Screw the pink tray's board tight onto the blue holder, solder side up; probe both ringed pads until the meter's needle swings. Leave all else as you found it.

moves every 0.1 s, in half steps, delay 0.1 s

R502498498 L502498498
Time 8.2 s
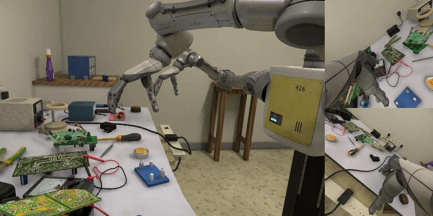C513 R506551551500600500404500473104t509490633i525612635m507613635r489613631e600534602 L481539409500600500596500527104t509510633i525388635m506387635r489387631e563479349

R502494498 L502494498
R502486498e498486500 L502486498e497492504
R502474498e498474500 L504476499e498478502
R504462499e500464500 L504464499e496466501
R504454499e498456500 L502456498e495460503
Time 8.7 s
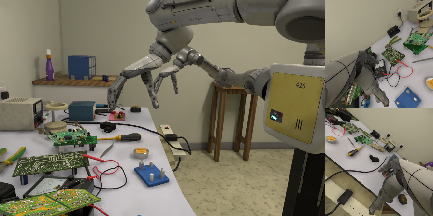C513 R506546551500600500404500473104t509490633i525612635m507613635r489613631e600529602 L481534409500600500596500527104t509510633i525388635m506387635r489387631e563474349

R502446500e496450499 L502446498e497456504
R502444500e496448499 L502444500e499454504
R502446498e496450499 L502446498e499456504
R502454498e496456499 L502456498e497460504
R502458498e498458500 L504460499e498462502
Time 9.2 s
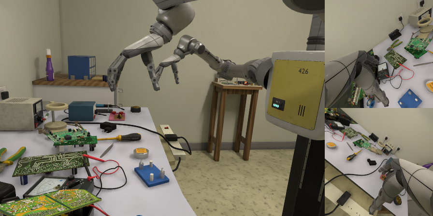C513 R506532551500600500404500473104t509490633i525612635m507613635r489613631e599517602 L481520409500600500596500527104t509510633i525388635m506387635r489387631e563462349

R502460498e500458500 L504460499e496464501
R502458498e498456500 L502456498e496462501
R504452499e498452500 L502452498e497458504
R504452499e498454500 L502454498e497458504
R504456499e498456500 L504458499e497460504
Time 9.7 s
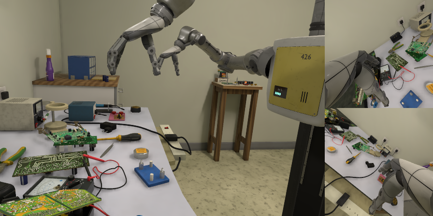C513 R506522551500600500404500473104t509490633i525612635m507613635r489613631e599506602 L481509409500600500596500527104t509510633i525388635m506387635r489387631e563451349

R502458498e498456500 L502458498e498462502
R502458498e498456500 L502458498e496462501
R502454498e498454500 L502456498e496460501
R502452498e498452500 L504454499e497456504
R502456498e498456500 L504456499e497460504
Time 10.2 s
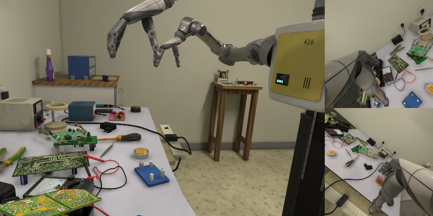C513 R506510551500600500404500473104t509490633i525612635m507613635r489613631e599494602 L481498409500600500596500527104t509510633i525388635m506387635r489387631e563439349

R504458499e498458500 L504458499e497464504
R502462498e498462500 L502464498e495466503
R502472498e502464500 L502472498e494470501
R502486498 L502486498e494484501
hold
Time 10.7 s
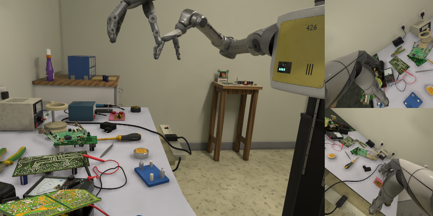C513 R506503551500600500404500473104t509490633i525612635m507613635r489613631e600485602 L481490409500600500596500527104t509510633i525388635m506387635r489387631e562431349

hold
hold
hold
hold
R504496499 B504502496
B515505488
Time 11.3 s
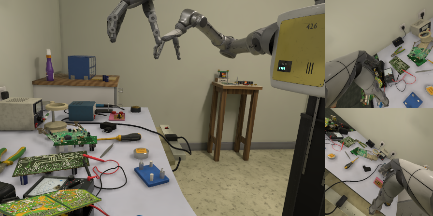C513 R506503552500600500404500473104t509490633i525612635m507613635r489613631e600486602 L481490409500600500596500527104t509510633i525388635m506387635r489387631e562431349

B528509478
B537512471
B538512470
B531510475
B519506484
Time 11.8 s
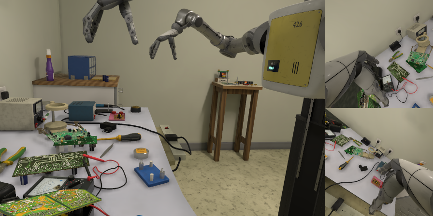C513 R499503554501600500402501482104t509490633i525612635m507613635r489613631e599485596 L460492414501600500598499518104t509510633i525388635m506387635r489387631e537431348

hold
hold
hold
hold
hold
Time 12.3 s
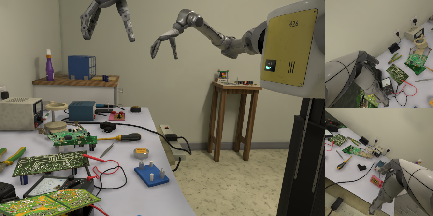C513 R501503555500600500401500483104t509490633i525612635m507613635r489613631e599486595 L461490417500600500599500517104t509510633i525388635m506387635r489387631e535431348

hold
hold
hold
hold
hold
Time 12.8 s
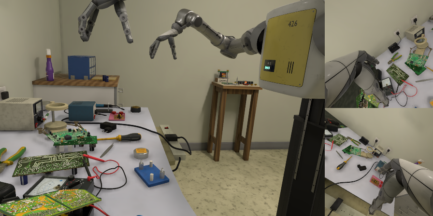C513 R501503555500600500401500483104t509490633i525612635m507613635r489613631e599486595 L461490416500600500599500517104t509510633i525388635m506387635r489387631e535431348

hold
L504502501504500499500
L511508508511498496500
L522516517519496493500
L528524526532494489500
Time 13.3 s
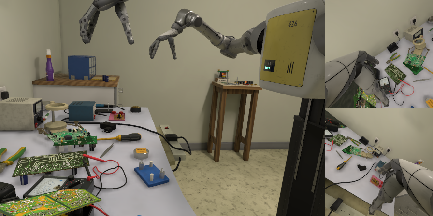C513 R500503555500600500401500483104t509490633i525612635m507613635r489613631e599486595 L463493420504599510598494518104t509510633i525388635m506387635r489387631e534433346

L537530534543490482500e496540469
L544530541554486476500e497548463
L554524548565482469500e499562455
L557510549574474462500e504574446
L560494545582468453500e508582443
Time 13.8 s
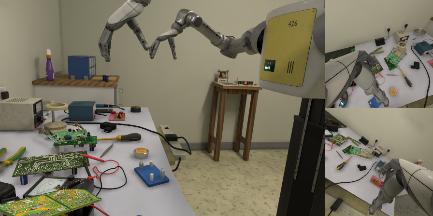C513 R500503555500600500401500483104t509490633i525612635m507613635r489613631e599486595 L475498433519580557590463522104t509510633i525388635m506387635r489387631e535446335

L555476536587462446500e518586436
L545458521592454437500e526596431
L532444501596448427500e537604427
L514430474601442418500e549602426
L492422444604438410500e559606430
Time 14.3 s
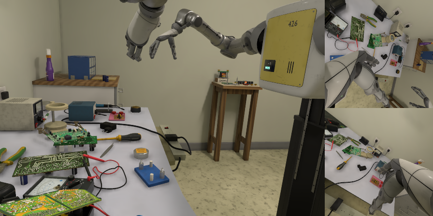C513 R500503555500600500401500483104t509490633i525612635m507613635r489613631e599486595 L484483439505499600544410497104t509510633i525388635m506387635r489387631e543468317

L468414412612434401500e566604435
L448416387616430398500e569592443
L434432371614432402500e561580458
L433452367607436409500
L437480365600438414500
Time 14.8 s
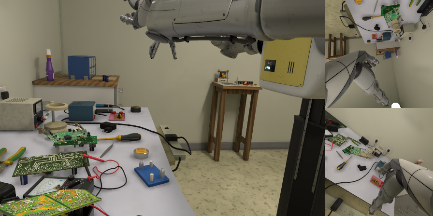C513 R500503555500600500401500483104t509490633i525612635m507613635r489613631e599486595 L467462408424451543494440420104t509510633i525388635m506387635r489387631e560487304

L451510369591440418500e532550487
L467540378585442420500e525548494
L486570387576444420500e525536492
L510592394571444419500e528530490
L533612398567444415500e532530489
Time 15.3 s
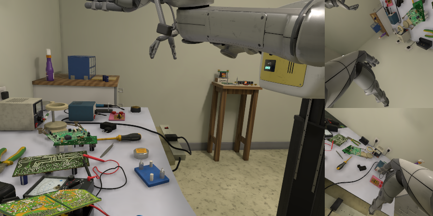C513 R500503555500600500401500483104t509490633i525612635m507613635r489613631e599486595 L459481371406523474529511405104t509510633i525388635m506387635r489387631e568496300

L559626400563444412500e543526482
L581630401561446416500e556518478
L593618407556448423500e567506471
L595598415550452433500e573492468
L594578425547454442500e573484470
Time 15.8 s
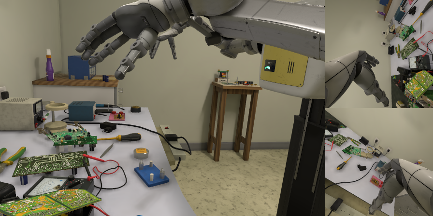C513 R500503555500600500401500483104t509490633i525612635m507613635r489613631e599486595 L480512349454584471574518435104t509510633i525388635m506387635r489387631e585499293

L589560434542458450500e571478474
L579542447536464459500e564476479
L567530457531468466500
L555520468526472474500
L542512476519478479500
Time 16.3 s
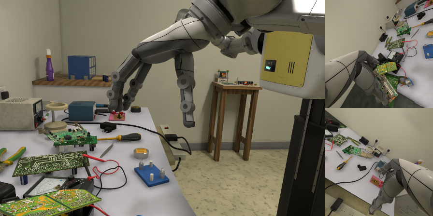C513 R500503555500600500401500483104t509490633i525612635m507613635r489613631e599486595 L501524337493600494594505467104t509510633i525388635m506387635r489387631e603494288

L531506484512486486500
L517502492507492491500
L508500497
hold
L502498498
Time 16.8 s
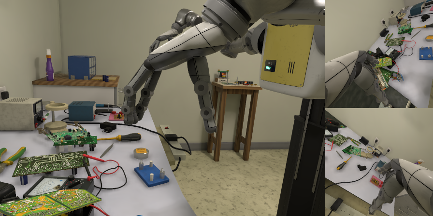C513 R500503555500600500401500483104t509490633i525612635m507613635r489613631e599485595 L505525335500600500596500474104t509510633i525388635m506387635r489387631e606491287

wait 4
L504498501
hold
hold
L502498498
hold
hold
Rr500493501
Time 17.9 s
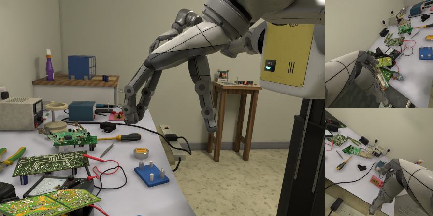C513 R500503555500600500401500483104t509490633i525612635m507613635r489613631e599485595 L506525335500600500596500474104t509510633i525388635m506387635r489387631e606491287

Rr499465497
Ri501500500r500435471
Rr500443448
Rr503470446
Rr501494473
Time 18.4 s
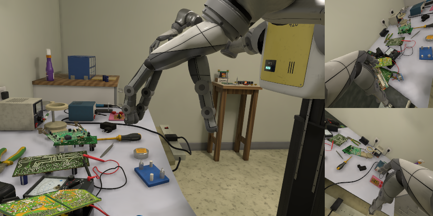C513 R500503555500600500401500483104t509490633i526612635m507613635r489544578e599485595 L506525335500600500596500474104t509510633i525388635m506387635r489387631e606491287

Rr501499492
Rr500500496
R502498502
R496500512498506502500
R483506532493518503500e492520497
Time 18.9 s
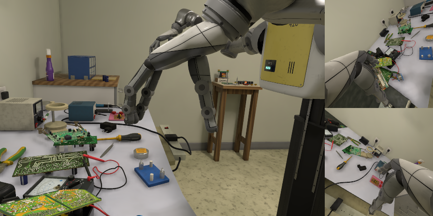C513 R499503557499600499401499487104t509490633i526612635m507613635r489544572e599486595 L506525335500600500596500474104t509510633i525388635m506387635r489387631e606491287

R469514558490530502500e486538496
R456526580485542504500e479552493
R447544599481552503500e471568488
R442562609480560501500e460578482
R437588610478568497500e447588474
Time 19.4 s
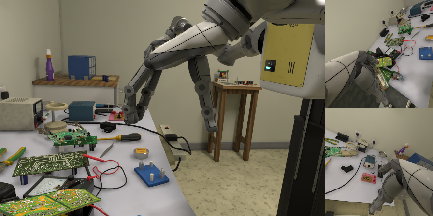C513 R485515580495598482405501531104t509490633i526612635m507613635r489543572e593501593 L506525335500600500596500474104t509510633i525388635m506387635r489387631e606491287

R433616599479572493500e431594463
R428636578483572489500e418594452
R424650551488570484500e404590439
R422650519494564483500e393580430
R421640488503558482500e388568421
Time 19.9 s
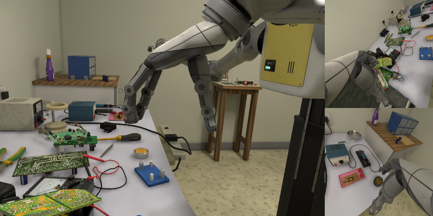C513 R467548594494596471437519576104t509490633i526612635m506613635r489543572e570524579 L505524336500600500596500474104t509510633i525388635m506387635r489387631e606491287

R421624462511550481500e385554414
R421598444518542485500e388538411
R425570434524536487500e396524410
R433542432525528492500
R443520437525520496500
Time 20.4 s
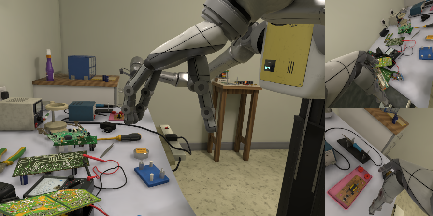C513 R447573581500599486472513595104t509490633i526612635m506613635r489543572e543532557 L505525335500600500596500474104t509510633i525388635m506387635r489387631e606491287

R453506447523514497500
R465498461518510499500
R481496475512506502500
R494496489
R500498498
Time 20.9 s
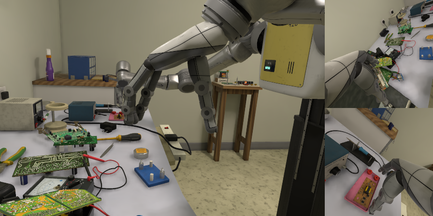C513 R439573573500600500480500598104t509490633i526612635m506613635r489543572e533532547 L505525335500600500596500474104t509510633i525388635m506387635r489387631e607490287

R502498500500500500500
hold
Rt500503501i500498501m500499500
Rt501506501i500495501m500495500
R502500500t501509501i500492501m500492500
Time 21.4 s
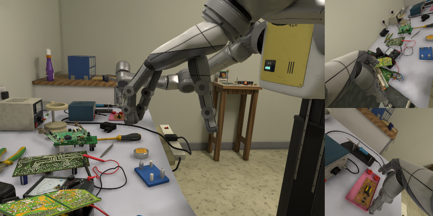C513 R439573573500600500480500598101t509493634i526609636m506611635r489543572e533532547 L506525335500600500596500474104t509510633i525388635m506387635r489387631e607490287

R502502500t502510500i500492499m500490500
R502504500t502509500m500490500
R502506500t501509500i500498498m500489500
R502508500t502509500i500497499m500489500
R502510500t502510500i500493500m500489500
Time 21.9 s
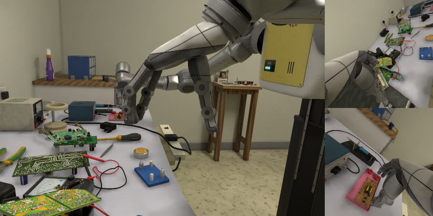C513 R439575573500600500480500598070t512509634i526598635m506593635r489543572e533532546 L506525335500600500596500474104t509510633i525388635m506387635r489387631e607490287

R502510500t502509500i500490500m500489500
R502508500t502509500i500490500m500489500
R502508500t501509500i500489500m500494500
R502508500t501507500i500489500m500495500
R502510500t500502500i500495500m500496500
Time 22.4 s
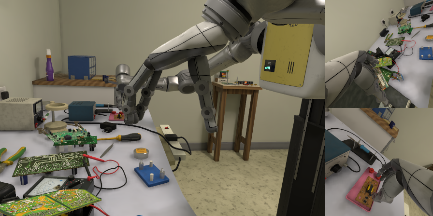C513 R439578573500600500480500598044t514522634i526583636m506581635r489543572e533533545 L506525335500600500596500474104t509510633i525388635m506387635r489387631e607490287

R502510500t500502500i500495500
R500508500t500503499
R500508500500498500500t500499500i500499500
R502508498t500501500i500499500m500499500
R502508498m501500500
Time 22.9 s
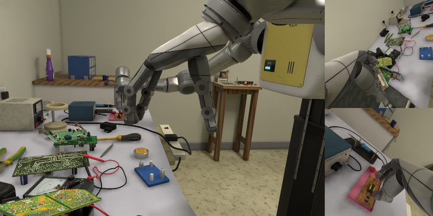C513 R438581573500600500479500598039t514523634i526579636m506577635r489543572e533534545 L506525335500600500596500474104t509510633i525388635m506387635r489387631e607490287

R502508500t500501500
R502508500m500501500
R502510500
R502510500
R502510500
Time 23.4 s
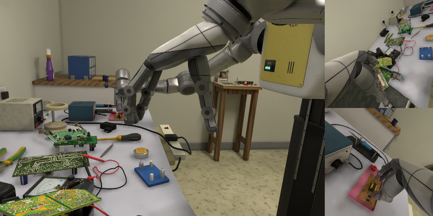C513 R438584573500600500479500598038t514524634i526578636m507578635r489543572e533534544 L506525335500600500596500474104t509510633i525388635m506387635r489387631e607490287

R502510500
R502512500
R502514500
R502514500
R502510500
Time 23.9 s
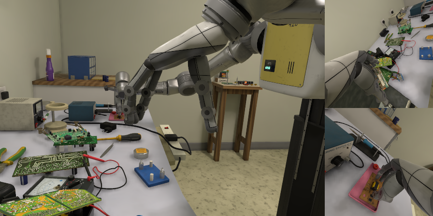C513 R438588573500600500479500598038t514524634i526578636m507578635r489543572e533535543 L506525335500600500596500474104t509510633i525388635m506387635r489387631e607490287

R502506500
hold
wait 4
R504496501
hold
hold
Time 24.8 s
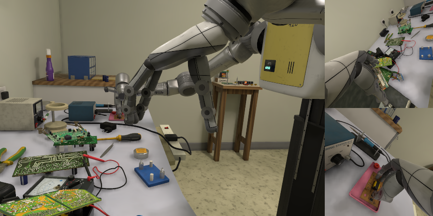C513 R438589573500600500479500598038t514524634i526578636m507578635r489543572e533535543 L506525335500600500596500474104t509510633i525388635m506387635r489387631e607490287

hold
Rt500502500i500497500m500497500
Rt501506500i500493500m500494500
Rt501509500i500490500m500491500
Rt502511500m500490500
Rt501503500i500494500m500495500
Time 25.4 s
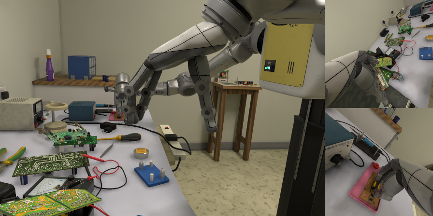C513 R438589573500600500479500598023t515531634i526570636m507570636r489543572e533535543 L506525335500600500596500474104t509510633i525388635m506387635r489387631e607490287

Ri500498499m500499499
Rt501509497i499495498m500496497r500500498
Rt502517495i499492497m500494497r500500497
Rt502519494i498491497m500492497r500500497
Rt502518494i499490497m500491497r500500497
Rt501518495r500500497
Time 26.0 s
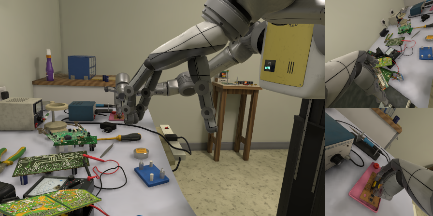C513 R438589573500600500479500598021t516532634i526569635m507569635r489544568e533535543 L506525335500600500596500474104t509510633i525388635m506387635r489387631e607490287

Rt501517495m499491497r500500497
Rt501518495r500500497
R502496498t502518495r500501497 L502498502502500500500
R502490498t502518495r500501497 L501500506506498501500
R502480500t502518495r500501497 L498500514516496500500
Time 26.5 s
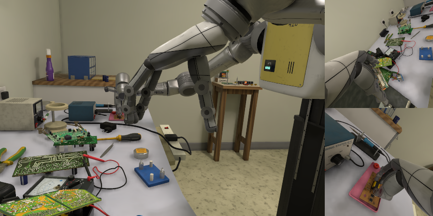C513 R438588573500600500479500598021t515531634i526568635m507569635r489544563e533535543 L505525336500600502597500474104t509510633i525388635m506387635r489387631e607491287

R502464500t502518495r500501498 L494502525528492500500
R503444496t502518495r500501498 L491506535538490500500
R503422492500498502500t502518495r500502499 L488508543547488499500
R507414483495496503500t502518495 L487508549553486500500
R516422462489492506500t502518495e515496522 L486510553557484500500
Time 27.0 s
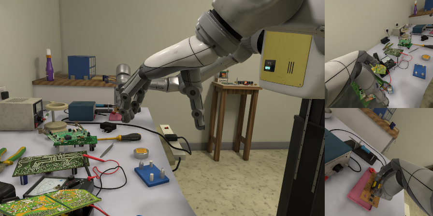C513 R439571570498600498477502597021t515531634i526568635m507569635r489547560e534533546 L501526349498591542599508487104t509510633i525388635m506387635r489387631e607501289

R523440437482486512500t502518495 L486512553557484500500
R529458413476480515500t502518495 L486512553556486502500
R533474398471476518500t502518495 L486512553554486502500
R536480392469474518500t502518495e546546493 L486512553555484500500
R539482388467474519500t502518495e544546486 L488516557557484498500
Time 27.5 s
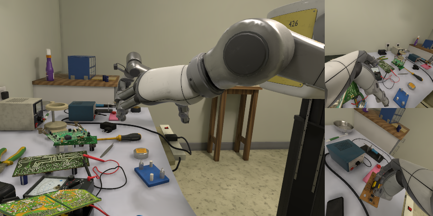C513 R447561544485595474457518588021t515531634i526568635m507569635r489547560e545542549 L497528365489558581599510506104t509510633i525388635m506387635r489387631e609523297

R536480390467474519500t502518495e541544480 L488516557557486500500
R536482390469474520500t502518495e540544474 L488514557555486500500
R537484388469474520500t502518495e539544469 L487516559555484500500
R535484388467474519500t502518495e538542465 L487520563552486502500
R535484388467474519500t502518495e538540463 L486524569544488500500
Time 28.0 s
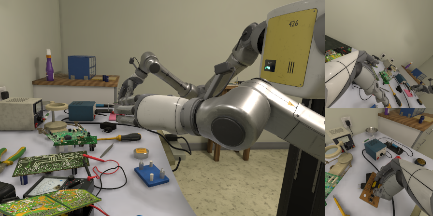C513 R455557517479582448436529571021t515531634i526568635m507569635r489547560e557554542 L492531379479517596598505521104t509510633i525388635m506387635r489387631e611549317

R534484390469474520500t502518494i498490497 L484530570533490499500
R534484390469474522500t502518494 L484532566520494501500
R535484388467474521500t502518495 L487530559510496501500
R533484386467474521500t502518495 L492522539
R533482386469472522500t502518495 L496514524
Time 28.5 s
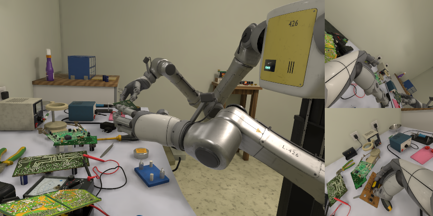C513 R465552483481558421415531543021t515531634i526568635m507569635r489547560e568564530 L488538396474500596596501526104t509510633i525388635m506387635r489387631e610563337

R533484386469472520500t502518495m500492497
R533484384467474519500t502518495 L502500502
R533484386467474521500t502518495
R533484386469474522500t502518495
R533484386469474522500t502518495e520512475
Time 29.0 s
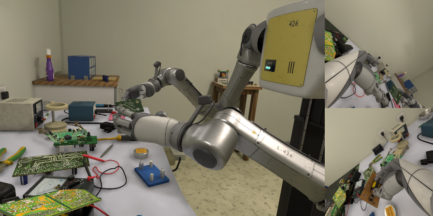C513 R474546452494531405403522513021t515531634i526568635m507569635r489547560e576570517 L488539396474500596596501526104t509510633i525388635m506387635r489387631e609564338

R533486384467474521500t502518495e512506490
R531486385467476521500t502518495e505504482
R531484389469476520500t502518495e491498495
R527486399473478518500t502518495e479494503
R522490420478482515500t502518495
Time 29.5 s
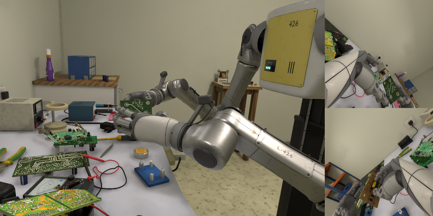C513 R482542424512506401401504488021t515531634i526568635m507569635r489547560e575570515 L488539396474500596596501526104t509510633i525388635m506387635r489387631e609564338

R516492446482488510500t502518495
R511494467489492504500t502518495
Rt502518495
Rt502519495
R502498502t502519495i498491498
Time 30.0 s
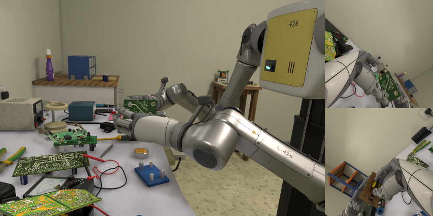C513 R484541418517501401401500483021t515531634i526568635m507569635r489547560e573570514 L488539396474500596596501526104t509510633i525388635m506387635r489387631e609564338

Rt502518495
Rt502518494
Rt502518494i499490497
Rt502518494
Rt502518495
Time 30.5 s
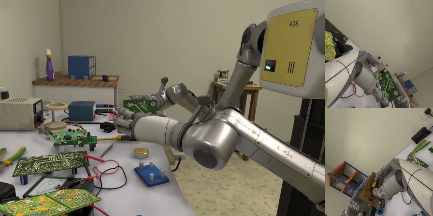C513 R484541418517501401401500483021t515532634i526568636m507569635r489547560e573570514 L488539396474500596596501526104t509510633i525388635m506387635r489387631e609564338

Rt502518495 L501498504
Rt502518495 L501500510
Rt502518494 L499500518502500498500
Rt502518494 L498500530
Rt502518494 L496500540502502500500
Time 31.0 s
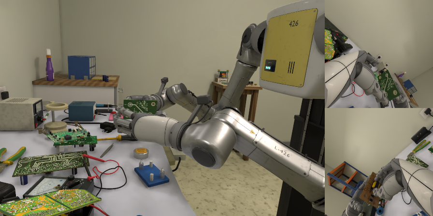C513 R484541418517501401401500483021t515532634i526568636m507569635r489547560e573570514 L487539400474499596596500526104t509510633i525388635m506387635r489387631e608566342

Rt502518495 L495500546502502500500
Rt502518495 L496500544502500500500
Rt502518495 L497498536
Rt502518495 L498496530
Rt502518495 L498496524
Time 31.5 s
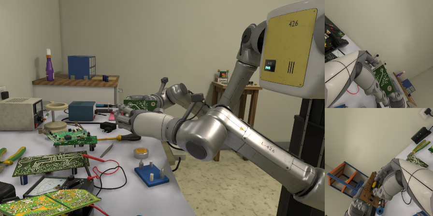C513 R484541418517501401401500483021t515531634i526568636m507569635r489547560e573570514 L485539410474498597597500526104t509510633i525388635m506387635r489387631e606569352

Rt502518495 L499498518
Rt502518495 L500498514
Rt502518494 L501498508
Rt502518494
Rt502518495
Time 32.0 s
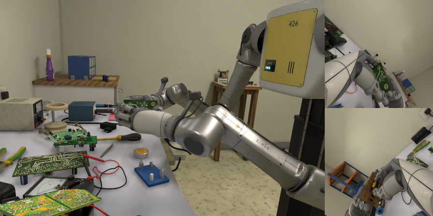C513 R484541418517501401401500483021t515531634i526568636m507569635r489547560e573570514 L485539413474498597597500526104t509510633i525388635m506387635r489387631e605570355

Rt502518495
Rt502518495
Rt502518495 Lt500497501i500503501m500503500r500503500
Rt502518495 Lt501494501i500506501m500506500r500506500
Rt502518495 Lt501491500i500509500m500509500r500509500
Rt502518495 Lt500502500i500507500m500505500r500505500
Rt502518494 Li500497500m500505500r500501500
Rt502519494 Lt500494501i500500501m500500501r500501500
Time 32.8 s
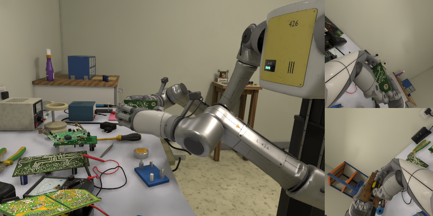C513 R484541418517501401401500483021t515531634i526568636m507569635r489547560e573570514 L485539413474498597597500526099t509509633i525393636m506395635r489394631e605570355

Rt502519494 Lt501487502i500504501m500501500r500502500
Rt502519495 Lt500487502i500507501
Rt502518495 Lt500491502m500504500r500503501
Rt502518495 Lt500492501r500504501
Rt502519494 Lt499492501
Rt502519494 Lt499491501m500503500r500502500
R502498500t502519494 Lt499491502
Rt501511497i499494498m500495498 Lt499491502r500502500
Rt500502500i500499500m500499500 Lt499491502r500503501
Rt500499500i500501500m500501500 Lt499491501
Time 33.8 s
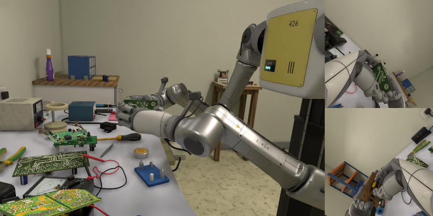C513 R484541418517501401401501483023t515530634i526569636m507570636r489547560e573570514 L485539413474498597597500526095t509506634i525394636m506395636r489394631e605570355

Lt499491501m500502500
Rt500499500i500501500m500501500 Lt499491501r500502500
Ri500501500m500501500 Lt499491501
Rt499496500i500504500m500504500 Lt499491501
Rt499496500i500505500m500505500r500498504 Lt499491501
Rr500499505 Lt499492502m500503500r500503500
Rt500500499r500499506 Lt499492502
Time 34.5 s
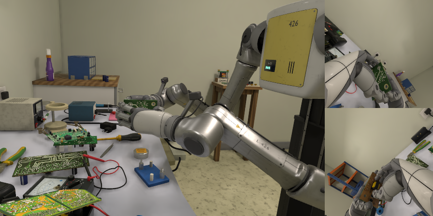C513 R484541418517501401401500483034t514525634i526575636m507575636r489545564e573570514 L485539413474498597597500526095t509506634i525394636m506395635r489394631e605570355

R502498502t500501500r500499506 Lt499491501
R501498510 Lt499490501m500502500
R499498522r500498504 Lt499490501r500503501
R496498538r500499502 Lt498491501
R494498556 Lt498491501
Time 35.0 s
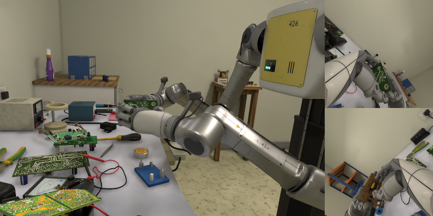C513 R483541424517501401401501483033t515526634i526575636m507576636r489543571e573569519 L485539413474498597597500526094t510505633i525394636m506395635r489394631e605570355

R489500577500502500500 L502498498t498491501
R484502593505504497500 L503500492t498491501r500502500
R483504603509510491500 L505500481498502502500t498491501
R482510607516514488500 L506504471491506505500t498492501
R480516608521520483500 L507508469480514509500t498492501r500503500
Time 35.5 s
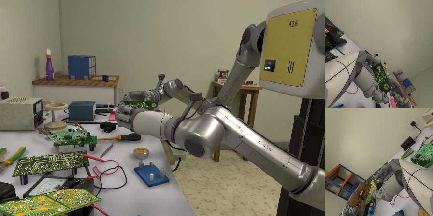C513 R477543450509509401401508492033t515526634i526575636m507576636r489543571e575564536 L486540409477502597597503523094t510505633i525394636m506395635r489394631e605568348

R478518608525526479500 L504516474470520514500t498492501e468442390
R476520610528528478500 L500520484461524518500t498492501
R475522612530528476500 L499522494456528522500t498491501r501503501
R473522611530528476500e498484530 L498524498454528524500t498491501
R474520609530528476500 L500524500452528523500t498491501
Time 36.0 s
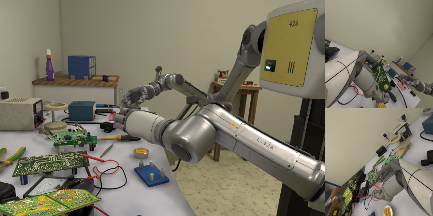C513 R469550480488534407406527522033t515526634i526575636m507576636r489543571e579560547 L486548406496536593597524495094t510505633i525394636m506395635r489394631e593550322

R474520607530528476500 L499524504452530523500t497492501r500502500
R474520609530530476500 L501522506452530521500t497492501
R472522609530530476500 L501524504452530521500t497492501
R472522609530528476500 L501526504452530523500t497491501r500503501
R472522609530528476500 L501524506452530523500t497491501
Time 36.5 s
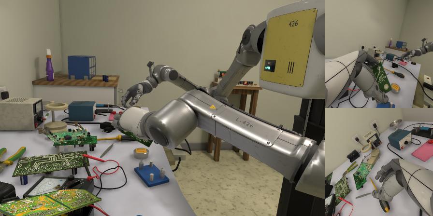C513 R461558510477560424423537553033t515526634i526575636m507576636r489543571e574553556 L486557407507573568584533456094t510505633i525394636m506395635r489394631e580537315

R472522607530528476500 L501524506452528523500t497491501
R472522605532528476500 L503526507452528523500t497491501r500502500
R472522605532530476500 L505526509454528522500t497491501r500501500
R472522607532530476500 L505526509454528522500t497491501
R470522607530528476500e446458512 L505528509456528522500t497492501r500502500
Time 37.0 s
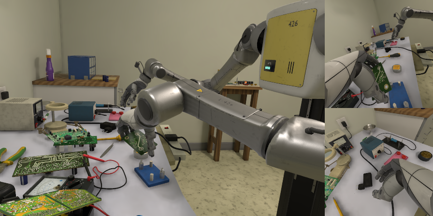C513 R454564536475581447445534577033t515526634i526575636m507576636r489543571e564543561 L487565407504594534565523427094t510505633i525394636m506395635r489394631e568529316

R468522606530528476500e440456507 L505530507461526520500t497492501
R470522605532530476500e437460499 L503530505467520515500t497492501m501502500
R470522605532530476500 L504530503478512511500t497491501r500503500
R468522605532528476500 L504526501489506506500t497491501
R468522605532528476500 L504518499t497491501
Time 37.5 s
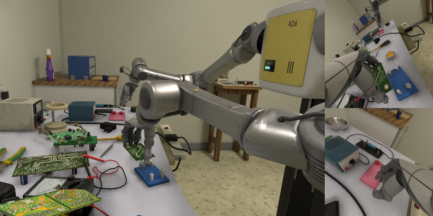C513 R444572569486597478476518595033t515526634i526575636m507576636r489543571e549533561 L487574407495600508550510414094t510505633i525394636m507395635r489394631e563528319

R471522601532528476500 L504510499t497491501
R473520589527526480500 L502504500500500500500t497491501r500503501
R477516571522520485500 Lt497491501
R487508549518514490500 L502496498t497491501
R494502525513508494500 Lt497491501r500502500
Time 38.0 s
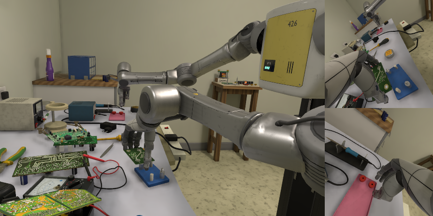C513 R439577589499600497495503600033t515526634i526575636m507576636r489543571e530523551 L487575408495600508550509414094t510505633i525394636m507395635r489394631e563528319

R501498508 Lt497491501m499502500
R502498500 Lt497491501
Lt497492501r500503501
Lt497492501
Lt497492501
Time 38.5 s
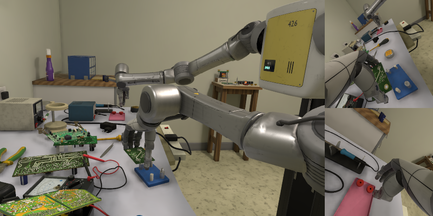C513 R438577591500600500497500600033t515526634i526575636m507576636r489543571e528522550 L487575407495600508550510414094t510505633i525394636m506395635r489394631e563528319

Lt497491501r500502500
Lt497491501r500501500
Lt497491501
Lt497491501r500502500
Lt497492501m501502500
R503496496 Lt497492501
Lt497492501r500503500
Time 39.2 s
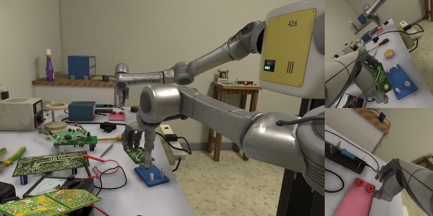C513 R438577590500600500496500600033t515526634i526575636m507576636r489543571e528523550 L487575407495600508550510414094t510505633i525394636m507395635r489394631e563528319

Lt497491501
Lt497491501
Lt497491501
Lt497491501r500503501
L506500501t497491501m499502500
L512502504t497491501
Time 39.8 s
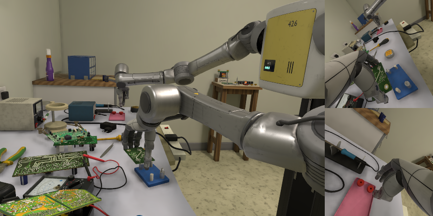C513 R438577590500600500496500600033t515526634i526575636m507576636r489543571e528523550 L487575407495600508550510414094t510505633i525394636m507395635r489394631e563528319

L521504511t497491501r500502500
L528508516498500500500t496491501
L534514519498500498500t496491501
L536518519498498498500t496492501r500503501
L530522517t496492501
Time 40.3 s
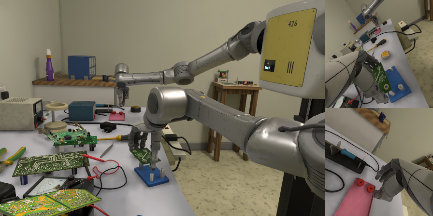C513 R438577590500600500496500600033t515526634i526575636m507576636r489543571e528523550 L493578411496600507550508414094t510505633i525394636m506395635r489394631e566533321

L521524511t496491501
L512524504t496491501r500502500
L504520501t496491501m501502500r500501500
L502516498t496491501
L502512498t496491501r500502500
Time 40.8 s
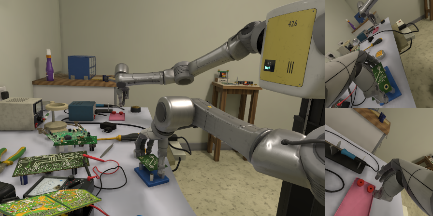C513 R438577590500600500496500600033t515526634i526575636m507576636r489543571e528523550 L496584414497600507551508414094t510505633i525394636m507395635r489394631e568537323

L502510498t496491501
L502510500t496491501
L502510500t496491501
L502508498t496491501
L502504498t496491501m499502500r500503500
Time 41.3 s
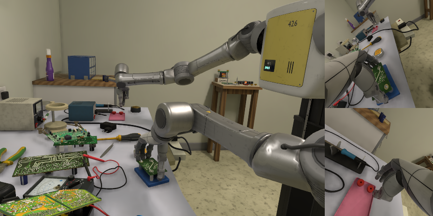C513 R438577590500600500496500600033t515526634i526575636m507576636r489543571e528523550 L496587414497600507551508414094t510505633i525394636m507396635r489394631e569538323

L502502498t496491501
Lt496491501
Lt496491501
Lt496491501r500503501
Lt496491501
Lt496491501
Lt496491501
L502500498t497493501i500503500r500502500
Lt499497500i500501500m500501500r500501500
Lt500501500i500499500m500499500r500499500
hold
Lt500501500m500499500r500499500
Lt500501500i500499500m500499500r500499500
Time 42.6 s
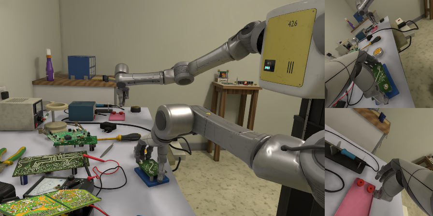C513 R438577590500600500496500600033t515526634i526575636m507576636r489543571e528523549 L496588414497600507551508414100t509508633i525391636m506394635r489392631e569538323

Lt500502500i500498500m500497500r500497500
Lt499505500i500497500m500493500r500494500
Lt500503500i500497500
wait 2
Lt500499500
hold
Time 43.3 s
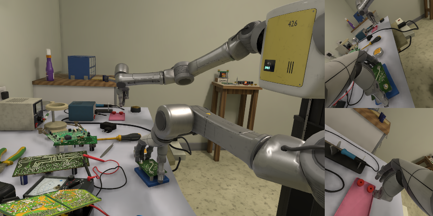C513 R438577590500600500496500600033t515526634i526575636m507576636r489543571e528523550 L496588414497600507551508414104t509510633i525388635m506388635r489387631e569538323

L502494498
L502490498i499499500
L502480498
L502470498
L502454498
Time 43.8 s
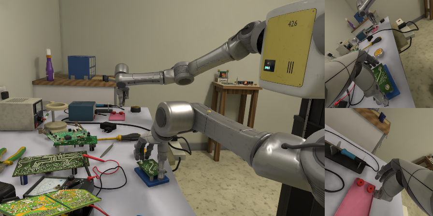C513 R438577590500600500496500600033t515526634i526575636m507576636r489543571e528523550 L496584413496600507551508414104t509510633i525387635m506388635r489387631e568537322

L501438496
L498430484500494498500
L497430467498486498500
L492440442498474498500
L486450419498464498500
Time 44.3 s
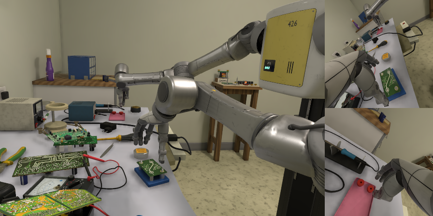C513 R438577590500600500496500600033t515526634i526575636m507576636r489543571e528523550 L495566404497600506563506422104t509510633i524387635m506387635r489387631e568529316

L484462403497456495500
L483468394497452495500
L482470392496452497500
L482470392494452497500
L482472400494456497500
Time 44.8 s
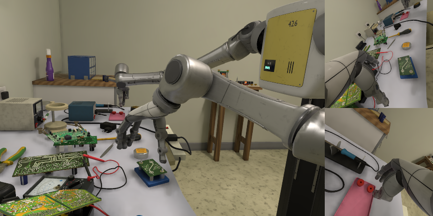C513 R438577590500600500496500600033t515526634i526575636m507576636r489543571e528522550 L490559379498600502588502452104t509510633i524387635m506387635r489387631e578524307

L487478413496462497500
L491484436496472497500
L494488461498482498500
L497494481498492500500
hold
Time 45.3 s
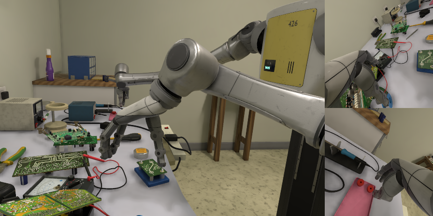C513 R438577590500600500496500600033t515526634i526575636m507576636r489543571e528523549 L488555365500600501596500473104t509510633i524387635m506387635r489387631e581521303

L502500498
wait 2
Lm500504500r500501500
Li497500500m499525496r499517501
Li494500500m499554477r498546491
Li493501499m500556458r500565460
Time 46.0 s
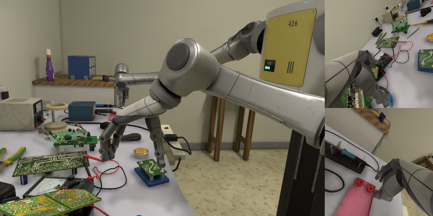C513 R438577590500600500496500600033t515526634i526575636m507576636r489543571e528523549 L488555364500600500596500473085t509510633i520388635m505430622r487421628e581521303

Lm501535454r501549444
Li497500500m501513472r502521453
Li499499500
Lm500501494r501500493
hold
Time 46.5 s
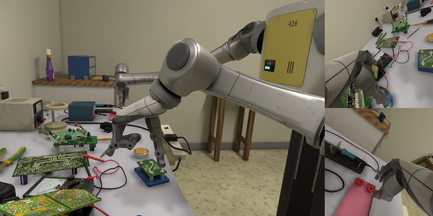C513 R438577590500600500496500600033t515526634i526575636m507576636r489543571e528523549 L488555364500600500596500473073t509510633i516389635m506453584r489457572e581521303

R502498498m500499500 Lr500500499
R502502498
R502510498
R502520498
R502528498
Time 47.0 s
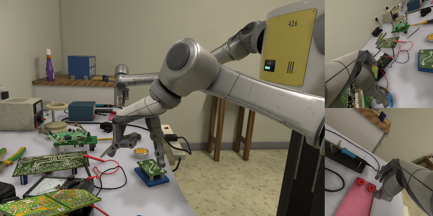C513 R438581590500600500496500600033t515526634i526575636m507575636r489543571e528523548 L488555364500600500596500473072t509510633i516390635m506453581r489457572e581521303

R503532496
R502530498502500500500
R504524499
R504518499
R504512499
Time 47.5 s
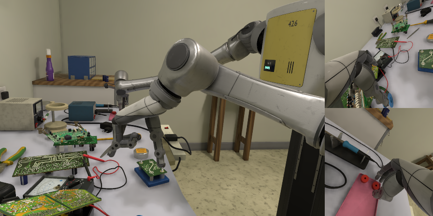C513 R438588590500600500496500600033t515526634i526575636m507575636r489543571e526525545 L488555364500600500596500473072t509510633i516390635m506453581r489457572e581521303

R502504498
R502500498
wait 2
Rt500501500i500498500m500499500
Rt501504500i500494500m500496500
Rt501507500i500493500m500492500
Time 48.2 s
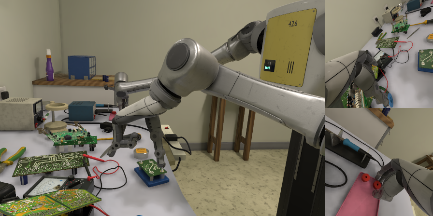C513 R438589590500600500496500600030t515528634i526573636m507573636r489543571e526525544 L488555364500600500596500473073t509510633i516390635m506453581r489457572e581521303

Rt501507500i500493500m500494500
Ri500493500m500494500
Rt500501499i499497499m500498499
Rt500506498i499497498m499497498r500500499
Rt501508497m499497498r500500497
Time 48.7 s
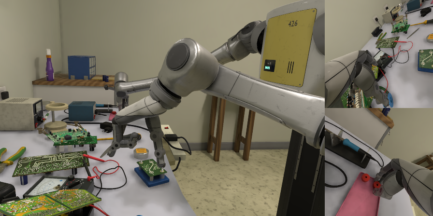C513 R438589590500600500496500600020t515531634i526566636m507567635r489543571e526525544 L488555364500600500596500473073t509510633i516390635m506453581r489457572e581521303

Rt501508498
Rt500505499r500500497
Rt500504499r500500497
Rt500505499
Rt500505499r500501498
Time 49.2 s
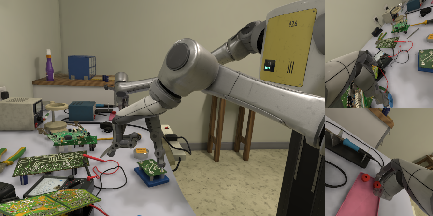C513 R438589590500600500496500600019t516532634i526567635m506567635r489544566e526525544 L488555364500600500596500473073t509510633i516390635m506453581r489457572e581521303

hold
R504494499
R504490499
R504480501500494500500t500505499
R502468500500486500500t500505499e516494529
R502456498500472500500t499505499
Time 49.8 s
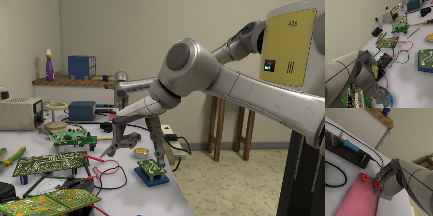C513 R438587590500600501493499600019t516532634i526567635m506567635r489544565e529525548 L488555364500600500596500473073t509510633i516390635m506453581r489457572e581521303

R505448497498456500500t499506499
R506448487498440500500t499507499r500501499
R511454469498430500500t499507498r500501498
R516466444498428500500t499507498i499497500e568492563 L502498498
R524476419498430500500t499507498r500500498e561492551
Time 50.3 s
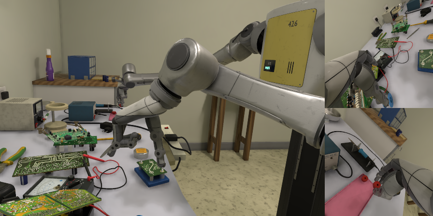C513 R440574584500600501442499581019t516533634i526567635m506568635r489545563e545524566 L488555364500600500596500473073t509510633i516390635m506453581r489457572e581521303

R529486399498434500500t499507498i500496499m500496499e555498538
R531490387498436500500t499507499i500496499e544498529
R531494383496436499500t499507499e535496523
R531494383496436499500t499507498e524494518
R531494383496438499500t499507498r500501500e516490515
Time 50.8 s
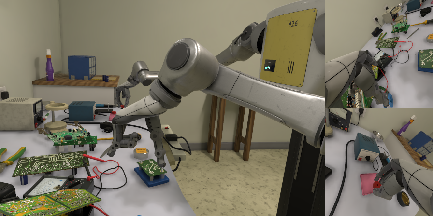C513 R448572555500600501406500535018t516532634i526566636m506567635r489545562e557522574 L488555364500600500596500473073t509510633i516390635m506453581r489457572e581521303

R532494381496438499500t499507498
R532494381498436500500t499507498
R532494381498436500500t498507498
R532492381496436499500t498507498
R532494381496436499500t498507498
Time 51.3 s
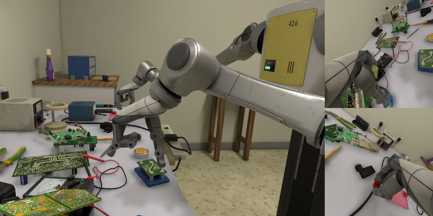C513 R455571527500600501401500484018t516532634i526566636m506567635r489546562e557520576 L488555364500600500596500473073t509510633i516390635m506453581r489457572e581521303

R531494383498436500500t498507498
R531494383498434498500t498507498
R531496383498428498500t498507498
R532496381498424500500t498507498
R530498381496420499500t498507498
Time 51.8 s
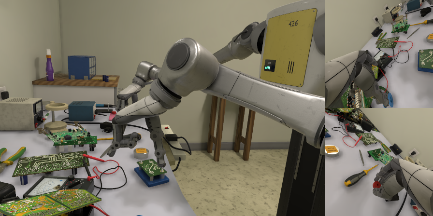C513 R464571494500600501434501425018t516532634i526566636m506567635r489546562e546516571 L488555364500600500596500473073t509510633i516390635m506453581r489457572e581521303

R530498381496418497500t498507498
R529498383498418498500t498507498
R532498381498418500500t498507498
R532498381498418500500t498507498
R532498381498418498500t498507498
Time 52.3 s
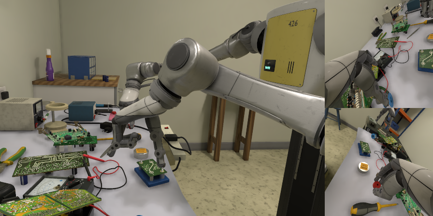C513 R472571466500600501496501400018t516532634i526566636m506567635r489546562e527515553 L488555364500600500596500473073t509510633i516390635m506453581r489457572e581521303

R532498381498418498500t498507499
R532498379498416500500t498507499
R532498381500416500500t497507498
R531498383500418500500t497507498
R530498391500424500500t497507498
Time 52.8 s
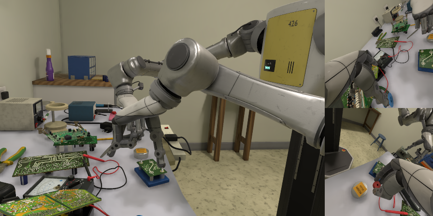C513 R480572435500600500566500425018t516532634i526566636m506567635r489546562e510515518 L488555364500600500596500473073t509510633i516390635m506453581r489457572e581521303

R528498405500434500500t497507498
R520498430500450500500t497507498
R515498456500468500500t497507498
R507498479500484502500t497507498
R503498494500494502500t497507498
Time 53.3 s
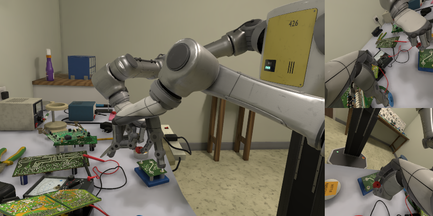C513 R486572415501600500594499465019t516532634i526566636m506567635r489546562e506513493 L488555364500600500596500473073t509510633i516390635m506453581r489457572e581521303

Rt497507498
R502498502t497507498
Rt497507498
Rt497507498
Rt497507498
Rt497507498
Rt497507498
Rt497507498
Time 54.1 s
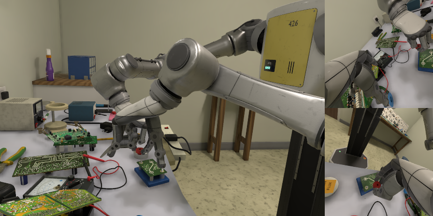C513 R485572415500600500594500465019t516532634i526566636m506567635r489546562e506513493 L488555364500600500596500473073t509510633i516390635m506453581r489457572e581521303

Rt497507498
R501498504t497507498
R501498506t497507498
Rt497507498
Rt497507498
Rt497507498
Rt497507498
R503502505t497507498
R505506509t497507498
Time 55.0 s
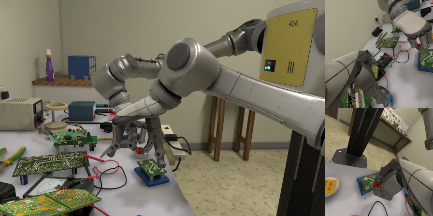C513 R486573415500600500594500465019t516532634i526566636m506567635r489546562e506513493 L488555364500600500596500473073t509510633i516390635m506453581r489457572e581521303

R506512515t497507499
R506516517t497507499
R506518515502500500500t497507498
R506518513t497507498
R505518507t497507498
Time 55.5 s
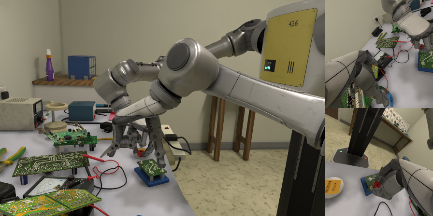C513 R486577419500600501594500465019t516532634i526566636m506567635r489546562e507515496 L488555364500600500596500473073t509510633i516390635m506453581r489457572e581521303

R501516504t497507498
R502512502t497507498
R502510502t497507498
R502508502t497507498
Rt497507498i499498499m500498499
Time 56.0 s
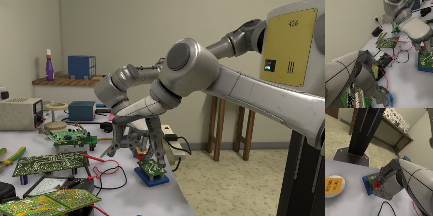C513 R486580419500600501594500465019t515532634i526566636m506567635r489546562e508517495 L488555364500600500596500473073t509510633i516390635m506453581r489457572e581521303

R502504502t497508498
Rt497507498
Rt497507499m500496499
Rt497505499
Rt498505499i500496499r500499501
R502496502500504500500t498508498i500495499m500495498r500499500
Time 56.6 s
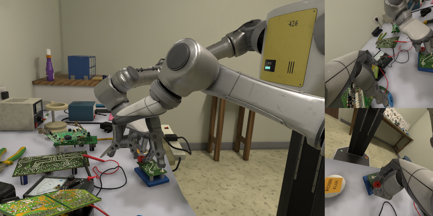C513 R486581419500600501594500465019t516533634i526567635m507568636r489546562e508517495 L488555364500600500596500473073t509510633i516390635m506453581r489457572e581521303

R502498502500516500500t498508498r500500499
R502498502500546500500t498508498e506510543
R501498504498574502500t498509498i499495499m500494498r500501498
R501498504498596502500t498509498i499496499
R501498504498608502500t498510497i498495498
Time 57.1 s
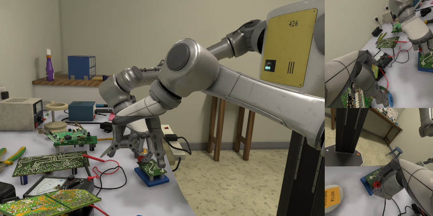C513 R486581419500600501573501431018t516533634i526566636m507568636r489546561e511521510 L488555364500600500596500473073t509510633i516390635m506453581r489457572e581521303

R501500504498614502500t498511497i498494498m500493497
R502498502498616502500t498511497m500492497
R502498502498614502500t498510497i499493498e567580536
R500498502498614502500t498511497
R500498502497614504500t498511497
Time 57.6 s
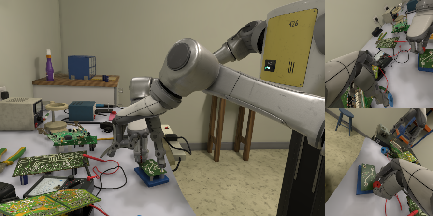C513 R487581419501600502478502402018t516534634i526567636m508568636r489546560e526539523 L488555364500600500596500473073t509510633i516390635m506453581r489457572e581521303

R502498500499614504500t498511497
R502498500501616504500t498511496
R500498500501616504500t498511496i499494498
R502498500502614502500t498512496m499493497e540540391
R502498502502614502500t498513496e520516390
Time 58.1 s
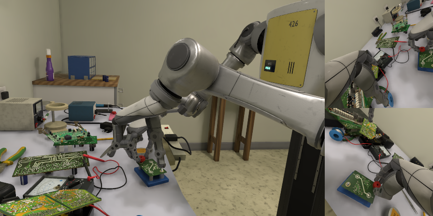C513 R486581419501600499404501470017t516533634i526565635m508567636r489546560e543558502 L488555364500600500596500473073t509510633i516390635m506453581r489457572e581521303

R502498502504614503500t498512497i499496499
R502496502504608503500t498512497e520498376
R504496501504568503500t498513497
R504496501504526501500t498513497
Rt498512496
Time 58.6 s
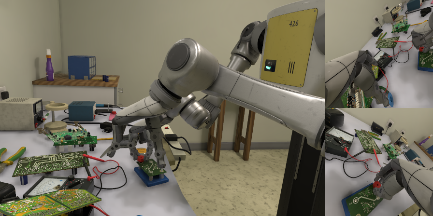C513 R486581419500600500413500550017t516533634i526566636m507568635r489546560e548558480 L488555364500600500596500473073t509510633i516390635m506453581r489457572e581521303

Rt498512496
Rt498509498i499496499m500495498
R502494502500494502500t499503499i500499499m500498499
R502492502500484500500t500499500i500501500m500501500
R502492502500456500500
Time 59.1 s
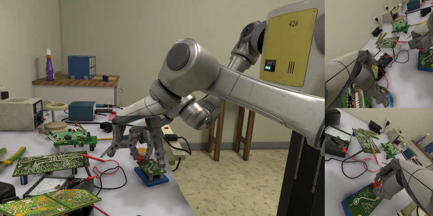C513 R486581419500600500412500547019t516533634i526567635m507568636r489546560e547559482 L488555364500600500596500473073t509510633i516390635m506453581r489457572e581521303

R502494502500426500500t500499500i500501500m500501500e476496581
R502498502500404500500i500501500m500501500
R502498502498392498500t500497500i500503500m500503500e460476619
R502498502498386498500t499496500i500506500m500504500r500499503
R502498502498386498500i499505500r500499506
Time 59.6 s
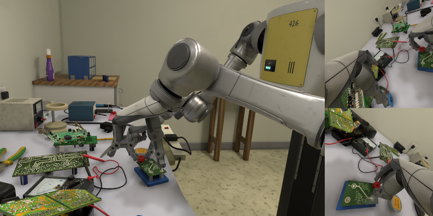C513 R486580419500600502408501462026t515529634i526571636m507572636r489546561e538554508 L488555364500600500596500473073t509510633i516390635m506453581r489457572e581521303

R501498504496386497500t500499500r500499506e441426600
R501496504496384497500r500499506
R501496504497386495500r500499505
R499496504497388495500r500499504
R499496504497388495500e427396491
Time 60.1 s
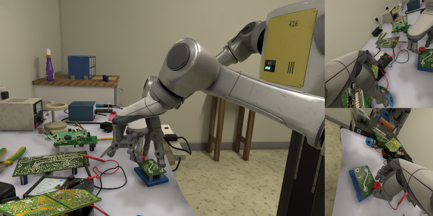C513 R487581419499600503487502401029t515528634i525574636m507573636r489544570e520530525 L488555364500600500596500473073t509510633i516390635m506453581r489457572e581521303

R500494502497388495500r500499501
R500492500499386496500
R500492498499386496500
R502494498499386496500
R504494499501392496500
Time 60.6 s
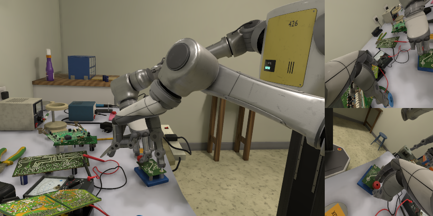C513 R486580419499600500572501430029t515528634i525574636m507573636r489543571e507514506 L488555364500600500596500473073t509510633i516390635m506453581r489457572e581521303

R504494501503432496500
R504496501502472498500
hold
hold
R501504504t500501500i500497500m500497500
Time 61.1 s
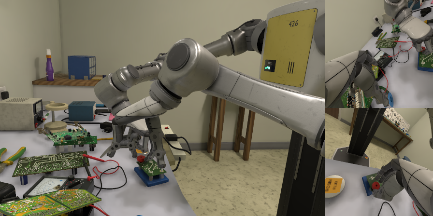C513 R486580419500600500594500466029t515528634i525574636m507573636r489543571e506512496 L488555364500600500596500473073t509510633i516390635m506453581r489457572e581521303

R499510504t501504501i500494500m500494500
Ri500494500
R502500502500502500500t501505500i500494500m500494500
R504498503500506500500i500495500m500495500
R502498502500516500500t501507498i500497499m500497498
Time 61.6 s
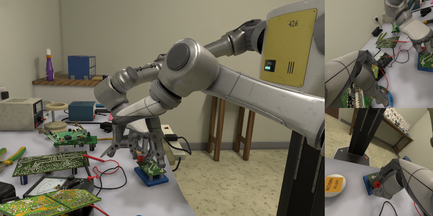C513 R486581419500600501593500464020t515531635i526567636m507567636r489543571e506513496 L488555364500600500596500473073t509510633i516390635m506453581r489457572e581521303

R501498504500546500500t501512496i499496498m499496497r500500497
R501500504500576502500t502516496i499495498m499494497
R501498504498596502500t501514496i499494498r500500497
R501498504498608502500t501513497r500500497
R501500504498614502500t501512497m500493497r500500497
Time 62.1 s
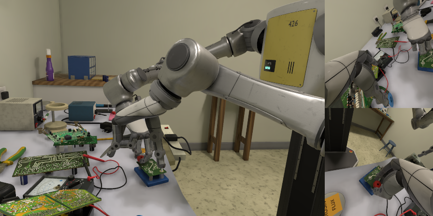C513 R486581419500600502557501418018t516534634i526567636m507568636r489543568e511518516 L488555364500600500596500473073t509510633i516390635m506453581r489457572e581521303

R504500503498614502500t501512497i498493498r500500497
R504498501498614502500t501512497r500501497
R504498501498614502500t501512496r500501497
R504498501497614504500t501512496r500501497
R502498500499614504500t501512496r500501498
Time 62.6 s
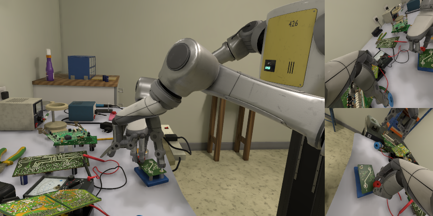C513 R486581419502600501458502409018t516533634i525567636m507567635r489544563e526538524 L488555364500600500596500473073t509510633i516390635m506453581r489457572e581521303

R502498500499616504500t500512497r500501498
R502498500501616504500t500513497r500501499
R502498500501614504500t500513497r500502499
R502498502502614502500t500513496
R502498502504614503500t500514496
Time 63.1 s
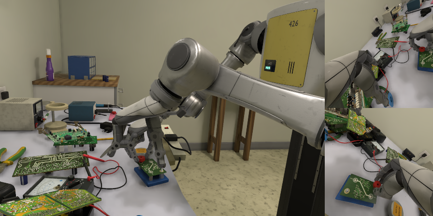C513 R486582419501600499400501501018t516532635i525566635m507566635r489547560e542557499 L488555364500600500596500473073t509510633i516390635m506453581r489457572e581521303

R502498502504608503500t500514496e525506370
R504496501504570503500t500514496m500495498
Rt500514496
Rt500514496
Rt500513496
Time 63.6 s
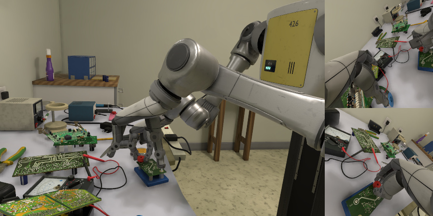C513 R486581419500600500414500551018t516533634i525566635m507567635r489547560e546558482 L488555364500600500596500473073t509510633i516390635m506453581r489457572e581521303

R502496502t500510497i500495498m499496498
R502492502500494500500t500503499i500498499m500498499
R502488502500484500500t500499500i499500500m500501500
R500488502500456500500i499501500
R500492502500426500500t500499500m500501500e474492583
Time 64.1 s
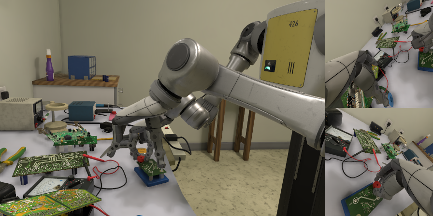C513 R486580419500600500409500542020t515531634i525568636m507568635r489547560e545558486 L488555364500600500596500473073t509510633i516390635m506453581r489457572e581521303

R501498504500404498500t500499500i500501500m500501500e466484610
R501500504498392498500t500497500i500503500m500503500
R502498502498386498500t499496500i500505500m500505500r500499503e458456621
R502496502498386498500r500497506
R502496502496386497500t500499500r500497507
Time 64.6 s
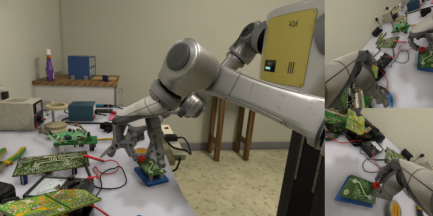C513 R486580419500600503417501444029t515527634i525572635m507573635r489546563e534549515 L488555364500600500596500473073t509510633i516390635m506453581r489457572e581521303

R502496502496386497500i501501500r500498507
R501496504496386497500t500501500r500499505
R499496504497386495500
R499496504497388495500
R497494504499388496500r500500501e436416452
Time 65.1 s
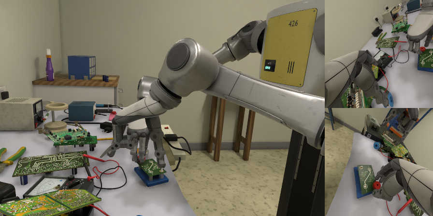C513 R486581419499600502507502400029t515528634i526573635m507573635r489543571e515522524 L488555364500600500596500473073t509510633i516390635m506453581r489457572e581521303

R500494500499386496500
R502492498499384496500
R502492498499386496500
R502494498501394496500
R504494499501432496500
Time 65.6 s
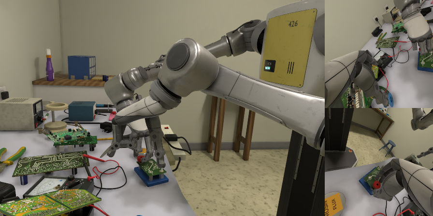C513 R486580419499600500584501447029t515528634i526573635m507573635r489543571e506512501 L488555364500600500596500473073t509510633i516390635m506453581r489457572e581521303

R504496501502474498500
hold
R502498502
Rt500502500i500498500m500498500
R502504500t501505500i500495500m500495500
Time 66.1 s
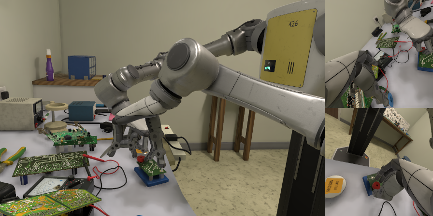C513 R486580419500600500594500465029t515528634i526573635m507573635r489543571e505511496 L488555364500600500596500473073t509510633i516390635m506453581r489457572e581521303

R502508502t501505500i500495500m500495500
R502506502t501505500i500494500m500495500
Rt500499500i500494500m500495500
R504500503500506500500t500504499i499498499m500499499
R504500503500516500500t501509497i499498498m499498498r500501497
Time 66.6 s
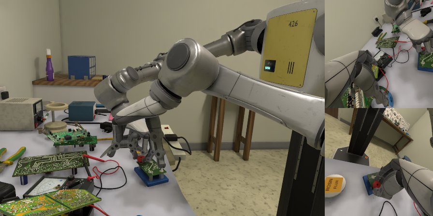C513 R486581419500600501593500463019t515531635i526566636m507566636r489543571e506512496 L488555364500600500596500473073t509510633i516390635m506453581r489457572e581521303

R501500504500544500500t501514496i499497498m499497498r500500497
R502498502500574500500t501514496r500500497e511514574
R501498504498598502500t501512497i499495499r500500497
R503500505498610502500t501512497m500496499r500500497
R504498503498612502500t500511497i499494498r500500497
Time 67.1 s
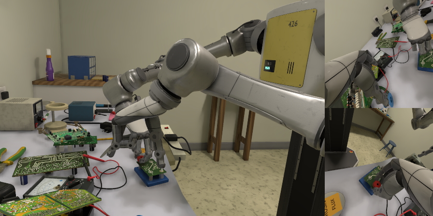C513 R486582419500600502557502418017t516534634i526568635m506567635r489544567e509516516 L488555364500600500596500473073t509510633i516390635m506453581r489457572e581521303

R504500503498610502500t500510497i499493498r500501497
R504500501498610502500t500511497r500501497
R504498499496612501500t500511497r500501497e572602517
R504498499497614504500t500511497r500501497
R504498499499614504500t500511497
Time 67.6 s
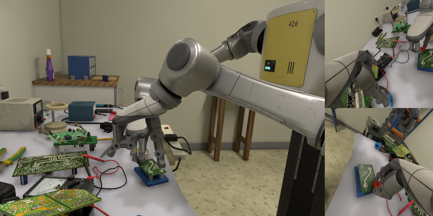C513 R486581419502600501451502413017t516534634i526568635m506566635r489545562e524535525 L488555364500600500596500473073t509510633i516390635m506453581r489457572e581521303

R504498499499616504500t500511496r500501499
R502498498499616504500t500511496r500501499
R502498498501616504500t500512497
R502498498504614503500t500512497i499495499e539544374
R502498500504614503500t500512497
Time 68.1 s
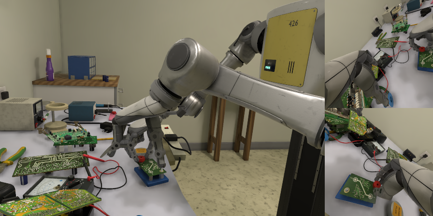C513 R486582419501600499400501500017t516533634i526567635m506566635r489546560e540555500 L488555364500600500596500473073t509510633i516390635m506453581r489457572e581521303

R502498500504610503500t500512497e527510371
R502498500504574503500t500512497m500497499
R502498500504530503500t499512497
Rt499512496
Rt499511497i499494498
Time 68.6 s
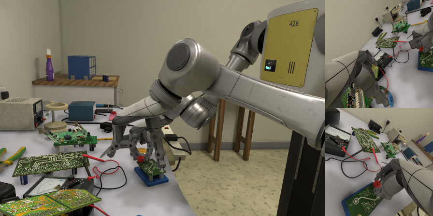C513 R487581419500600500414500551017t516533634i526567635m506566635r489546560e544557483 L488555364500600500596500473073t509510633i516390635m506453581r489457572e581521303

R502498502500500500500t499511497
Rt499511497
R500496500500498500500t499506498i499497499m500498499
R500490500500492500500t500501500i500499500m500499500
R500488500500474500500t500499500i500501500m500501500
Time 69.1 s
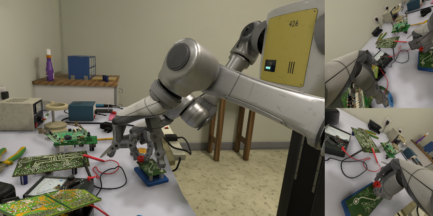C513 R486581419500600501413500550018t516533634i525568635m506567635r489546560e544557483 L488555364500600500596500473073t509510633i516390635m506453581r489457572e581521303

R500490502500442500500
R500494502498416500500t500499500i500501500m500501500e472488597
R501498504498398500500m500501500
R501498504498390498500t499496500i500504500m500504500
R502500502498386498500e454446617
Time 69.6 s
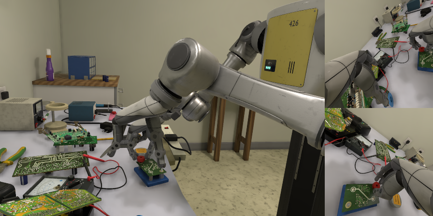C513 R486580419500600502401500484022t515531634i526569635m506568635r489546560e536552507 L488555364500600500596500473073t509510633i516390635m506453581r489457572e581521303

R502498502496386497500m500503500r500499501
R501496504496386497500m500502500r500498505
R501496504496386497500i500501500r500499507
R501496504496386497500r500500507
R499496504497388495500r500499506
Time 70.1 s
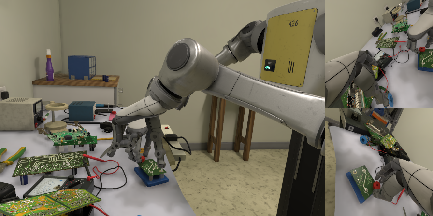C513 R487581419499600502464502407029t515528634i526573635m506573635r489545566e520529526 L488555364500600500596500473073t509510633i516390635m506453581r489457572e581521303

R497496504499390496500e430398467
R498494502499390496500r500499503
R500494498499390496500
R503492496499386496500
R504494499501386496500
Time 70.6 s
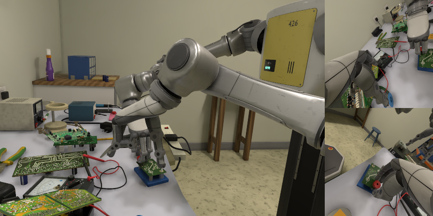C513 R486581419498600500569501428029t515528634i526573635m506573635r489544571e507512510 L488555364500600500596500473073t509510633i516390635m506453581r489457572e581521303

R504494499501404496500
R504494499501444496500
hold
R501498504
hold
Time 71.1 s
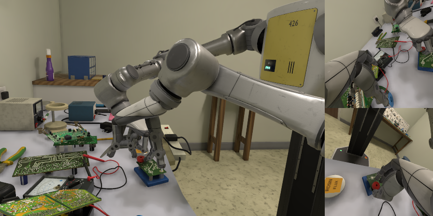C513 R486580419500600500594500465029t515528634i526573635m506573635r489544571e505510496 L488555364500600500596500473073t509510633i516390635m506453581r489457572e581521303

R502500500t500503500i500497500m500497500
R502506500t501506500i500495500m500495500
R502508502t501505500
Rt501504500i500495500m500495500
R503500505500502500500t500499500i500495500m500495500
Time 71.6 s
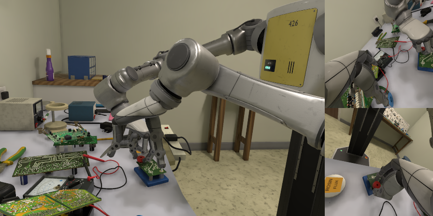C513 R486581419500600500594500465020t515532634i526569636m506568635r489544571e505510496 L488555364500600500596500473073t509510633i516390635m506453581r489457572e581521303

R504500503500508500500t500501500i500499500m500499500
R502500502500524502500t501507498i499498499m500499499r500500499
R501500504500554502500t501513497i499497499m500497498r500500497
R501500504500582500500t501514496i499495498m500496497e510512582
R501498504500602500500t501513497i499494498m500495498r500500497
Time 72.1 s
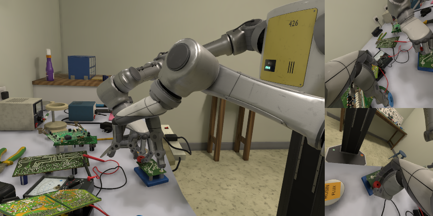C513 R486582419500600501580501440018t516533634i525568636m506566635r489544569e506512507 L488555364500600500596500473073t509510633i516390635m506453581r489457572e581521303

R501500504500610502500t501512497i499493498m500494498r500500497
R503500505498610502500t501511497r500500497e540542587
R506500503496608501500t501511497i499492498r500500497e559580565
R504500503496612501500t501511497r500501497
R504498501497614504500t501511497r500501497e580616506
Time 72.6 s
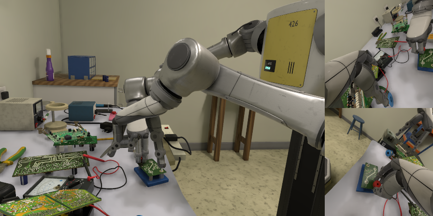C513 R486582419501600501484502401017t516534634i526568636m507566635r489544564e518526526 L488555364500600500596500473073t509510633i516390635m506453581r489457572e581521303

R504500501499614504500t501512497r500501497
R504500501499614504500t501512497
R504498501499616504500t501512497r500501498
R502498500501616504500t501512497
R502500500502616502500t501512497r500502499e542552383
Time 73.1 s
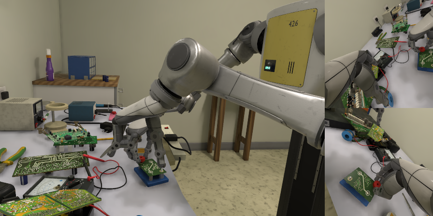C513 R486582419501600499406501465017t516534634i526567635m507566635r489546561e537552511 L488555364500600500596500473073t509510633i516390635m506453581r489457572e581521303

R502500500504616503500t501512496m500495498e524526378
R502498500504614503500t501513496
R502498500504600503500t501513496
R504498501504560501500t501514496i499494498e511498429
Rt501513496
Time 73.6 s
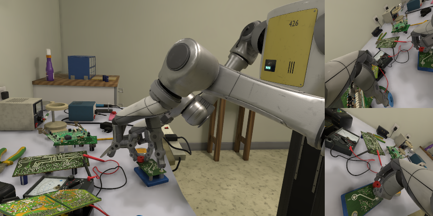C513 R486582419500600500413501550017t516533634i526567635m507566635r489547560e544556484 L488555364500600500596500473073t509510633i516390635m506453581r489457572e581521303

Rt501512497m500496498
Rt500508498i499495499m500497499
R502496502500498500500t500506498i499497499m500498499
R500492502500494500500t500501500i500499500m500499500
R500488502500480500500t500499500i500500499m500500499
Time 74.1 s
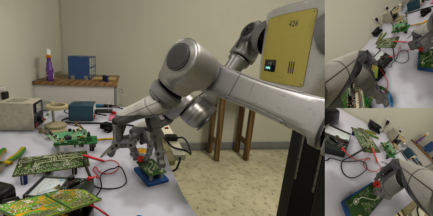C513 R486582419500600500413500550018t516533634i526568636m507566635r489547560e543556484 L488555364500600500596500473073t509510633i516390635m506453581r489457572e581521303

R500488502500448500500i500501500m500501500
R502494502500420500500
R502498502498400500500t500500499i500502500m500501500e467478614
R502500502498390500500t499496500i500504500m500504500
R501500504498386498500t499495500i500504500m500505500
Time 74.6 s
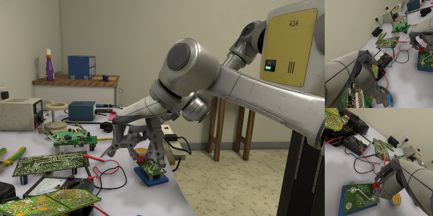C513 R486580419500600502402500478023t515531634i526570635m507568635r489547560e536552507 L488555364500600500596500473073t509510633i516390635m506453581r489457572e581521303

R501498504498386498500m500504500e450432608
R502496502496386497500t500499500m500502500r500498505
R502496502496386497500t500501500m500501500
R499496504497386495500r500499506
R499496504497388495500r500499506
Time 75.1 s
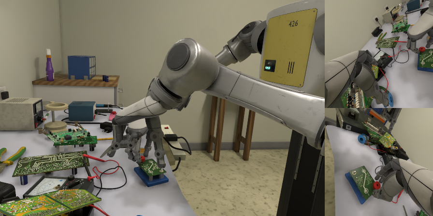C513 R487581419499600503471502404029t515528634i526573635m507573635r489545565e519529526 L488555364500600500596500473073t509510633i516390635m506453581r489457572e581521303

R497494504497390495500r500499505e431392476
R497494504499392496500r500499504
R500492500499390496500r500499502
R502492498499386496500
R503494496499384496500
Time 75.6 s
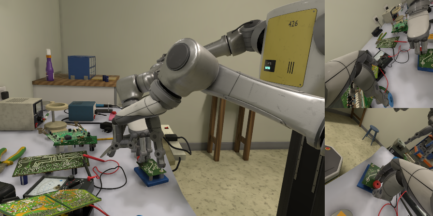C513 R486581420498600501558502418029t515528634i526573635m507573635r489544571e506511512 L488555364500600500596500473073t509510633i516390635m506453581r489457572e581521303

R502494498501396496500
R504496499503438496500
R504496501502478498500
hold
hold
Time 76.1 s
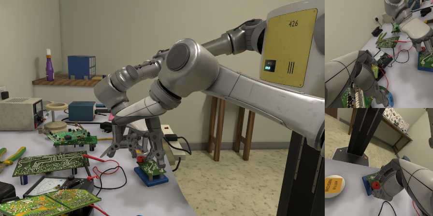C513 R486580419500600500594500465029t515528634i526573635m507573635r489543571e505509496 L488555364500600500596500473073t509510633i516390635m506453581r489457572e581521303

R504506503t500502500i500497500m500498500
R504510503t501505500i500495500m500495500
Ri500495500
R502500502t501504500i499494500m500495500
R502498502500506500500t500499500i499495500m500495500
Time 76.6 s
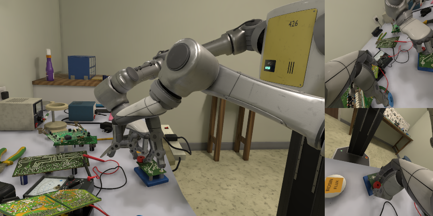C513 R486582419500600500594500465021t515531634i526568636m507569635r489543571e505510496 L488555364500600500596500473073t509510633i516390635m506453581r489457572e581521303

R502500502500516500500t500502499i499499499m500499499
R502500502500544502500t501507498i500498499m500498499r500500498
R502500502500574502500t501512497i499497498m500497498r500500497e509510576
R501498504500598500500t501511497i499495498r500500497
R501500504498610502500t501511497m500496498r500500497
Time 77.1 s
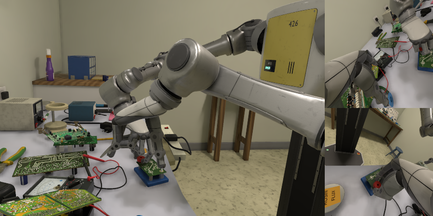C513 R486582419500600502565502424018t516533634i526567635m507568635r489543569e507511511 L488555364500600500596500473073t509510633i516390635m506453581r489457572e581521303

R503500505498610502500t500511497i499493498m499495498r500500497e535534592
R504498503498610502500t500510497r500500497e552568572
R504498503496610501500t500510498r500500497
R504498503495612503500t500510497r500501497
R502498500497614504500t500510497r500501497
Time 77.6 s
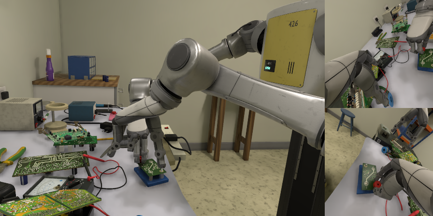C513 R486582419501600501480502402017t516534634i526567635m506568635r489544564e520529527 L488555364500600500596500473073t509510633i516390635m506453581r489457572e581521303

R502498500499616504500t500509497r500501497
R502498500499616504500t500510497r500501498
R502498500501616504500t500510497
R502498502502616502500t500510497r499502499
R502498502502614502500t500510497e536540378
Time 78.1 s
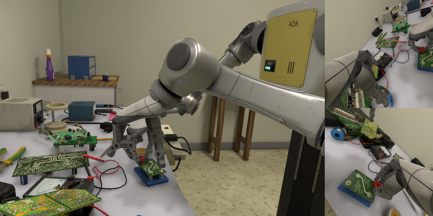C513 R486582419501600499405501469017t516534633i526567635m506567635r489545561e537553507 L488555364500600500596500473073t509510633i516390635m506453581r489457572e581521303

R502498502504616503500t500510497e525520374
R502498502504610503500t499510497
R504498503504572501500t499511497
R504496503504530501500t499511497
Rt499510497
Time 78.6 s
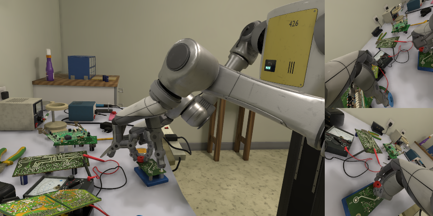C513 R486582419500600500414500551017t516533633i526567635m506566634r488547560e543556484 L488555364500600500596500473073t509510633i516390635m506453581r489457572e581521303

Rt499509498i499495498m501498499
Rt499505499i499496499m501499500
R502492502500494500500t500502500i500499500m500499500
R502488500500486500500t500500499i500500501m499500500
R502488502500458500500t500500499i500500499e479492547
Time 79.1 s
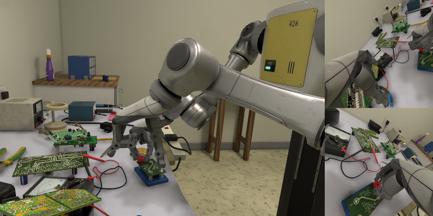C513 R486581419500600500412500548019t516533634i526568636m507567635r488547560e542556485 L488555364500600500596500473073t509510633i516390635m506453581r489457572e581521303

R502494502500428500500t500499499i500500499m500500499e469488584
R502498502500404500500t500498500i500501499m500501499
R502498502498392498500t499497501i500504501m500503500
R502498502498386498500i500503500m500503500e458450621
R502498502496386497500i500503500m500503500r500499502
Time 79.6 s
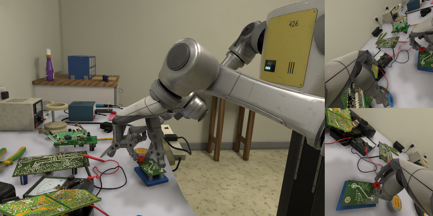C513 R486580419500600502403500474024t515530634i526570635m506570635r488547560e533549511 L488555364500600500596500473073t509510633i516390635m506453581r489457572e581521303

R501498504496386497500t500499500i500502500r501498506
R501496504496384497500m501502500r501497507
R502496502496386497500t500499500m501501501r500498507
R500494502497386495500r500499505
R497494504499390496500
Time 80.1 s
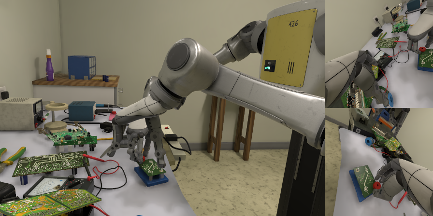C513 R487581419499600502486502401028t515529634i526572635m507573635r489543569e516523526 L488555364500600500596500473073t509510633i516390635m506453581r489457572e581521303

R495494503499392496500r500500502
R498494502499392496500
R502492498497388495500
R505492497499386496500
R505494497501388496500m500501500
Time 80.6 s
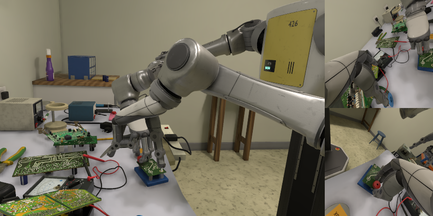C513 R486581420499600500569501428028t515528634i526572635m507573635r489543571e505509508 L488555364500600500596500473073t509510633i516390635m506453581r489457572e581521303

R502496498501422496500
R502496500502468498500
R504496503502494500500
hold
Ri500499500m500499500
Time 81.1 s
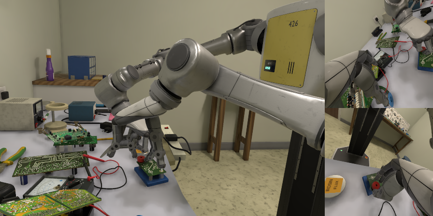C513 R487580419500600500594500465028t515528634i526572635m507574635r489543571e504508497 L488555364500600500596500473073t509510633i516390635m506453581r489457572e581521303

R502504500t501504500i500496500m500495500
R502510500i500495500
R502508502i499495500m500495500
Rt500498500i499495500m500495500
R502498502500504500500t500502500i499499500m500499500
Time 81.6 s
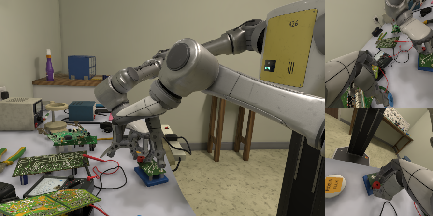C513 R486582419500600500594500465021t515531634i526568635m507568636r489543571e505509496 L488555364500600500596500473073t509510633i516390635m506453581r489457572e581521303

R502498502500512500500t500507499i500498499m500498499r500500498
R502500502500538500500t500506499r500500497
R502500502500568500500t500506499i500496499m500497499r500500497e508506570
R501498504500594502500t500507498r500500497
R501498504500608502500t501508498i499495499m500497499r500500497
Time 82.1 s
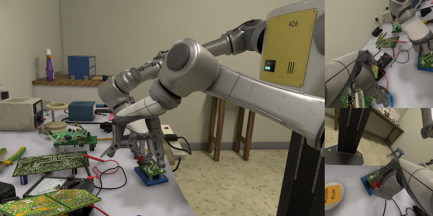C513 R486582419500600502568502427018t516532634i526567635m507566635r489544568e506510509 L488555364500600500596500473073t509510633i516390635m506453581r489457572e581521303

R501500504498610502500t501509497i499494498m499496498r500500497
R504500503496606501500t501510498i498493498m499495498r500501497e543554577
R506500503496606501500t501511497r500501497e562592558
R506498503498610502500t501512497i498493498r500501497
R506498501497614504500t501512497r500501497
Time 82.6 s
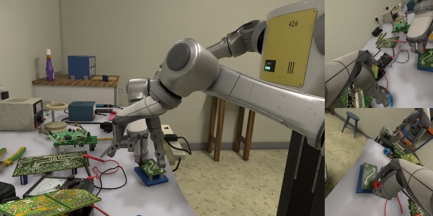C513 R486582419501600502476502403017t516533634i525567635m506565635r489545563e518525527 L488555364500600500596500473073t509510633i516390635m506453581r489457572e581521303

R504500499499616504500t500511497
R504498499499616504500t500511497r500501499
R504498499499616504500t500511497r500501499
R502498498501614504500t500511497
R502498498504614503500t500511497e540550379
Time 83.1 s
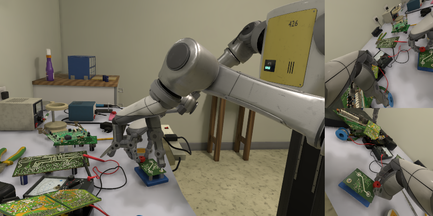C513 R486582419501600499407501463017t516533634i525567635m506565635r489546560e535551510 L488555364500600500596500473073t509510633i516390635m506453581r489457572e581521303

R502498498504614503500t500511497e527528375
R502498498504614503500t500512497
R504498499504586503500t500512497e519506398
R504498499504540503500t500512497
Rt499511497
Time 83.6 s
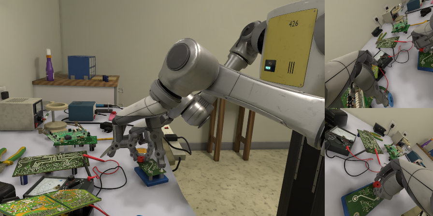C513 R486582419500600500413500550017t516533634i525567635m506566635r489546560e541555485 L488555364500600500596500473073t509510633i516390635m506453581r489457572e581521303

R504498501500502500500t499511497
R502498500t499511497
Rt499509498
R502494500502496500500t499504499i500496499m500498499
R502488498500490500500t500500499i500501500m500501500
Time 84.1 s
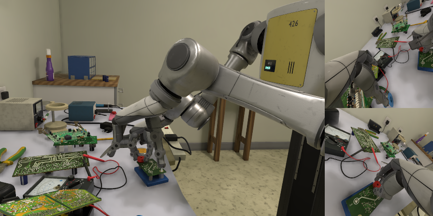C513 R486582419500600500414500550017t516533634i525567636m506566635r489546560e541555485 L488555364500600500596500473073t509510633i516390635m506453581r489457572e581521303

R500488498500468500500t500499500
R500490500500436500500
R502494502500410500500t500499501i500501500m500500499e467480602
R502498502498396500500t500498500i500502500m500501499
R501500504498388498500t499496500i500504500m500504500
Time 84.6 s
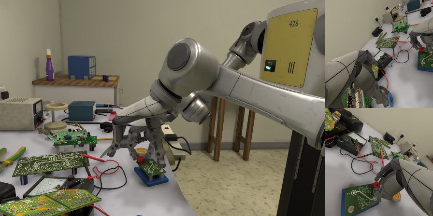C513 R486580419499600501400500490021t515531634i526569636m506568635r489546560e535551504 L488555364500600500596500473073t509510633i516390635m506453581r489457572e581521303

R501500504498386498500e455438613
R502496502496386497500t500498500i500503500m500503500r500499502
R501496504496386497500m500502500r500499505
R501496504497386495500m501501500r500499506
R499498504499388496500r500499506
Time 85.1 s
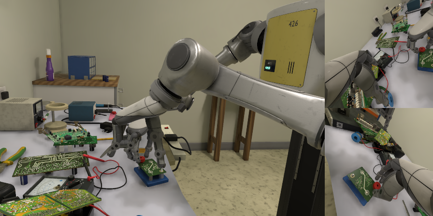C513 R487581419499600502459502409029t515528634i525573636m506573635r489545565e520530526 L488555364500600500596500473073t509510633i516390635m506453581r489457572e581521303

R497496504499390496500m501501500r500499505
R495494503497394495500r500499505
R498494502497396495500
R502494500499392496500
R502492498501388496500
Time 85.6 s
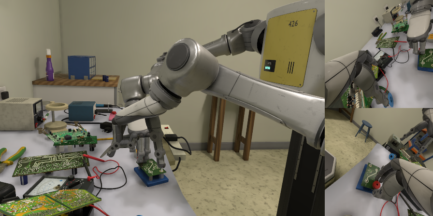C513 R486581419499600501545502411029t515528634i525573636m507573635r489544571e506509515 L488555364500600500596500473073t509510633i516390635m506453581r489457572e581521303

R502492498501386496500
R504494499501406496500
R504496499500448498500
hold
hold
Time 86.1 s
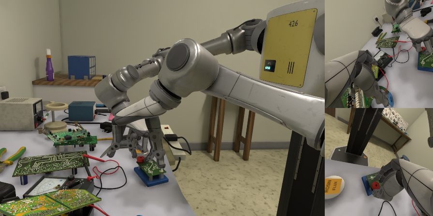C513 R486580419500600499594500465029t515528634i525573636m507573635r489544571e504507496 L488555364500600500596500473073t509510633i516390635m506453581r489457572e581521303

hold
R501504504t500503500i500496500m500497500
R503510505t501505500i500494500m500494500
R503508505i500494500m500496500
Rt501504500i500494500m500495500
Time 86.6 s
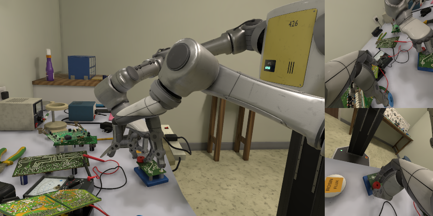C513 R486582419500600500594500465022t515531634i526569636m507569635r489544571e504508496 L488555364500600500596500473073t509510633i516390635m506453581r489457572e581521303

R502498502500506500500t500499500m500495500
R502498502500518500500t500502499i500498499m500499499
R502500502500546500500t501508498i499497499m499498499r500500498
R502500502500574500500t501514496i499496498m499496497r500500497e506504572
R501498504500596502500t501513496i499495498r500500497
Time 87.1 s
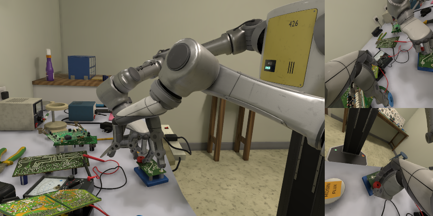C513 R486582419500600501583501444018t516532634i526566635m507568635r489544570e505509505 L488555364500600500596500473073t509510633i516390635m506453581r489457572e581521303

R501500504500608502500t501512497i499494498m500494498r500500497
R501498504498610502500t501511497i499493498r500500497e527520591
R504498503496606501500t500510497r500500497e545560575
R504500503496604501500t500510498r500501497e561594553
R504498503498608502500t500510498r500501497
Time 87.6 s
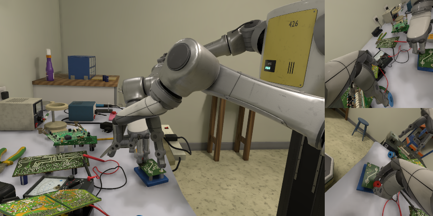C513 R486582419501600502502502400017t516534633i526566635m507568635r489544565e514519526 L488555364500600500596500473073t509510633i516390635m506453581r489457572e581521303

R504498501497610504500t500510498r500501497
R502500500499614504500t500510497r500501497
R502498500499614504500t500511497
R502498502501614504500t500511497r500501498
R502498502501616504500t500510497r500501499
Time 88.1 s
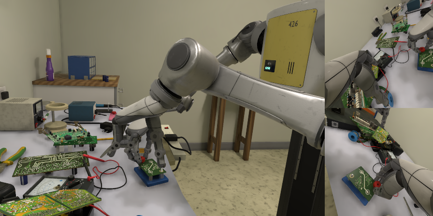C513 R486582419501600500416501446017t516534634i526566635m507568635r489546561e531547516 L488555364500600500596500473073t509510633i516390635m506453581r489457572e581521303

R502498502502616502500t500511497e542552379
R502498502502614502500t500511497e527526375
R502498502504612503500t500511497
R504498503504582503500t500511497e517506401
R504498503504538501500t500512496
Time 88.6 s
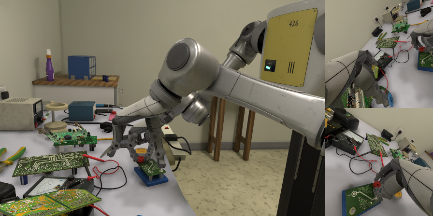C513 R486582419500600499410501543017t516534634i526566635m507567635r489546560e540555487 L488555364500600500596500473073t509510633i516390635m506453581r489457572e581521303

Rt500511497
Rt500511497
Rt500511497
Rt500511497
R502494502500496500500t500506499i499496499m500497499
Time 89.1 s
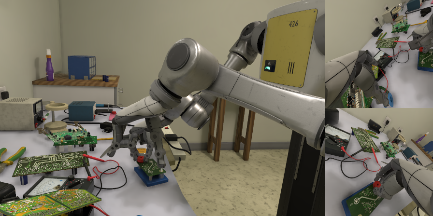C513 R486582419500600500414500551017t516534634i526566635m507567635r489546560e540555485 L488555364500600500596500473073t509510633i516390635m506453581r489457572e581521303

R502490502500490500500t500499500i500499500m500499500
R502488500500470500500i500501500m500501500
R502490500500440500500
R502494502500412500500t500499500i500501500m500501500e467478598
R501498504500396500500i500502500m500501500
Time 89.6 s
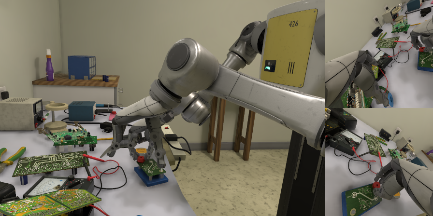C513 R486580419500600501401500512020t516532634i526567636m507569635r489547560e536553498 L488555364500600500596500473073t509510633i516390635m506453581r489457572e581521303

R501498504498390498500t499495500i500504500m500504500e460452621
R502498502496386497500
R502496502496384497500t500498500i500504500r500499503
R502496502496386497500r500498506e444404579
R502496502496388497500i499502500r500497507
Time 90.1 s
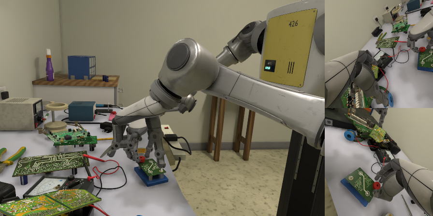C513 R487581419499600502448501414028t515528634i526573636m507573635r489545564e523535524 L488555364500600500596500473073t509510633i516390635m506453581r489457572e581521303

R499496504497388495500r500498507
R497496506499390496500r500499505e427376491
R495494503498396498500
R498494502499400496500r500500502
R500492500499396496500
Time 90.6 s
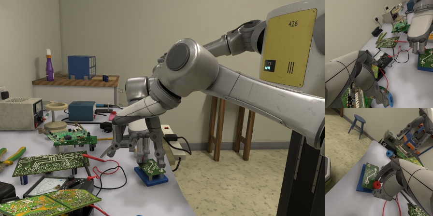C513 R486581420498600502533502406029t515529634i525573636m507573635r489543571e507508521 L488555364500600500596500473073t509510633i516390635m506453581r489457572e581521303

R502492498499388496500
R503494496501384496500
R503494496501398496500
R504496499501442496500
R504496501502480498500
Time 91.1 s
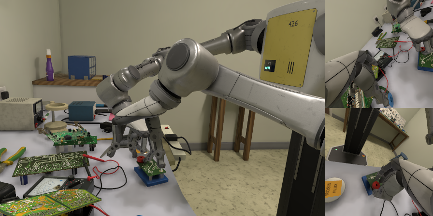C513 R486581419500600499593500464029t515529634i525573636m507573635r489543571e504507497 L488555364500600500596500473073t509510633i516390635m506453581r489457572e581521303

hold
hold
R502504502t500503500i500497500m500497500
R502510502t501505500i500494500m500495500
Rm500495500
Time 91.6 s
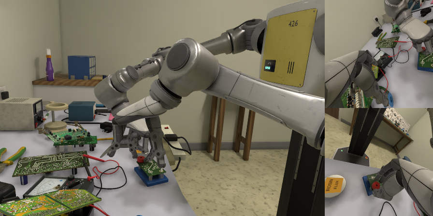C513 R486582419500600500594500466024t515530634i525571636m507570636r489543571e504507496 L488555364500600500596500473073t509510633i516390635m506453581r489457572e581521303

R502502502500502500500t500499500i500494500m500495500
R502498502500506500500t500502500i500499500m500499500
R502498502500516500500t501507498i500498499m500498499r500500499
R502498502500544502500t501513497i499496498m500497498r500500497e502502543
R502500502500574502500t501514496i499495498m500495497
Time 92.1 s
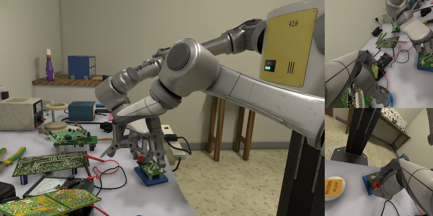C513 R486582419499600501583501445018t516533634i526567635m507567635r489543569e504507500 L488555364500600500596500473073t509510633i516390635m506453581r489457572e581521303

R501500504500598502500t501512497i499494498r500500497
R501498504498608502500t501512496i499493498r500500497e516504599
R503498505498606502500t501512497m500495499r500500497
R504500503496602501500t501511497r500500497e534538574
R506500501496600501500t500511497r500501497
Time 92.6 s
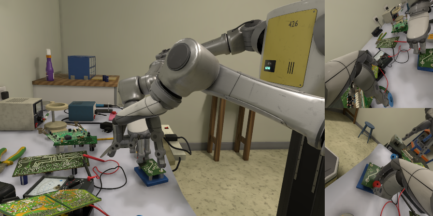C513 R486582419500600502504502400017t516533634i526567635m507566635r489543565e509510523 L488555364500600500596500473073t509510633i516390635m506453581r489457572e581521303

R506498501496602501500t501512497r500501497
R506498501498606502500t501512497r500501497
R504500501497610504500t501512497
R504500499499614504500t501512497r500501498
R502498498499616504500t501512497
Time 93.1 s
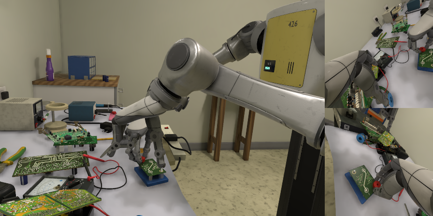C513 R486582420501600500418501443017t516533634i526567635m507566635r489545561e525538523 L488555364500600500596500473073t509510633i516390635m506453581r489457572e581521303

R502498498502616502500t501512497r500502499
R502498498502614502500t501512496
R502498498504614503500t501513496e539544370
R502498498504614503500t501513496i499494498
R504498499504590503500t501513496
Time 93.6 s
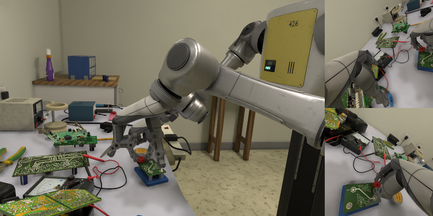C513 R486582419501600499408501540017t516533634i526566635m507566635r489547560e538553493 L488555364500600500596500473073t509510633i516390635m506453581r489457572e581521303

R504498501504546503500t501513496
Rt501512497
Rt501511497
Rt501511497
R502494500500498500500t500506499i499497499m500497499
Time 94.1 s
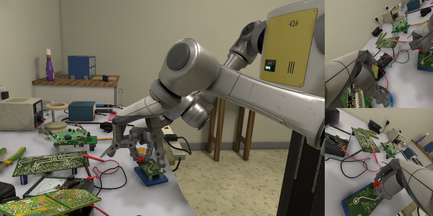C513 R486582419500600500413500550017t516534634i526567635m507567635r489547560e540554486 L488555364500600500596500473073t509510633i516390635m506453581r489457572e581521303

R502490500500492500500t500501500i500501500m500501500
R502488500500472500500t500499500e481490532
R502490500500442500500e470484566
R502494500498414500500t500499500i500501500m500500499e468478596
R502498502498396498500t500498500m500500499
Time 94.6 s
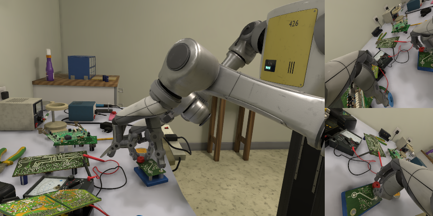C513 R486581419500600501400500503020t516532634i527568635m507569635r489547560e535551499 L488555364500600500596500473073t509510633i516390635m506453581r489457572e581521303

R502498502498388498500t499496500i500504500m500504500e460452619
R502498502498386498500m500504500
R502496502498386498500t500499500m500504500
R501496504496386497500t500499500i500501500r500498504e446404579
R499496504496386497500i499501500r500497507
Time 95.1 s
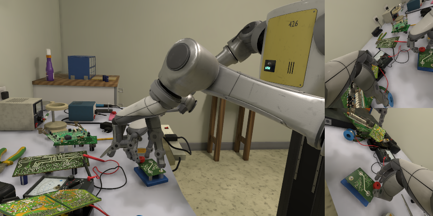C513 R487581419499600503439502421028t515529634i526572635m507573635r489546561e522534524 L488555364500600500596500473073t509510633i516390635m506453581r489457572e581521303

R499496504497390495500r500497507
R497496504497394495500r500499506
R495494503497398495500r500500504e443400463
R496492501499400496500r500500503
R500492498499396496500
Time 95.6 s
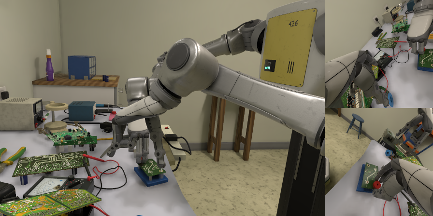C513 R486581420499600502540502408029t515528634i525573635m507574635r489543571e507507521 L488555364500600500596500473073t509510633i516390635m506453581r489457572e581521303

R503492496499388496500
R505494497499386496500
R504496499501396496500
R504496499502436498500
R504496501502476498500
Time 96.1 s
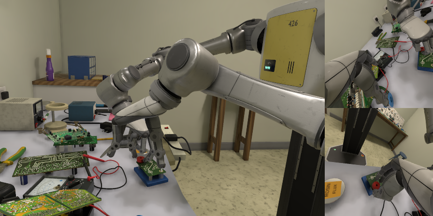C513 R486581419500600500593500463029t515528634i525573635m507574635r489543571e504506497 L488555364500600500596500473073t509510633i516390635m506453581r489457572e581521303

hold
hold
R502504502t500502500i500499500m500498500
R504508503t501504500i500496500m500496500
Rt501504500m500496500
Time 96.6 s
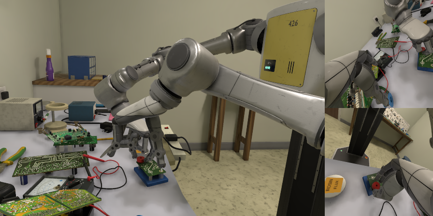C513 R486581419500600500594500465026t515530634i525571635m507572635r489543571e504507496 L488555364500600500596500473073t509510633i516390635m506453581r489457572e581521303

Rt500501500i500496500m500495500
Rt500499500i500496500m500495500
Ri500496500m500495500
Ri500495500m500495500
Ri500495500m500501500
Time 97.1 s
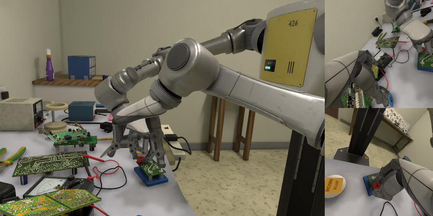C513 R487582419500600500594500465020t515529634i526565636m507566636r489543571e504507496 L488555364500600500596500473073t509510633i516390635m506453581r489457572e581521303

R501500504i500495500
R499506504t501509498i499497499m500495498
R500510502t502520494i498492496m499489496r500500497
R502512502t502524492i498490495m499487495
R502512502t502526491i498488495m499486494r500500497
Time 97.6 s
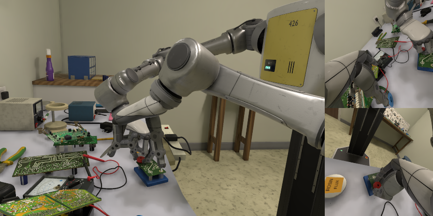C513 R487583419500600500594500465016t516532634i525562635m506565635r489543569e504507495 L488555364500600500596500473073t509510633i516390635m506453581r489457572e581521303

Rt503529490i497487495m500485494r500500497
R502510502t503532488i497486495m500484493r500500497
Rt504535485i497484493m499482491r500500497
Rt504535485r500501497
Rt503535485r500501497
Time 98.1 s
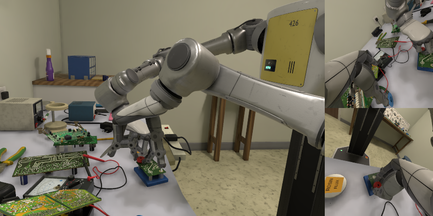C513 R486583419500600500594500465014t516533633i526562634m506565634r489544564e504508495 L488555364500600500596500473073t509510633i516390635m506453581r489457572e581521303

R502510502t503535485i496485494m499482492r500501497
R502510502500502500500t503534485r500501498
R502510502500516500500t503534486r500501498
R502512502500532500500t503534486i497483493r500501499
R502512502500548500500t503534486r500502499
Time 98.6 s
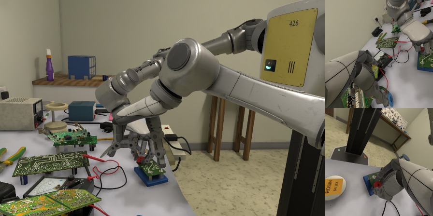C513 R486583419500600500589500455014t516533633i525563635m505565635r489545561e504508499 L488555364500600500596500473073t509510633i516390635m506453581r489457572e581521303

R502512502500560500500t503534486
R502512502500562500500t502534485
R501510504498556502500t502534485
R501510504498536502500t502534485
Rt502534485
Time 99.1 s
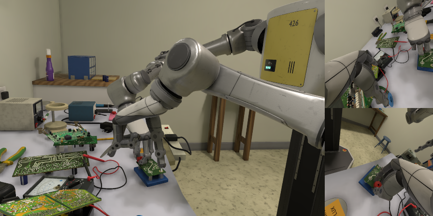C513 R486583419500600500559501419014t516533633i526562635m505564635r489547560e506510513 L488555364500600500596500473073t509510633i516390635m506453581r489457572e581521303

R502510502t502534485
Rt502534485
R502510502500504500500t502534485
R502512502500512500500t502534485
R502512502500520500500t501534485
R504512503500526500500t501534485
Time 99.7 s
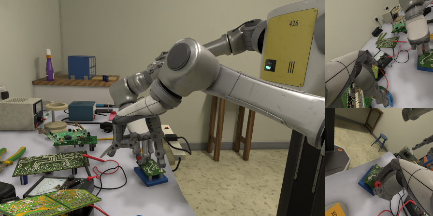C513 R486583419500600500553500415014t516533633i526562635m505564635r489547560e507511515 L488555364500600500596500473073t509510633i516390635m506453581r489457572e581521303

R502514502500528500500t501534485
R502514502500518500500t501534485
Rt501534486i496485494
Rt501534486
R502512502t501534485
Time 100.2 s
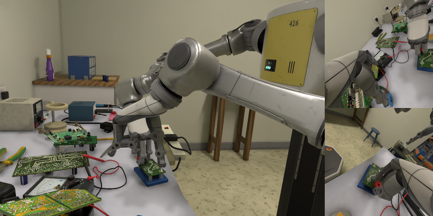C513 R487583419500600500542500409014t516533633i526562634m505564635r489547560e508511518 L488555364500600500596500473073t509510633i516390635m506453581r489457572e581521303

R500500500500500500500t501535485
Rt501535485
Rt500534485
Rt500534485
R502498500500500500500t500534485
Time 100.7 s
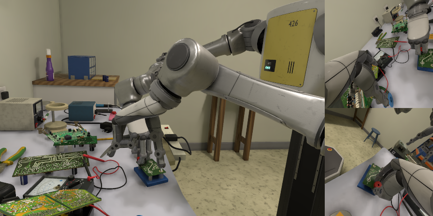C513 R487583419500600500543500410014t516533633i525562635m505564635r489547560e508511518 L488555364500600500596500473073t509510633i516390635m506453581r489457572e581521303

Rt500534485
Rt500534485m500482491
Rt500534485
R502498500500500500500t499534485
Rt499534485
R502498500t499534485
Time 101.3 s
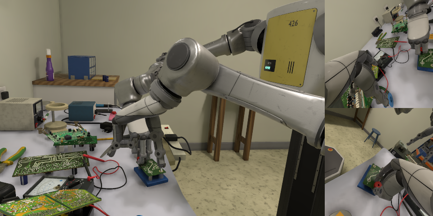C513 R487583419501600500544500410014t516533633i525562635m504564635r489547560e508511517 L488555364500600500596500473073t509510633i516390635m506453581r489457572e581521303

Rt499534485
Rt499534485
R502502502t498520493i499491497m501490495
R502510502t500502500i500499500m500499500
R502514502502498502500t500499500i500501500m500501500
R501512504502492500500
R499512504500486500500t500500499i499502500m500501500
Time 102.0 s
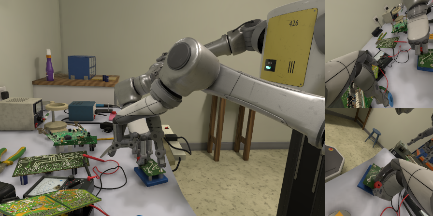C513 R487583419500600500546500411017t515530634i525562634m504564634r489547560e508511516 L488555364500600500596500473073t509510633i516390635m506453581r489457572e581521303

R499512504500482500500i500502500m500502500
R501510504502484500500t500497500i500506501m499506501
R501508504502490500500t499495500i500512501m501511501r500498505
R501504504502494500500i500515502m501512502r500497507
R502498502t500499501i501516502m502512502r500497507
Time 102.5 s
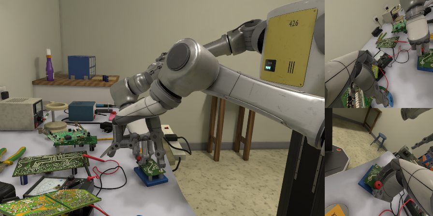C513 R486583419500600500556500417029t514525633i524569634m505571634r489545564e507511514 L488555364500600500596500473073t509510633i516390635m506453581r489457572e581521303

R504492501i501513502m502509502r500499506
R504490501t500502500i501509501m503506501
R502490502i501499500m502500500r500500503
R502492502t500501500i500494500m500496500
Ri500493500m499495500
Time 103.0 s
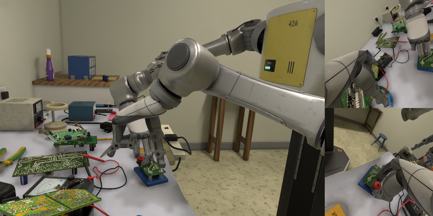C513 R487582419500600501556501417035t515527634i526579636m508578636r489544571e507510514 L488555364500600500596500473073t509510633i516390635m506453581r489457572e581521303

Rm499496500
Ri500498500
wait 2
R500494502
R500490502500494500500
R500490502500466500500
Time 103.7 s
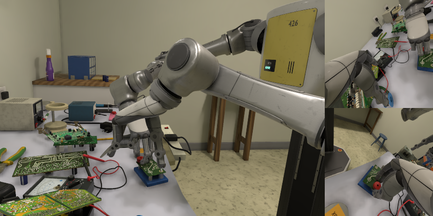C513 R486581419500600501557501418031t515527634i526574636m507574636r489544571e506510514 L488555364500600500596500473073t509510633i516390635m506453581r489457572e581521303

R500496500500436500500
R502498498500422500500
R502498498500424498500e489486407
R504496501500452498500
R504496503502480500500
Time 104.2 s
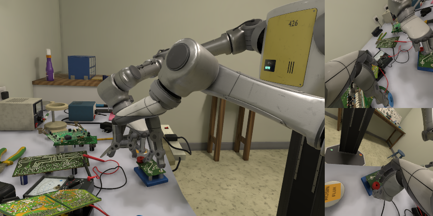C513 R486580419500600500593499462031t515527634i526574636m507574636r489544571e504507497 L488555364500600500596500473073t509510633i516390635m506453581r489457572e581521303

hold
R502498502500500500500
hold
hold
R500504502t500502500i500498500m500498500
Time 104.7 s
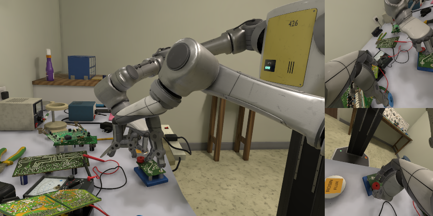C513 R486580419500600500593500464031t515527634i526574636m507574636r489544571e504507496 L488555364500600500596500473073t509510633i516390635m506453581r489457572e581521303

R500508502t501505500i500494500m500494500
R502506502
Rt501505500i500494500m500494500
Rt501504500i500494500m500494500
Rt500499500i500499500m500494500
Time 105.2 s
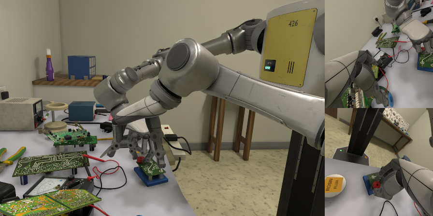C513 R486582419500600500593500464020t515532634i526568636m507568636r489544571e504508496 L488555364500600500596500473073t509510633i516390635m506453581r489457572e581521303

Rt501506498i499496498m500497498
R502500502t502521493i498489496m500491495r500500498
Rt503529490i498486495m499488494r500500497
R502504502t503527490r500500497
R502508502t503527490i497486495m499488494r500500497
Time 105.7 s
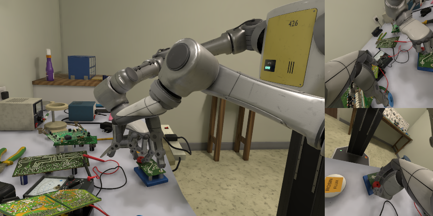C513 R486582419500600500593500464015t516534634i527566635m506565635r489544568e504508496 L488555364500600500596500473073t509510633i516390635m506453581r489457572e581521303

R504512503t503528489i497485495m500487494r500500497
R504512501t503531487i496483494m500486493r500500497
Rt504535484i496482493m500485492r500501497
R502512502t504536484r500501497
Rt504535484i497481493m499485493r500501497
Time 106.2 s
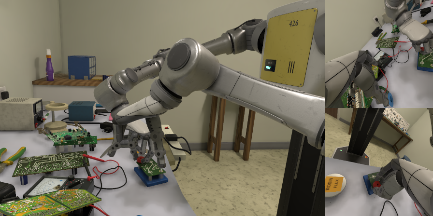C513 R486582419500600500593500464015t516534634i525566635m507564634r489545564e505508495 L488555364500600500596500473073t509510633i516390635m506453581r489457572e581521303

Rt504535484r500501497
Rt504535484
Rt503534485r500501498
R504510503500504500500t503534485r500501499
R504510503500520500500t503534485
R504512503500538500500t503534485
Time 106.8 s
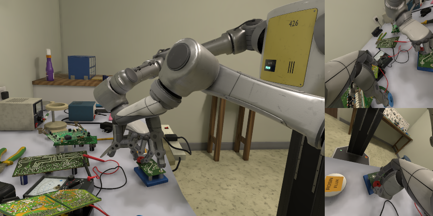C513 R486582419500600500593500462014t516535633i527566635m506564634r489546560e505509497 L488555364500600500596500473073t509510633i516390635m506453581r489457572e581521303

R504512503500554500500t503534484
R504510503500560500500t503534484
R504510503498540500500t503534484
R504510503498518500500t503535484
Rt503535484
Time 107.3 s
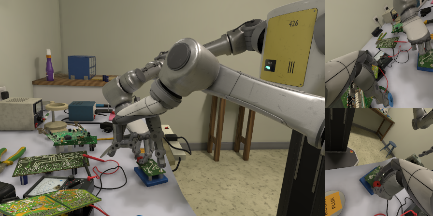C513 R486582419500600500572500431014t516534633i528565635m506564634r489546560e506511508 L488555364500600500596500473073t509510633i516390635m506453581r489457572e581521303

Rt503535484
Rt503535484
R504512503500512500500t503535484i495481492
R504512503500522500500t503535484
R504512503500528500500t503535484
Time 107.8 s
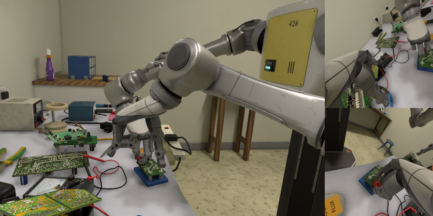C513 R486583419500600500565500424014t516534633i528565635m506564634r489546560e506511510 L488555364500600500596500473073t509510633i516390635m506453581r489457572e581521303

R504514503500528500500t503536484
R504512503500518500500t504536484m500486494
Rt503536484i494481492
Rt503535484m500489495
Rt503535484
R507512505500504498500t503535484
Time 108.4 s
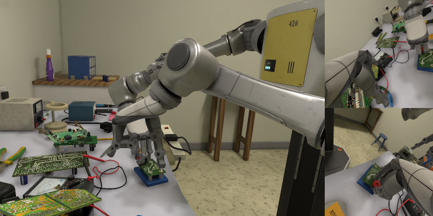C513 R485583419499600500557501418013t516535633i527566635m505562634r489546560e507512513 L488555364500600500596500473073t509510633i516390635m506453581r489457572e581521303

R509512505500512498500t503535484i495479491
R511514506500520500500t503535484
R511514506500526500500t503535484
R511514506500528498500t504535484i494482493m500487493
R511514506500520498500t504535484
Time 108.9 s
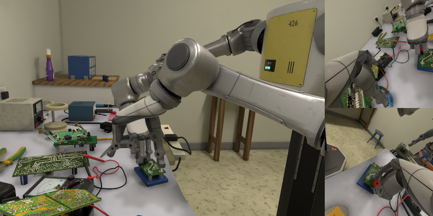C513 R485583419500600501542501409013t516534633i529565635m505561633r489546560e508512517 L488555364500600500596500473073t509510633i516390635m506453581r489457572e581521303

Rt504535484
Rt504535484
Rt504535484
R502498500500500500500t504535484
Rt504535484
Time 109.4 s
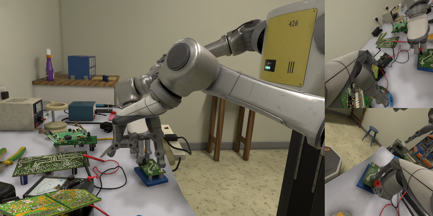C513 R486583419500600501540501408013t516535633i528566635m505562634r489546560e509513518 L488555364500600500596500473073t509510633i516390635m506453581r489457572e581521303

Rt504535484
Rt504535484
R502498500500500500500t504535484
Rt504535484
Rt504535485
Rt504535485
Rt503533486i495483493m501487493 Lt500499501i500501500
R506504501t501517494i497492497m501494497 Lt501493501i500504501
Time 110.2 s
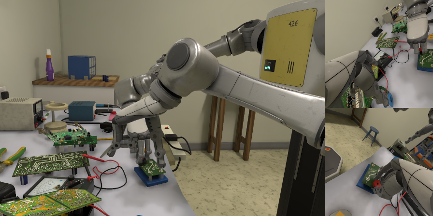C513 R486583419500600501540501408013t516535633i528566635m505562634r489546560e508513518 L488555364500600500596500473073t509510633i516390635m506453581r489457572e581521303

R508510503500498500500t500500499i500499500m499500500 Lt502489501i500506500
R510514503500494500500t500500499i500501500m499500500 Li500506499
R510512503500488500500t500500499m499501500 Lt501494499i500507499
R507512505500484500500t500501500i500503500m500502500 Lt501496499i500507499
R505512505502482498500t500501500i501504501m500503500 Lt501493499i500509496
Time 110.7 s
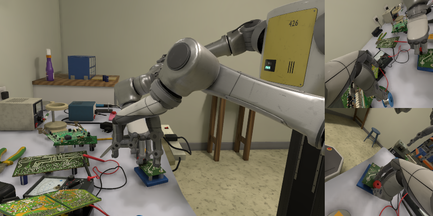C513 R486583419499600499547500412018t515530633i527565634m504563633r489546560e508513517 L488555364500600500596500473054t511498634i516403635m506453580r489457572e581521303

R505510505502486498500t500498500i501508501m500507501r500499501 Lt502491496i500510493
R505508505502490500500t499495500i500512501m501511501r500498505 Lt503490492i500510490
R505502507502494500500t499495501i500514502m502510502r500497507 Lt503490490i500509492
R503490507t500498501i500514503r500498507 Lt502490492i500509495
R498476516500508500500i499511502m502505501r500499506 Lt502490496i501510499
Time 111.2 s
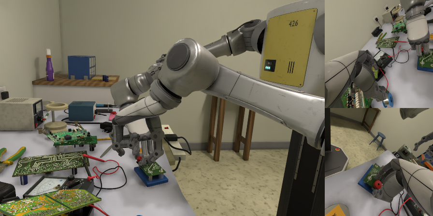C513 R487583420500600500554500416035t514525634i526577636m506575635r489543567e508512515 L488555364500600500596500473030t514482624i517419624m506453580r489457572e581521303

R491464531500522500500i499502500m501501500r500500504 Lt501492499i501510500
R485460558500536500500i500496500m500499500 Li501505500
R476462583500550500500i500494500 Lt501497500i501505500
R469472601498556500500m500498500r500500501e533474606 Lt500497500i500503500
R468482608498556500500 Lt501496500
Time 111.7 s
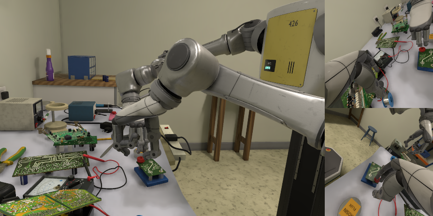C513 R481574436500600500521500402033t515526634i526576636m507575635r489543571e512506536 L488555364500600500596500473016t516474623i518429624m506453580r489457572e581521303

R465490612500552500500 Lt501495500
R465496614500546500500 Lt500497499i500504499m500500499r500500499
R465500614500544500500 Lt500498500i500501500m501500500r500499500
R465500614500544500500 Lt500499500m500500501r500499500
R465500612500544500500 Li500499500m500500501r500500501
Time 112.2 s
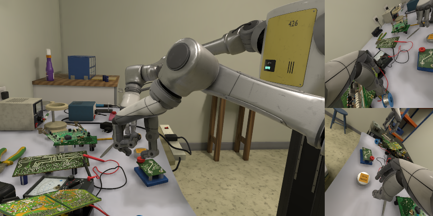C513 R471573466500600500477500403033t515526634i525575636m507575635r489543571e526502559 L488555364500600500596500473011t516469622i518431624m507453580r489456571e581521303

R465500612500544500500
R465500612502544500500 Lr500501500
R465500612502544500500
R465498612502544502500e537482536
R465500614502544502500
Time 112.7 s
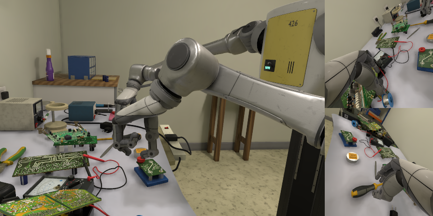C513 R460573496501600500440500420033t515526634i525575636m507575635r489543571e538497573 L488555364500600500596500473011t517469622i518430624m507453580r489457571e581521303

R465498612500544502500
R465500612500544500500
R465500612502544500500
R465498612502544500500
R465498612502544500500
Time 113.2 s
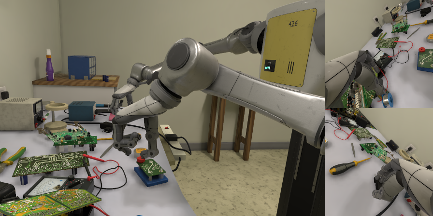C513 R451573523501600499415500447033t515526634i525575636m507575635r489543571e546495579 L488555364500600500596500473011t517469622i518430624m507453580r489457571e581521303

R465498612502544502500
R466498610502544502500
R465498612502544500500
R466502610502544500500e489508492
R464506610502544500500
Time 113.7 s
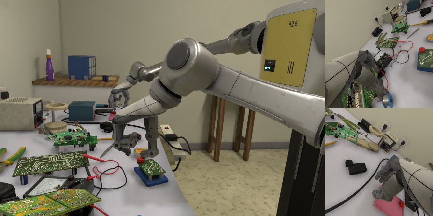C513 R440573557501600499401501489033t515526634i525575636m507575635r489543571e548496580 L488555364500600500596500473011t517469622i518430624m507453580r489457571e581521303

R464510610502544502500
R466516608502544502500
R469518601504540501500
R471518587504536501500
R478516564504528501500
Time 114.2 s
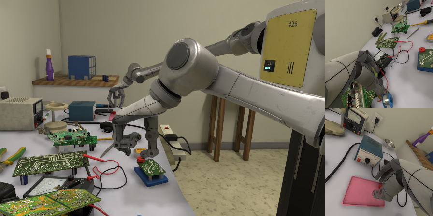C513 R432577582501600499403501524033t515526634i525575636m507575635r489543571e541502573 L488555364500600500596500473011t517469622i518430624m507453580r489457571e581521303

R486510540502518500500
R493504519502508500500
hold
hold
hold
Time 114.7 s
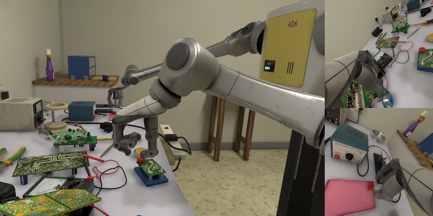C513 R429580591501600499406501535033t515526634i525575636m507575635r489543571e537505570 L488555364500600500596500473011t517469622i518430624m507453580r489457571e581521303

hold
hold
R502496498
R503496496
R503494494
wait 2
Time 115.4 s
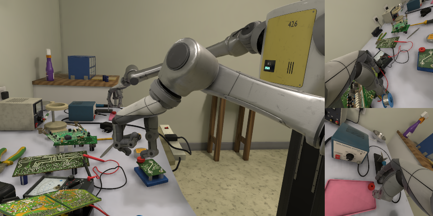C513 R429579590501600500406501535033t515526634i525575636m507575635r489543571e538505570 L488555364500600500596500473011t517469622i518430624m507453580r489457571e581521303

hold
R502502498500496500500
R500506498502488502500
R499514496502478502500
R498522498500472500500
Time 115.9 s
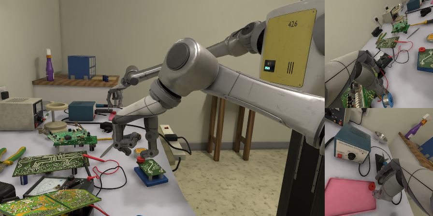C513 R428582590500600500403500524033t515526634i525575636m507575635r489543571e537506569 L488555364500600500596500473011t517469622i518430624m507453580r489457571e581521303

R496524497500470500500
R498524498502474502500
R501520496502484502500
R503514496500494500500
R502508498
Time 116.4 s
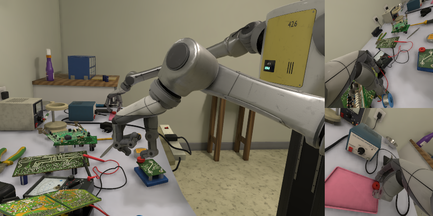C513 R427588590499600500400499508033t515526634i525575636m507575635r489543571e532509563 L488555364500600500596500473011t517469622i518430624m507453580r489457571e581521303

hold
R504500499
hold
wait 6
Rt501503500i500495500m500496500
Rt501507500i500493500m500493500
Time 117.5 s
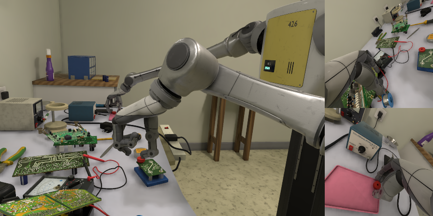C513 R427589590500600500400500508031t515527634i525574636m507574635r489543571e531509562 L488555364500600500596500473011t517469622i518430624m507453580r489457571e581521303

Rt502510500i500493500m500490500
Rt501504500i500493499m500495500
Rt500500499i500498500m500499500
R505496497t500505498i500497499m500498498r500500499
Rt501509498m500497498r500500497
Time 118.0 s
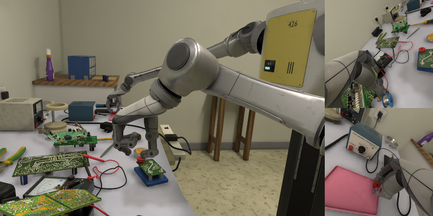C513 R427589590500600500400500508020t515531634i526567636m507568636r489543571e532509562 L488555364500600500596500473011t517469622i518430624m507453580r489457571e581521303

R504496499t501508498
Rt500507498i499497499r500500497
Rt500506499m500496499r500500497
Rt500506499r500500497
hold
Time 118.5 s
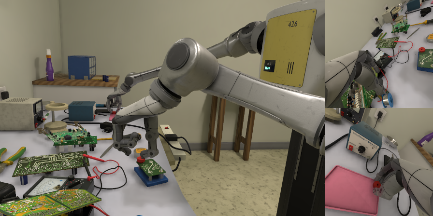C513 R427589590500600500400500508019t516533634i526567635m507568635r489543567e532509562 L488555364500600500596500473011t517469622i518430624m507453580r489457571e581521303

Rt500507498r500501497
R505494497
R505488497
R504478499500494500500t500507498r500501498
R502466498500488500500
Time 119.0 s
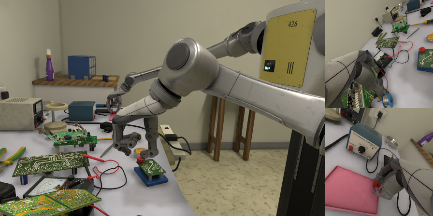C513 R427587590500600500400500507018t516533634i526567635m507568635r489544563e532508563 L488555364500600500596500473011t517469622i518430624m507453580r489457571e581521303

R505452495500474500500
R508440487500458500500
R515440470500448500500e495468507
R522450447500444500500e506472515
R531464424500446500500
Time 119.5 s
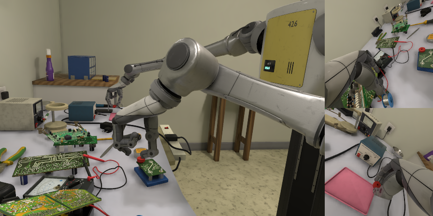C513 R430575584499600501405500470018t516533634i525567635m507568635r489545562e534501568 L488555364500600500596500473011t517469622i518430624m507453580r489457571e581521303

R541480401498452498500
R547490390498456498500
R547494386498458498500
R547494386498458500500e516496513
R548494384498458500500e509496507
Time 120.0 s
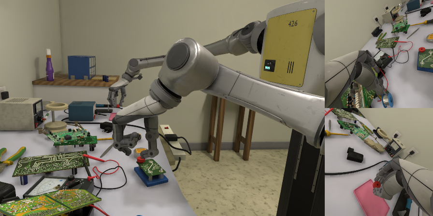C513 R441572557499600501425500434018t516533634i525567635m507568635r489545562e543498576 L488555364500600500596500473011t517469622i518430624m507453580r489457571e581521303

R548494384498458498500e502500500
R548494384498460498500e494502497
R547494386498460498500
R547494386498458498500t500506498m499496498r500501500
R547494386498458498500t500506498
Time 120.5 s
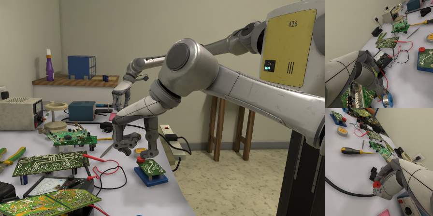C513 R453571527499600502454501411018t516533634i525567635m507568635r489545562e543498576 L488555364500600500596500473011t517469622i518430624m507453580r489457571e581521303

R548496384498458498500t500506498
R548496384498458500500t500507499
R546494383498458500500e463516466
R547496386498456498500t500507499i500498499
R545498385498452498500t500507498
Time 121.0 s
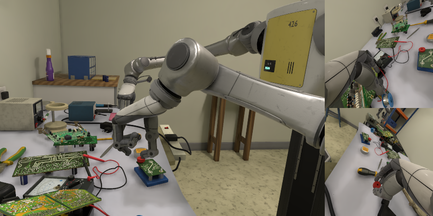C513 R465571497499600501491501400018t516533634i525567635m506567635r489546562e536502569 L488555364500600500596500473011t517469622i518430624m507453580r489457571e581521303

R545500385498450498500t500507498
R547498388500448500500t500507498
R547500388500446500500t500506499
R545500389500446500500t500506499e443518421
R545500389500448498500t500506499
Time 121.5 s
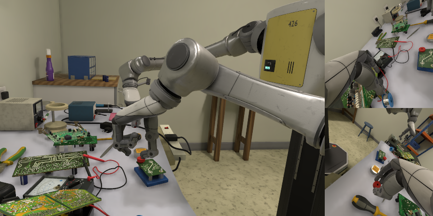C513 R476571470499600500535501406018t516533634i526567635m506568635r489546562e523509552 L488555364500600500596500473011t517469622i518430624m507453580r489457571e581521303

R545500389500448498500t500507498
R547500388500446498500t500507498
R547500388500446500500t499507498
R547500390500448500500t499506499
R547500390500448500500t499506499
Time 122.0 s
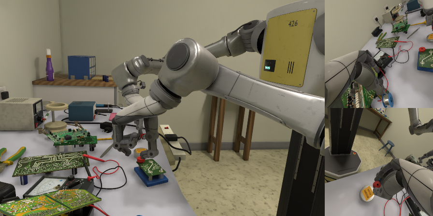C513 R488572440500600501575501434018t516533634i526567635m506568635r489546562e510513525 L488555364500600500596500473011t517469622i518430624m507453580r489457571e581521303

R547500390500448500500t499507498e469498368
R547502390500448500500t499507498e478492363
R542500397500450500500t499507498
R538500409500456500500t499506498
R531498430498466500500t499506498
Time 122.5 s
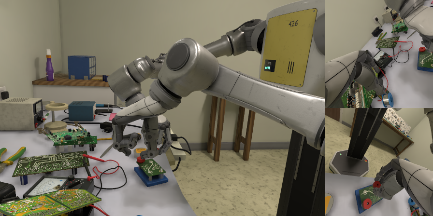C513 R500573409500600501598500480018t516533634i526567635m506568635r489546562e506512490 L488555364500600500596500473011t517469622i518430624m507453580r489457571e581521303

R521498455498478502500t499507498
R511498477500488502500t499507499
Rt499507499
Rt499507499
Rt499507498
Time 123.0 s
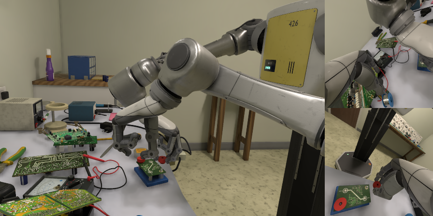C513 R503573402500600501600500491018t516533634i526567635m506568635r489546562e507511481 L488555364500600500596500473011t517469622i518430624m507453580r489457571e581521303

Rt499507498
Rt499507498
Rt499507498
Rt499507498
Rt499507498
Rt499507498
Rt498507498
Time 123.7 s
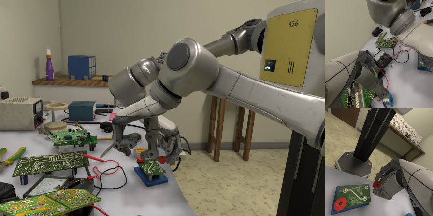C513 R503573402500600501600500491018t516533634i526567635m506568635r489546562e507511481 L488555364500600500596500473011t517469622i518430624m507453580r489457571e581521303

R501500504t498507498
R501500506t498507498
Rt498507498
Rt498507498
Rt498507498
Rt498507498
R501500504t498507498
R501504508t498507498
R500508514498498500500t498507498
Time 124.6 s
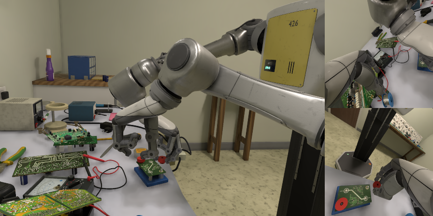C513 R503573403500600501600500491018t516533634i526567635m506568635r489546562e507512482 L488555364500600500596500473011t517469622i518430624m507453580r489457571e581521303

R499512518t498507498
R501514518t498507498
R502516516t498507498
R501516510t498507498
R499514504t498507498
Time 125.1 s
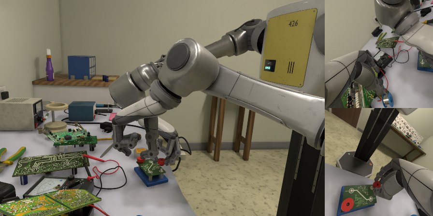C513 R503577407500600500600500491018t516533634i526567635m506568635r489546562e508514485 L488555364500600500596500473011t517469622i518430624m507453580r489457571e581521303

R502512500t498507498
R502512502t498507498
R502508502t498507498
R502504502t497506498i499497500
Rt497506499
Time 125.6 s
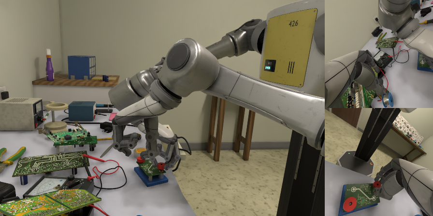C513 R503581407500600500600500491018t516533634i526567635m506568635r489546562e509516484 L488555364500600500596500473011t517469622i518430624m507453580r489457571e581521303

Rt497506499
Rt497506498
Rt497506498
Rt497507498
R500498502500506502500t498511497i499494498m500493498
R500498502500514500500t498512497r500500499
R502498502500538500500t498511497
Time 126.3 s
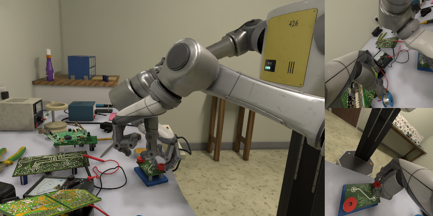C513 R503581407500600500599500488018t516534634i526567636m506568635r489546562e509516485 L488555364500600500596500473011t517469622i518430624m507453580r489457571e581521303

R502498502500568500500t497511497m500493497e504518567
R499498504498594502500t497511496r500501499
R499500504498608502500t497511496
R501498504498614500500t497511496
R502498502498614500500t497510497i499493498
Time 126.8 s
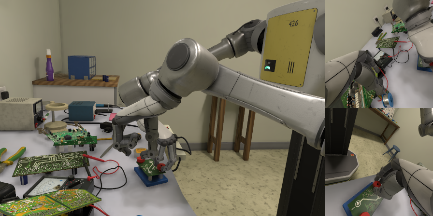C513 R503581407499600501565501424017t516535633i526568636m507568635r489547560e512524508 L488555364500600500596500473011t517469622i518430624m507453580r489457571e581521303

R502500502498614502500t497510497e559572563
R502498502496614501500t497511497
R504498503496614501500t497511497
R502498500497614504500t497511497
R502498500499614504500t497511497
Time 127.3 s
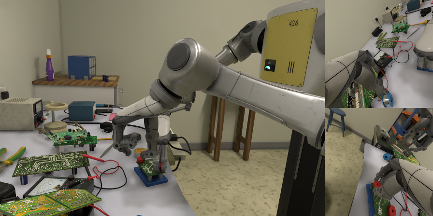C513 R503581407501600500468500405017t516534634i526567635m507567635r489547560e531547514 L488555364500600500596500473011t517469622i518430624m507453580r489457571e581521303

R502498500500616502500t497511496
R502498500502616502500t497512496m500495498
R502498502502616502500t497512496
R502498502502616502500t497512497i499495499
R502498502502612502500t497512497e540506379
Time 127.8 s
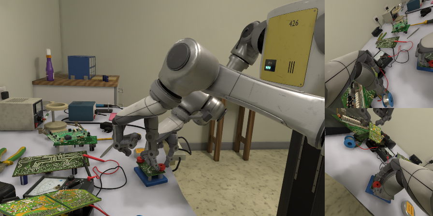C513 R503581407501600498400501492017t516533634i526566635m507566634r489547560e553563488 L488555364500600500596500473011t517469622i518430624m507453580r489457571e581521303

R504498503504578503500t497513497
R502498502504532503500t497512496i498495498
Rt497512496
Rt497512496
Rt497511497i499496499m500496499
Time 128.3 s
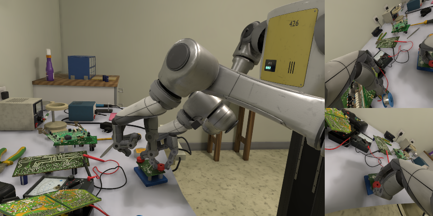C513 R503581407499600499403500526017t516533634i526566635m507566634r489547560e556562478 L488555364500600500596500473011t517469622i518430624m507453580r489457571e581521303

R502494502500496500500t499504499i500498500m500498500e489496504
R503490505500488500500t500499500i501500500m500501500
R501492504500462500500i500500499
R502492502500432500500t500499500i499501499
R502496502500406500500i499501500m500501500e451484600
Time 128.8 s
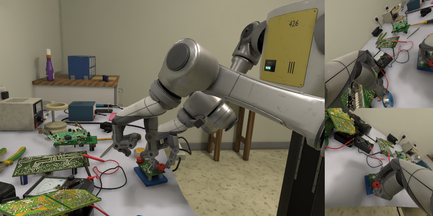C513 R503580407500600500400500499021t515531634i526568635m507568635r489547560e552562486 L488555364500600500596500473011t517469622i518430624m507453580r489457571e581521303

R502498502500392500500t500498500i500502500m500502500
R502498502498388498500t500497500i500503500m500504500
R502498502498386498500t500498500m500503500e422436604
R502496502498384498500i500503500r500499502
R501496504496386497500m500501500r500498506
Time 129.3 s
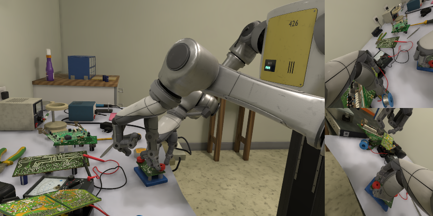C513 R503580407499600502440501420026t515529634i526571635m507571635r489547560e532548512 L488555364500600500596500473011t517469622i518430624m507453580r489457571e581521303

R501496504497386495500t500499500m500501500r500497507
R499496504497386495500m500501500r500498507e408384507
R498496502499388496500r500499505
R500494502499388496500e438416440
R500492500499386496500r500500502
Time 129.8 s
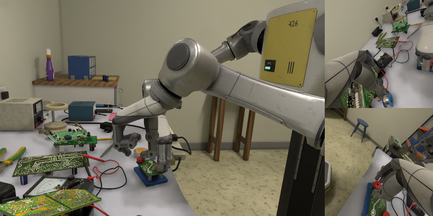C513 R503581407498600501549502413028t515528634i526573635m507573635r489544570e511521511 L488555364500600500596500473011t517469622i518430624m507453580r489457571e581521303

R504494499499386496500
R504494499500386498500
R504494499500388498500
R502494500502422498500
hold
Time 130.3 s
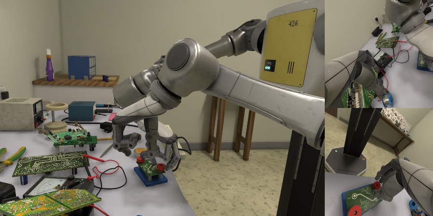C513 R503580407500600499599500488028t515528634i526573635m507573635r489544571e507513486 L488555364500600500596500473011t517469622i518430624m507453580r489457571e581521303

hold
hold
R504504501500498500500
R504510499t500503500i500496500m500496500
R504508501500500500500t501507500
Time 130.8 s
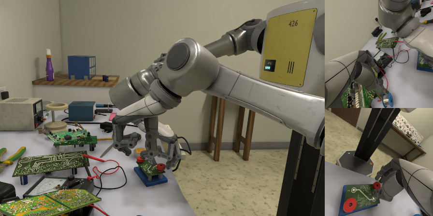C513 R503581407500600500600500492027t515529634i526572635m507572635r489544571e507513484 L488555364500600500596500473011t517469622i518430624m507453580r489457571e581521303

Rt501509500i500496500m500496500
R502498502500506500500t500498500i500496500m500496500
R504498503500516500500i500496500m500496500
R504498503500546500500t500501499i500498500m500498500
R502498502500576500500t501508499r500500499e501518573
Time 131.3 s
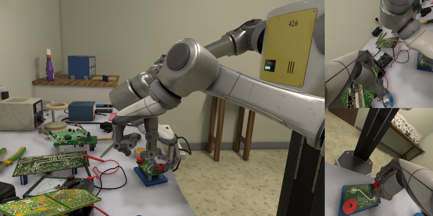C513 R503581406500600500598500482021t515529634i526566635m507567635r489544571e507514489 L488555364500600500596500473011t517469622i518430624m507453580r489457571e581521303

R499500504498596500500t501513498i499498499m500498498r500500497
R501500504498608502500t501515496i499496498m500496497
R501500504498614502500t501512497i499494498m500495498r500500497
R504500503498616500500t501511497i499493498m500494498r500500497
R506498503496614499500t500510497r500500497e559578563
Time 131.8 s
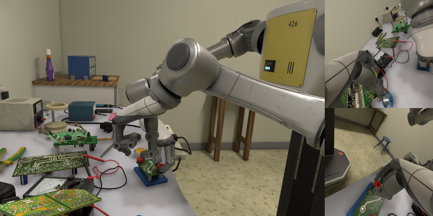C513 R503582407499600502544502410017t516534634i526567635m507567635r489544568e512522513 L488555364500600500596500473011t517469622i518430624m507453580r489457571e581521303

R506498503496612501500t500511497r500500497
R504500501498614502500t500511497r500501497
R504500501498616502500t500511497r500501497
R504498501499614504500t500511497r500501497
R504498501499614504500t500511497
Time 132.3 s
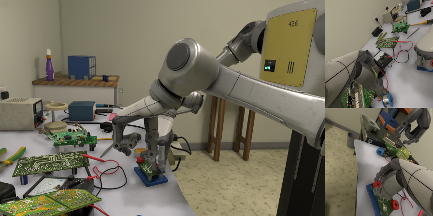C513 R503581407501600500445501417017t516534634i526567635m507567635r489545563e534549512 L488555364500600500596500473011t517469622i518430624m507453580r489457571e581521303

R504498501500614502500t500511497r500501498
R502498500502614502500t500511497
R502498500504616503500t500511497r500502499
R504498503504608503500t500511497e550512378
R504498503504570503500t500512497
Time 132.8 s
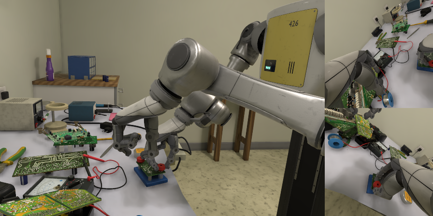C513 R503581407501600499401501515017t516534634i526567635m507567635r489547560e553562483 L488555364500600500596500473011t517469622i518430624m507453580r489457571e581521303

R504498503t500511497
Rt500511497
R504498503500500500500t500511497
Rt500508498i499495499m500496499
R502492502500494500500t500503499i499498499m500499499
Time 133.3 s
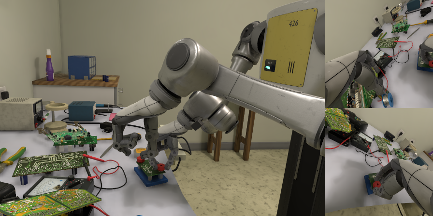C513 R503581407500600499403500526017t516534634i526567635m507567635r489547560e554562479 L488555364500600500596500473011t517469622i518430624m507453580r489457571e581521303

R501488504502484500500t500499500i500501500m500500499
R501490504500456500500m500500499
R502492502500424500500t500499500m500501500e460490581
R502496502500402500500t500499500i500501500m500501500e444478607
R502498502498392500500t500497500i500503500m500503500
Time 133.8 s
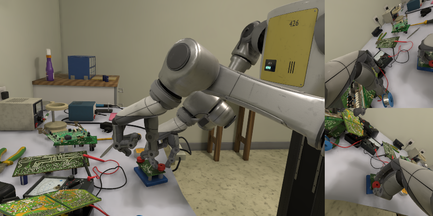C513 R503580407499600501403500476021t515532634i526569635m507569635r489547560e546559494 L488555364500600500596500473011t517469622i518430624m507453580r489457571e581521303

R500500502498386498500t499496500i500504500m500504500
R502498502498384498500t500497500r500499502e423430600
R501496504498386498500r500498505
R501496504496386497500i499501500r500499505
R499496504497386495500r500499506
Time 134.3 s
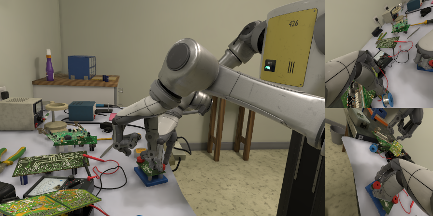C513 R503580407498600502462501407028t515529634i526573635m507573635r489545563e525540516 L488555364500600500596500473011t517469622i518430624m507453580r489457571e581521303

R497496504497386495500r500499505
R498494502499388496500r500498505e425394463
R498494500499388496500
R502494498499386496500r500499502
R502492500499386496500
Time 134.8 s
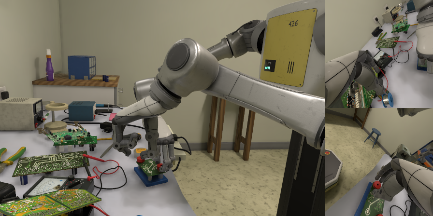C513 R503581407498600501561501421029t515528634i525573635m507573635r489543570e508516506 L488555364500600500596500473011t517469622i518430624m507453580r489457571e581521303

R502494500500386498500
R502494498502392498500
R504494499502432498500
R504496501502474498500
hold
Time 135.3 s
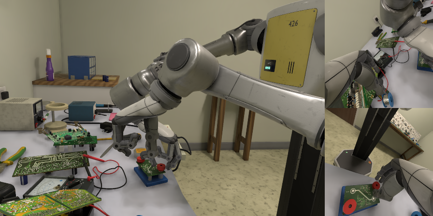C513 R503580407500600499600500491029t515528634i525573635m507573635r489543571e506511485 L488555364500600500596500473011t517469622i518430624m507453580r489457571e581521303

hold
R502504502t500501500i500498500m500499500
R500508500t501504500i500495500m500496500
Ri500495500
R502500502t501504500i500495500m500496500
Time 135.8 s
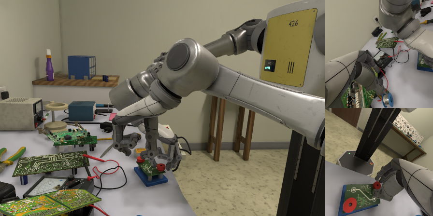C513 R503581407500600500600500491024t515531634i525570636m507571635r489543571e507512484 L488555364500600500596500473011t517469622i518430624m507453580r489457571e581521303

R502498502500506500500t501503500i500495500m500496500
R502498502500516500500t500499500m500496500
R502498502500544502500t500503499i500498499m500499499
R501500504500576502500t501508498i499497499m499498499r500501498e501516577
R501500504498598500500t501514496i499495498m499496498r500500497
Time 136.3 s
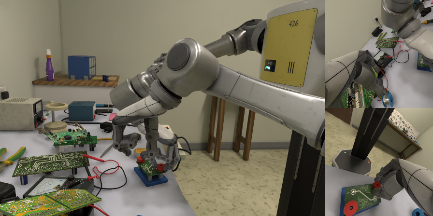C513 R503581407499600501595501469019t515532634i526566636m507568635r489543571e507513493 L488555364500600500596500473011t517469622i518430624m507453580r489457571e581521303

R501500504498610500500t501512497i499494498r500500497
R501500504498612502500t501512497i499493498m500495498r500500497
R502500502498614502500t500510497r500500497
R504498503496614501500t500510497r500500497
R504498503496612501500t500510497i498492497m500495498r500501497e573604539
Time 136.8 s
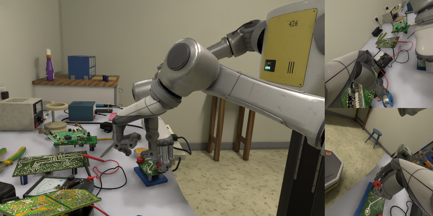C513 R503582407500600502525502403017t516534634i526567636m506567635r489544566e514524516 L488555364500600500596500473011t517469622i518430624m507453580r489457571e581521303

R502498500496614501500t500510497r500501497
R502498500498616502500t500510497r500501497
R502498500499614504500t500511497i498493498r500501497
R502498500499616504500t500511497
R502498502502616502500t500511497r500501499
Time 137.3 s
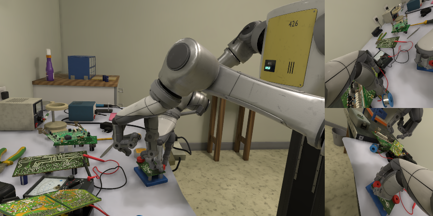C513 R503582407501600499422500438017t516534634i526567635m506567634r489545561e537552508 L488555364500600500596500473011t517469622i518430624m507453580r489457571e581521303

R502498502502614502500t500511497r500501499
R502498502502614502500t500511497e557532377
R502498502504608503500t500511497
R502498502504568503500t500511497
R504496503504528503500t500512497i499493498m500496499
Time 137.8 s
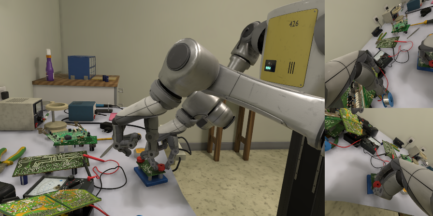C513 R503582407501600499402501521017t516534634i525566635m506567634r489546560e552561481 L488555364500600500596500473011t517469622i518430624m507453580r489457571e581521303

Rt500511497
Rt500511497
R502496502500498500500t500508498i499494499m500497499
R500492502500494500500t500503499i499498499m500499499
R500488502500484500500t500499500i500501500m500501500
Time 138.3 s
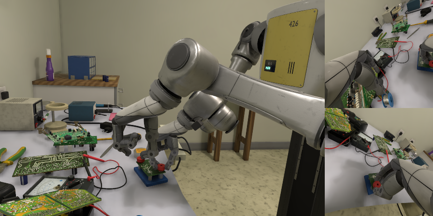C513 R503581407500600500403500525018t516533634i526567636m506567635r489546560e552561480 L488555364500600500596500473011t517469622i518430624m507453580r489457571e581521303

R500490502500454500500e471492548
R499494504500424500500i500501500m500501500e457484585
R501498504500402500500t500499500i500502500m500501500
R501498504500390500500t500498500i500504500m500503500e439460614
R501498504498386500500t500497500i500504500m500503500
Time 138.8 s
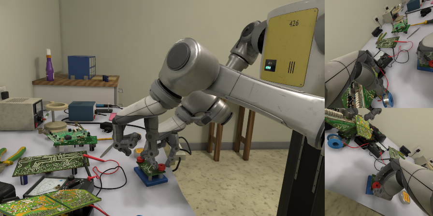C513 R503580407499600501410500456023t515531634i526569635m506569635r489546560e540555501 L488555364500600500596500473011t517469622i518430624m507453580r489457571e581521303

R502498502498386498500m500503500r500500501
R502498502498386498500t500499500i500502500r500498505
R502496502497386495500r500499506
R499496504497386495500m500501500r500499506
R499496504499386496500r500499506
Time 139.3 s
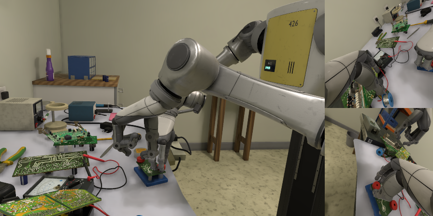C513 R503581407499600501494501400028t515529634i526573636m506572635r489545566e519531518 L488555364500600500596500473011t517469622i518430624m507453580r489457571e581521303

R497496504499388496500
R498494502499388496500r500499503e450424430
R500492500499386496500
R504492499499386496500r500500501
R504494499500386498500
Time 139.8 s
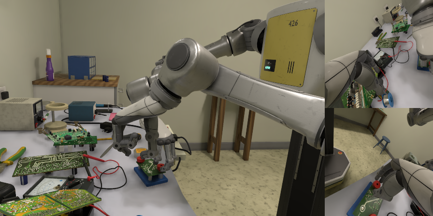C513 R502580407499600500577501436028t515529634i526573636m506573635r489543571e506512500 L488555364500600500596500473011t517469622i518430624m507453580r489457571e581521303

R504496501502392498500
R504496501502432498500
R504498501502476498500
R501498504
hold
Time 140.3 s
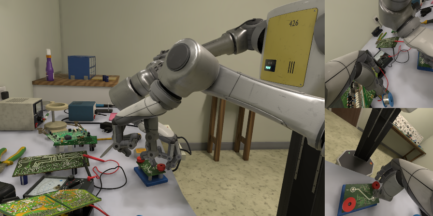C513 R503580407500600499600500492028t515529634i526573636m506573635r489544571e506510485 L488555364500600500596500473011t517469622i518430624m507453580r489457571e581521303

Rt500501500i500498500m500499500
R504504501t501504500i500495500m500495500
R504508501i500495500
R502506502t501504500i500494500m500495500
Rt500499500i500495500m500495500
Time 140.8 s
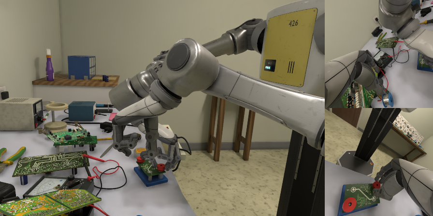C513 R503581407500600500600500491020t515532634i526568636m506568635r489544571e506510484 L488555364500600500596500473011t517469622i518430624m507453580r489457571e581521303

R502500502500504500500t500501500i499499500m500499500
R502500502500516500500t500506499i499498499m500498499r500500499
R500500502500546500500t501512497i499496498m500496498r500500497e496504540
R501500504500574502500t501513497i499495498m500495498
R501498504498596502500t501510497r500500497
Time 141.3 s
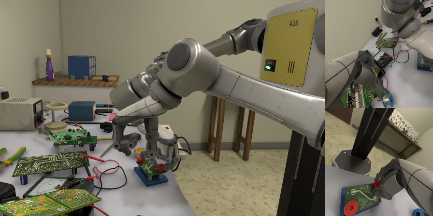C513 R503582407499600501592501461017t516534634i526567635m506567635r489544569e506511493 L488555364500600500596500473011t517469622i518430624m507453580r489457571e581521303

R501498504498608500500t500510497i499494498m500495498r500500497
R501500504498612500500t500510497r500500497
R501500504498610502500t500509497r500500497
R504498503496608501500t500509497r500501497
R504498501496608501500t500509498i498493498r500501497e566600544
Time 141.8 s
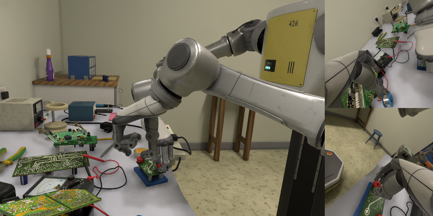C513 R503582407500600502518502402017t516534633i526567635m507567635r489544564e512520516 L488555364500600500596500473011t517469622i518430624m507453580r489457571e581521303

R504498501496610501500t500509497r500501497
R504498501498614502500t500510497
R502498500500614502500t500510497r500501498
R502498500499616504500t500510497
R502498500501616504500t500510497i499494498r500502499
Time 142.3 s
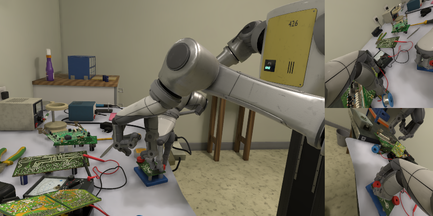C513 R503582407501600499425501434017t516533634i526566635m507567635r489546560e533549510 L488555364500600500596500473011t517469622i518430624m507453580r489457571e581521303

R502498500502614502500t500510497e567560387
R502498500502614502500t500510497
R502498502504612503500t500511497e553524374
R502496502504578503500t500511497
R502496500504534503500t500511497i499495499
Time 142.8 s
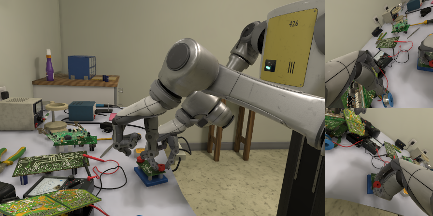C513 R503582407500600499402501522017t516533634i526566635m506566635r489547560e549560483 L488555364500600500596500473011t517469622i518430624m507453580r489457571e581521303

R502496502t500511497
Rt500511497
Rt500511497
Rt500511497
Rt500511497
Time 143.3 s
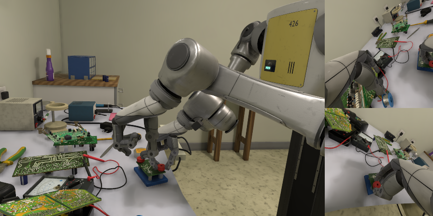C513 R503582407500600500403500525017t516533634i526566635m506566635r489547560e549560481 L488555364500600500596500473011t517469622i518430624m507453580r489457571e581521303

R500496502t500511497
Rt500511497
Rt500511497
Rt500511497
Rt500511497
R502494502500498500500t500507499i499497499m500498499
R502490502500492500500t500501500i500499500m500499500
R502488502498476500500t500499500i500501500m500501500
R502490500498448500500
R502494502500420500500t500500499i500501500m500501500e455480586
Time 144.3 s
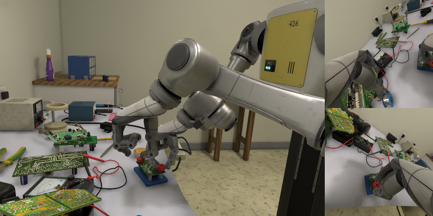C513 R503580407500600500401500512020t515531634i526567636m506568635r489547560e546559487 L488555364500600500596500473011t517469622i518430624m507453580r489457571e581521303

R502498502500400500500t500499500i500502500m500501500
R501500504498390500500t499497500i500504500m500504500e437452614
R501500504498386498500i500504500m500504500r500499502
R501498504498386498500i500504500m500504500r500498505
R502496502498386498500r500499505
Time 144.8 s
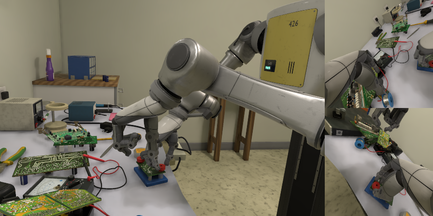C513 R503580407499600502440501420027t515529634i526572635m506572635r489546562e529545513 L488555364500600500596500473011t517469622i518430624m507453580r489457571e581521303

R502496502496386497500r500499506
R499498504497386495500r500499505
R497498504499388496500r500498505
R497496504501390496500e435396448
R500494502501392496500r500499502
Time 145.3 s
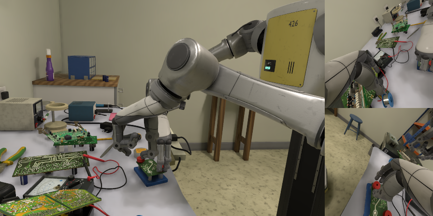C513 R503581407498600501529502404028t515528634i526573635m506573635r489544570e508515513 L488555364500600500596500473011t517469622i518430624m507453580r489457571e581521303

R504492499499388496500
R504494499499386496500
R504496501501386496500
R504496501502400498500
R504496501502442498500i499500500
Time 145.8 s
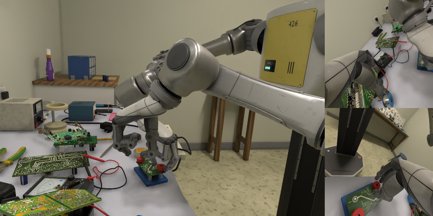C513 R503580407499600498597500475028t515528634i526573635m506573635r489543571e505509488 L488555364500600500596500473011t517469622i518430624m507453580r489457571e581521303

R502496502504480499500
R501498504
hold
R502500500500500500500
Rt500499500i500499500
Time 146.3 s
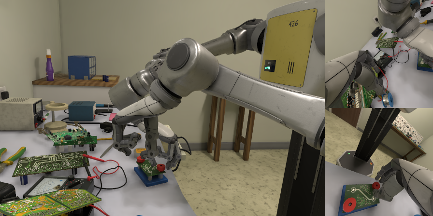C513 R503580407500600500600500491028t515528634i525573635m506573635r489543571e505508484 L488555364500600500596500473011t517469622i518430624m507453580r489457571e581521303

R502502502t500503500i500496500m500496500
R504508503t501506501i500495500m500495500
R504508503t501509501i500495500
R502504502t500499500i500495500m500495500
R502500500500504502500i500495500m500495500
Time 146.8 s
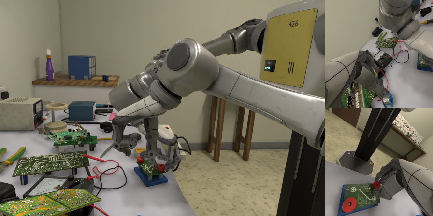C513 R503581407500600500600500491020t515532635i525568636m506568635r489543571e506509484 L488555364500600500596500473011t517469622i518430624m507453580r489457571e581521303

R504500501500510500500t501507498i500498499m500499499
R502500502500536500500t502514497i500497498m500498498r500501498e497502532
R500500502500566500500t502519496i499496498m500497498r500500497
R501498504500590500500t502516496r500500497
R503498505498606502500t501514496i498494498m500496498r500500497
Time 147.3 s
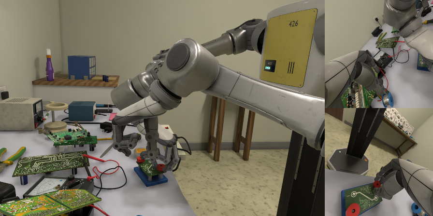C513 R502582407500600501586501449017t516534634i526567635m507567635r489543568e505510496 L488555364500600500596500473011t517469622i518430624m507453580r489457571e581521303

R504500503498612502500t501513496m500495498r500500497
R506500503496610499500t501513496i499493498r500500497e529540591
R506500501496610499500t501513496r500500497e552582574
R506500501496612501500t501513496r500501497
R506498501496614501500t501513496r500501497e586626521
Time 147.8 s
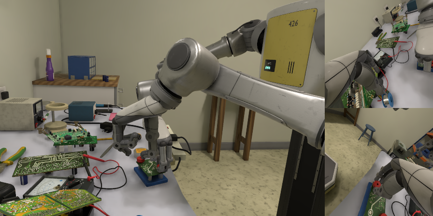C513 R503582407500600501513501401017t516534634i526567635m507567634r489544564e515525518 L488555364500600500596500473011t517469622i518430624m507453580r489457571e581521303

R504498499498614502500t501513496
R504498499500614502500t501513496r500501498
R504498499499614504500t501513496
R502498498499616504500t501513496r500501499
R502498498502616502500t501513496r500501499e558554393
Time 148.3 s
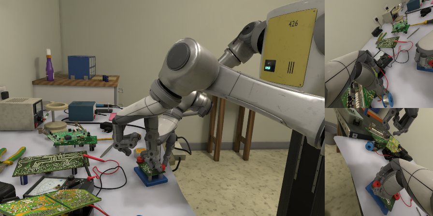C513 R503582407501600499421500439017t516534634i526567635m507567635r489545561e538553506 L488555364500600500596500473011t517469622i518430624m507453580r489457571e581521303

R502498498502616502500t501514496
R502498498502614502500t501513496e549524374
R504498499504586503500t501514496
R502498500504540503500t501514496
Rt501513497
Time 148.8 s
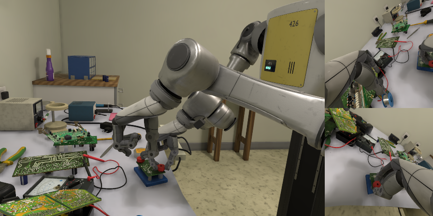C513 R503582407500600499403500526017t516534634i526567635m507567635r489546560e548559482 L488555364500600500596500473011t517469622i518430624m507453580r489457571e581521303

hold
Rt501513497m500496499
R502494500500496500500t501506498i499497499m500498499
R502488500500492500500t500500499i500501500m500500499
R500488502500468500500t500499500m500500499
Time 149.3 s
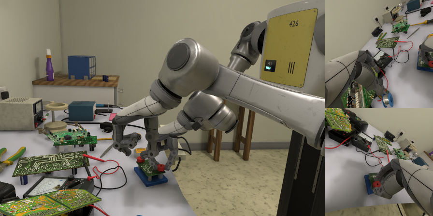C513 R503581407500600500403500524018t516534634i526568635m507568635r489546560e548559482 L488555364500600500596500473011t517469622i518430624m507453580r489457571e581521303

R500490502500436500500t500499500m500501500e463486569
R501496504500410500500i500501500e449474600
R501498504500396500500t500499500i500502500m500502500
R499498504498388500500t499496500i500504500m500503500
R502498502498386498500e430428605
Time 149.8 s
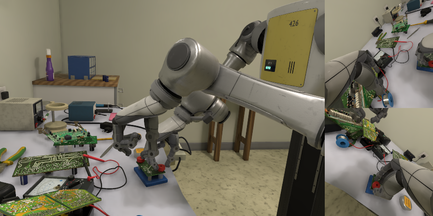C513 R503580406499600501416500445023t515531634i526570635m507570635r489546560e535551505 L488555364500600500596500473011t517469622i518430624m507453580r489457571e581521303

R502498502498386498500i500503500m500502500r500498505
R501496504496386497500m500502500r500497507
R501496504497386495500r500498508
R499496504499386496500r500499506
R495496503499388496500r500500504e422374466
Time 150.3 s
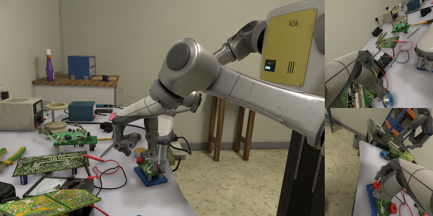C513 R503581407499600501495501400029t515528634i526573635m507573635r489543568e513522517 L488555364500600500596500473011t517469622i518430624m507453580r489457571e581521303

R495494503499392496500i499500500m500500501
R500492500499390496500r500500501
R502492498498388498500
R504494499501386496500
R504496501503386496500
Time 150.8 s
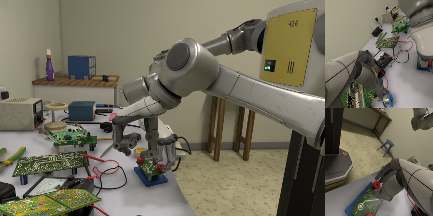C513 R502581407498600499582501443029t515528634i525573635m507573636r489543571e504508496 L488555364500600500596500473011t517469622i518430624m507453580r489457571e581521303

R504494499502410498500
R504496501502454498500
hold
hold
hold
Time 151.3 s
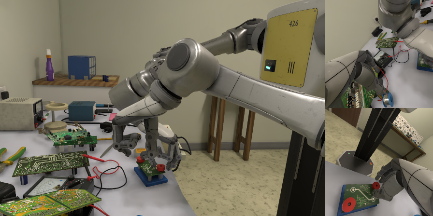C513 R503580407500600500600500491029t515528634i525573635m507573636r489543571e505507484 L488555364500600500596500473011t517469622i518430624m507453580r489457571e581521303

hold
hold
R502500500
hold
hold
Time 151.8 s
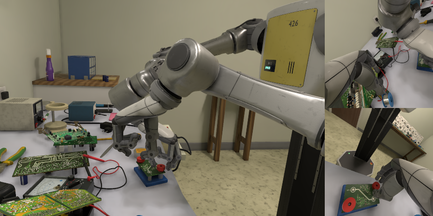C513 R503581406500600500600500491029t515528634i525573635m507573636r489543571e505507483 L488555364500600500596500473011t517469622i518430624m507453580r489457571e581521303

hold
R501502504t501504500i500497500m500496500
R501506504t501505500i500494500m500494500
R501506504t501505500i500496500m500494500
Rt500502500i500495500m500494500
R502498502500506502500t500499500i500495500m500499499
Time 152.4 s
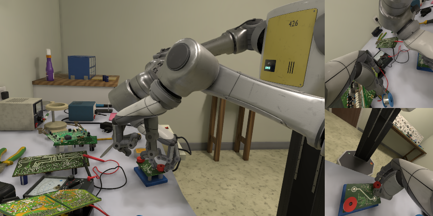C513 R503582407500600500600500491021t515531635i525568635m507568636r489543571e505508483 L488555364500600500596500473011t517469622i518430624m507453580r489457571e581521303

R502498502500516502500t500505498i500499499m500497498
R500500502498544500500t501511497i500498499m500495497r500501497e496504540
R500498502498574500500t501513497m500494498r500500497
R501498504500598500500t501509498r500500497
R501500504500610500500t501509498i499496499r500500497
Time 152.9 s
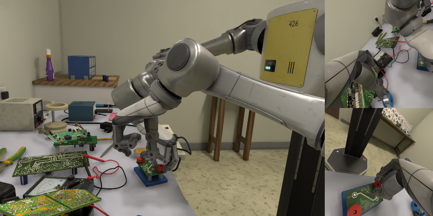C513 R503582407499600501588501453018t516534634i526567635m507568636r489544568e505509498 L488555364500600500596500473011t517469622i518430624m507453580r489457571e581521303

R501500504498612502500t501510497i499495498m499492497r500500497
R501500504496608501500t501511497r500500497e534550588
R502498502496608501500t501510497r500501497e556590573
R504498503496610501500t500510497m500492497r500501497
R504500503498610502500t500510497r500501497
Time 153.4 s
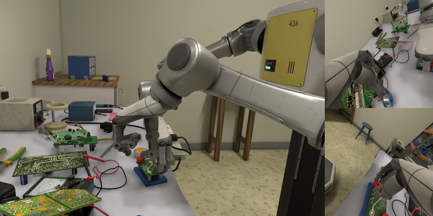C513 R503582407500600501508501400017t516534634i526567635m506568636r489544564e515525518 L488555364500600500596500473011t517469622i518430624m507453580r489457571e581521303

R502498500498614502500t500510497r500501498
R502498502497616504500t500510497
R502498502499616504500t500511497r500501499
R502498502502614502500t500510497r500501499
R502498502502616502500t500511497e557554391
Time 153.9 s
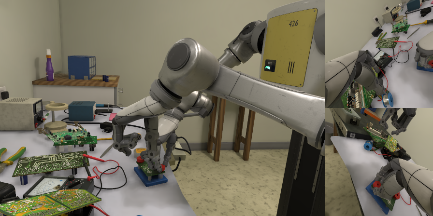C513 R503582407501600499418500442017t516534634i526567635m507568636r489546561e537553505 L488555364500600500596500473011t517469622i518430624m507453580r489457571e581521303

R502498502502616502500t500511497
R502498502504612503500t500511497e549524376
R502498502504578503500t500511497i499496499
R504498503504534503500t501511497
Rt500511497
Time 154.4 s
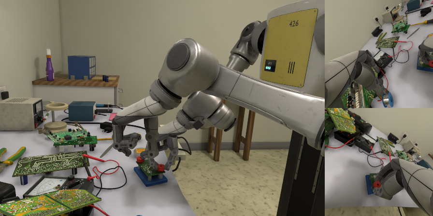C513 R503582406500600499403500525017t516533634i526566635m507567635r489546560e547559482 L488555364500600500596500473011t517469622i518430624m507453580r489457571e581521303

Rt500511497
Rt500510497i499496499m500494497
R502492502500496500500t500504499i500499500m500497499
R501488504500488500500t500499500i500501500m499500500
R499488504500462500500m499500500
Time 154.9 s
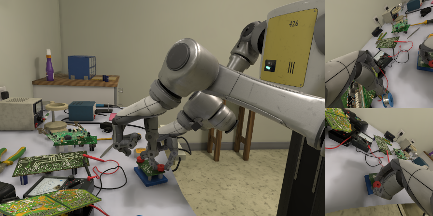C513 R503581407500600500402500522019t516532634i526567635m507568636r489546560e546558483 L488555364500600500596500473011t517469622i518430624m507453580r489457571e581521303

R500492502500430500500t500499500i500501500m500501500e458482577
R500496502500406500500i500501500e444468603
R501498504500392500500t500498500i500503500m501503500
R501500504498386498500t500497500i500503500m500503500
R502498502498384498500e429422599
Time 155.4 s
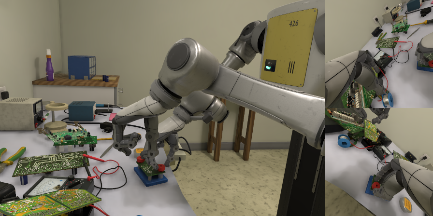C513 R503581407499600501413500451023t515530634i526569635m507570636r489546560e533549507 L488555364500600500596500473011t517469622i518430624m507453580r489457571e581521303

R502496502498384498500i500502500m500503500r500498504
R502496502496386497500i500502500r500499506
R502496502497390495500r500499506
R499494504499390496500r500499506
R497494504499394496500r500499505
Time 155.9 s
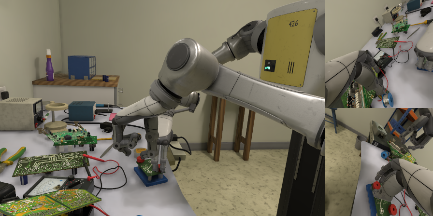C513 R503581407499600502498502400029t515528634i526572635m507574636r489545566e512520517 L488555364500600500596500473011t517469622i518430624m507453580r489457571e581521303

R496494501499396496500i500501500r500499504e452418438
R500494500498394498500
R504494499499390496500
R504494499501386496500
R504494499502386498500
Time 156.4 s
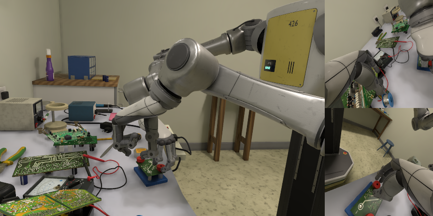C513 R502581407499600499588501453029t515528634i526573635m507574636r489543571e504508496 L488555364500600500596500473011t517469622i518430624m507453580r489457571e581521303

R504494499502410498500e503484397
R504494501502454498500
R502496502
hold
hold
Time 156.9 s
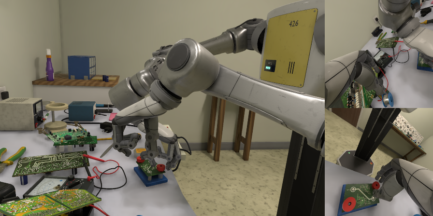C513 R503580407500600500600500491029t515528634i526573635m507574636r489543571e505506484 L488555364500600500596500473011t517469622i518430624m507453580r489457571e581521303

R502506500t500503500i500498500m500496499
R502510500t501504500i500494500m500494499
R502508502t501504500i500491500
Rt501504500i500496500m500496500
R504498503500506500500t500499500i500501500m500496500
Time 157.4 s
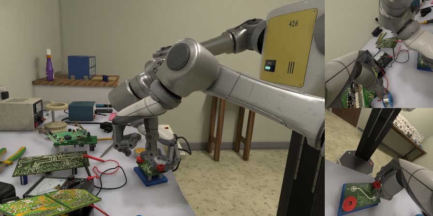C513 R502582407500600500600500491020t515531634i526568635m507568635r489543571e505507483 L488555364500600500596500473011t517469622i518430624m507453580r489457571e581521303

R502498502500516500500m500499500
R502500502500544500500t500505499i499497500
R502500502498576500500t501510498i499494499m500497498r500500497e497508576
R501498504498598502500t501510498i499494499
R501498504498608502500t501510497i499494498m500496498r500500497
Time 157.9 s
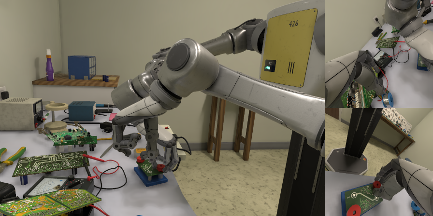C513 R502582406500600501588501452018t516532634i526567636m507567635r489544570e504508498 L488555364500600500596500473011t517469622i518430624m507453580r489457571e581521303

R501498504498608500500t501511497i499493498r500500497
R504498503498606500500t500511497m500495498r500500497e528544585
R504498503496606499500t500510497r500500497e550588572
R504498503496608501500t500510497r500501497
R504498501495610503500t500511497r500501497
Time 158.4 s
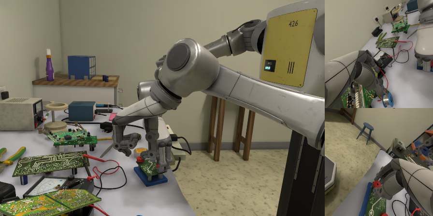C513 R502582407501600502509501400017t516533634i526567635m507566634r489544565e513523518 L488555364500600500596500473011t517469622i518430624m507453580r489457571e581521303

R504498501497612504500t500510497r500501497
R504498501498616502500t500511497m499496499
R504498499500616502500t500511497r500501498
R502498498501614504500t500511497
R502498498502614502500t500511497r500502499e558558393
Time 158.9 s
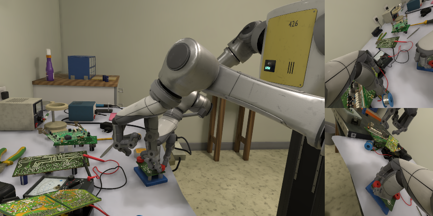C513 R503582407501600499419501441017t516533634i526567635m506566635r489545561e535551506 L488555364500600500596500473011t517469622i518430624m507453580r489457571e581521303

R502496498502616502500t500511497
R502496500502614502500t500511497e551528374
R504496501504582503500t500511497m501498499
R504496501504536503500t500511497
R502496500502508502500t500511497
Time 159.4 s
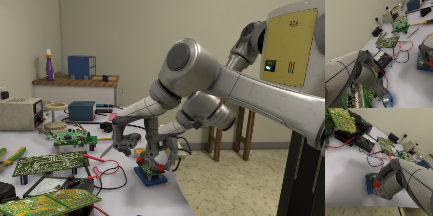C513 R503582407500600499403501525017t516533634i526567635m507566635r489547560e546558483 L488555364500600500596500473011t517469622i518430624m507453580r489457571e581521303

Rt500511497m500496499
Rt500508498i499495498m500498499
R502492500500496500500t500504499i499498499m500499499
R500486500500490500500t500499500i500501500m500500499
R500486500500464500500m500500499
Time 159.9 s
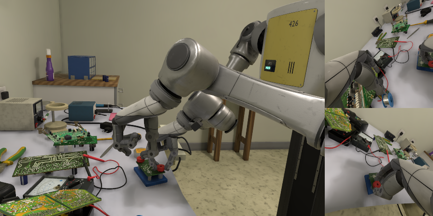C513 R503582407500600500403500524018t516533634i526568635m507567635r489547560e545557483 L488555364500600500596500473011t517469622i518430624m507453580r489457571e581521303

R502490500500432500500m500501500e459482571
R501498504500408500500t500499500i500501500e447470601
R499500504498396500500t500498500i500502500m500502500
R501500504498388500500t499496500i500504500m500504500e439438610
R504498503498386498500
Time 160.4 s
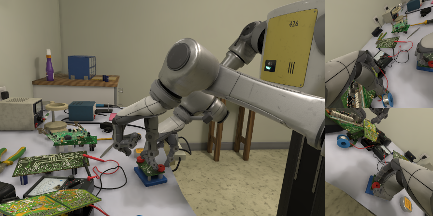C513 R503581406499600501417500444024t515530634i526570635m507570634r489547560e531548507 L488555364500600500596500473011t517469622i518430624m507453580r489457571e581521303

R501498504498386498500t500498500i500504500r500498503
R501498504498386498500i500502500m500502501r500499505
R499496504497388495500r500499506
R499496504497390495500r500499506
R497496504499394496500r500499505e427372461
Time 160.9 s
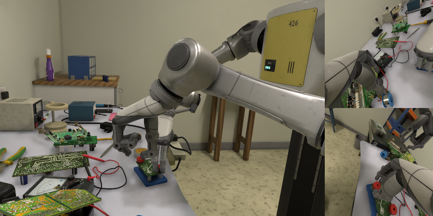C513 R503581406499600501497501400029t515528634i526573635m507573635r489545566e511519517 L488555364500600500596500473011t517469622i518430624m507453580r489457571e581521303

R495494503500396498500r500498504
R498492500501396496500
R502492498499390496500
R506494499499386496500
R506496501501386496500
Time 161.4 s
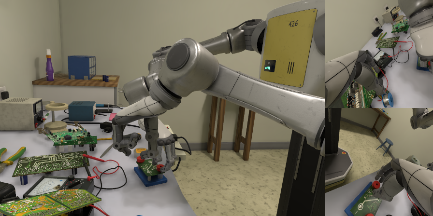C513 R502581407498600499587501451029t515528634i526573635m507573635r489543571e504506496 L488555364500600500596500473011t517469622i518430624m507453580r489457571e581521303

R504496501502408498500
R502496500502450498500
hold
hold
hold
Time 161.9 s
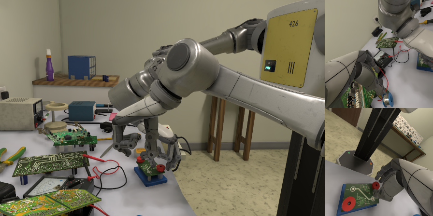C513 R503580406500600499600500492029t515528634i526573635m507573635r489543571e505505483 L488555364500600500596500473011t517469622i518430624m507453580r489457571e581521303

hold
R504504501i500498500m500498500
R504508503t501504500i500495500m500495500
R502506502t501507500m500495500
Ri500495500m500495500
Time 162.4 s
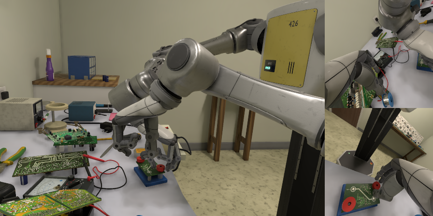C513 R503582406500600500600500491024t515530634i526570635m507570635r489543571e505506483 L488555364500600500596500473011t517469622i518430624m507453580r489457571e581521303

R504498503500506500500t500498500i500495500m500495500
R504498503500516500500t500502499i499499499m500498499e498498512
R502500502500544502500t501508498i499498499m500497498r500501498
R500500502500576502500t501514496i499497498m499496497r500500497
R501498504498598500500t501512497i499495499r500500497e498508597
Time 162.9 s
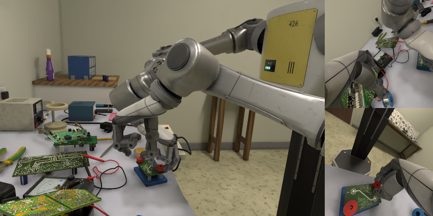C513 R503582406499600501592501461018t516532634i526567635m507567635r489544569e504507492 L488555364500600500596500473011t517469622i518430624m507453580r489457571e581521303

R501498504498608500500t501512497m500495498r500500497
R501498504498608500500t500511498i499494499r500500497
R504498503498602500500t500510497r500500497e524534584
R506500503496600501500t500510497i499493498r500501497e544578573
R506500503496602501500t500510497r500501497
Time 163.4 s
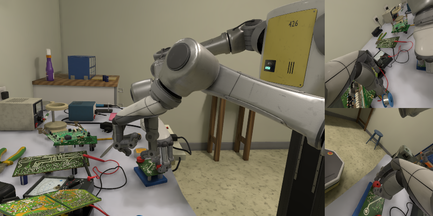C513 R502582406500600502530502405017t516533634i526567635m507567635r489544565e508513515 L488555364500600500596500473011t517469622i518430624m507453580r489457571e581521303

R506498503496606501500t500511497i499494498r500501497e575626529
R504498501498610502500t500510497
R504498501500614502500t500510497r500501498
R504498501499616504500t500510497
R504498501499616504500t500510497r500502499
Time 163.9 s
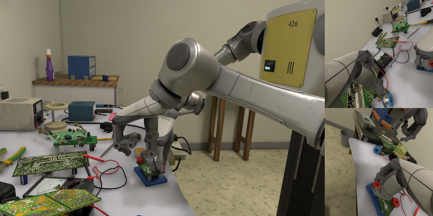C513 R503582407501600500437501423017t516534634i526567635m507567635r489545561e528544512 L488555364500600500596500473011t517469622i518430624m507453580r489457571e581521303

R502498500502614502500t500510497e566568395
R502498500502614502500t500510497e549542384
R502498500502616502500t500511497
R504498501504590503500t500511497i499495498e540518397
R504498501504546503500t500512497
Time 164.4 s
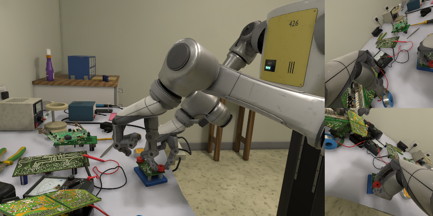C513 R503582407501600499402501520017t516533634i526566635m507567635r489547560e543557485 L488555364500600500596500473011t517469622i518430624m507453580r489457571e581521303

Rt500511497
Rt500511497
Rt500511497
R502494500500496500500t500505498i499497499m500498499
R502490502500492500500t500499500i500499500m500499500
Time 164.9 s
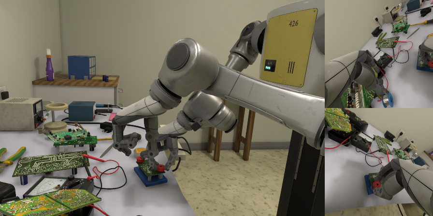C513 R503582406500600500403500525017t516533634i526566635m507567635r489547560e544557484 L488555364500600500596500473011t517469622i518430624m507453580r489457571e581521303

R500488502500472500500i500501500m500501500
R500490502500440500500e462482563
R502494502500412500500t500499500i500501500m500501500e448470593
R501498504500396500500i500502500m500501500
R501498504498388500500t500497500i500503500m500503500e439440610
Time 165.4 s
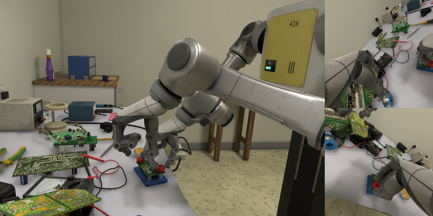C513 R503581406499600501406500466021t515531634i526568635m507569635r489547560e534551501 L488555364500600500596500473011t517469622i518430624m507453580r489457571e581521303

R502498502498386498500t500498500i500503500m500503500
R502498502498386498500t500498500i500503500m500503500r500498505
R501496504496386497500m500502500
R501496504497388495500i499502500r500499506
R499496504499392496500m500501500r500499506
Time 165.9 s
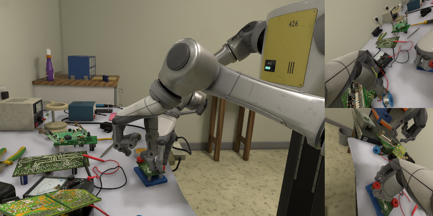C513 R503581406499600501472501404027t515529634i526572635m507572635r489545565e515526518 L488555364500600500596500473011t517469622i518430624m507453580r489457571e581521303

R497496504498398498500r500499505
R495494503498400498500r500499504
R498494502501400496500
R502494500501396496500
R504494499501390496500
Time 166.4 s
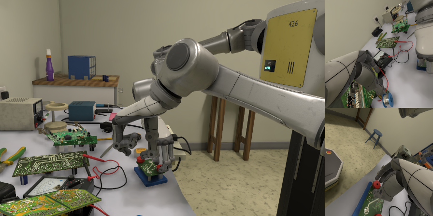C513 R502581407498600501561502421028t515529634i525573635m507573635r489544571e503504504 L488555364500600500596500473011t517469622i518430624m507453580r489457571e581521303

R504494499501386496500
R504494499500392498500
R504496501502430498500
hold
hold
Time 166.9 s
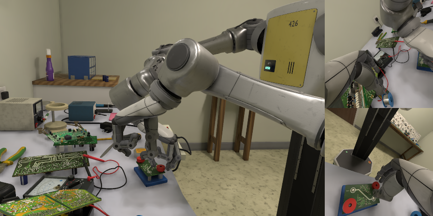C513 R503580406500600499600500491028t515529634i525573635m507573635r489544571e504504483 L488555364500600500596500473011t517469622i518430624m507453580r489457571e581521303

hold
hold
R502498500
R502500500t500502500i500498500m500497500
R502504502t500503500i500497500m500495500
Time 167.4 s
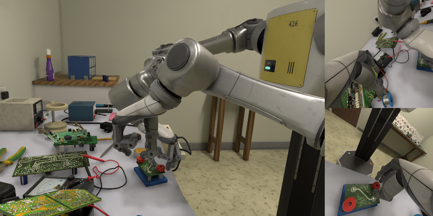C513 R503581406500600500600500491028t515529634i525573635m507573635r489544571e504504483 L488555364500600500596500473011t517469622i518430624m507453580r489457571e581521303

R501506504i500497500
Rt500503500i500497500m500495500
Ri500497500m500495500
Rt500498500i500497500m499500500
Ri500496500m500501499
R502500502
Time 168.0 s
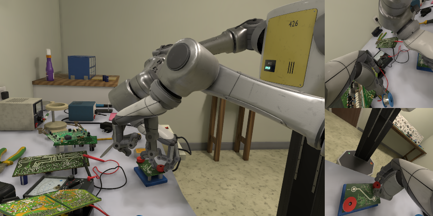C513 R503581407500600500600500491021t515530634i525567635m507568636r489544571e504505483 L488555364500600500596500473011t517469622i518430624m507453580r489457571e581521303

Ri500496500
Rt501513497i499495498m500494498r500500499
Rt503527491i498489495m499487495r500500497
R502500502t503531488i498486494m499485494
R502504502t502523492i498489496m499489495r500500497
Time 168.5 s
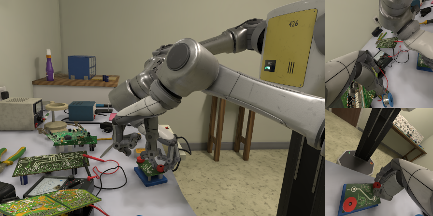C513 R503582407500600500600500491016t516533633i525565634m507567634r489544569e504505483 L488555364500600500596500473011t517469622i518430624m507453580r489457571e581521303

R502510502t502523492m499488495r500500497
R502514502t502525491i498488496r500500497
Rt502528489i498487495m500486494r500500497
Rt503532487i497485495m500485494r500501497
R502510502t503533485i497485494m499484493r500501497
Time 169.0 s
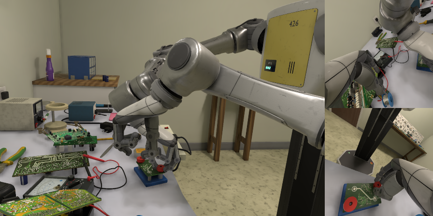C513 R503582407500600500600500491015t516534633i526564634m507566634r489544565e505506482 L488555364500600500596500473011t517469622i518430624m507453580r489457571e581521303

Rt503533486r500501497
Rt503533486
Rt503533486r500501498
Rt503533486
R502510502500508500500t502533486r499501499
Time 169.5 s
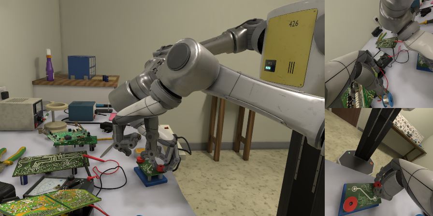C513 R503582407500600500600500490015t516534633i526564634m505566634r489546560e505506483 L488555364500600500596500473011t517469622i518430624m507453580r489457571e581521303

R502510502500522500500t502533486
R502510502500540500500t502533486
R502510502500554500500t502533485
R502510502500562500500t502533486
R502510502498562500500t502533486m501485494
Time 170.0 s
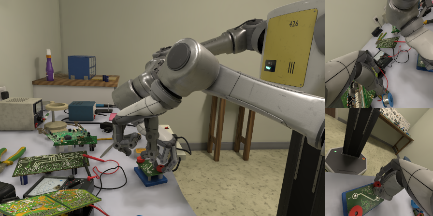C513 R503583406500600501586501450014t516535633i526564634m505565633r488546560e504507493 L488555364500600500596500473011t517469622i518430624m507453580r489457571e581521303

R502510502498546500500t501532486i496484494
R502510502498522500500t501532486
Rt501532486
Rt501532486
Rt501533486
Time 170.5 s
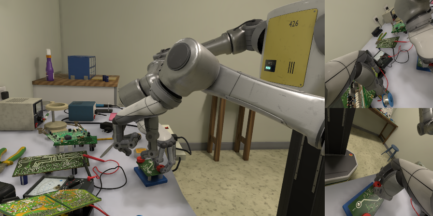C513 R503582406500600500578500437015t516534633i525564634m506565634r488546560e504508500 L488555364500600500596500473011t517469622i518430624m507453580r489457571e581521303

R501512504500506500500t501532486
R503512505500516500500t501532486
R503512505500522500500t501532486m500485493
R503512505500526500500t501532486
R503512505500522500500t501533486
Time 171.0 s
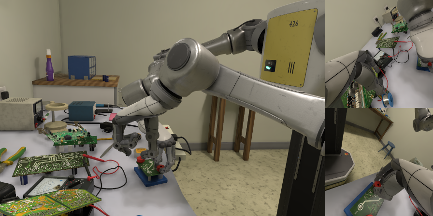C513 R503583406500600499567500426015t516534633i525564634m506566634r488546560e505509504 L488555364500600500596500473011t517469622i518430624m507453580r489457571e581521303

R503512505500512500500t500533486
Rt500532486
Rt500532486
Rt500533486
R503512505502508500500t500533486
R505512505502524500500t500533486
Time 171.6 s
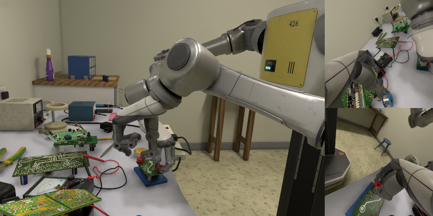C513 R503583406499600500561500421015t516534633i525564634m506566634r488546560e505509506 L488555364500600500596500473011t517469622i518430624m507453580r489457571e581521303

R505514507500542500500t500532486
R503514507500556500500t500533486
R505514507500548498500t504533485i497485494
R505512507500526498500t504533486
Rt504533486
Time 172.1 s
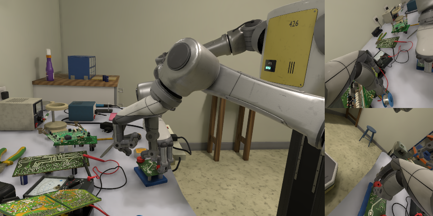C513 R503583407500600499532499405015t516534633i525564634m506566634r488546560e507512514 L488555364500600500596500473011t517469622i518430624m507453580r489457571e581521303

R503512505t504533486
Rt504533486
R503512507500506500500t504533485
R505514507500516500500t504533485
R505514507502524500500t504533486
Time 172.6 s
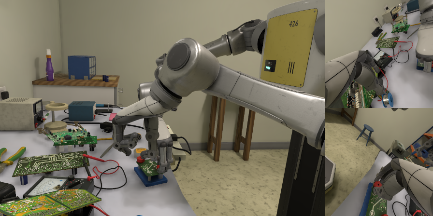C513 R503583407500600499525499403014t516534633i525564634m506566634r488546560e508513515 L488555364500600500596500473011t517469622i518430624m507453580r489457571e581521303

R505514505502528500500t504533486
R503512505502522500500t504533486
R503512507502512498500t504533485
Rt504533485
Rt504533486
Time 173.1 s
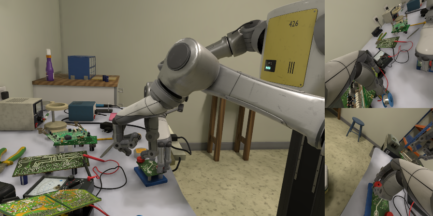C513 R503583406500600499513499401015t516534633i525563634m506566634r488546560e510517517 L488555364500600500596500473011t517469622i518430624m507453580r489457571e581521303

R503512507500502500500t504533486
Rt504533485
Rt504533485
R503514505502506500500t504533486
R505514505502516500500t504533486
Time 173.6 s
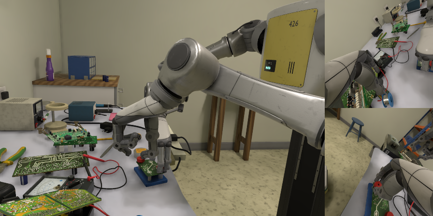C513 R503583406499600499512499401015t516534633i525563634m506566634r488546560e510518517 L488555364500600500596500473011t517469622i518430624m507453580r489457571e581521303

R505514507502524498500t504533485
R503516507502528498500t504533486
R503516507502524498500t504533486
R503514507502514500500t504533485
Rt504533486
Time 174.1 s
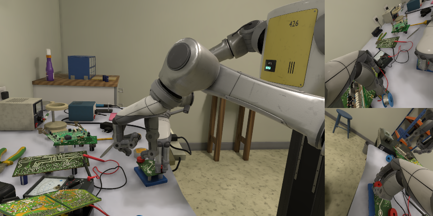C513 R503583406500600499494499400015t516534633i525563634m506567634r488546560e514524519 L488555364500600500596500473011t517469622i518430624m507453580r489457571e581521303

Rt504533486
Rt504533486
R503516507502508498500t504533486
R503516505502516498500t504533486
R503514505502524498500t504533486
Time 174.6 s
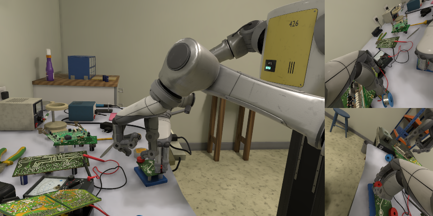C513 R503583406499600499490499401015t516534633i525563634m506567634r488546560e515526519 L488555364500600500596500473011t517469622i518430624m507453580r489457571e581521303

R503514507502528498500t504533485
R503516507502524500500t504533485
R503514507502514500500t504533486
Rt504533486
Rt504533486m499483493
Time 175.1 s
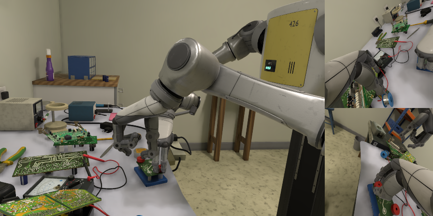C513 R503583406499600499476499403015t516534633i525563634m506567634r488546560e519531519 L488555364500600500596500473011t517469622i518430624m507453580r489457571e581521303

Rt504533486
R501516506502508498500t504533486
R501516506502518498500t504533486
R499514506502526498500t504533485i498487495
R499516506502528500500t503533485
R499514508502524500500t503532486i498489496m500482492
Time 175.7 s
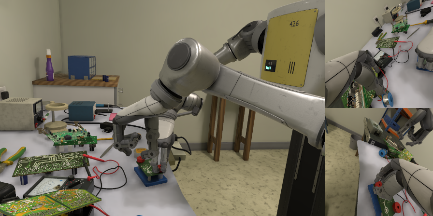C513 R504583406500600499464499407012t516535633i525560633m505567634r488546560e523536518 L488555364500600500596500473011t517469622i518430624m507453580r489457571e581521303

Rt503532486i498491496
Rt503531487m500481492
Rt503531487
Rt503531486i498491497
R500498502500500500500t503531486
Rt502530486
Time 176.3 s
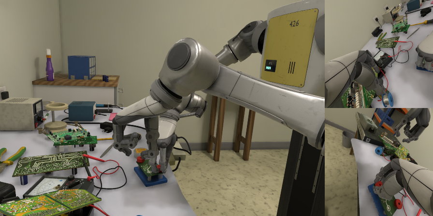C513 R504583406499600499457499410012t516536633i525560633m506568635r488546560e524538518 L488555364500600500596500473011t517469622i518430624m507453580r489457571e581521303

R500502502t502531486m500480491
Rt502531486
R502498502500500500500t502531486
Rt502531486
Rt502531486
Rt502531486
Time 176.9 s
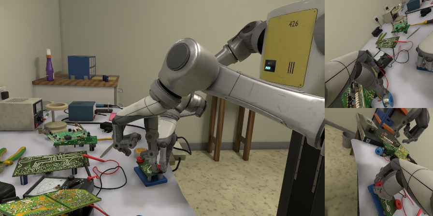C513 R504583406499600498457498410012t516536633i525560633m506568635r488546560e524538518 L488555364500600500596500473011t517469622i518430624m507453580r489457571e581521303

R502500502t501522492i498494498m500486494
R499508506502498500500t500507498i499498499m500495498
R497514508502496498500t500499500i500501500m500500501
R497514510502492498500m500501500
R497512508502486500500
R497512508502482500500t500499500i500501500m500501500
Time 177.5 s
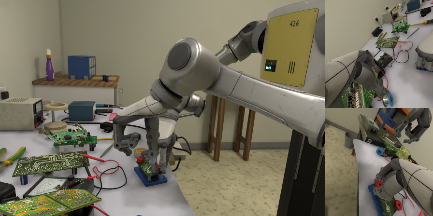C513 R504584406499600499463499407016t516534633i526562633m506569634r488546560e523536518 L488555364500600500596500473011t517469622i518430624m507453580r489457571e581521303

R497510508502484498500t500497500i500503500m500504501
R499508508502488498500t499494500i500509501m501508502r500499504
R499504506t499493501i500511502m501509503r501497507
R499498504500496498500t499496501i499512502m501510504r501497507
R502492502i500506501m501511504r500499506
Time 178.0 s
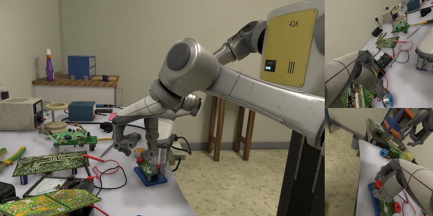C513 R503583407500600499472499404031t515526634i526574635m506573634r489543567e520532519 L488555364500600500596500473011t517469622i518430624m507453580r489457571e581521303

R502490502500500500500t500501500i500501500m501510503r500500504
R502490500i500498500r500500503
R502492500i500498500m500499500
Rm500494499
Rm500492499
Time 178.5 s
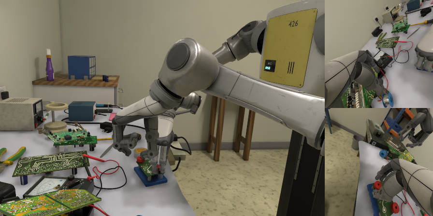C513 R503582407500600499472499404033t515527634i526574636m507578636r489543571e519532519 L488555364500600500596500473011t517469622i518430624m507453580r489457571e581521303

hold
hold
hold
R498492500
R496488499500494500500
R498492500502460500500
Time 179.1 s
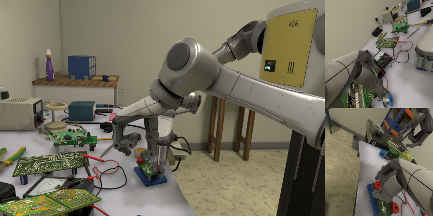C513 R503581406500600500474499403031t515527634i526574636m507574636r489543571e518530519 L488555364500600500596500473011t517469622i518430624m507453580r489457571e581521303

R502498502502426500500
R500498502500410500500
R498496502498412498500e448404456
R498492500498444498500
hold
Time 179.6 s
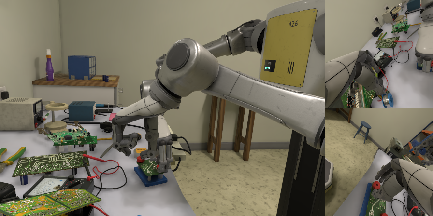C513 R502581406499600500537500407031t515527634i526574636m507574636r489543571e506509512 L488555364500600500596500473011t517469622i518430624m507453580r489457571e581521303

R504496503
hold
hold
hold
R504504503i500498500m500497500
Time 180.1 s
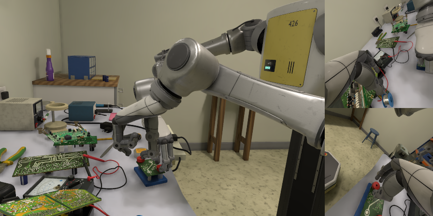C513 R503580406500600500541500409031t515527634i526574636m507574636r489543571e506508512 L488555364500600500596500473011t517469622i518430624m507453580r489457571e581521303

R504508503t501503501i500495500m500494500
R504506503i500495500
Rt501504500i500494500m500494500
Rt501506500i500494500m500494500
Rt501506500i500494500m500499500
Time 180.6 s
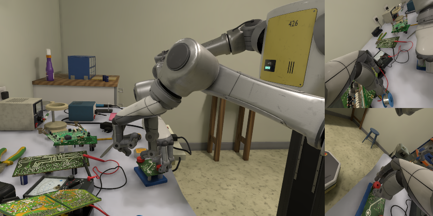C513 R503582406500600500541500409020t515531635i526567636m507567636r489543571e506509512 L488555364500600500596500473011t517469622i518430624m507453580r489457571e581521303

Rt500502500i500499500m500498499
Rt501515495i499493497m499491496r500500499
Rt503528489i498487495m499485493r500500497
Rt503528489i498486495m499485493
R502502502t503528490i497486495m499485493r500500497
R502506502t503527490r500500497
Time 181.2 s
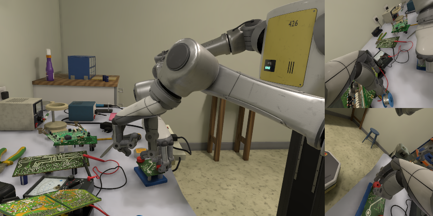C513 R503582407500600500541500409016t516533634i526565635m507566635r489543567e506509512 L488555364500600500596500473011t517469622i518430624m507453580r489457571e581521303

R502512502t503529489i497486495m499484493r500500497
R502514502t504533487i497484494m499483493r500500497
Rt504536484i497482493m499482492r500501497
Rt504538483m498481491r500501497
Rt504538483i496482493
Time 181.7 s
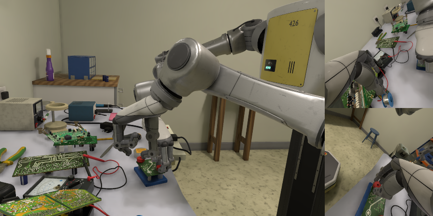C513 R503582406499600500541500409015t516533634i527564635m507565635r489544563e506510512 L488555364500600500596500473011t517469622i518430624m507453580r489457571e581521303

R504512503t504537483r500501498
Rt504537483
Rt504537483r500501499
Rt504537484r500502499
R500512502500510500500t504537484
R500512502500530500500t504537483
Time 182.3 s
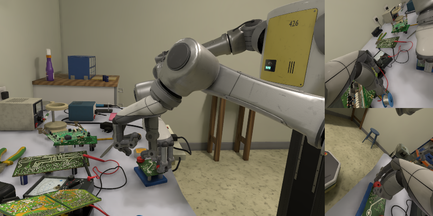C513 R503582407499600500540500408015t516533634i526564635m504564635r489546560e506510512 L488555364500600500596500473011t517469622i518430624m507453580r489457571e581521303

R502514502500548500500t503537483
R502512502500558500500t503537483
R497510504500550500500t503537483
R497510504500528500500t503537483i497486494
Rt503537483m502481491
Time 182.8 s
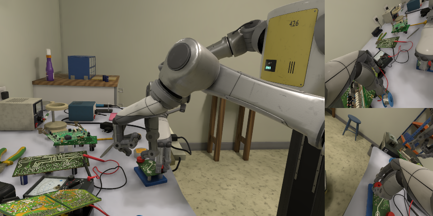C513 R503583406500600500502500400013t516534634i526561634m504565635r489547560e512520518 L488555364500600500596500473011t517469622i518430624m507453580r489457571e581521303

Rt502537483
Rt502537483
R499510504500506500500t502537483
R497512506500516500500t502537483
R497512506500524500500t502537483
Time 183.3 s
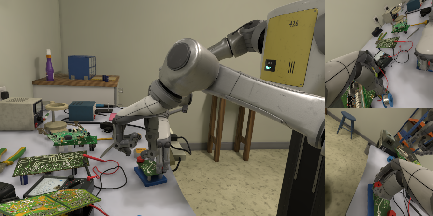C513 R503583406500600499496499400014t516533634i526561634m508566636r489547560e513522518 L488555364500600500596500473011t517469622i518430624m507453580r489457571e581521303

R497514506502528500500t502537483
R497514506502524500500t502537483
Rt502537483
R499512506t502537483
Rt502537483
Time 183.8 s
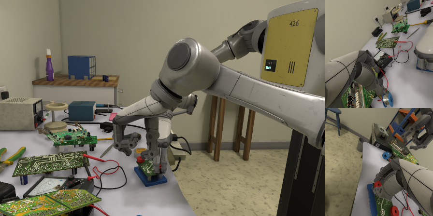C513 R503583406500600499483499402015t516533634i526562634m508566635r489547560e516527519 L488555364500600500596500473011t517469622i518430624m507453580r489457571e581521303

Rt502537483
R499512506502508500500t502537483
R499514506502518500500t502537483
R499514506500526498500t502537483
R499514508500530498500t502537483
R499514506502524500500t502537483
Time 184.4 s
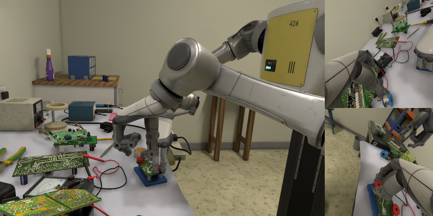C513 R503583406500600499471499404015t516533634i526562634m508567635r489547560e520533519 L488555364500600500596500473011t517469622i518430624m507453580r489457571e581521303

R499514506502514500500t502537483
Rt502537483
Rt502537483i497487495
Rt502537483
R500500502500500500500t502537483
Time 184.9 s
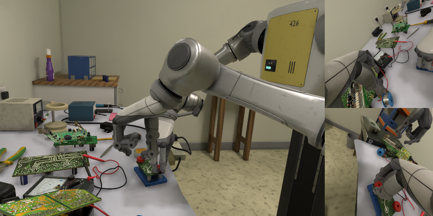C513 R503583406500600499464499407014t516533634i526561634m508567636r489547560e521535518 L488555364500600500596500473011t517469622i518430624m507453580r489457571e581521303

Rt502537483
Rt502537483
Rt502537483
R502498502500500500500t502537483
Rt502537483i496488495
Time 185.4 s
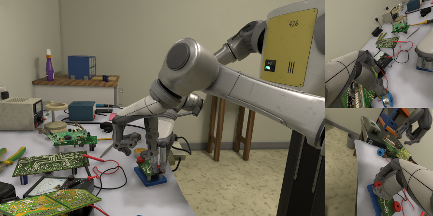C513 R503583406500600499464498407014t516534634i526561634m508567636r489547560e521534519 L488555364500600500596500473011t517469622i518430624m507453580r489457571e581521303

Rt502537483m497478489
Rt502537483
R502498502t502536483m499477489
R499498504500500500500t501533485i499490496m503476488
Rt500532485m505475487
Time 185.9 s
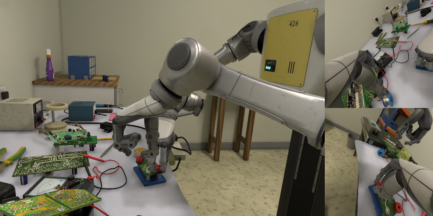C513 R504583406500600498465498406009t517538633i524558633m503568636r489547560e521534519 L488555364500600500596500473011t517469622i518430624m507453580r489457571e581521303

Rt500532485
R500498502t500532485i498494497m497475487
Rt499530486i499499499m499473486
Rt498527487i499496497
Rt502525488i499490496m503484492
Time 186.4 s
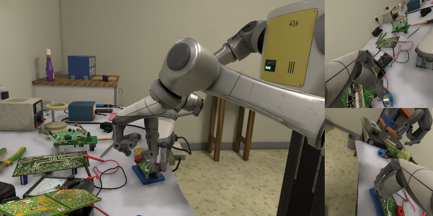C513 R503583406500600498465498406000t519550629i524558633m506549628r489547560e521534519 L488555364500600500596500473011t517469622i518430624m507453580r489457571e581521303

R499500504t504518491i498488496m500497499
R497508508502500500500t501504498i499498499m500506503r500498504
R495512509502498500500t497484503i501511501m501517505r500499507
R497510508502492500500t495475504i502517502m501522506r500497509
R497506506502486500500t495472505r500499506
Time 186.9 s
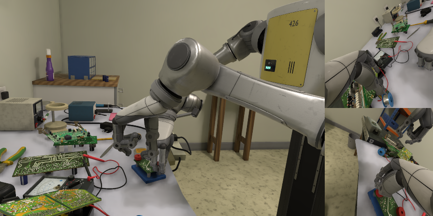C513 R503584406500600499467499405004t518547629i526568635m506565633r489545567e521534518 L488555364500600500596500473011t517469622i518430624m507453580r489457571e581521303

R497504508500484500500t495471505i500508501m501510502r500499504
R499502506500484500500t496479503
R499500506500488500500t497484502i499500500m500502500
R499496504500492500500t498489501
R499488504t499494500
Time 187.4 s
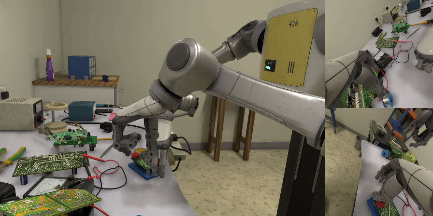C513 R503584406500600500479500402040t513519635i526576636m507575635r489544571e518529519 L488555364500600500596500473011t517469622i518430624m507453580r489457571e581521303

R499474504500502500500t500498500i500499500 L499498504500498500500
R499460504500512500500t500501501 L495502509502494502500
R499454504500524500500t500502501 L485506518503486505500
R501452506500540500500t501506500 L471516532505474507500
R495454518500550500500t501508499 L455526548507460509500
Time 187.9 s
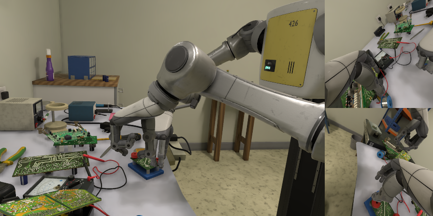C513 R502575407500600500462500408039t513520635i526575636m507575635r489544571e518530519 L484557367497600503599503483011t517469622i518430624m507453580r489457571e578526308

R488464539502550500500 L438534562510448512500
R479472562502544500500 L428538574512440516500
R471480587502534500500e514492559 L426540580510436518500
R465484602502526500500t500501500e517480579 L426540580510436518500
R462488610500522500500e524476586 L427540580512436518500
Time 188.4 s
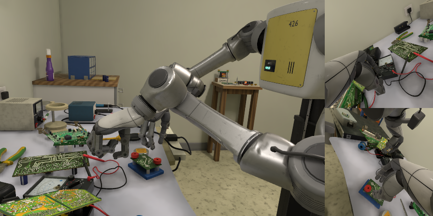C513 R495568425500600501431501427033t515526634i526575636m507575635r489544571e523531531 L464567385482598508592513537011t517469622i518430624m507453580r489457571e564546338

R462488610500522500500 L430538575512438518500
R462488610502520500500 L437534568510444518500e451510628
R462488610502520500500 L449528555506454513500
R462488608502520500500 L466518537504470511500
R464488604502520500500 L483510520503482507500
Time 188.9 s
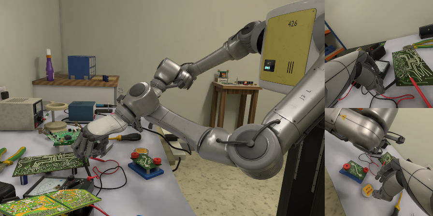C513 R483565457501600501418501443032t515526634i526575636m507575635r489544571e532523553 L448576401468594505564518575011t517469622i518430624m507453580r489457571e553549368

R468488590502518500500 L493502505
R473490571500514500500
R483494548500510500500 L502498498
R490496527502506502500e506484515
R498498512
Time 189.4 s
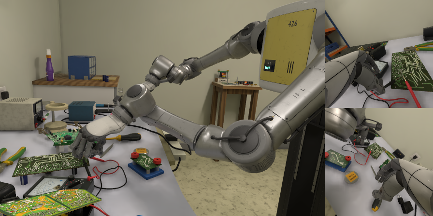C513 R478563472500600501412501452032t515526634i526575636m507575635r489544571e538517564 L447576402467594504562518576011t517469622i518430624m507453580r489457571e553549370

hold
hold
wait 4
R503498496
hold
R503496496
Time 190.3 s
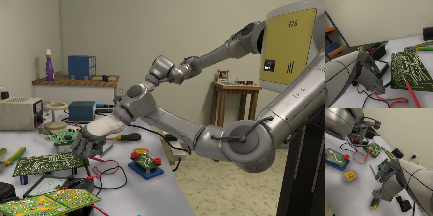C513 R478563472500600501412501452032t515526634i526575636m507575635r489544571e538516564 L447576402467594504562518576011t517469622i518430624m507453580r489457571e553549370

hold
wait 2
Rt500498500i500504501m500498499
Rt498488502i498515503m499485489
Rt496475501i496528501m499476472
Rt495469499i493528498m500476454
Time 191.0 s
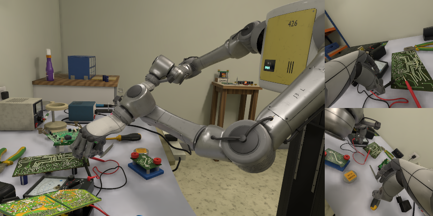C513 R478563472500600501412501452039t513519636i525585638m506565628r489544571e538516564 L447576402467594504562518576011t517469622i518430624m507453580r489457571e553549370

Rt496475497i494522496m501488460
Ri495511497m501499478
Rm500500492
Rm500500497
hold
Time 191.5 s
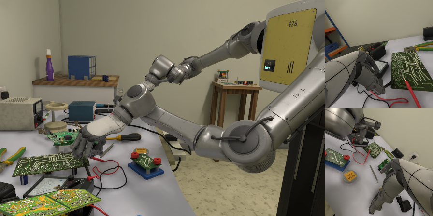C513 R478563472500600501412501452074t509490633i517612634m506547581r489544571e538516564 L447576402467594504562518576011t517469622i518430624m507453580r489457571e553549370

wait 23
Rt501505501i500493501 L502504498
Rt501509501i499489501 L504510499
Rt502511501i500487501 L506520499
Rt502510500i500489500 L506528499500502502500
Rt502509499i500490496 L506534501502504502500
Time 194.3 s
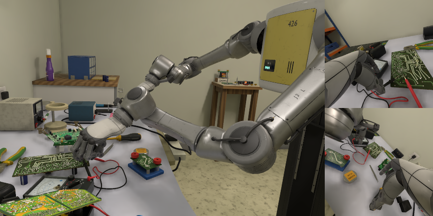C513 R478563472500600501412501452057t510500634i516599636m506547581r489544571e538516564 L448580402467594504562518576011t517469622i518430624m507453580r489457571e554550370

Rt502509496i500490493 L506534501
Rt503510493i500490490 L506530501
Rt502510490i500490492 L504524501
Rt502510492i500490495 L504518501
Rt502510495i501490498 L504514501
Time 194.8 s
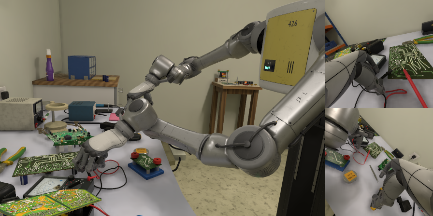C513 R478563472500600501412501452032t514517625i517581624m506547581r489544571e538516564 L448588403466594505563518575011t517469622i518430624m507453580r489457571e556552371

Rt502508498i501494500 L502510500e496498497
Ri501495500 L502504498
Rt501503500i501495500 L502500498
Rt500503500i500496500
R502498498t501503500
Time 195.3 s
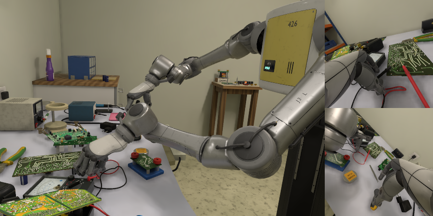C513 R478563472500600501412501452017t516526622i518571624m506547581r489544571e538516564 L449590403466594506563518575011t517469622i518430624m507453580r489457571e556552370

Rt501505500
Rt500502500i500497499m500500499 Lt500498500i500502500
Ri500499500 Lt501495500i501505500
Rt500501500i500498500 Lt501495500
Rt500502500i500501500m500500501 Lt501495500i501505500
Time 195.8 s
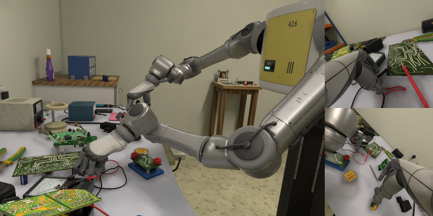C513 R478563472500600501412501452012t516530622i518569624m507547580r489544571e538516564 L449590403466594506563518575006t517466623i519433624m507453580r489457571e556552370

Lt501495500i500505500
Lt501495500i500505500
Lt501495500i500505500
Lt501495500i501506500
Lt500497499i500504498m500500499
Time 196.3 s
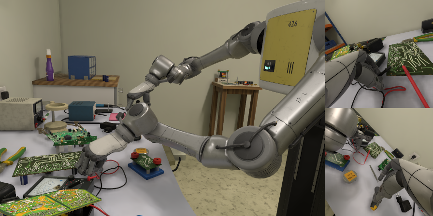C513 R478563472500600501412501452011t517532622i518570624m507547580r489544571e538516564 L449590403466594506563518575000t518459623i519439625m507453580r489457571e556552370

Lt500494497i501507495m500500497r500500497
Lt501490495i502510493m500500496
Lt501490496i502509495r500500497
Lt501490496m500500497r500500497
Lt501490496m500500497r500500497
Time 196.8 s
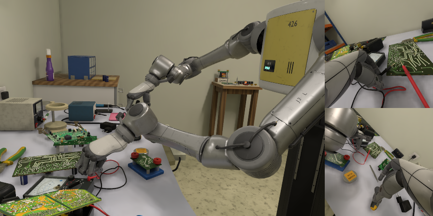C513 R478563472500600501412501452011t517532622i518570624m507547580r489544571e538516564 L449590403466594506563518575000t518458622i520441623m507453576r489457568e556552370

Lt501490496m500500497r500500497
Lt501490497m500500497r500499497
L500496500
L500492502500502500500t501490497m500500497r500499497
L499486506498504500500t501490496m500500497
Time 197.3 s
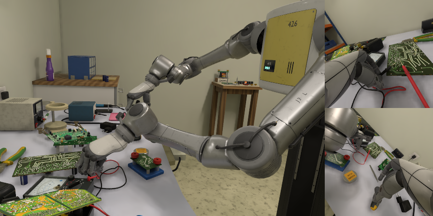C513 R478563472500600501412501452011t517532622i518570624m507547580r489544571e538516564 L448590403466594506564518575000t518458622i520440623m507453572r489456564e556552371

R500498498500502500500 L498480512496506497500
R497502492496508499500 L502472525493516495500t501491496m500499498r500499498
R490504484492516499500 L509468534487528492500
R478510470488530500500 L523468536479542489500
R466516457482544499500 L538470532475554488500t501491496m500499499r500498500e496486457
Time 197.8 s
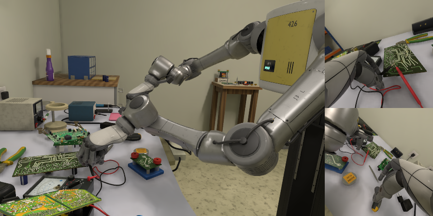C513 R475565468501600495407499463011t517532622i518570624m507547580r489544571e537521560 L450583410473596502579521558000t518458622i520440623m507452568r489455560e554550369

R458520445476558498500 L555476526473560488500e503488440
R452524438474566500500 L564480520473562488500e506486432
R451526436474570500500 L569484512471564488500e507484428
R451526436472572500500 L566486504469562491500e505476426
R451526434471570502500 L561490487466558499500
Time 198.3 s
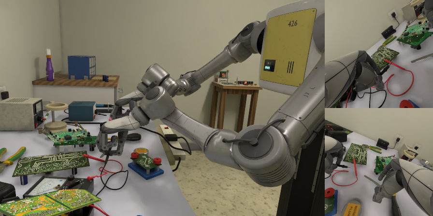C513 R463570454495597475401499515011t517532622i518570624m507547580r489544571e535542535 L464578415479597490597521507000t518458622i520440623m507451568r489453561e556546351

R453526434473570502500 L557492470463554507500
R458524439476564500500e493536382 L553496453460552512500
R463518448480556501500e493520398 L547500442457550518500
R475512464486540502500e495510424 L541500443461544518500
R485508476492524501500 L535500453467536515500
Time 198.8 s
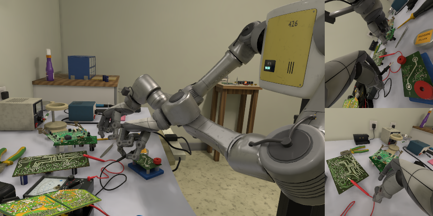C513 R450577437477589461426510567011t517532622i518570624m507547580r489544571e534550508 L478577402457584468583523449000t518458622i520440623m507451568r489453561e563538329

R493502491496512501500 L525500467478526511500
L517502480485516506500
L507500491
hold
L502498500500500500500
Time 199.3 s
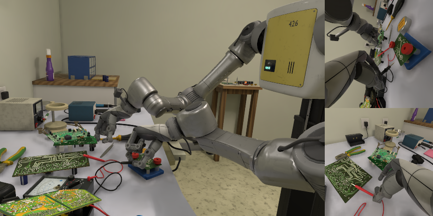C513 R449577436474588460430511570011t517532622i518570624m507547580r489544571e534551505 L481577397448578464574520436000t518458622i520440623m507451568r489453561e566534322

R502498500
hold
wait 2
L500498502
R499498504
hold
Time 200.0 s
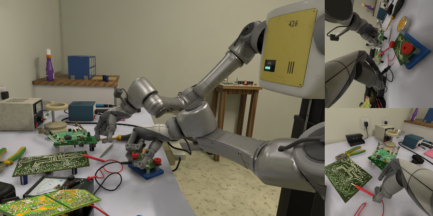C513 R449577436474588460430511570011t517532622i518570624m507547580r489544571e534551505 L481577397448578464574520436000t518458622i520440623m507451568r489453561e566534322

hold
hold
hold
R502502498
R501510494
R500520486
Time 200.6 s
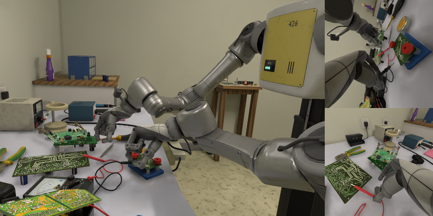C513 R449578435474588460430511570011t517532622i518570624m507547580r489544571e534551505 L481577397448578464574520436000t518458622i520440623m507451568r489453561e566534322

R499528480
R498532475498502502500
R498532475
R499528480
R501522482
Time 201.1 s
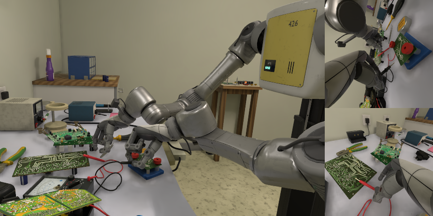C513 R448586430474588460430511571011t517532622i518570624m507547580r489544571e535552499 L481577397448578464574520436000t518458622i520440623m507451568r489453561e566534322

R500516488
R499512490
R499508494
R501504496e492494497
hold
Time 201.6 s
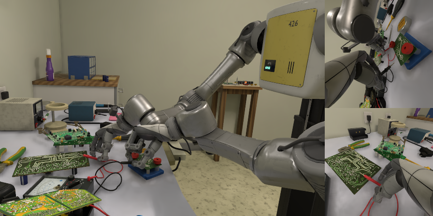C513 R447590426474588460430511571011t517532622i518570624m507547580r489544571e535552497 L481577397448578464574520436000t518458622i520440623m507451568r489453561e566534322

hold
R502498502
hold
Rt500502500i500498500
Rt501505500i501495500
hold
Rt501505500i500495500
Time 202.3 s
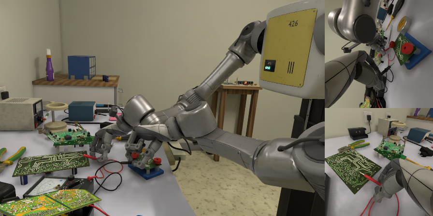C513 R447591427474588460430511571006t517535622i519568624m507547580r489544571e535552497 L481577397448578464574520436000t518458622i520440623m507451568r489453561e566534322

Rt501505500i500495500
Rt501505500i500495500
Rt501505500i501495500
Rt501505500i501495500
Rt500502499i500498498
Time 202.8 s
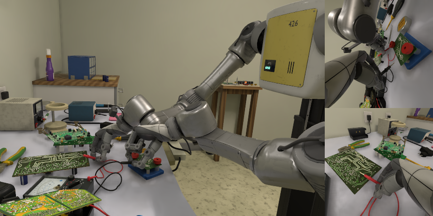C513 R447590427474588460430511571000t518541623i519562624m507547580r489544571e535552497 L481577397448578464574520436000t518458622i520440623m507451568r489453561e566534322

Rt500505498i500494497m500500498r500500499
Rt501508496i502491495m500500496r500500497
Rt501509496i502491495
Rt501510496i502491495m500500497r500500497
Rt501509497i501491496m500500497r500500497
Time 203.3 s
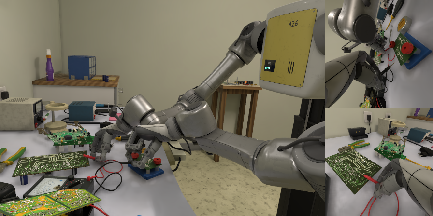C513 R447591427474588460430511571000t518542622i520560623m507547576r489544568e535552497 L481577397448578464574520436000t518458622i520440623m507451568r489453561e566534322

Rt501509497m500500497r500500497
Rt501509497m500500497r500500497
Rt501509497m500500497r500501497
hold
R500494500t501509496m500500497r500501497
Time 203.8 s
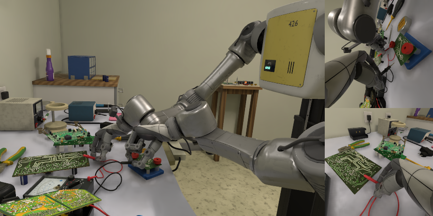C513 R447590427474588460430511571000t518542622i519560624m507547572r489545563e535552497 L481577397448578464574520436000t518458622i520440623m507451568r489453561e566534322

R500490500502500500500
R502480500504498501500t501509496m500501497r500501498
R506470501506496499500
R511456506513492496500
R519444511519486495500
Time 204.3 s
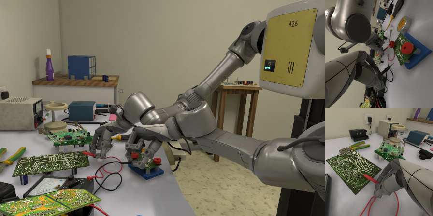C513 R448586427475589463429509570000t518543622i519560624m507548568r489546560e533550497 L481577397448578464574520436000t518458622i520440623m507451568r489453561e566534322

R528444518527476492500
R535450523534466489500e469470530
R541462524538456487500e468466540
R543476527541446486500e471466544
R543484527541442486500e475468547 L502498502
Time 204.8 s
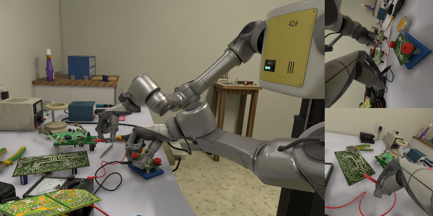C513 R458574433491599488409497542000t518543622i519560624m507548568r489546560e527543506 L481577397448578464574520436000t518458622i520440623m507451568r489453561e566534322

R545490527540440488500e477466547
R545496525540440492500e481468550 L499498504498500500500
R545500525539438496500e484468550 L499498506494498499500
R549506523538436500500e488470553 L499498510490494497500
R549508523536438505500e492470551 L500498514488494496500
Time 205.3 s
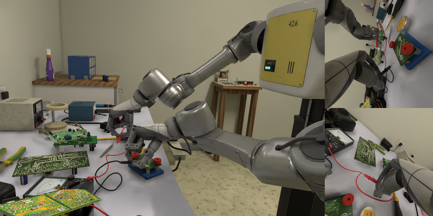C513 R468573440494598518400496492000t518543622i519560624m507548568r489546560e522535519 L481577398449577461575518436000t518458622i520440623m507451568r489453561e564534324

R543512521531444507500 L500496514490494497500
R538516516525452506500 L501496510492496497500
R529516510518466503500
R519510505510480501500 L502498500498498500500
R510504501504490501500
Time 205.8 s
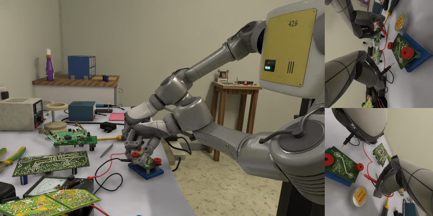C513 R477576445477591535414497450000t518543622i519560624m507548568r489546560e522531528 L481577400453576454578511438000t518458622i520440623m507451568r489453561e560535328

hold
R502500500
hold
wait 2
R504498501 L502500502
R506498499 L502502502
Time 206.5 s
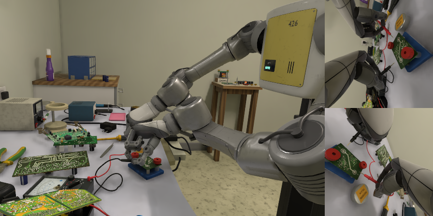C513 R478577445476591535414497448000t518543622i519560624m507548568r489546560e522531528 L480577400453576454578511439000t518458622i520440623m507451568r489453561e560535328

R508500499 L501504504
R510502498 L501506504
R510502498 L501508506e495500505
R510504498 L501510506
R506504499 L501508504
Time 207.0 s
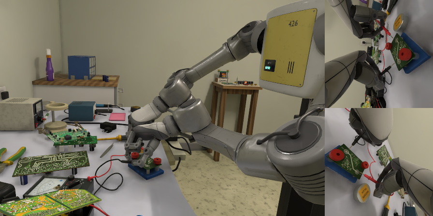C513 R480578444476591535414497448000t518543622i519560624m507548568r489546560e523532528 L480579401453575454578511439000t518458622i520440623m507451568r489453561e560535329

R504504499 L502506502
R502504500 L502506500
R502504500 L502506500
R502502500 L502504500
R502500500 L502502500
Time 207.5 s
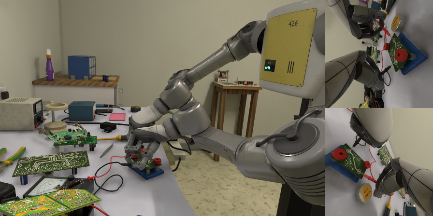C513 R480579444476591535414497448000t518543622i519560624m507548568r489546560e524533528 L480581402453576454578511439000t518458622i520440623m507451568r489453561e560536330

hold
L502500498
hold
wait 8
Lt502490496i501508497
hold
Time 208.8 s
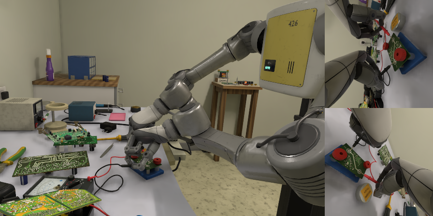C513 R480579444476591535414497448000t518543622i519560624m507548568r489546560e524533528 L480581401453576454578511439000t518458622i520440623m507451568r489453561e561537330

hold
hold
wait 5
R500498500
L504496501
R498498500
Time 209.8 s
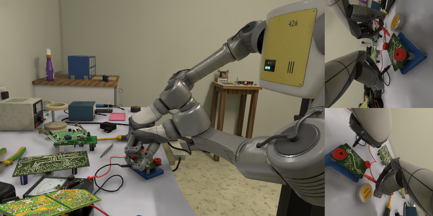C513 R480579444476591535414497448000t518543622i519560624m507548568r489546560e524533528 L480581401453576454578511439000t518458622i519440624m507451568r489453561e561537330

R498500500 L504496501
R496500501
R496500501 L504498499
R498502500 L504500499
R502504500
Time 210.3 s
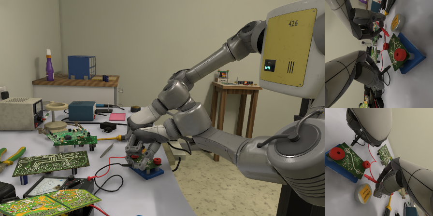C513 R478580444476591535414497448000t518543622i519560624m507548568r489546560e523533528 L481581401453576454578511439000t518458622i519440624m507451568r489453561e561537329

R502504500 L502500500
R502502500
R502502500
hold
hold
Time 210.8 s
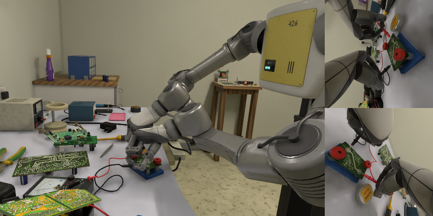C513 R478581444476591535414497448000t518543622i519560624m507548568r489546560e524534528 L481581401453576454578511439000t518458622i519440624m507451568r489453561e561537330

Li502509495
hold
hold
hold
hold
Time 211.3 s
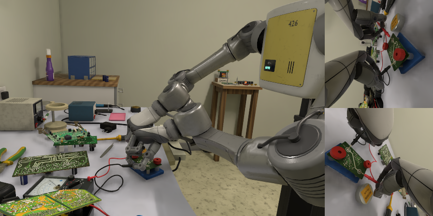C513 R478581444476591535414497448000t518543622i519560624m507548568r489546560e524534528 L481581401453576454578511439000t518458622i520440624m507451568r489453561e561537330

hold
hold
hold
hold
hold
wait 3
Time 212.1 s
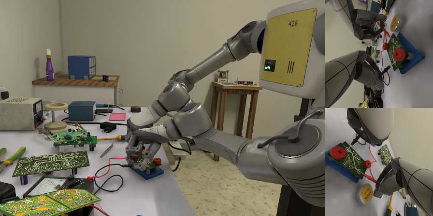C513 R478581444476591535414497448000t518543622i519560624m507548568r489546560e524534528 L481581401453576454578511439000t518458622i520440624m507451568r489453561e561537330

hold
hold
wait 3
R502498498
hold
hold
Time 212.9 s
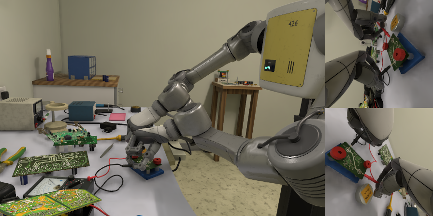C513 R478581444476591535414497448000t518543622i519560624m507548568r489546560e524534528 L481581401453576454578511439000t518458622i520440624m507451568r489453561e561537330

hold
R502494500 L502496500
R502490500 L502492498502502502500
R496484499496508501500e492494497 L503488492507504507500
R488480496490518501500 L506486487510504512500
R477480493480532499500 L507486481514506514500
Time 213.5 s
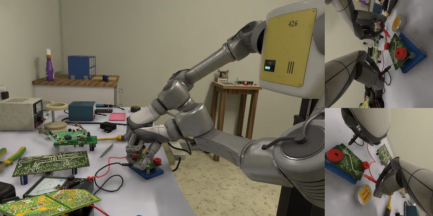C513 R477578444478592533411495454000t518543622i519560624m507548568r489546560e523533527 L481579400449575458576517438000t518458622i520440624m507451568r489453561e564537326

R467484489472544500500 L507488479516508516500
R459488488465554501500 L507492483512506514500
R455490489462562500500e513530455 L505496491507504509500
R453492489460564500500e512528449 L503498496503502505500
R455492489461564502500e512528445 L502500500
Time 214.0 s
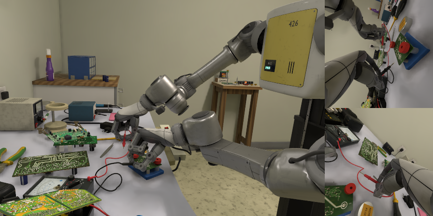C513 R466576440491599510401490505000t518543622i519560624m507548568r489546560e526540517 L482578397440573468571530437000t518458622i520440624m507451568r489453561e572537321

R457496490461566502500e514528443
R459502490461566502500e515526442 L502498500
R463510490459564502500e519526442
R469516493459564502500e520526444
R473522494460566500500e521524442
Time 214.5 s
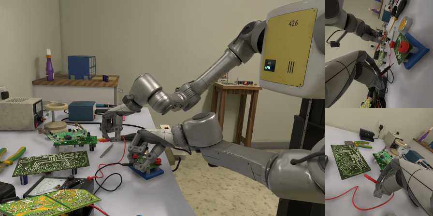C513 R455578435487596475425507566000t518543622i519560624m507548568r489546560e531548502 L482578397440573468571531437000t518458622i520440624m507451568r489453561e572537321

R473526494462566500500e521520442
R475530494461564502500e521516442
R477530493461564502500e520512444
R479526493465558501500
R481522493469550502500
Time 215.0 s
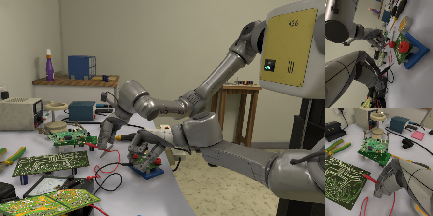C513 R447585432468584456471535589000t518543622i519560624m507548568r489546560e536552488 L482578397440573468571531437000t518458622i520440624m507451568r489453561e572537321

R487514494478536501500
R494508497488524500500
R498502502494512501500
hold
hold
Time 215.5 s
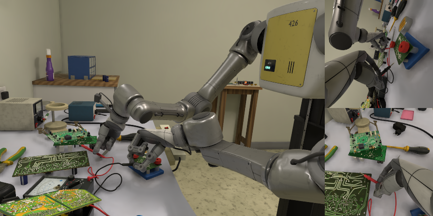C513 R445587432461580454484543589000t518543622i519560624m507548568r489546560e538552483 L482578397440573468571531437000t518458622i520440624m507451568r489453561e572537321

hold
R502498500e491496509
Re481490519
Re476486527
R502496502502498500500
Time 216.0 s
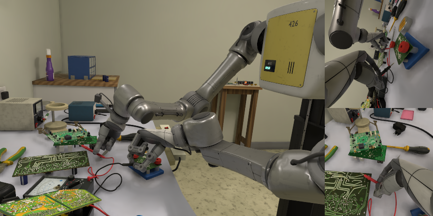C513 R445587431461580455484542589000t518543622i519560624m507548568r489546560e535551487 L482578397440573468571531437000t518458622i520440624m507451568r489453561e572537320

R502498500506494503500e488490510
R503500494511486506500
R503500490517478507500
R504500488523472509500
R504502486526468514500
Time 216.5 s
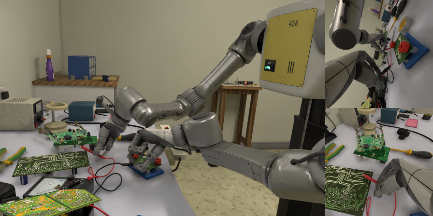C513 R445587430463583460468530590000t518543622i519560624m507548568r489546560e533549489 L482578397440573468571531437000t518458622i520440624m507451568r489453561e572537320

R504504486526470514500
R506506489521476509500e486488512
R505506495513484506500e482486515
R502508500506490503500e484488514
R502504500502496502500e489490508
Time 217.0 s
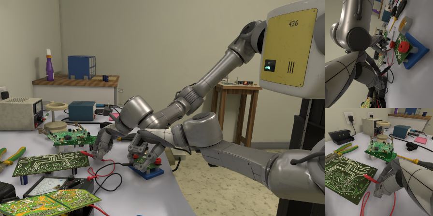C513 R446590427463587467449511586000t518543622i519560624m507548568r489546560e530547493 L482578397440573468571531437000t518458622i520440624m507451568r489453561e572537320

R504502503e489488506
Re492492503
hold
hold
Rt501508497r500501500 Lt503490496
Rt500504499i500496498 Lt503490496
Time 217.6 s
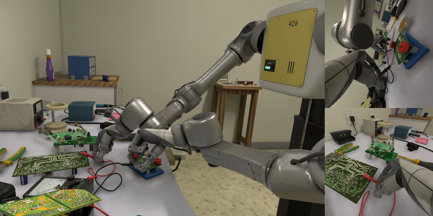C513 R446590427462586467449511585000t518543622i519560624m507548568r489546560e529546494 L482578397440573468571531437000t518458622i520440624m507451568r489453561e572537321

Rt500499500i500500501r500499500 Lt504490496
Ri500501500r500499500 Lt504490496
Lt504490496
Rt500499500i500501499 Lt504490496
Ri500502500 Lt504490496
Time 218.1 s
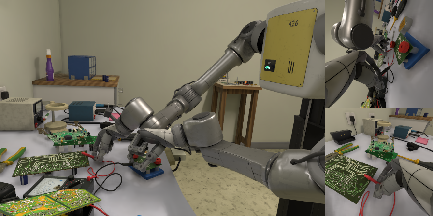C513 R446590427463587467449511585000t518541622i519562624m507548568r489546560e529546494 L482578397440573468571531437000t518458622i520440624m507451568r489453561e572537321

Rt499495500i499505500m500500501r500500501 Lt504490496
Rt499494500m500499506r500498505 Lt504490496
Rr500499506 Lt504490496
Rm500500507r500499506 Lt504490496
Rm500500506r500499506 Lt504490496
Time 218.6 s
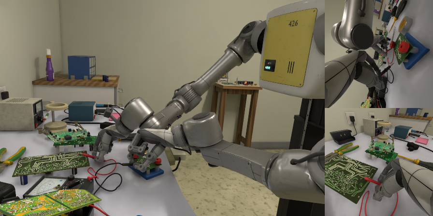C513 R446590427463587467449511585006t517535622i518567624m507547574r489544566e529546494 L482578397440573468571531437000t518458622i520440624m507451568r489453561e572537321

Rm500500505 Lt504490496
Lt504490496
Rm500500502r500500501 Lt504490496
Lt504490496
Lt504490496
Lt504490496
Rt499496500i499504499 Lt504490496
Rt499493500i499507499 Lt504490496
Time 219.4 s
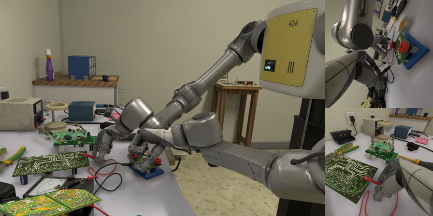C513 R446590427463587467449511585008t517534622i518568624m507547580r489543571e529546494 L482578397440573468571531437000t518458622i520440624m507451568r489453561e572537321

Rt498490500i499510499 Lt504490496
Rt498489500i499510500 Lt504490496
Rt498489502i499510502 Lt504490496
Lt504490496
Lt504490496
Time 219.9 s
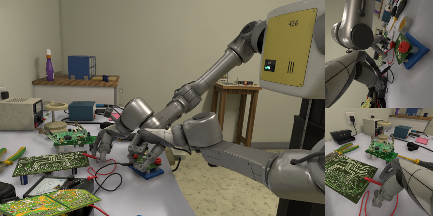C513 R446590427463587467449511585031t514518623i516583625m507547580r489543571e529546494 L482578397440573468571531437000t518458622i520440624m507451568r489453561e572537321

Lt504490496
Lt504490496
R504494503 Lt504490496
R507486507 Lt504490496
R509478509 Lt504490496
R514468514 Lt504490496
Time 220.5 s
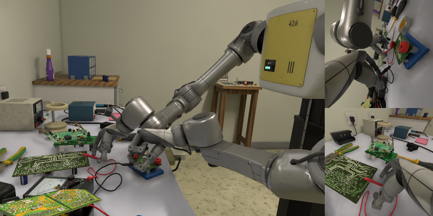C513 R447588428462586467449511585032t514517624i516584625m507547580r489543571e529546496 L482578397440573468571531437000t518458622i520440624m507451568r489453561e572537321

R520458517 Lt504490496
R524450526502494498500e495496536 L499498506502496498500t504490496
R527446534506484499500e492490553 L492496515507490495500t504490496
R529452547512470500500e495486576 L479494529514478488500t504490496e465514543
R530462559516456498500e498478599 L469494546523464481500t504490496e451522572
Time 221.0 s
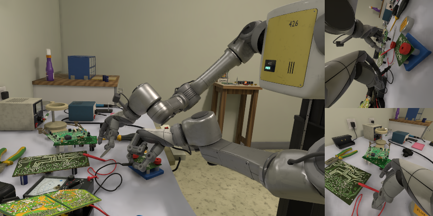C513 R453577434465588466443509581032t514517624i516584625m507547580r489543571e528545508 L481578398444576468575531442000t518458622i520440624m507451568r489453561e569539325

R531470567521442497500e499468617 L461494559530454474500t504490496
R530474571525436498500e502454626 L454492566535446471500t504490496
R530476571525432498500e504442626 L451494557536442475500t505490496
R532476571525430498500e508430623 L447496543535438481500t505490496
R532476569525430498500e513422617 L443498518536436489500t505490496
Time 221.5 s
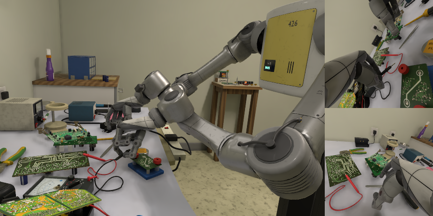C513 R462569455485595473406495534032t514517624i516584625m507547580r489543571e529532540 L468578414480595477598520497000t518458622i520440624m507451568r489453561e555546353

R532478569525430496500e515412605 L442500497535434497500t505490496
R532476567527430496500e516404597 L440504481532432505500t505490496
R532476567525432498500e519400588 L439506475531430509500t505490496
R529478563523436497500 L444512469529434508500t505490496
R526480556521444497500 L454518469527442510500t505490496
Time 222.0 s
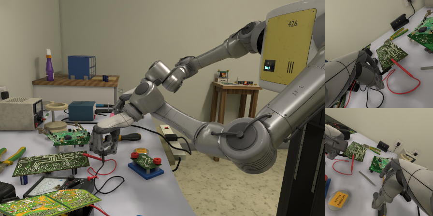C513 R469565472497599490403495478032t514517624i516584625m507547580r489543571e534509565 L454579412487599496583513554000t518458622i520440624m507451568r489453561e550547373

R520484541514456498500 L470518471521456511500t505490496
R516488527510470498500 L483514477513470510500t505490496
R510492514506484499500 L492508485505484507500t505490496
Lt505490496
L501500496500498502500t505490496
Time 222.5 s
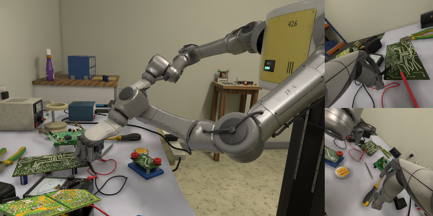C513 R473562480499600500413500450032t514517624i516584625m507547580r489543571e537498571 L447583407480598505563509577000t518458622i520440624m507451568r489453561e549546378

L502498498t505490496
Lt505490496
Lt505490496
Lt505490496
Lt505490496
Lt505490496
R503498496 L503498496t505490496
Lt505490496
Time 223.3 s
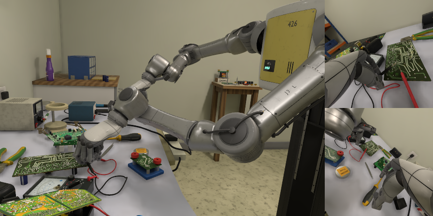C513 R473562480500600500413500450032t514517624i516584625m507547580r489543571e537498571 L447584406480598504563510577000t518458622i520440624m507451568r489453561e549547378

Lt505490496
Lt505490496
Lt505490496
L505498497t505490496
L505500495501498504500t505490496
L507504493502498510500t505490496
L508508489504496515500t505490496
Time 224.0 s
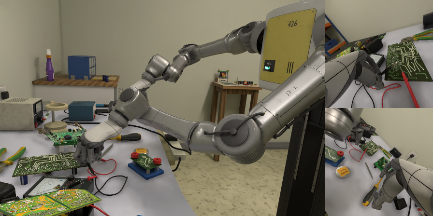C513 R473562480500600500413500450032t514517624i516584625m507547580r489543571e536498571 L448584406476597505562511578000t518458622i520440624m507451568r489453561e551548377

L510512487504496515500t505490496
L508514489502496512500t505490496
L507516493501498508500t505490496
L505514497t505490496
L502512498t505490496e498496498
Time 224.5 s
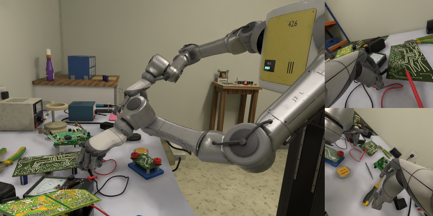C513 R473562480500600500413500450032t514517624i516584625m507547580r489543571e536498571 L448588404468594506559515580000t518458622i520440624m507451568r489453561e555552374

L502506498t505490496
L502502498t505490496
Lt505490496
Lt505490496
Lt505491496
L502498498t505491496
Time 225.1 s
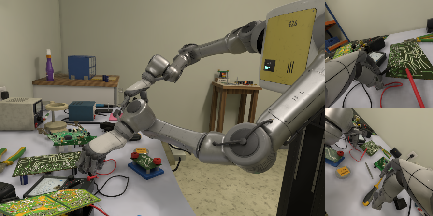C513 R473562480500600500413500450032t514517624i516584625m507547580r489543571e536498571 L448589404468594506559515580000t518458622i520440624m507451568r489453561e555551374

Lt504493497i501506497
Lt501498499i500502499
Lt500501500i500499500
hold
Lt500501500
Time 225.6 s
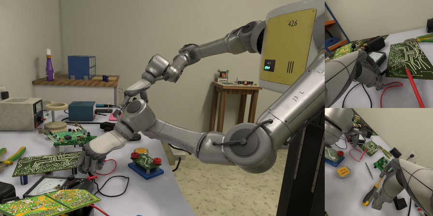C513 R473562480500600500413500450032t514517624i516584625m507547580r489543571e536498571 L448589404468594506559515580000t518459622i520438624m507451568r489453561e555551374

Lt500501500i500499500
Lt500503500i500497500
Lt499506500i499494499m500501504r500502503
Lt499505500i499496499m500501506r500501505
Li499498500m500500506r500501506
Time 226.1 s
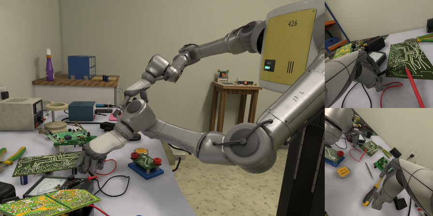C513 R473562480500600500413500450032t514517624i516584625m507547580r489543571e536498571 L448589404468594506559515580004t517463622i519434624m507452570r489454562e555551374

Lm500500507r500501506
Lm500500506r500501505
Lm500501505r500502504
hold
hold
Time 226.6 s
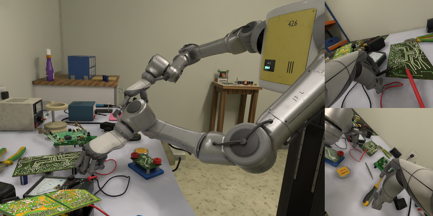C513 R473562480500600500413500450032t514517624i516584625m507547580r489543571e536498571 L448589404468594506559515580006t517465622i519433624m507453580r489456571e555551374

Rt500498502i500502502 L502494498t499502500i499498500
Rt499495505i500506505 L502488498t499506500i499494500
Rt498492508i500507508 L502480498t499509500i499491500
Rt498491507i500504506 L502472498t498511500i498490499
Rt499496504i500503504 L502456498t498511500i498490499
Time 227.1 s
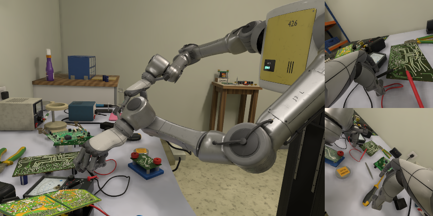C513 R473562480500600500413500450044t512509632i516592633m507547580r489543571e536498571 L449586404468594506559515580019t516474622i517424624m507453580r489457571e555551374

L505442495500502500500t498511503i499489503
L515436484498512498500t497512507i499490507e495492467
L526436472495522495500t497511510i500490510e497488435
L543444456491536493500t498508507i500496507e512490407
L555454441490548488500i500496504e529490389
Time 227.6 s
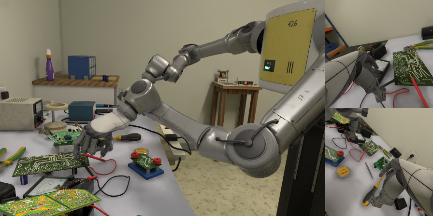C513 R473562480500600500413500450046t512508633i516593635m507547580r489543571e536498571 L455569397473596507574516565045t512492632i516408634m507453580r489457571e555549361

L563464432490554486500t500501501e540486379
L567466431488558486500e545474375
L569468429488560486500e549464376
L567468431488560486500e548450378
L567468429488560486500
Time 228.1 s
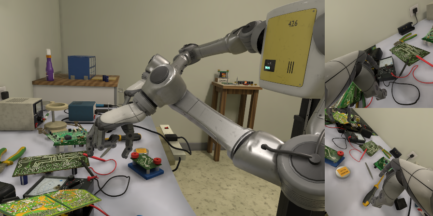C513 R473562480500600500413500450046t512508633i516593635m507547580r489543571e537498571 L471562381486599506597512523046t512492633i516406635m507453580r489457571e568542328

L567470431490560486500
L562472438492554487500
L555476445492546487500
L538480461493532491500
L524488475497520493500
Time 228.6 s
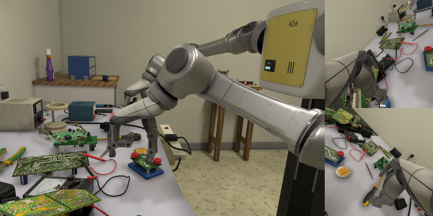C513 R473562480500600500413500450046t512508633i516593635m507547580r489543571e537498571 L487555366498600500597502477046t512492633i516406635m507453580r489457571e580525306

L512494488501510496500
hold
hold
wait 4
R502498502 L502500500
hold
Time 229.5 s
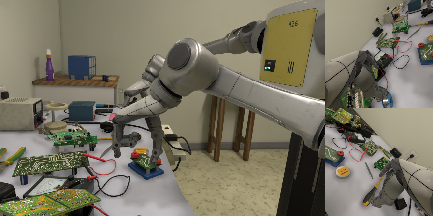C513 R473562480500600500413500450046t512508633i516593635m507547580r489543571e537498571 L488555365500600501597500474046t512492633i516406635m507453580r489457571e581523304

hold
hold
hold
hold
hold
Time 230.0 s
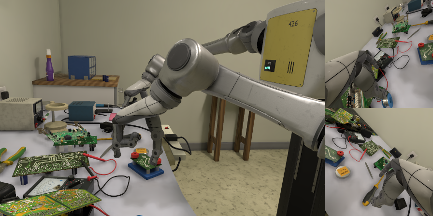C513 R473562480500600500413500450046t512508633i516593635m507547580r489543571e537498571 L488555365500600501597500474046t512492633i516406635m507453580r489457571e581523304

hold
hold
hold
hold
hold
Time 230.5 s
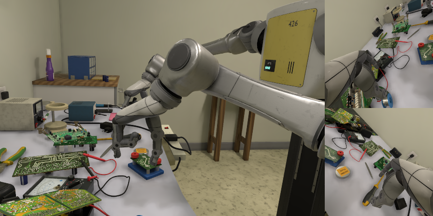C513 R473562480500600500413500450046t512508633i516593635m507547580r489543571e537498571 L488555365500600501597500474046t512492633i516406635m507453580r489457571e581523304

done
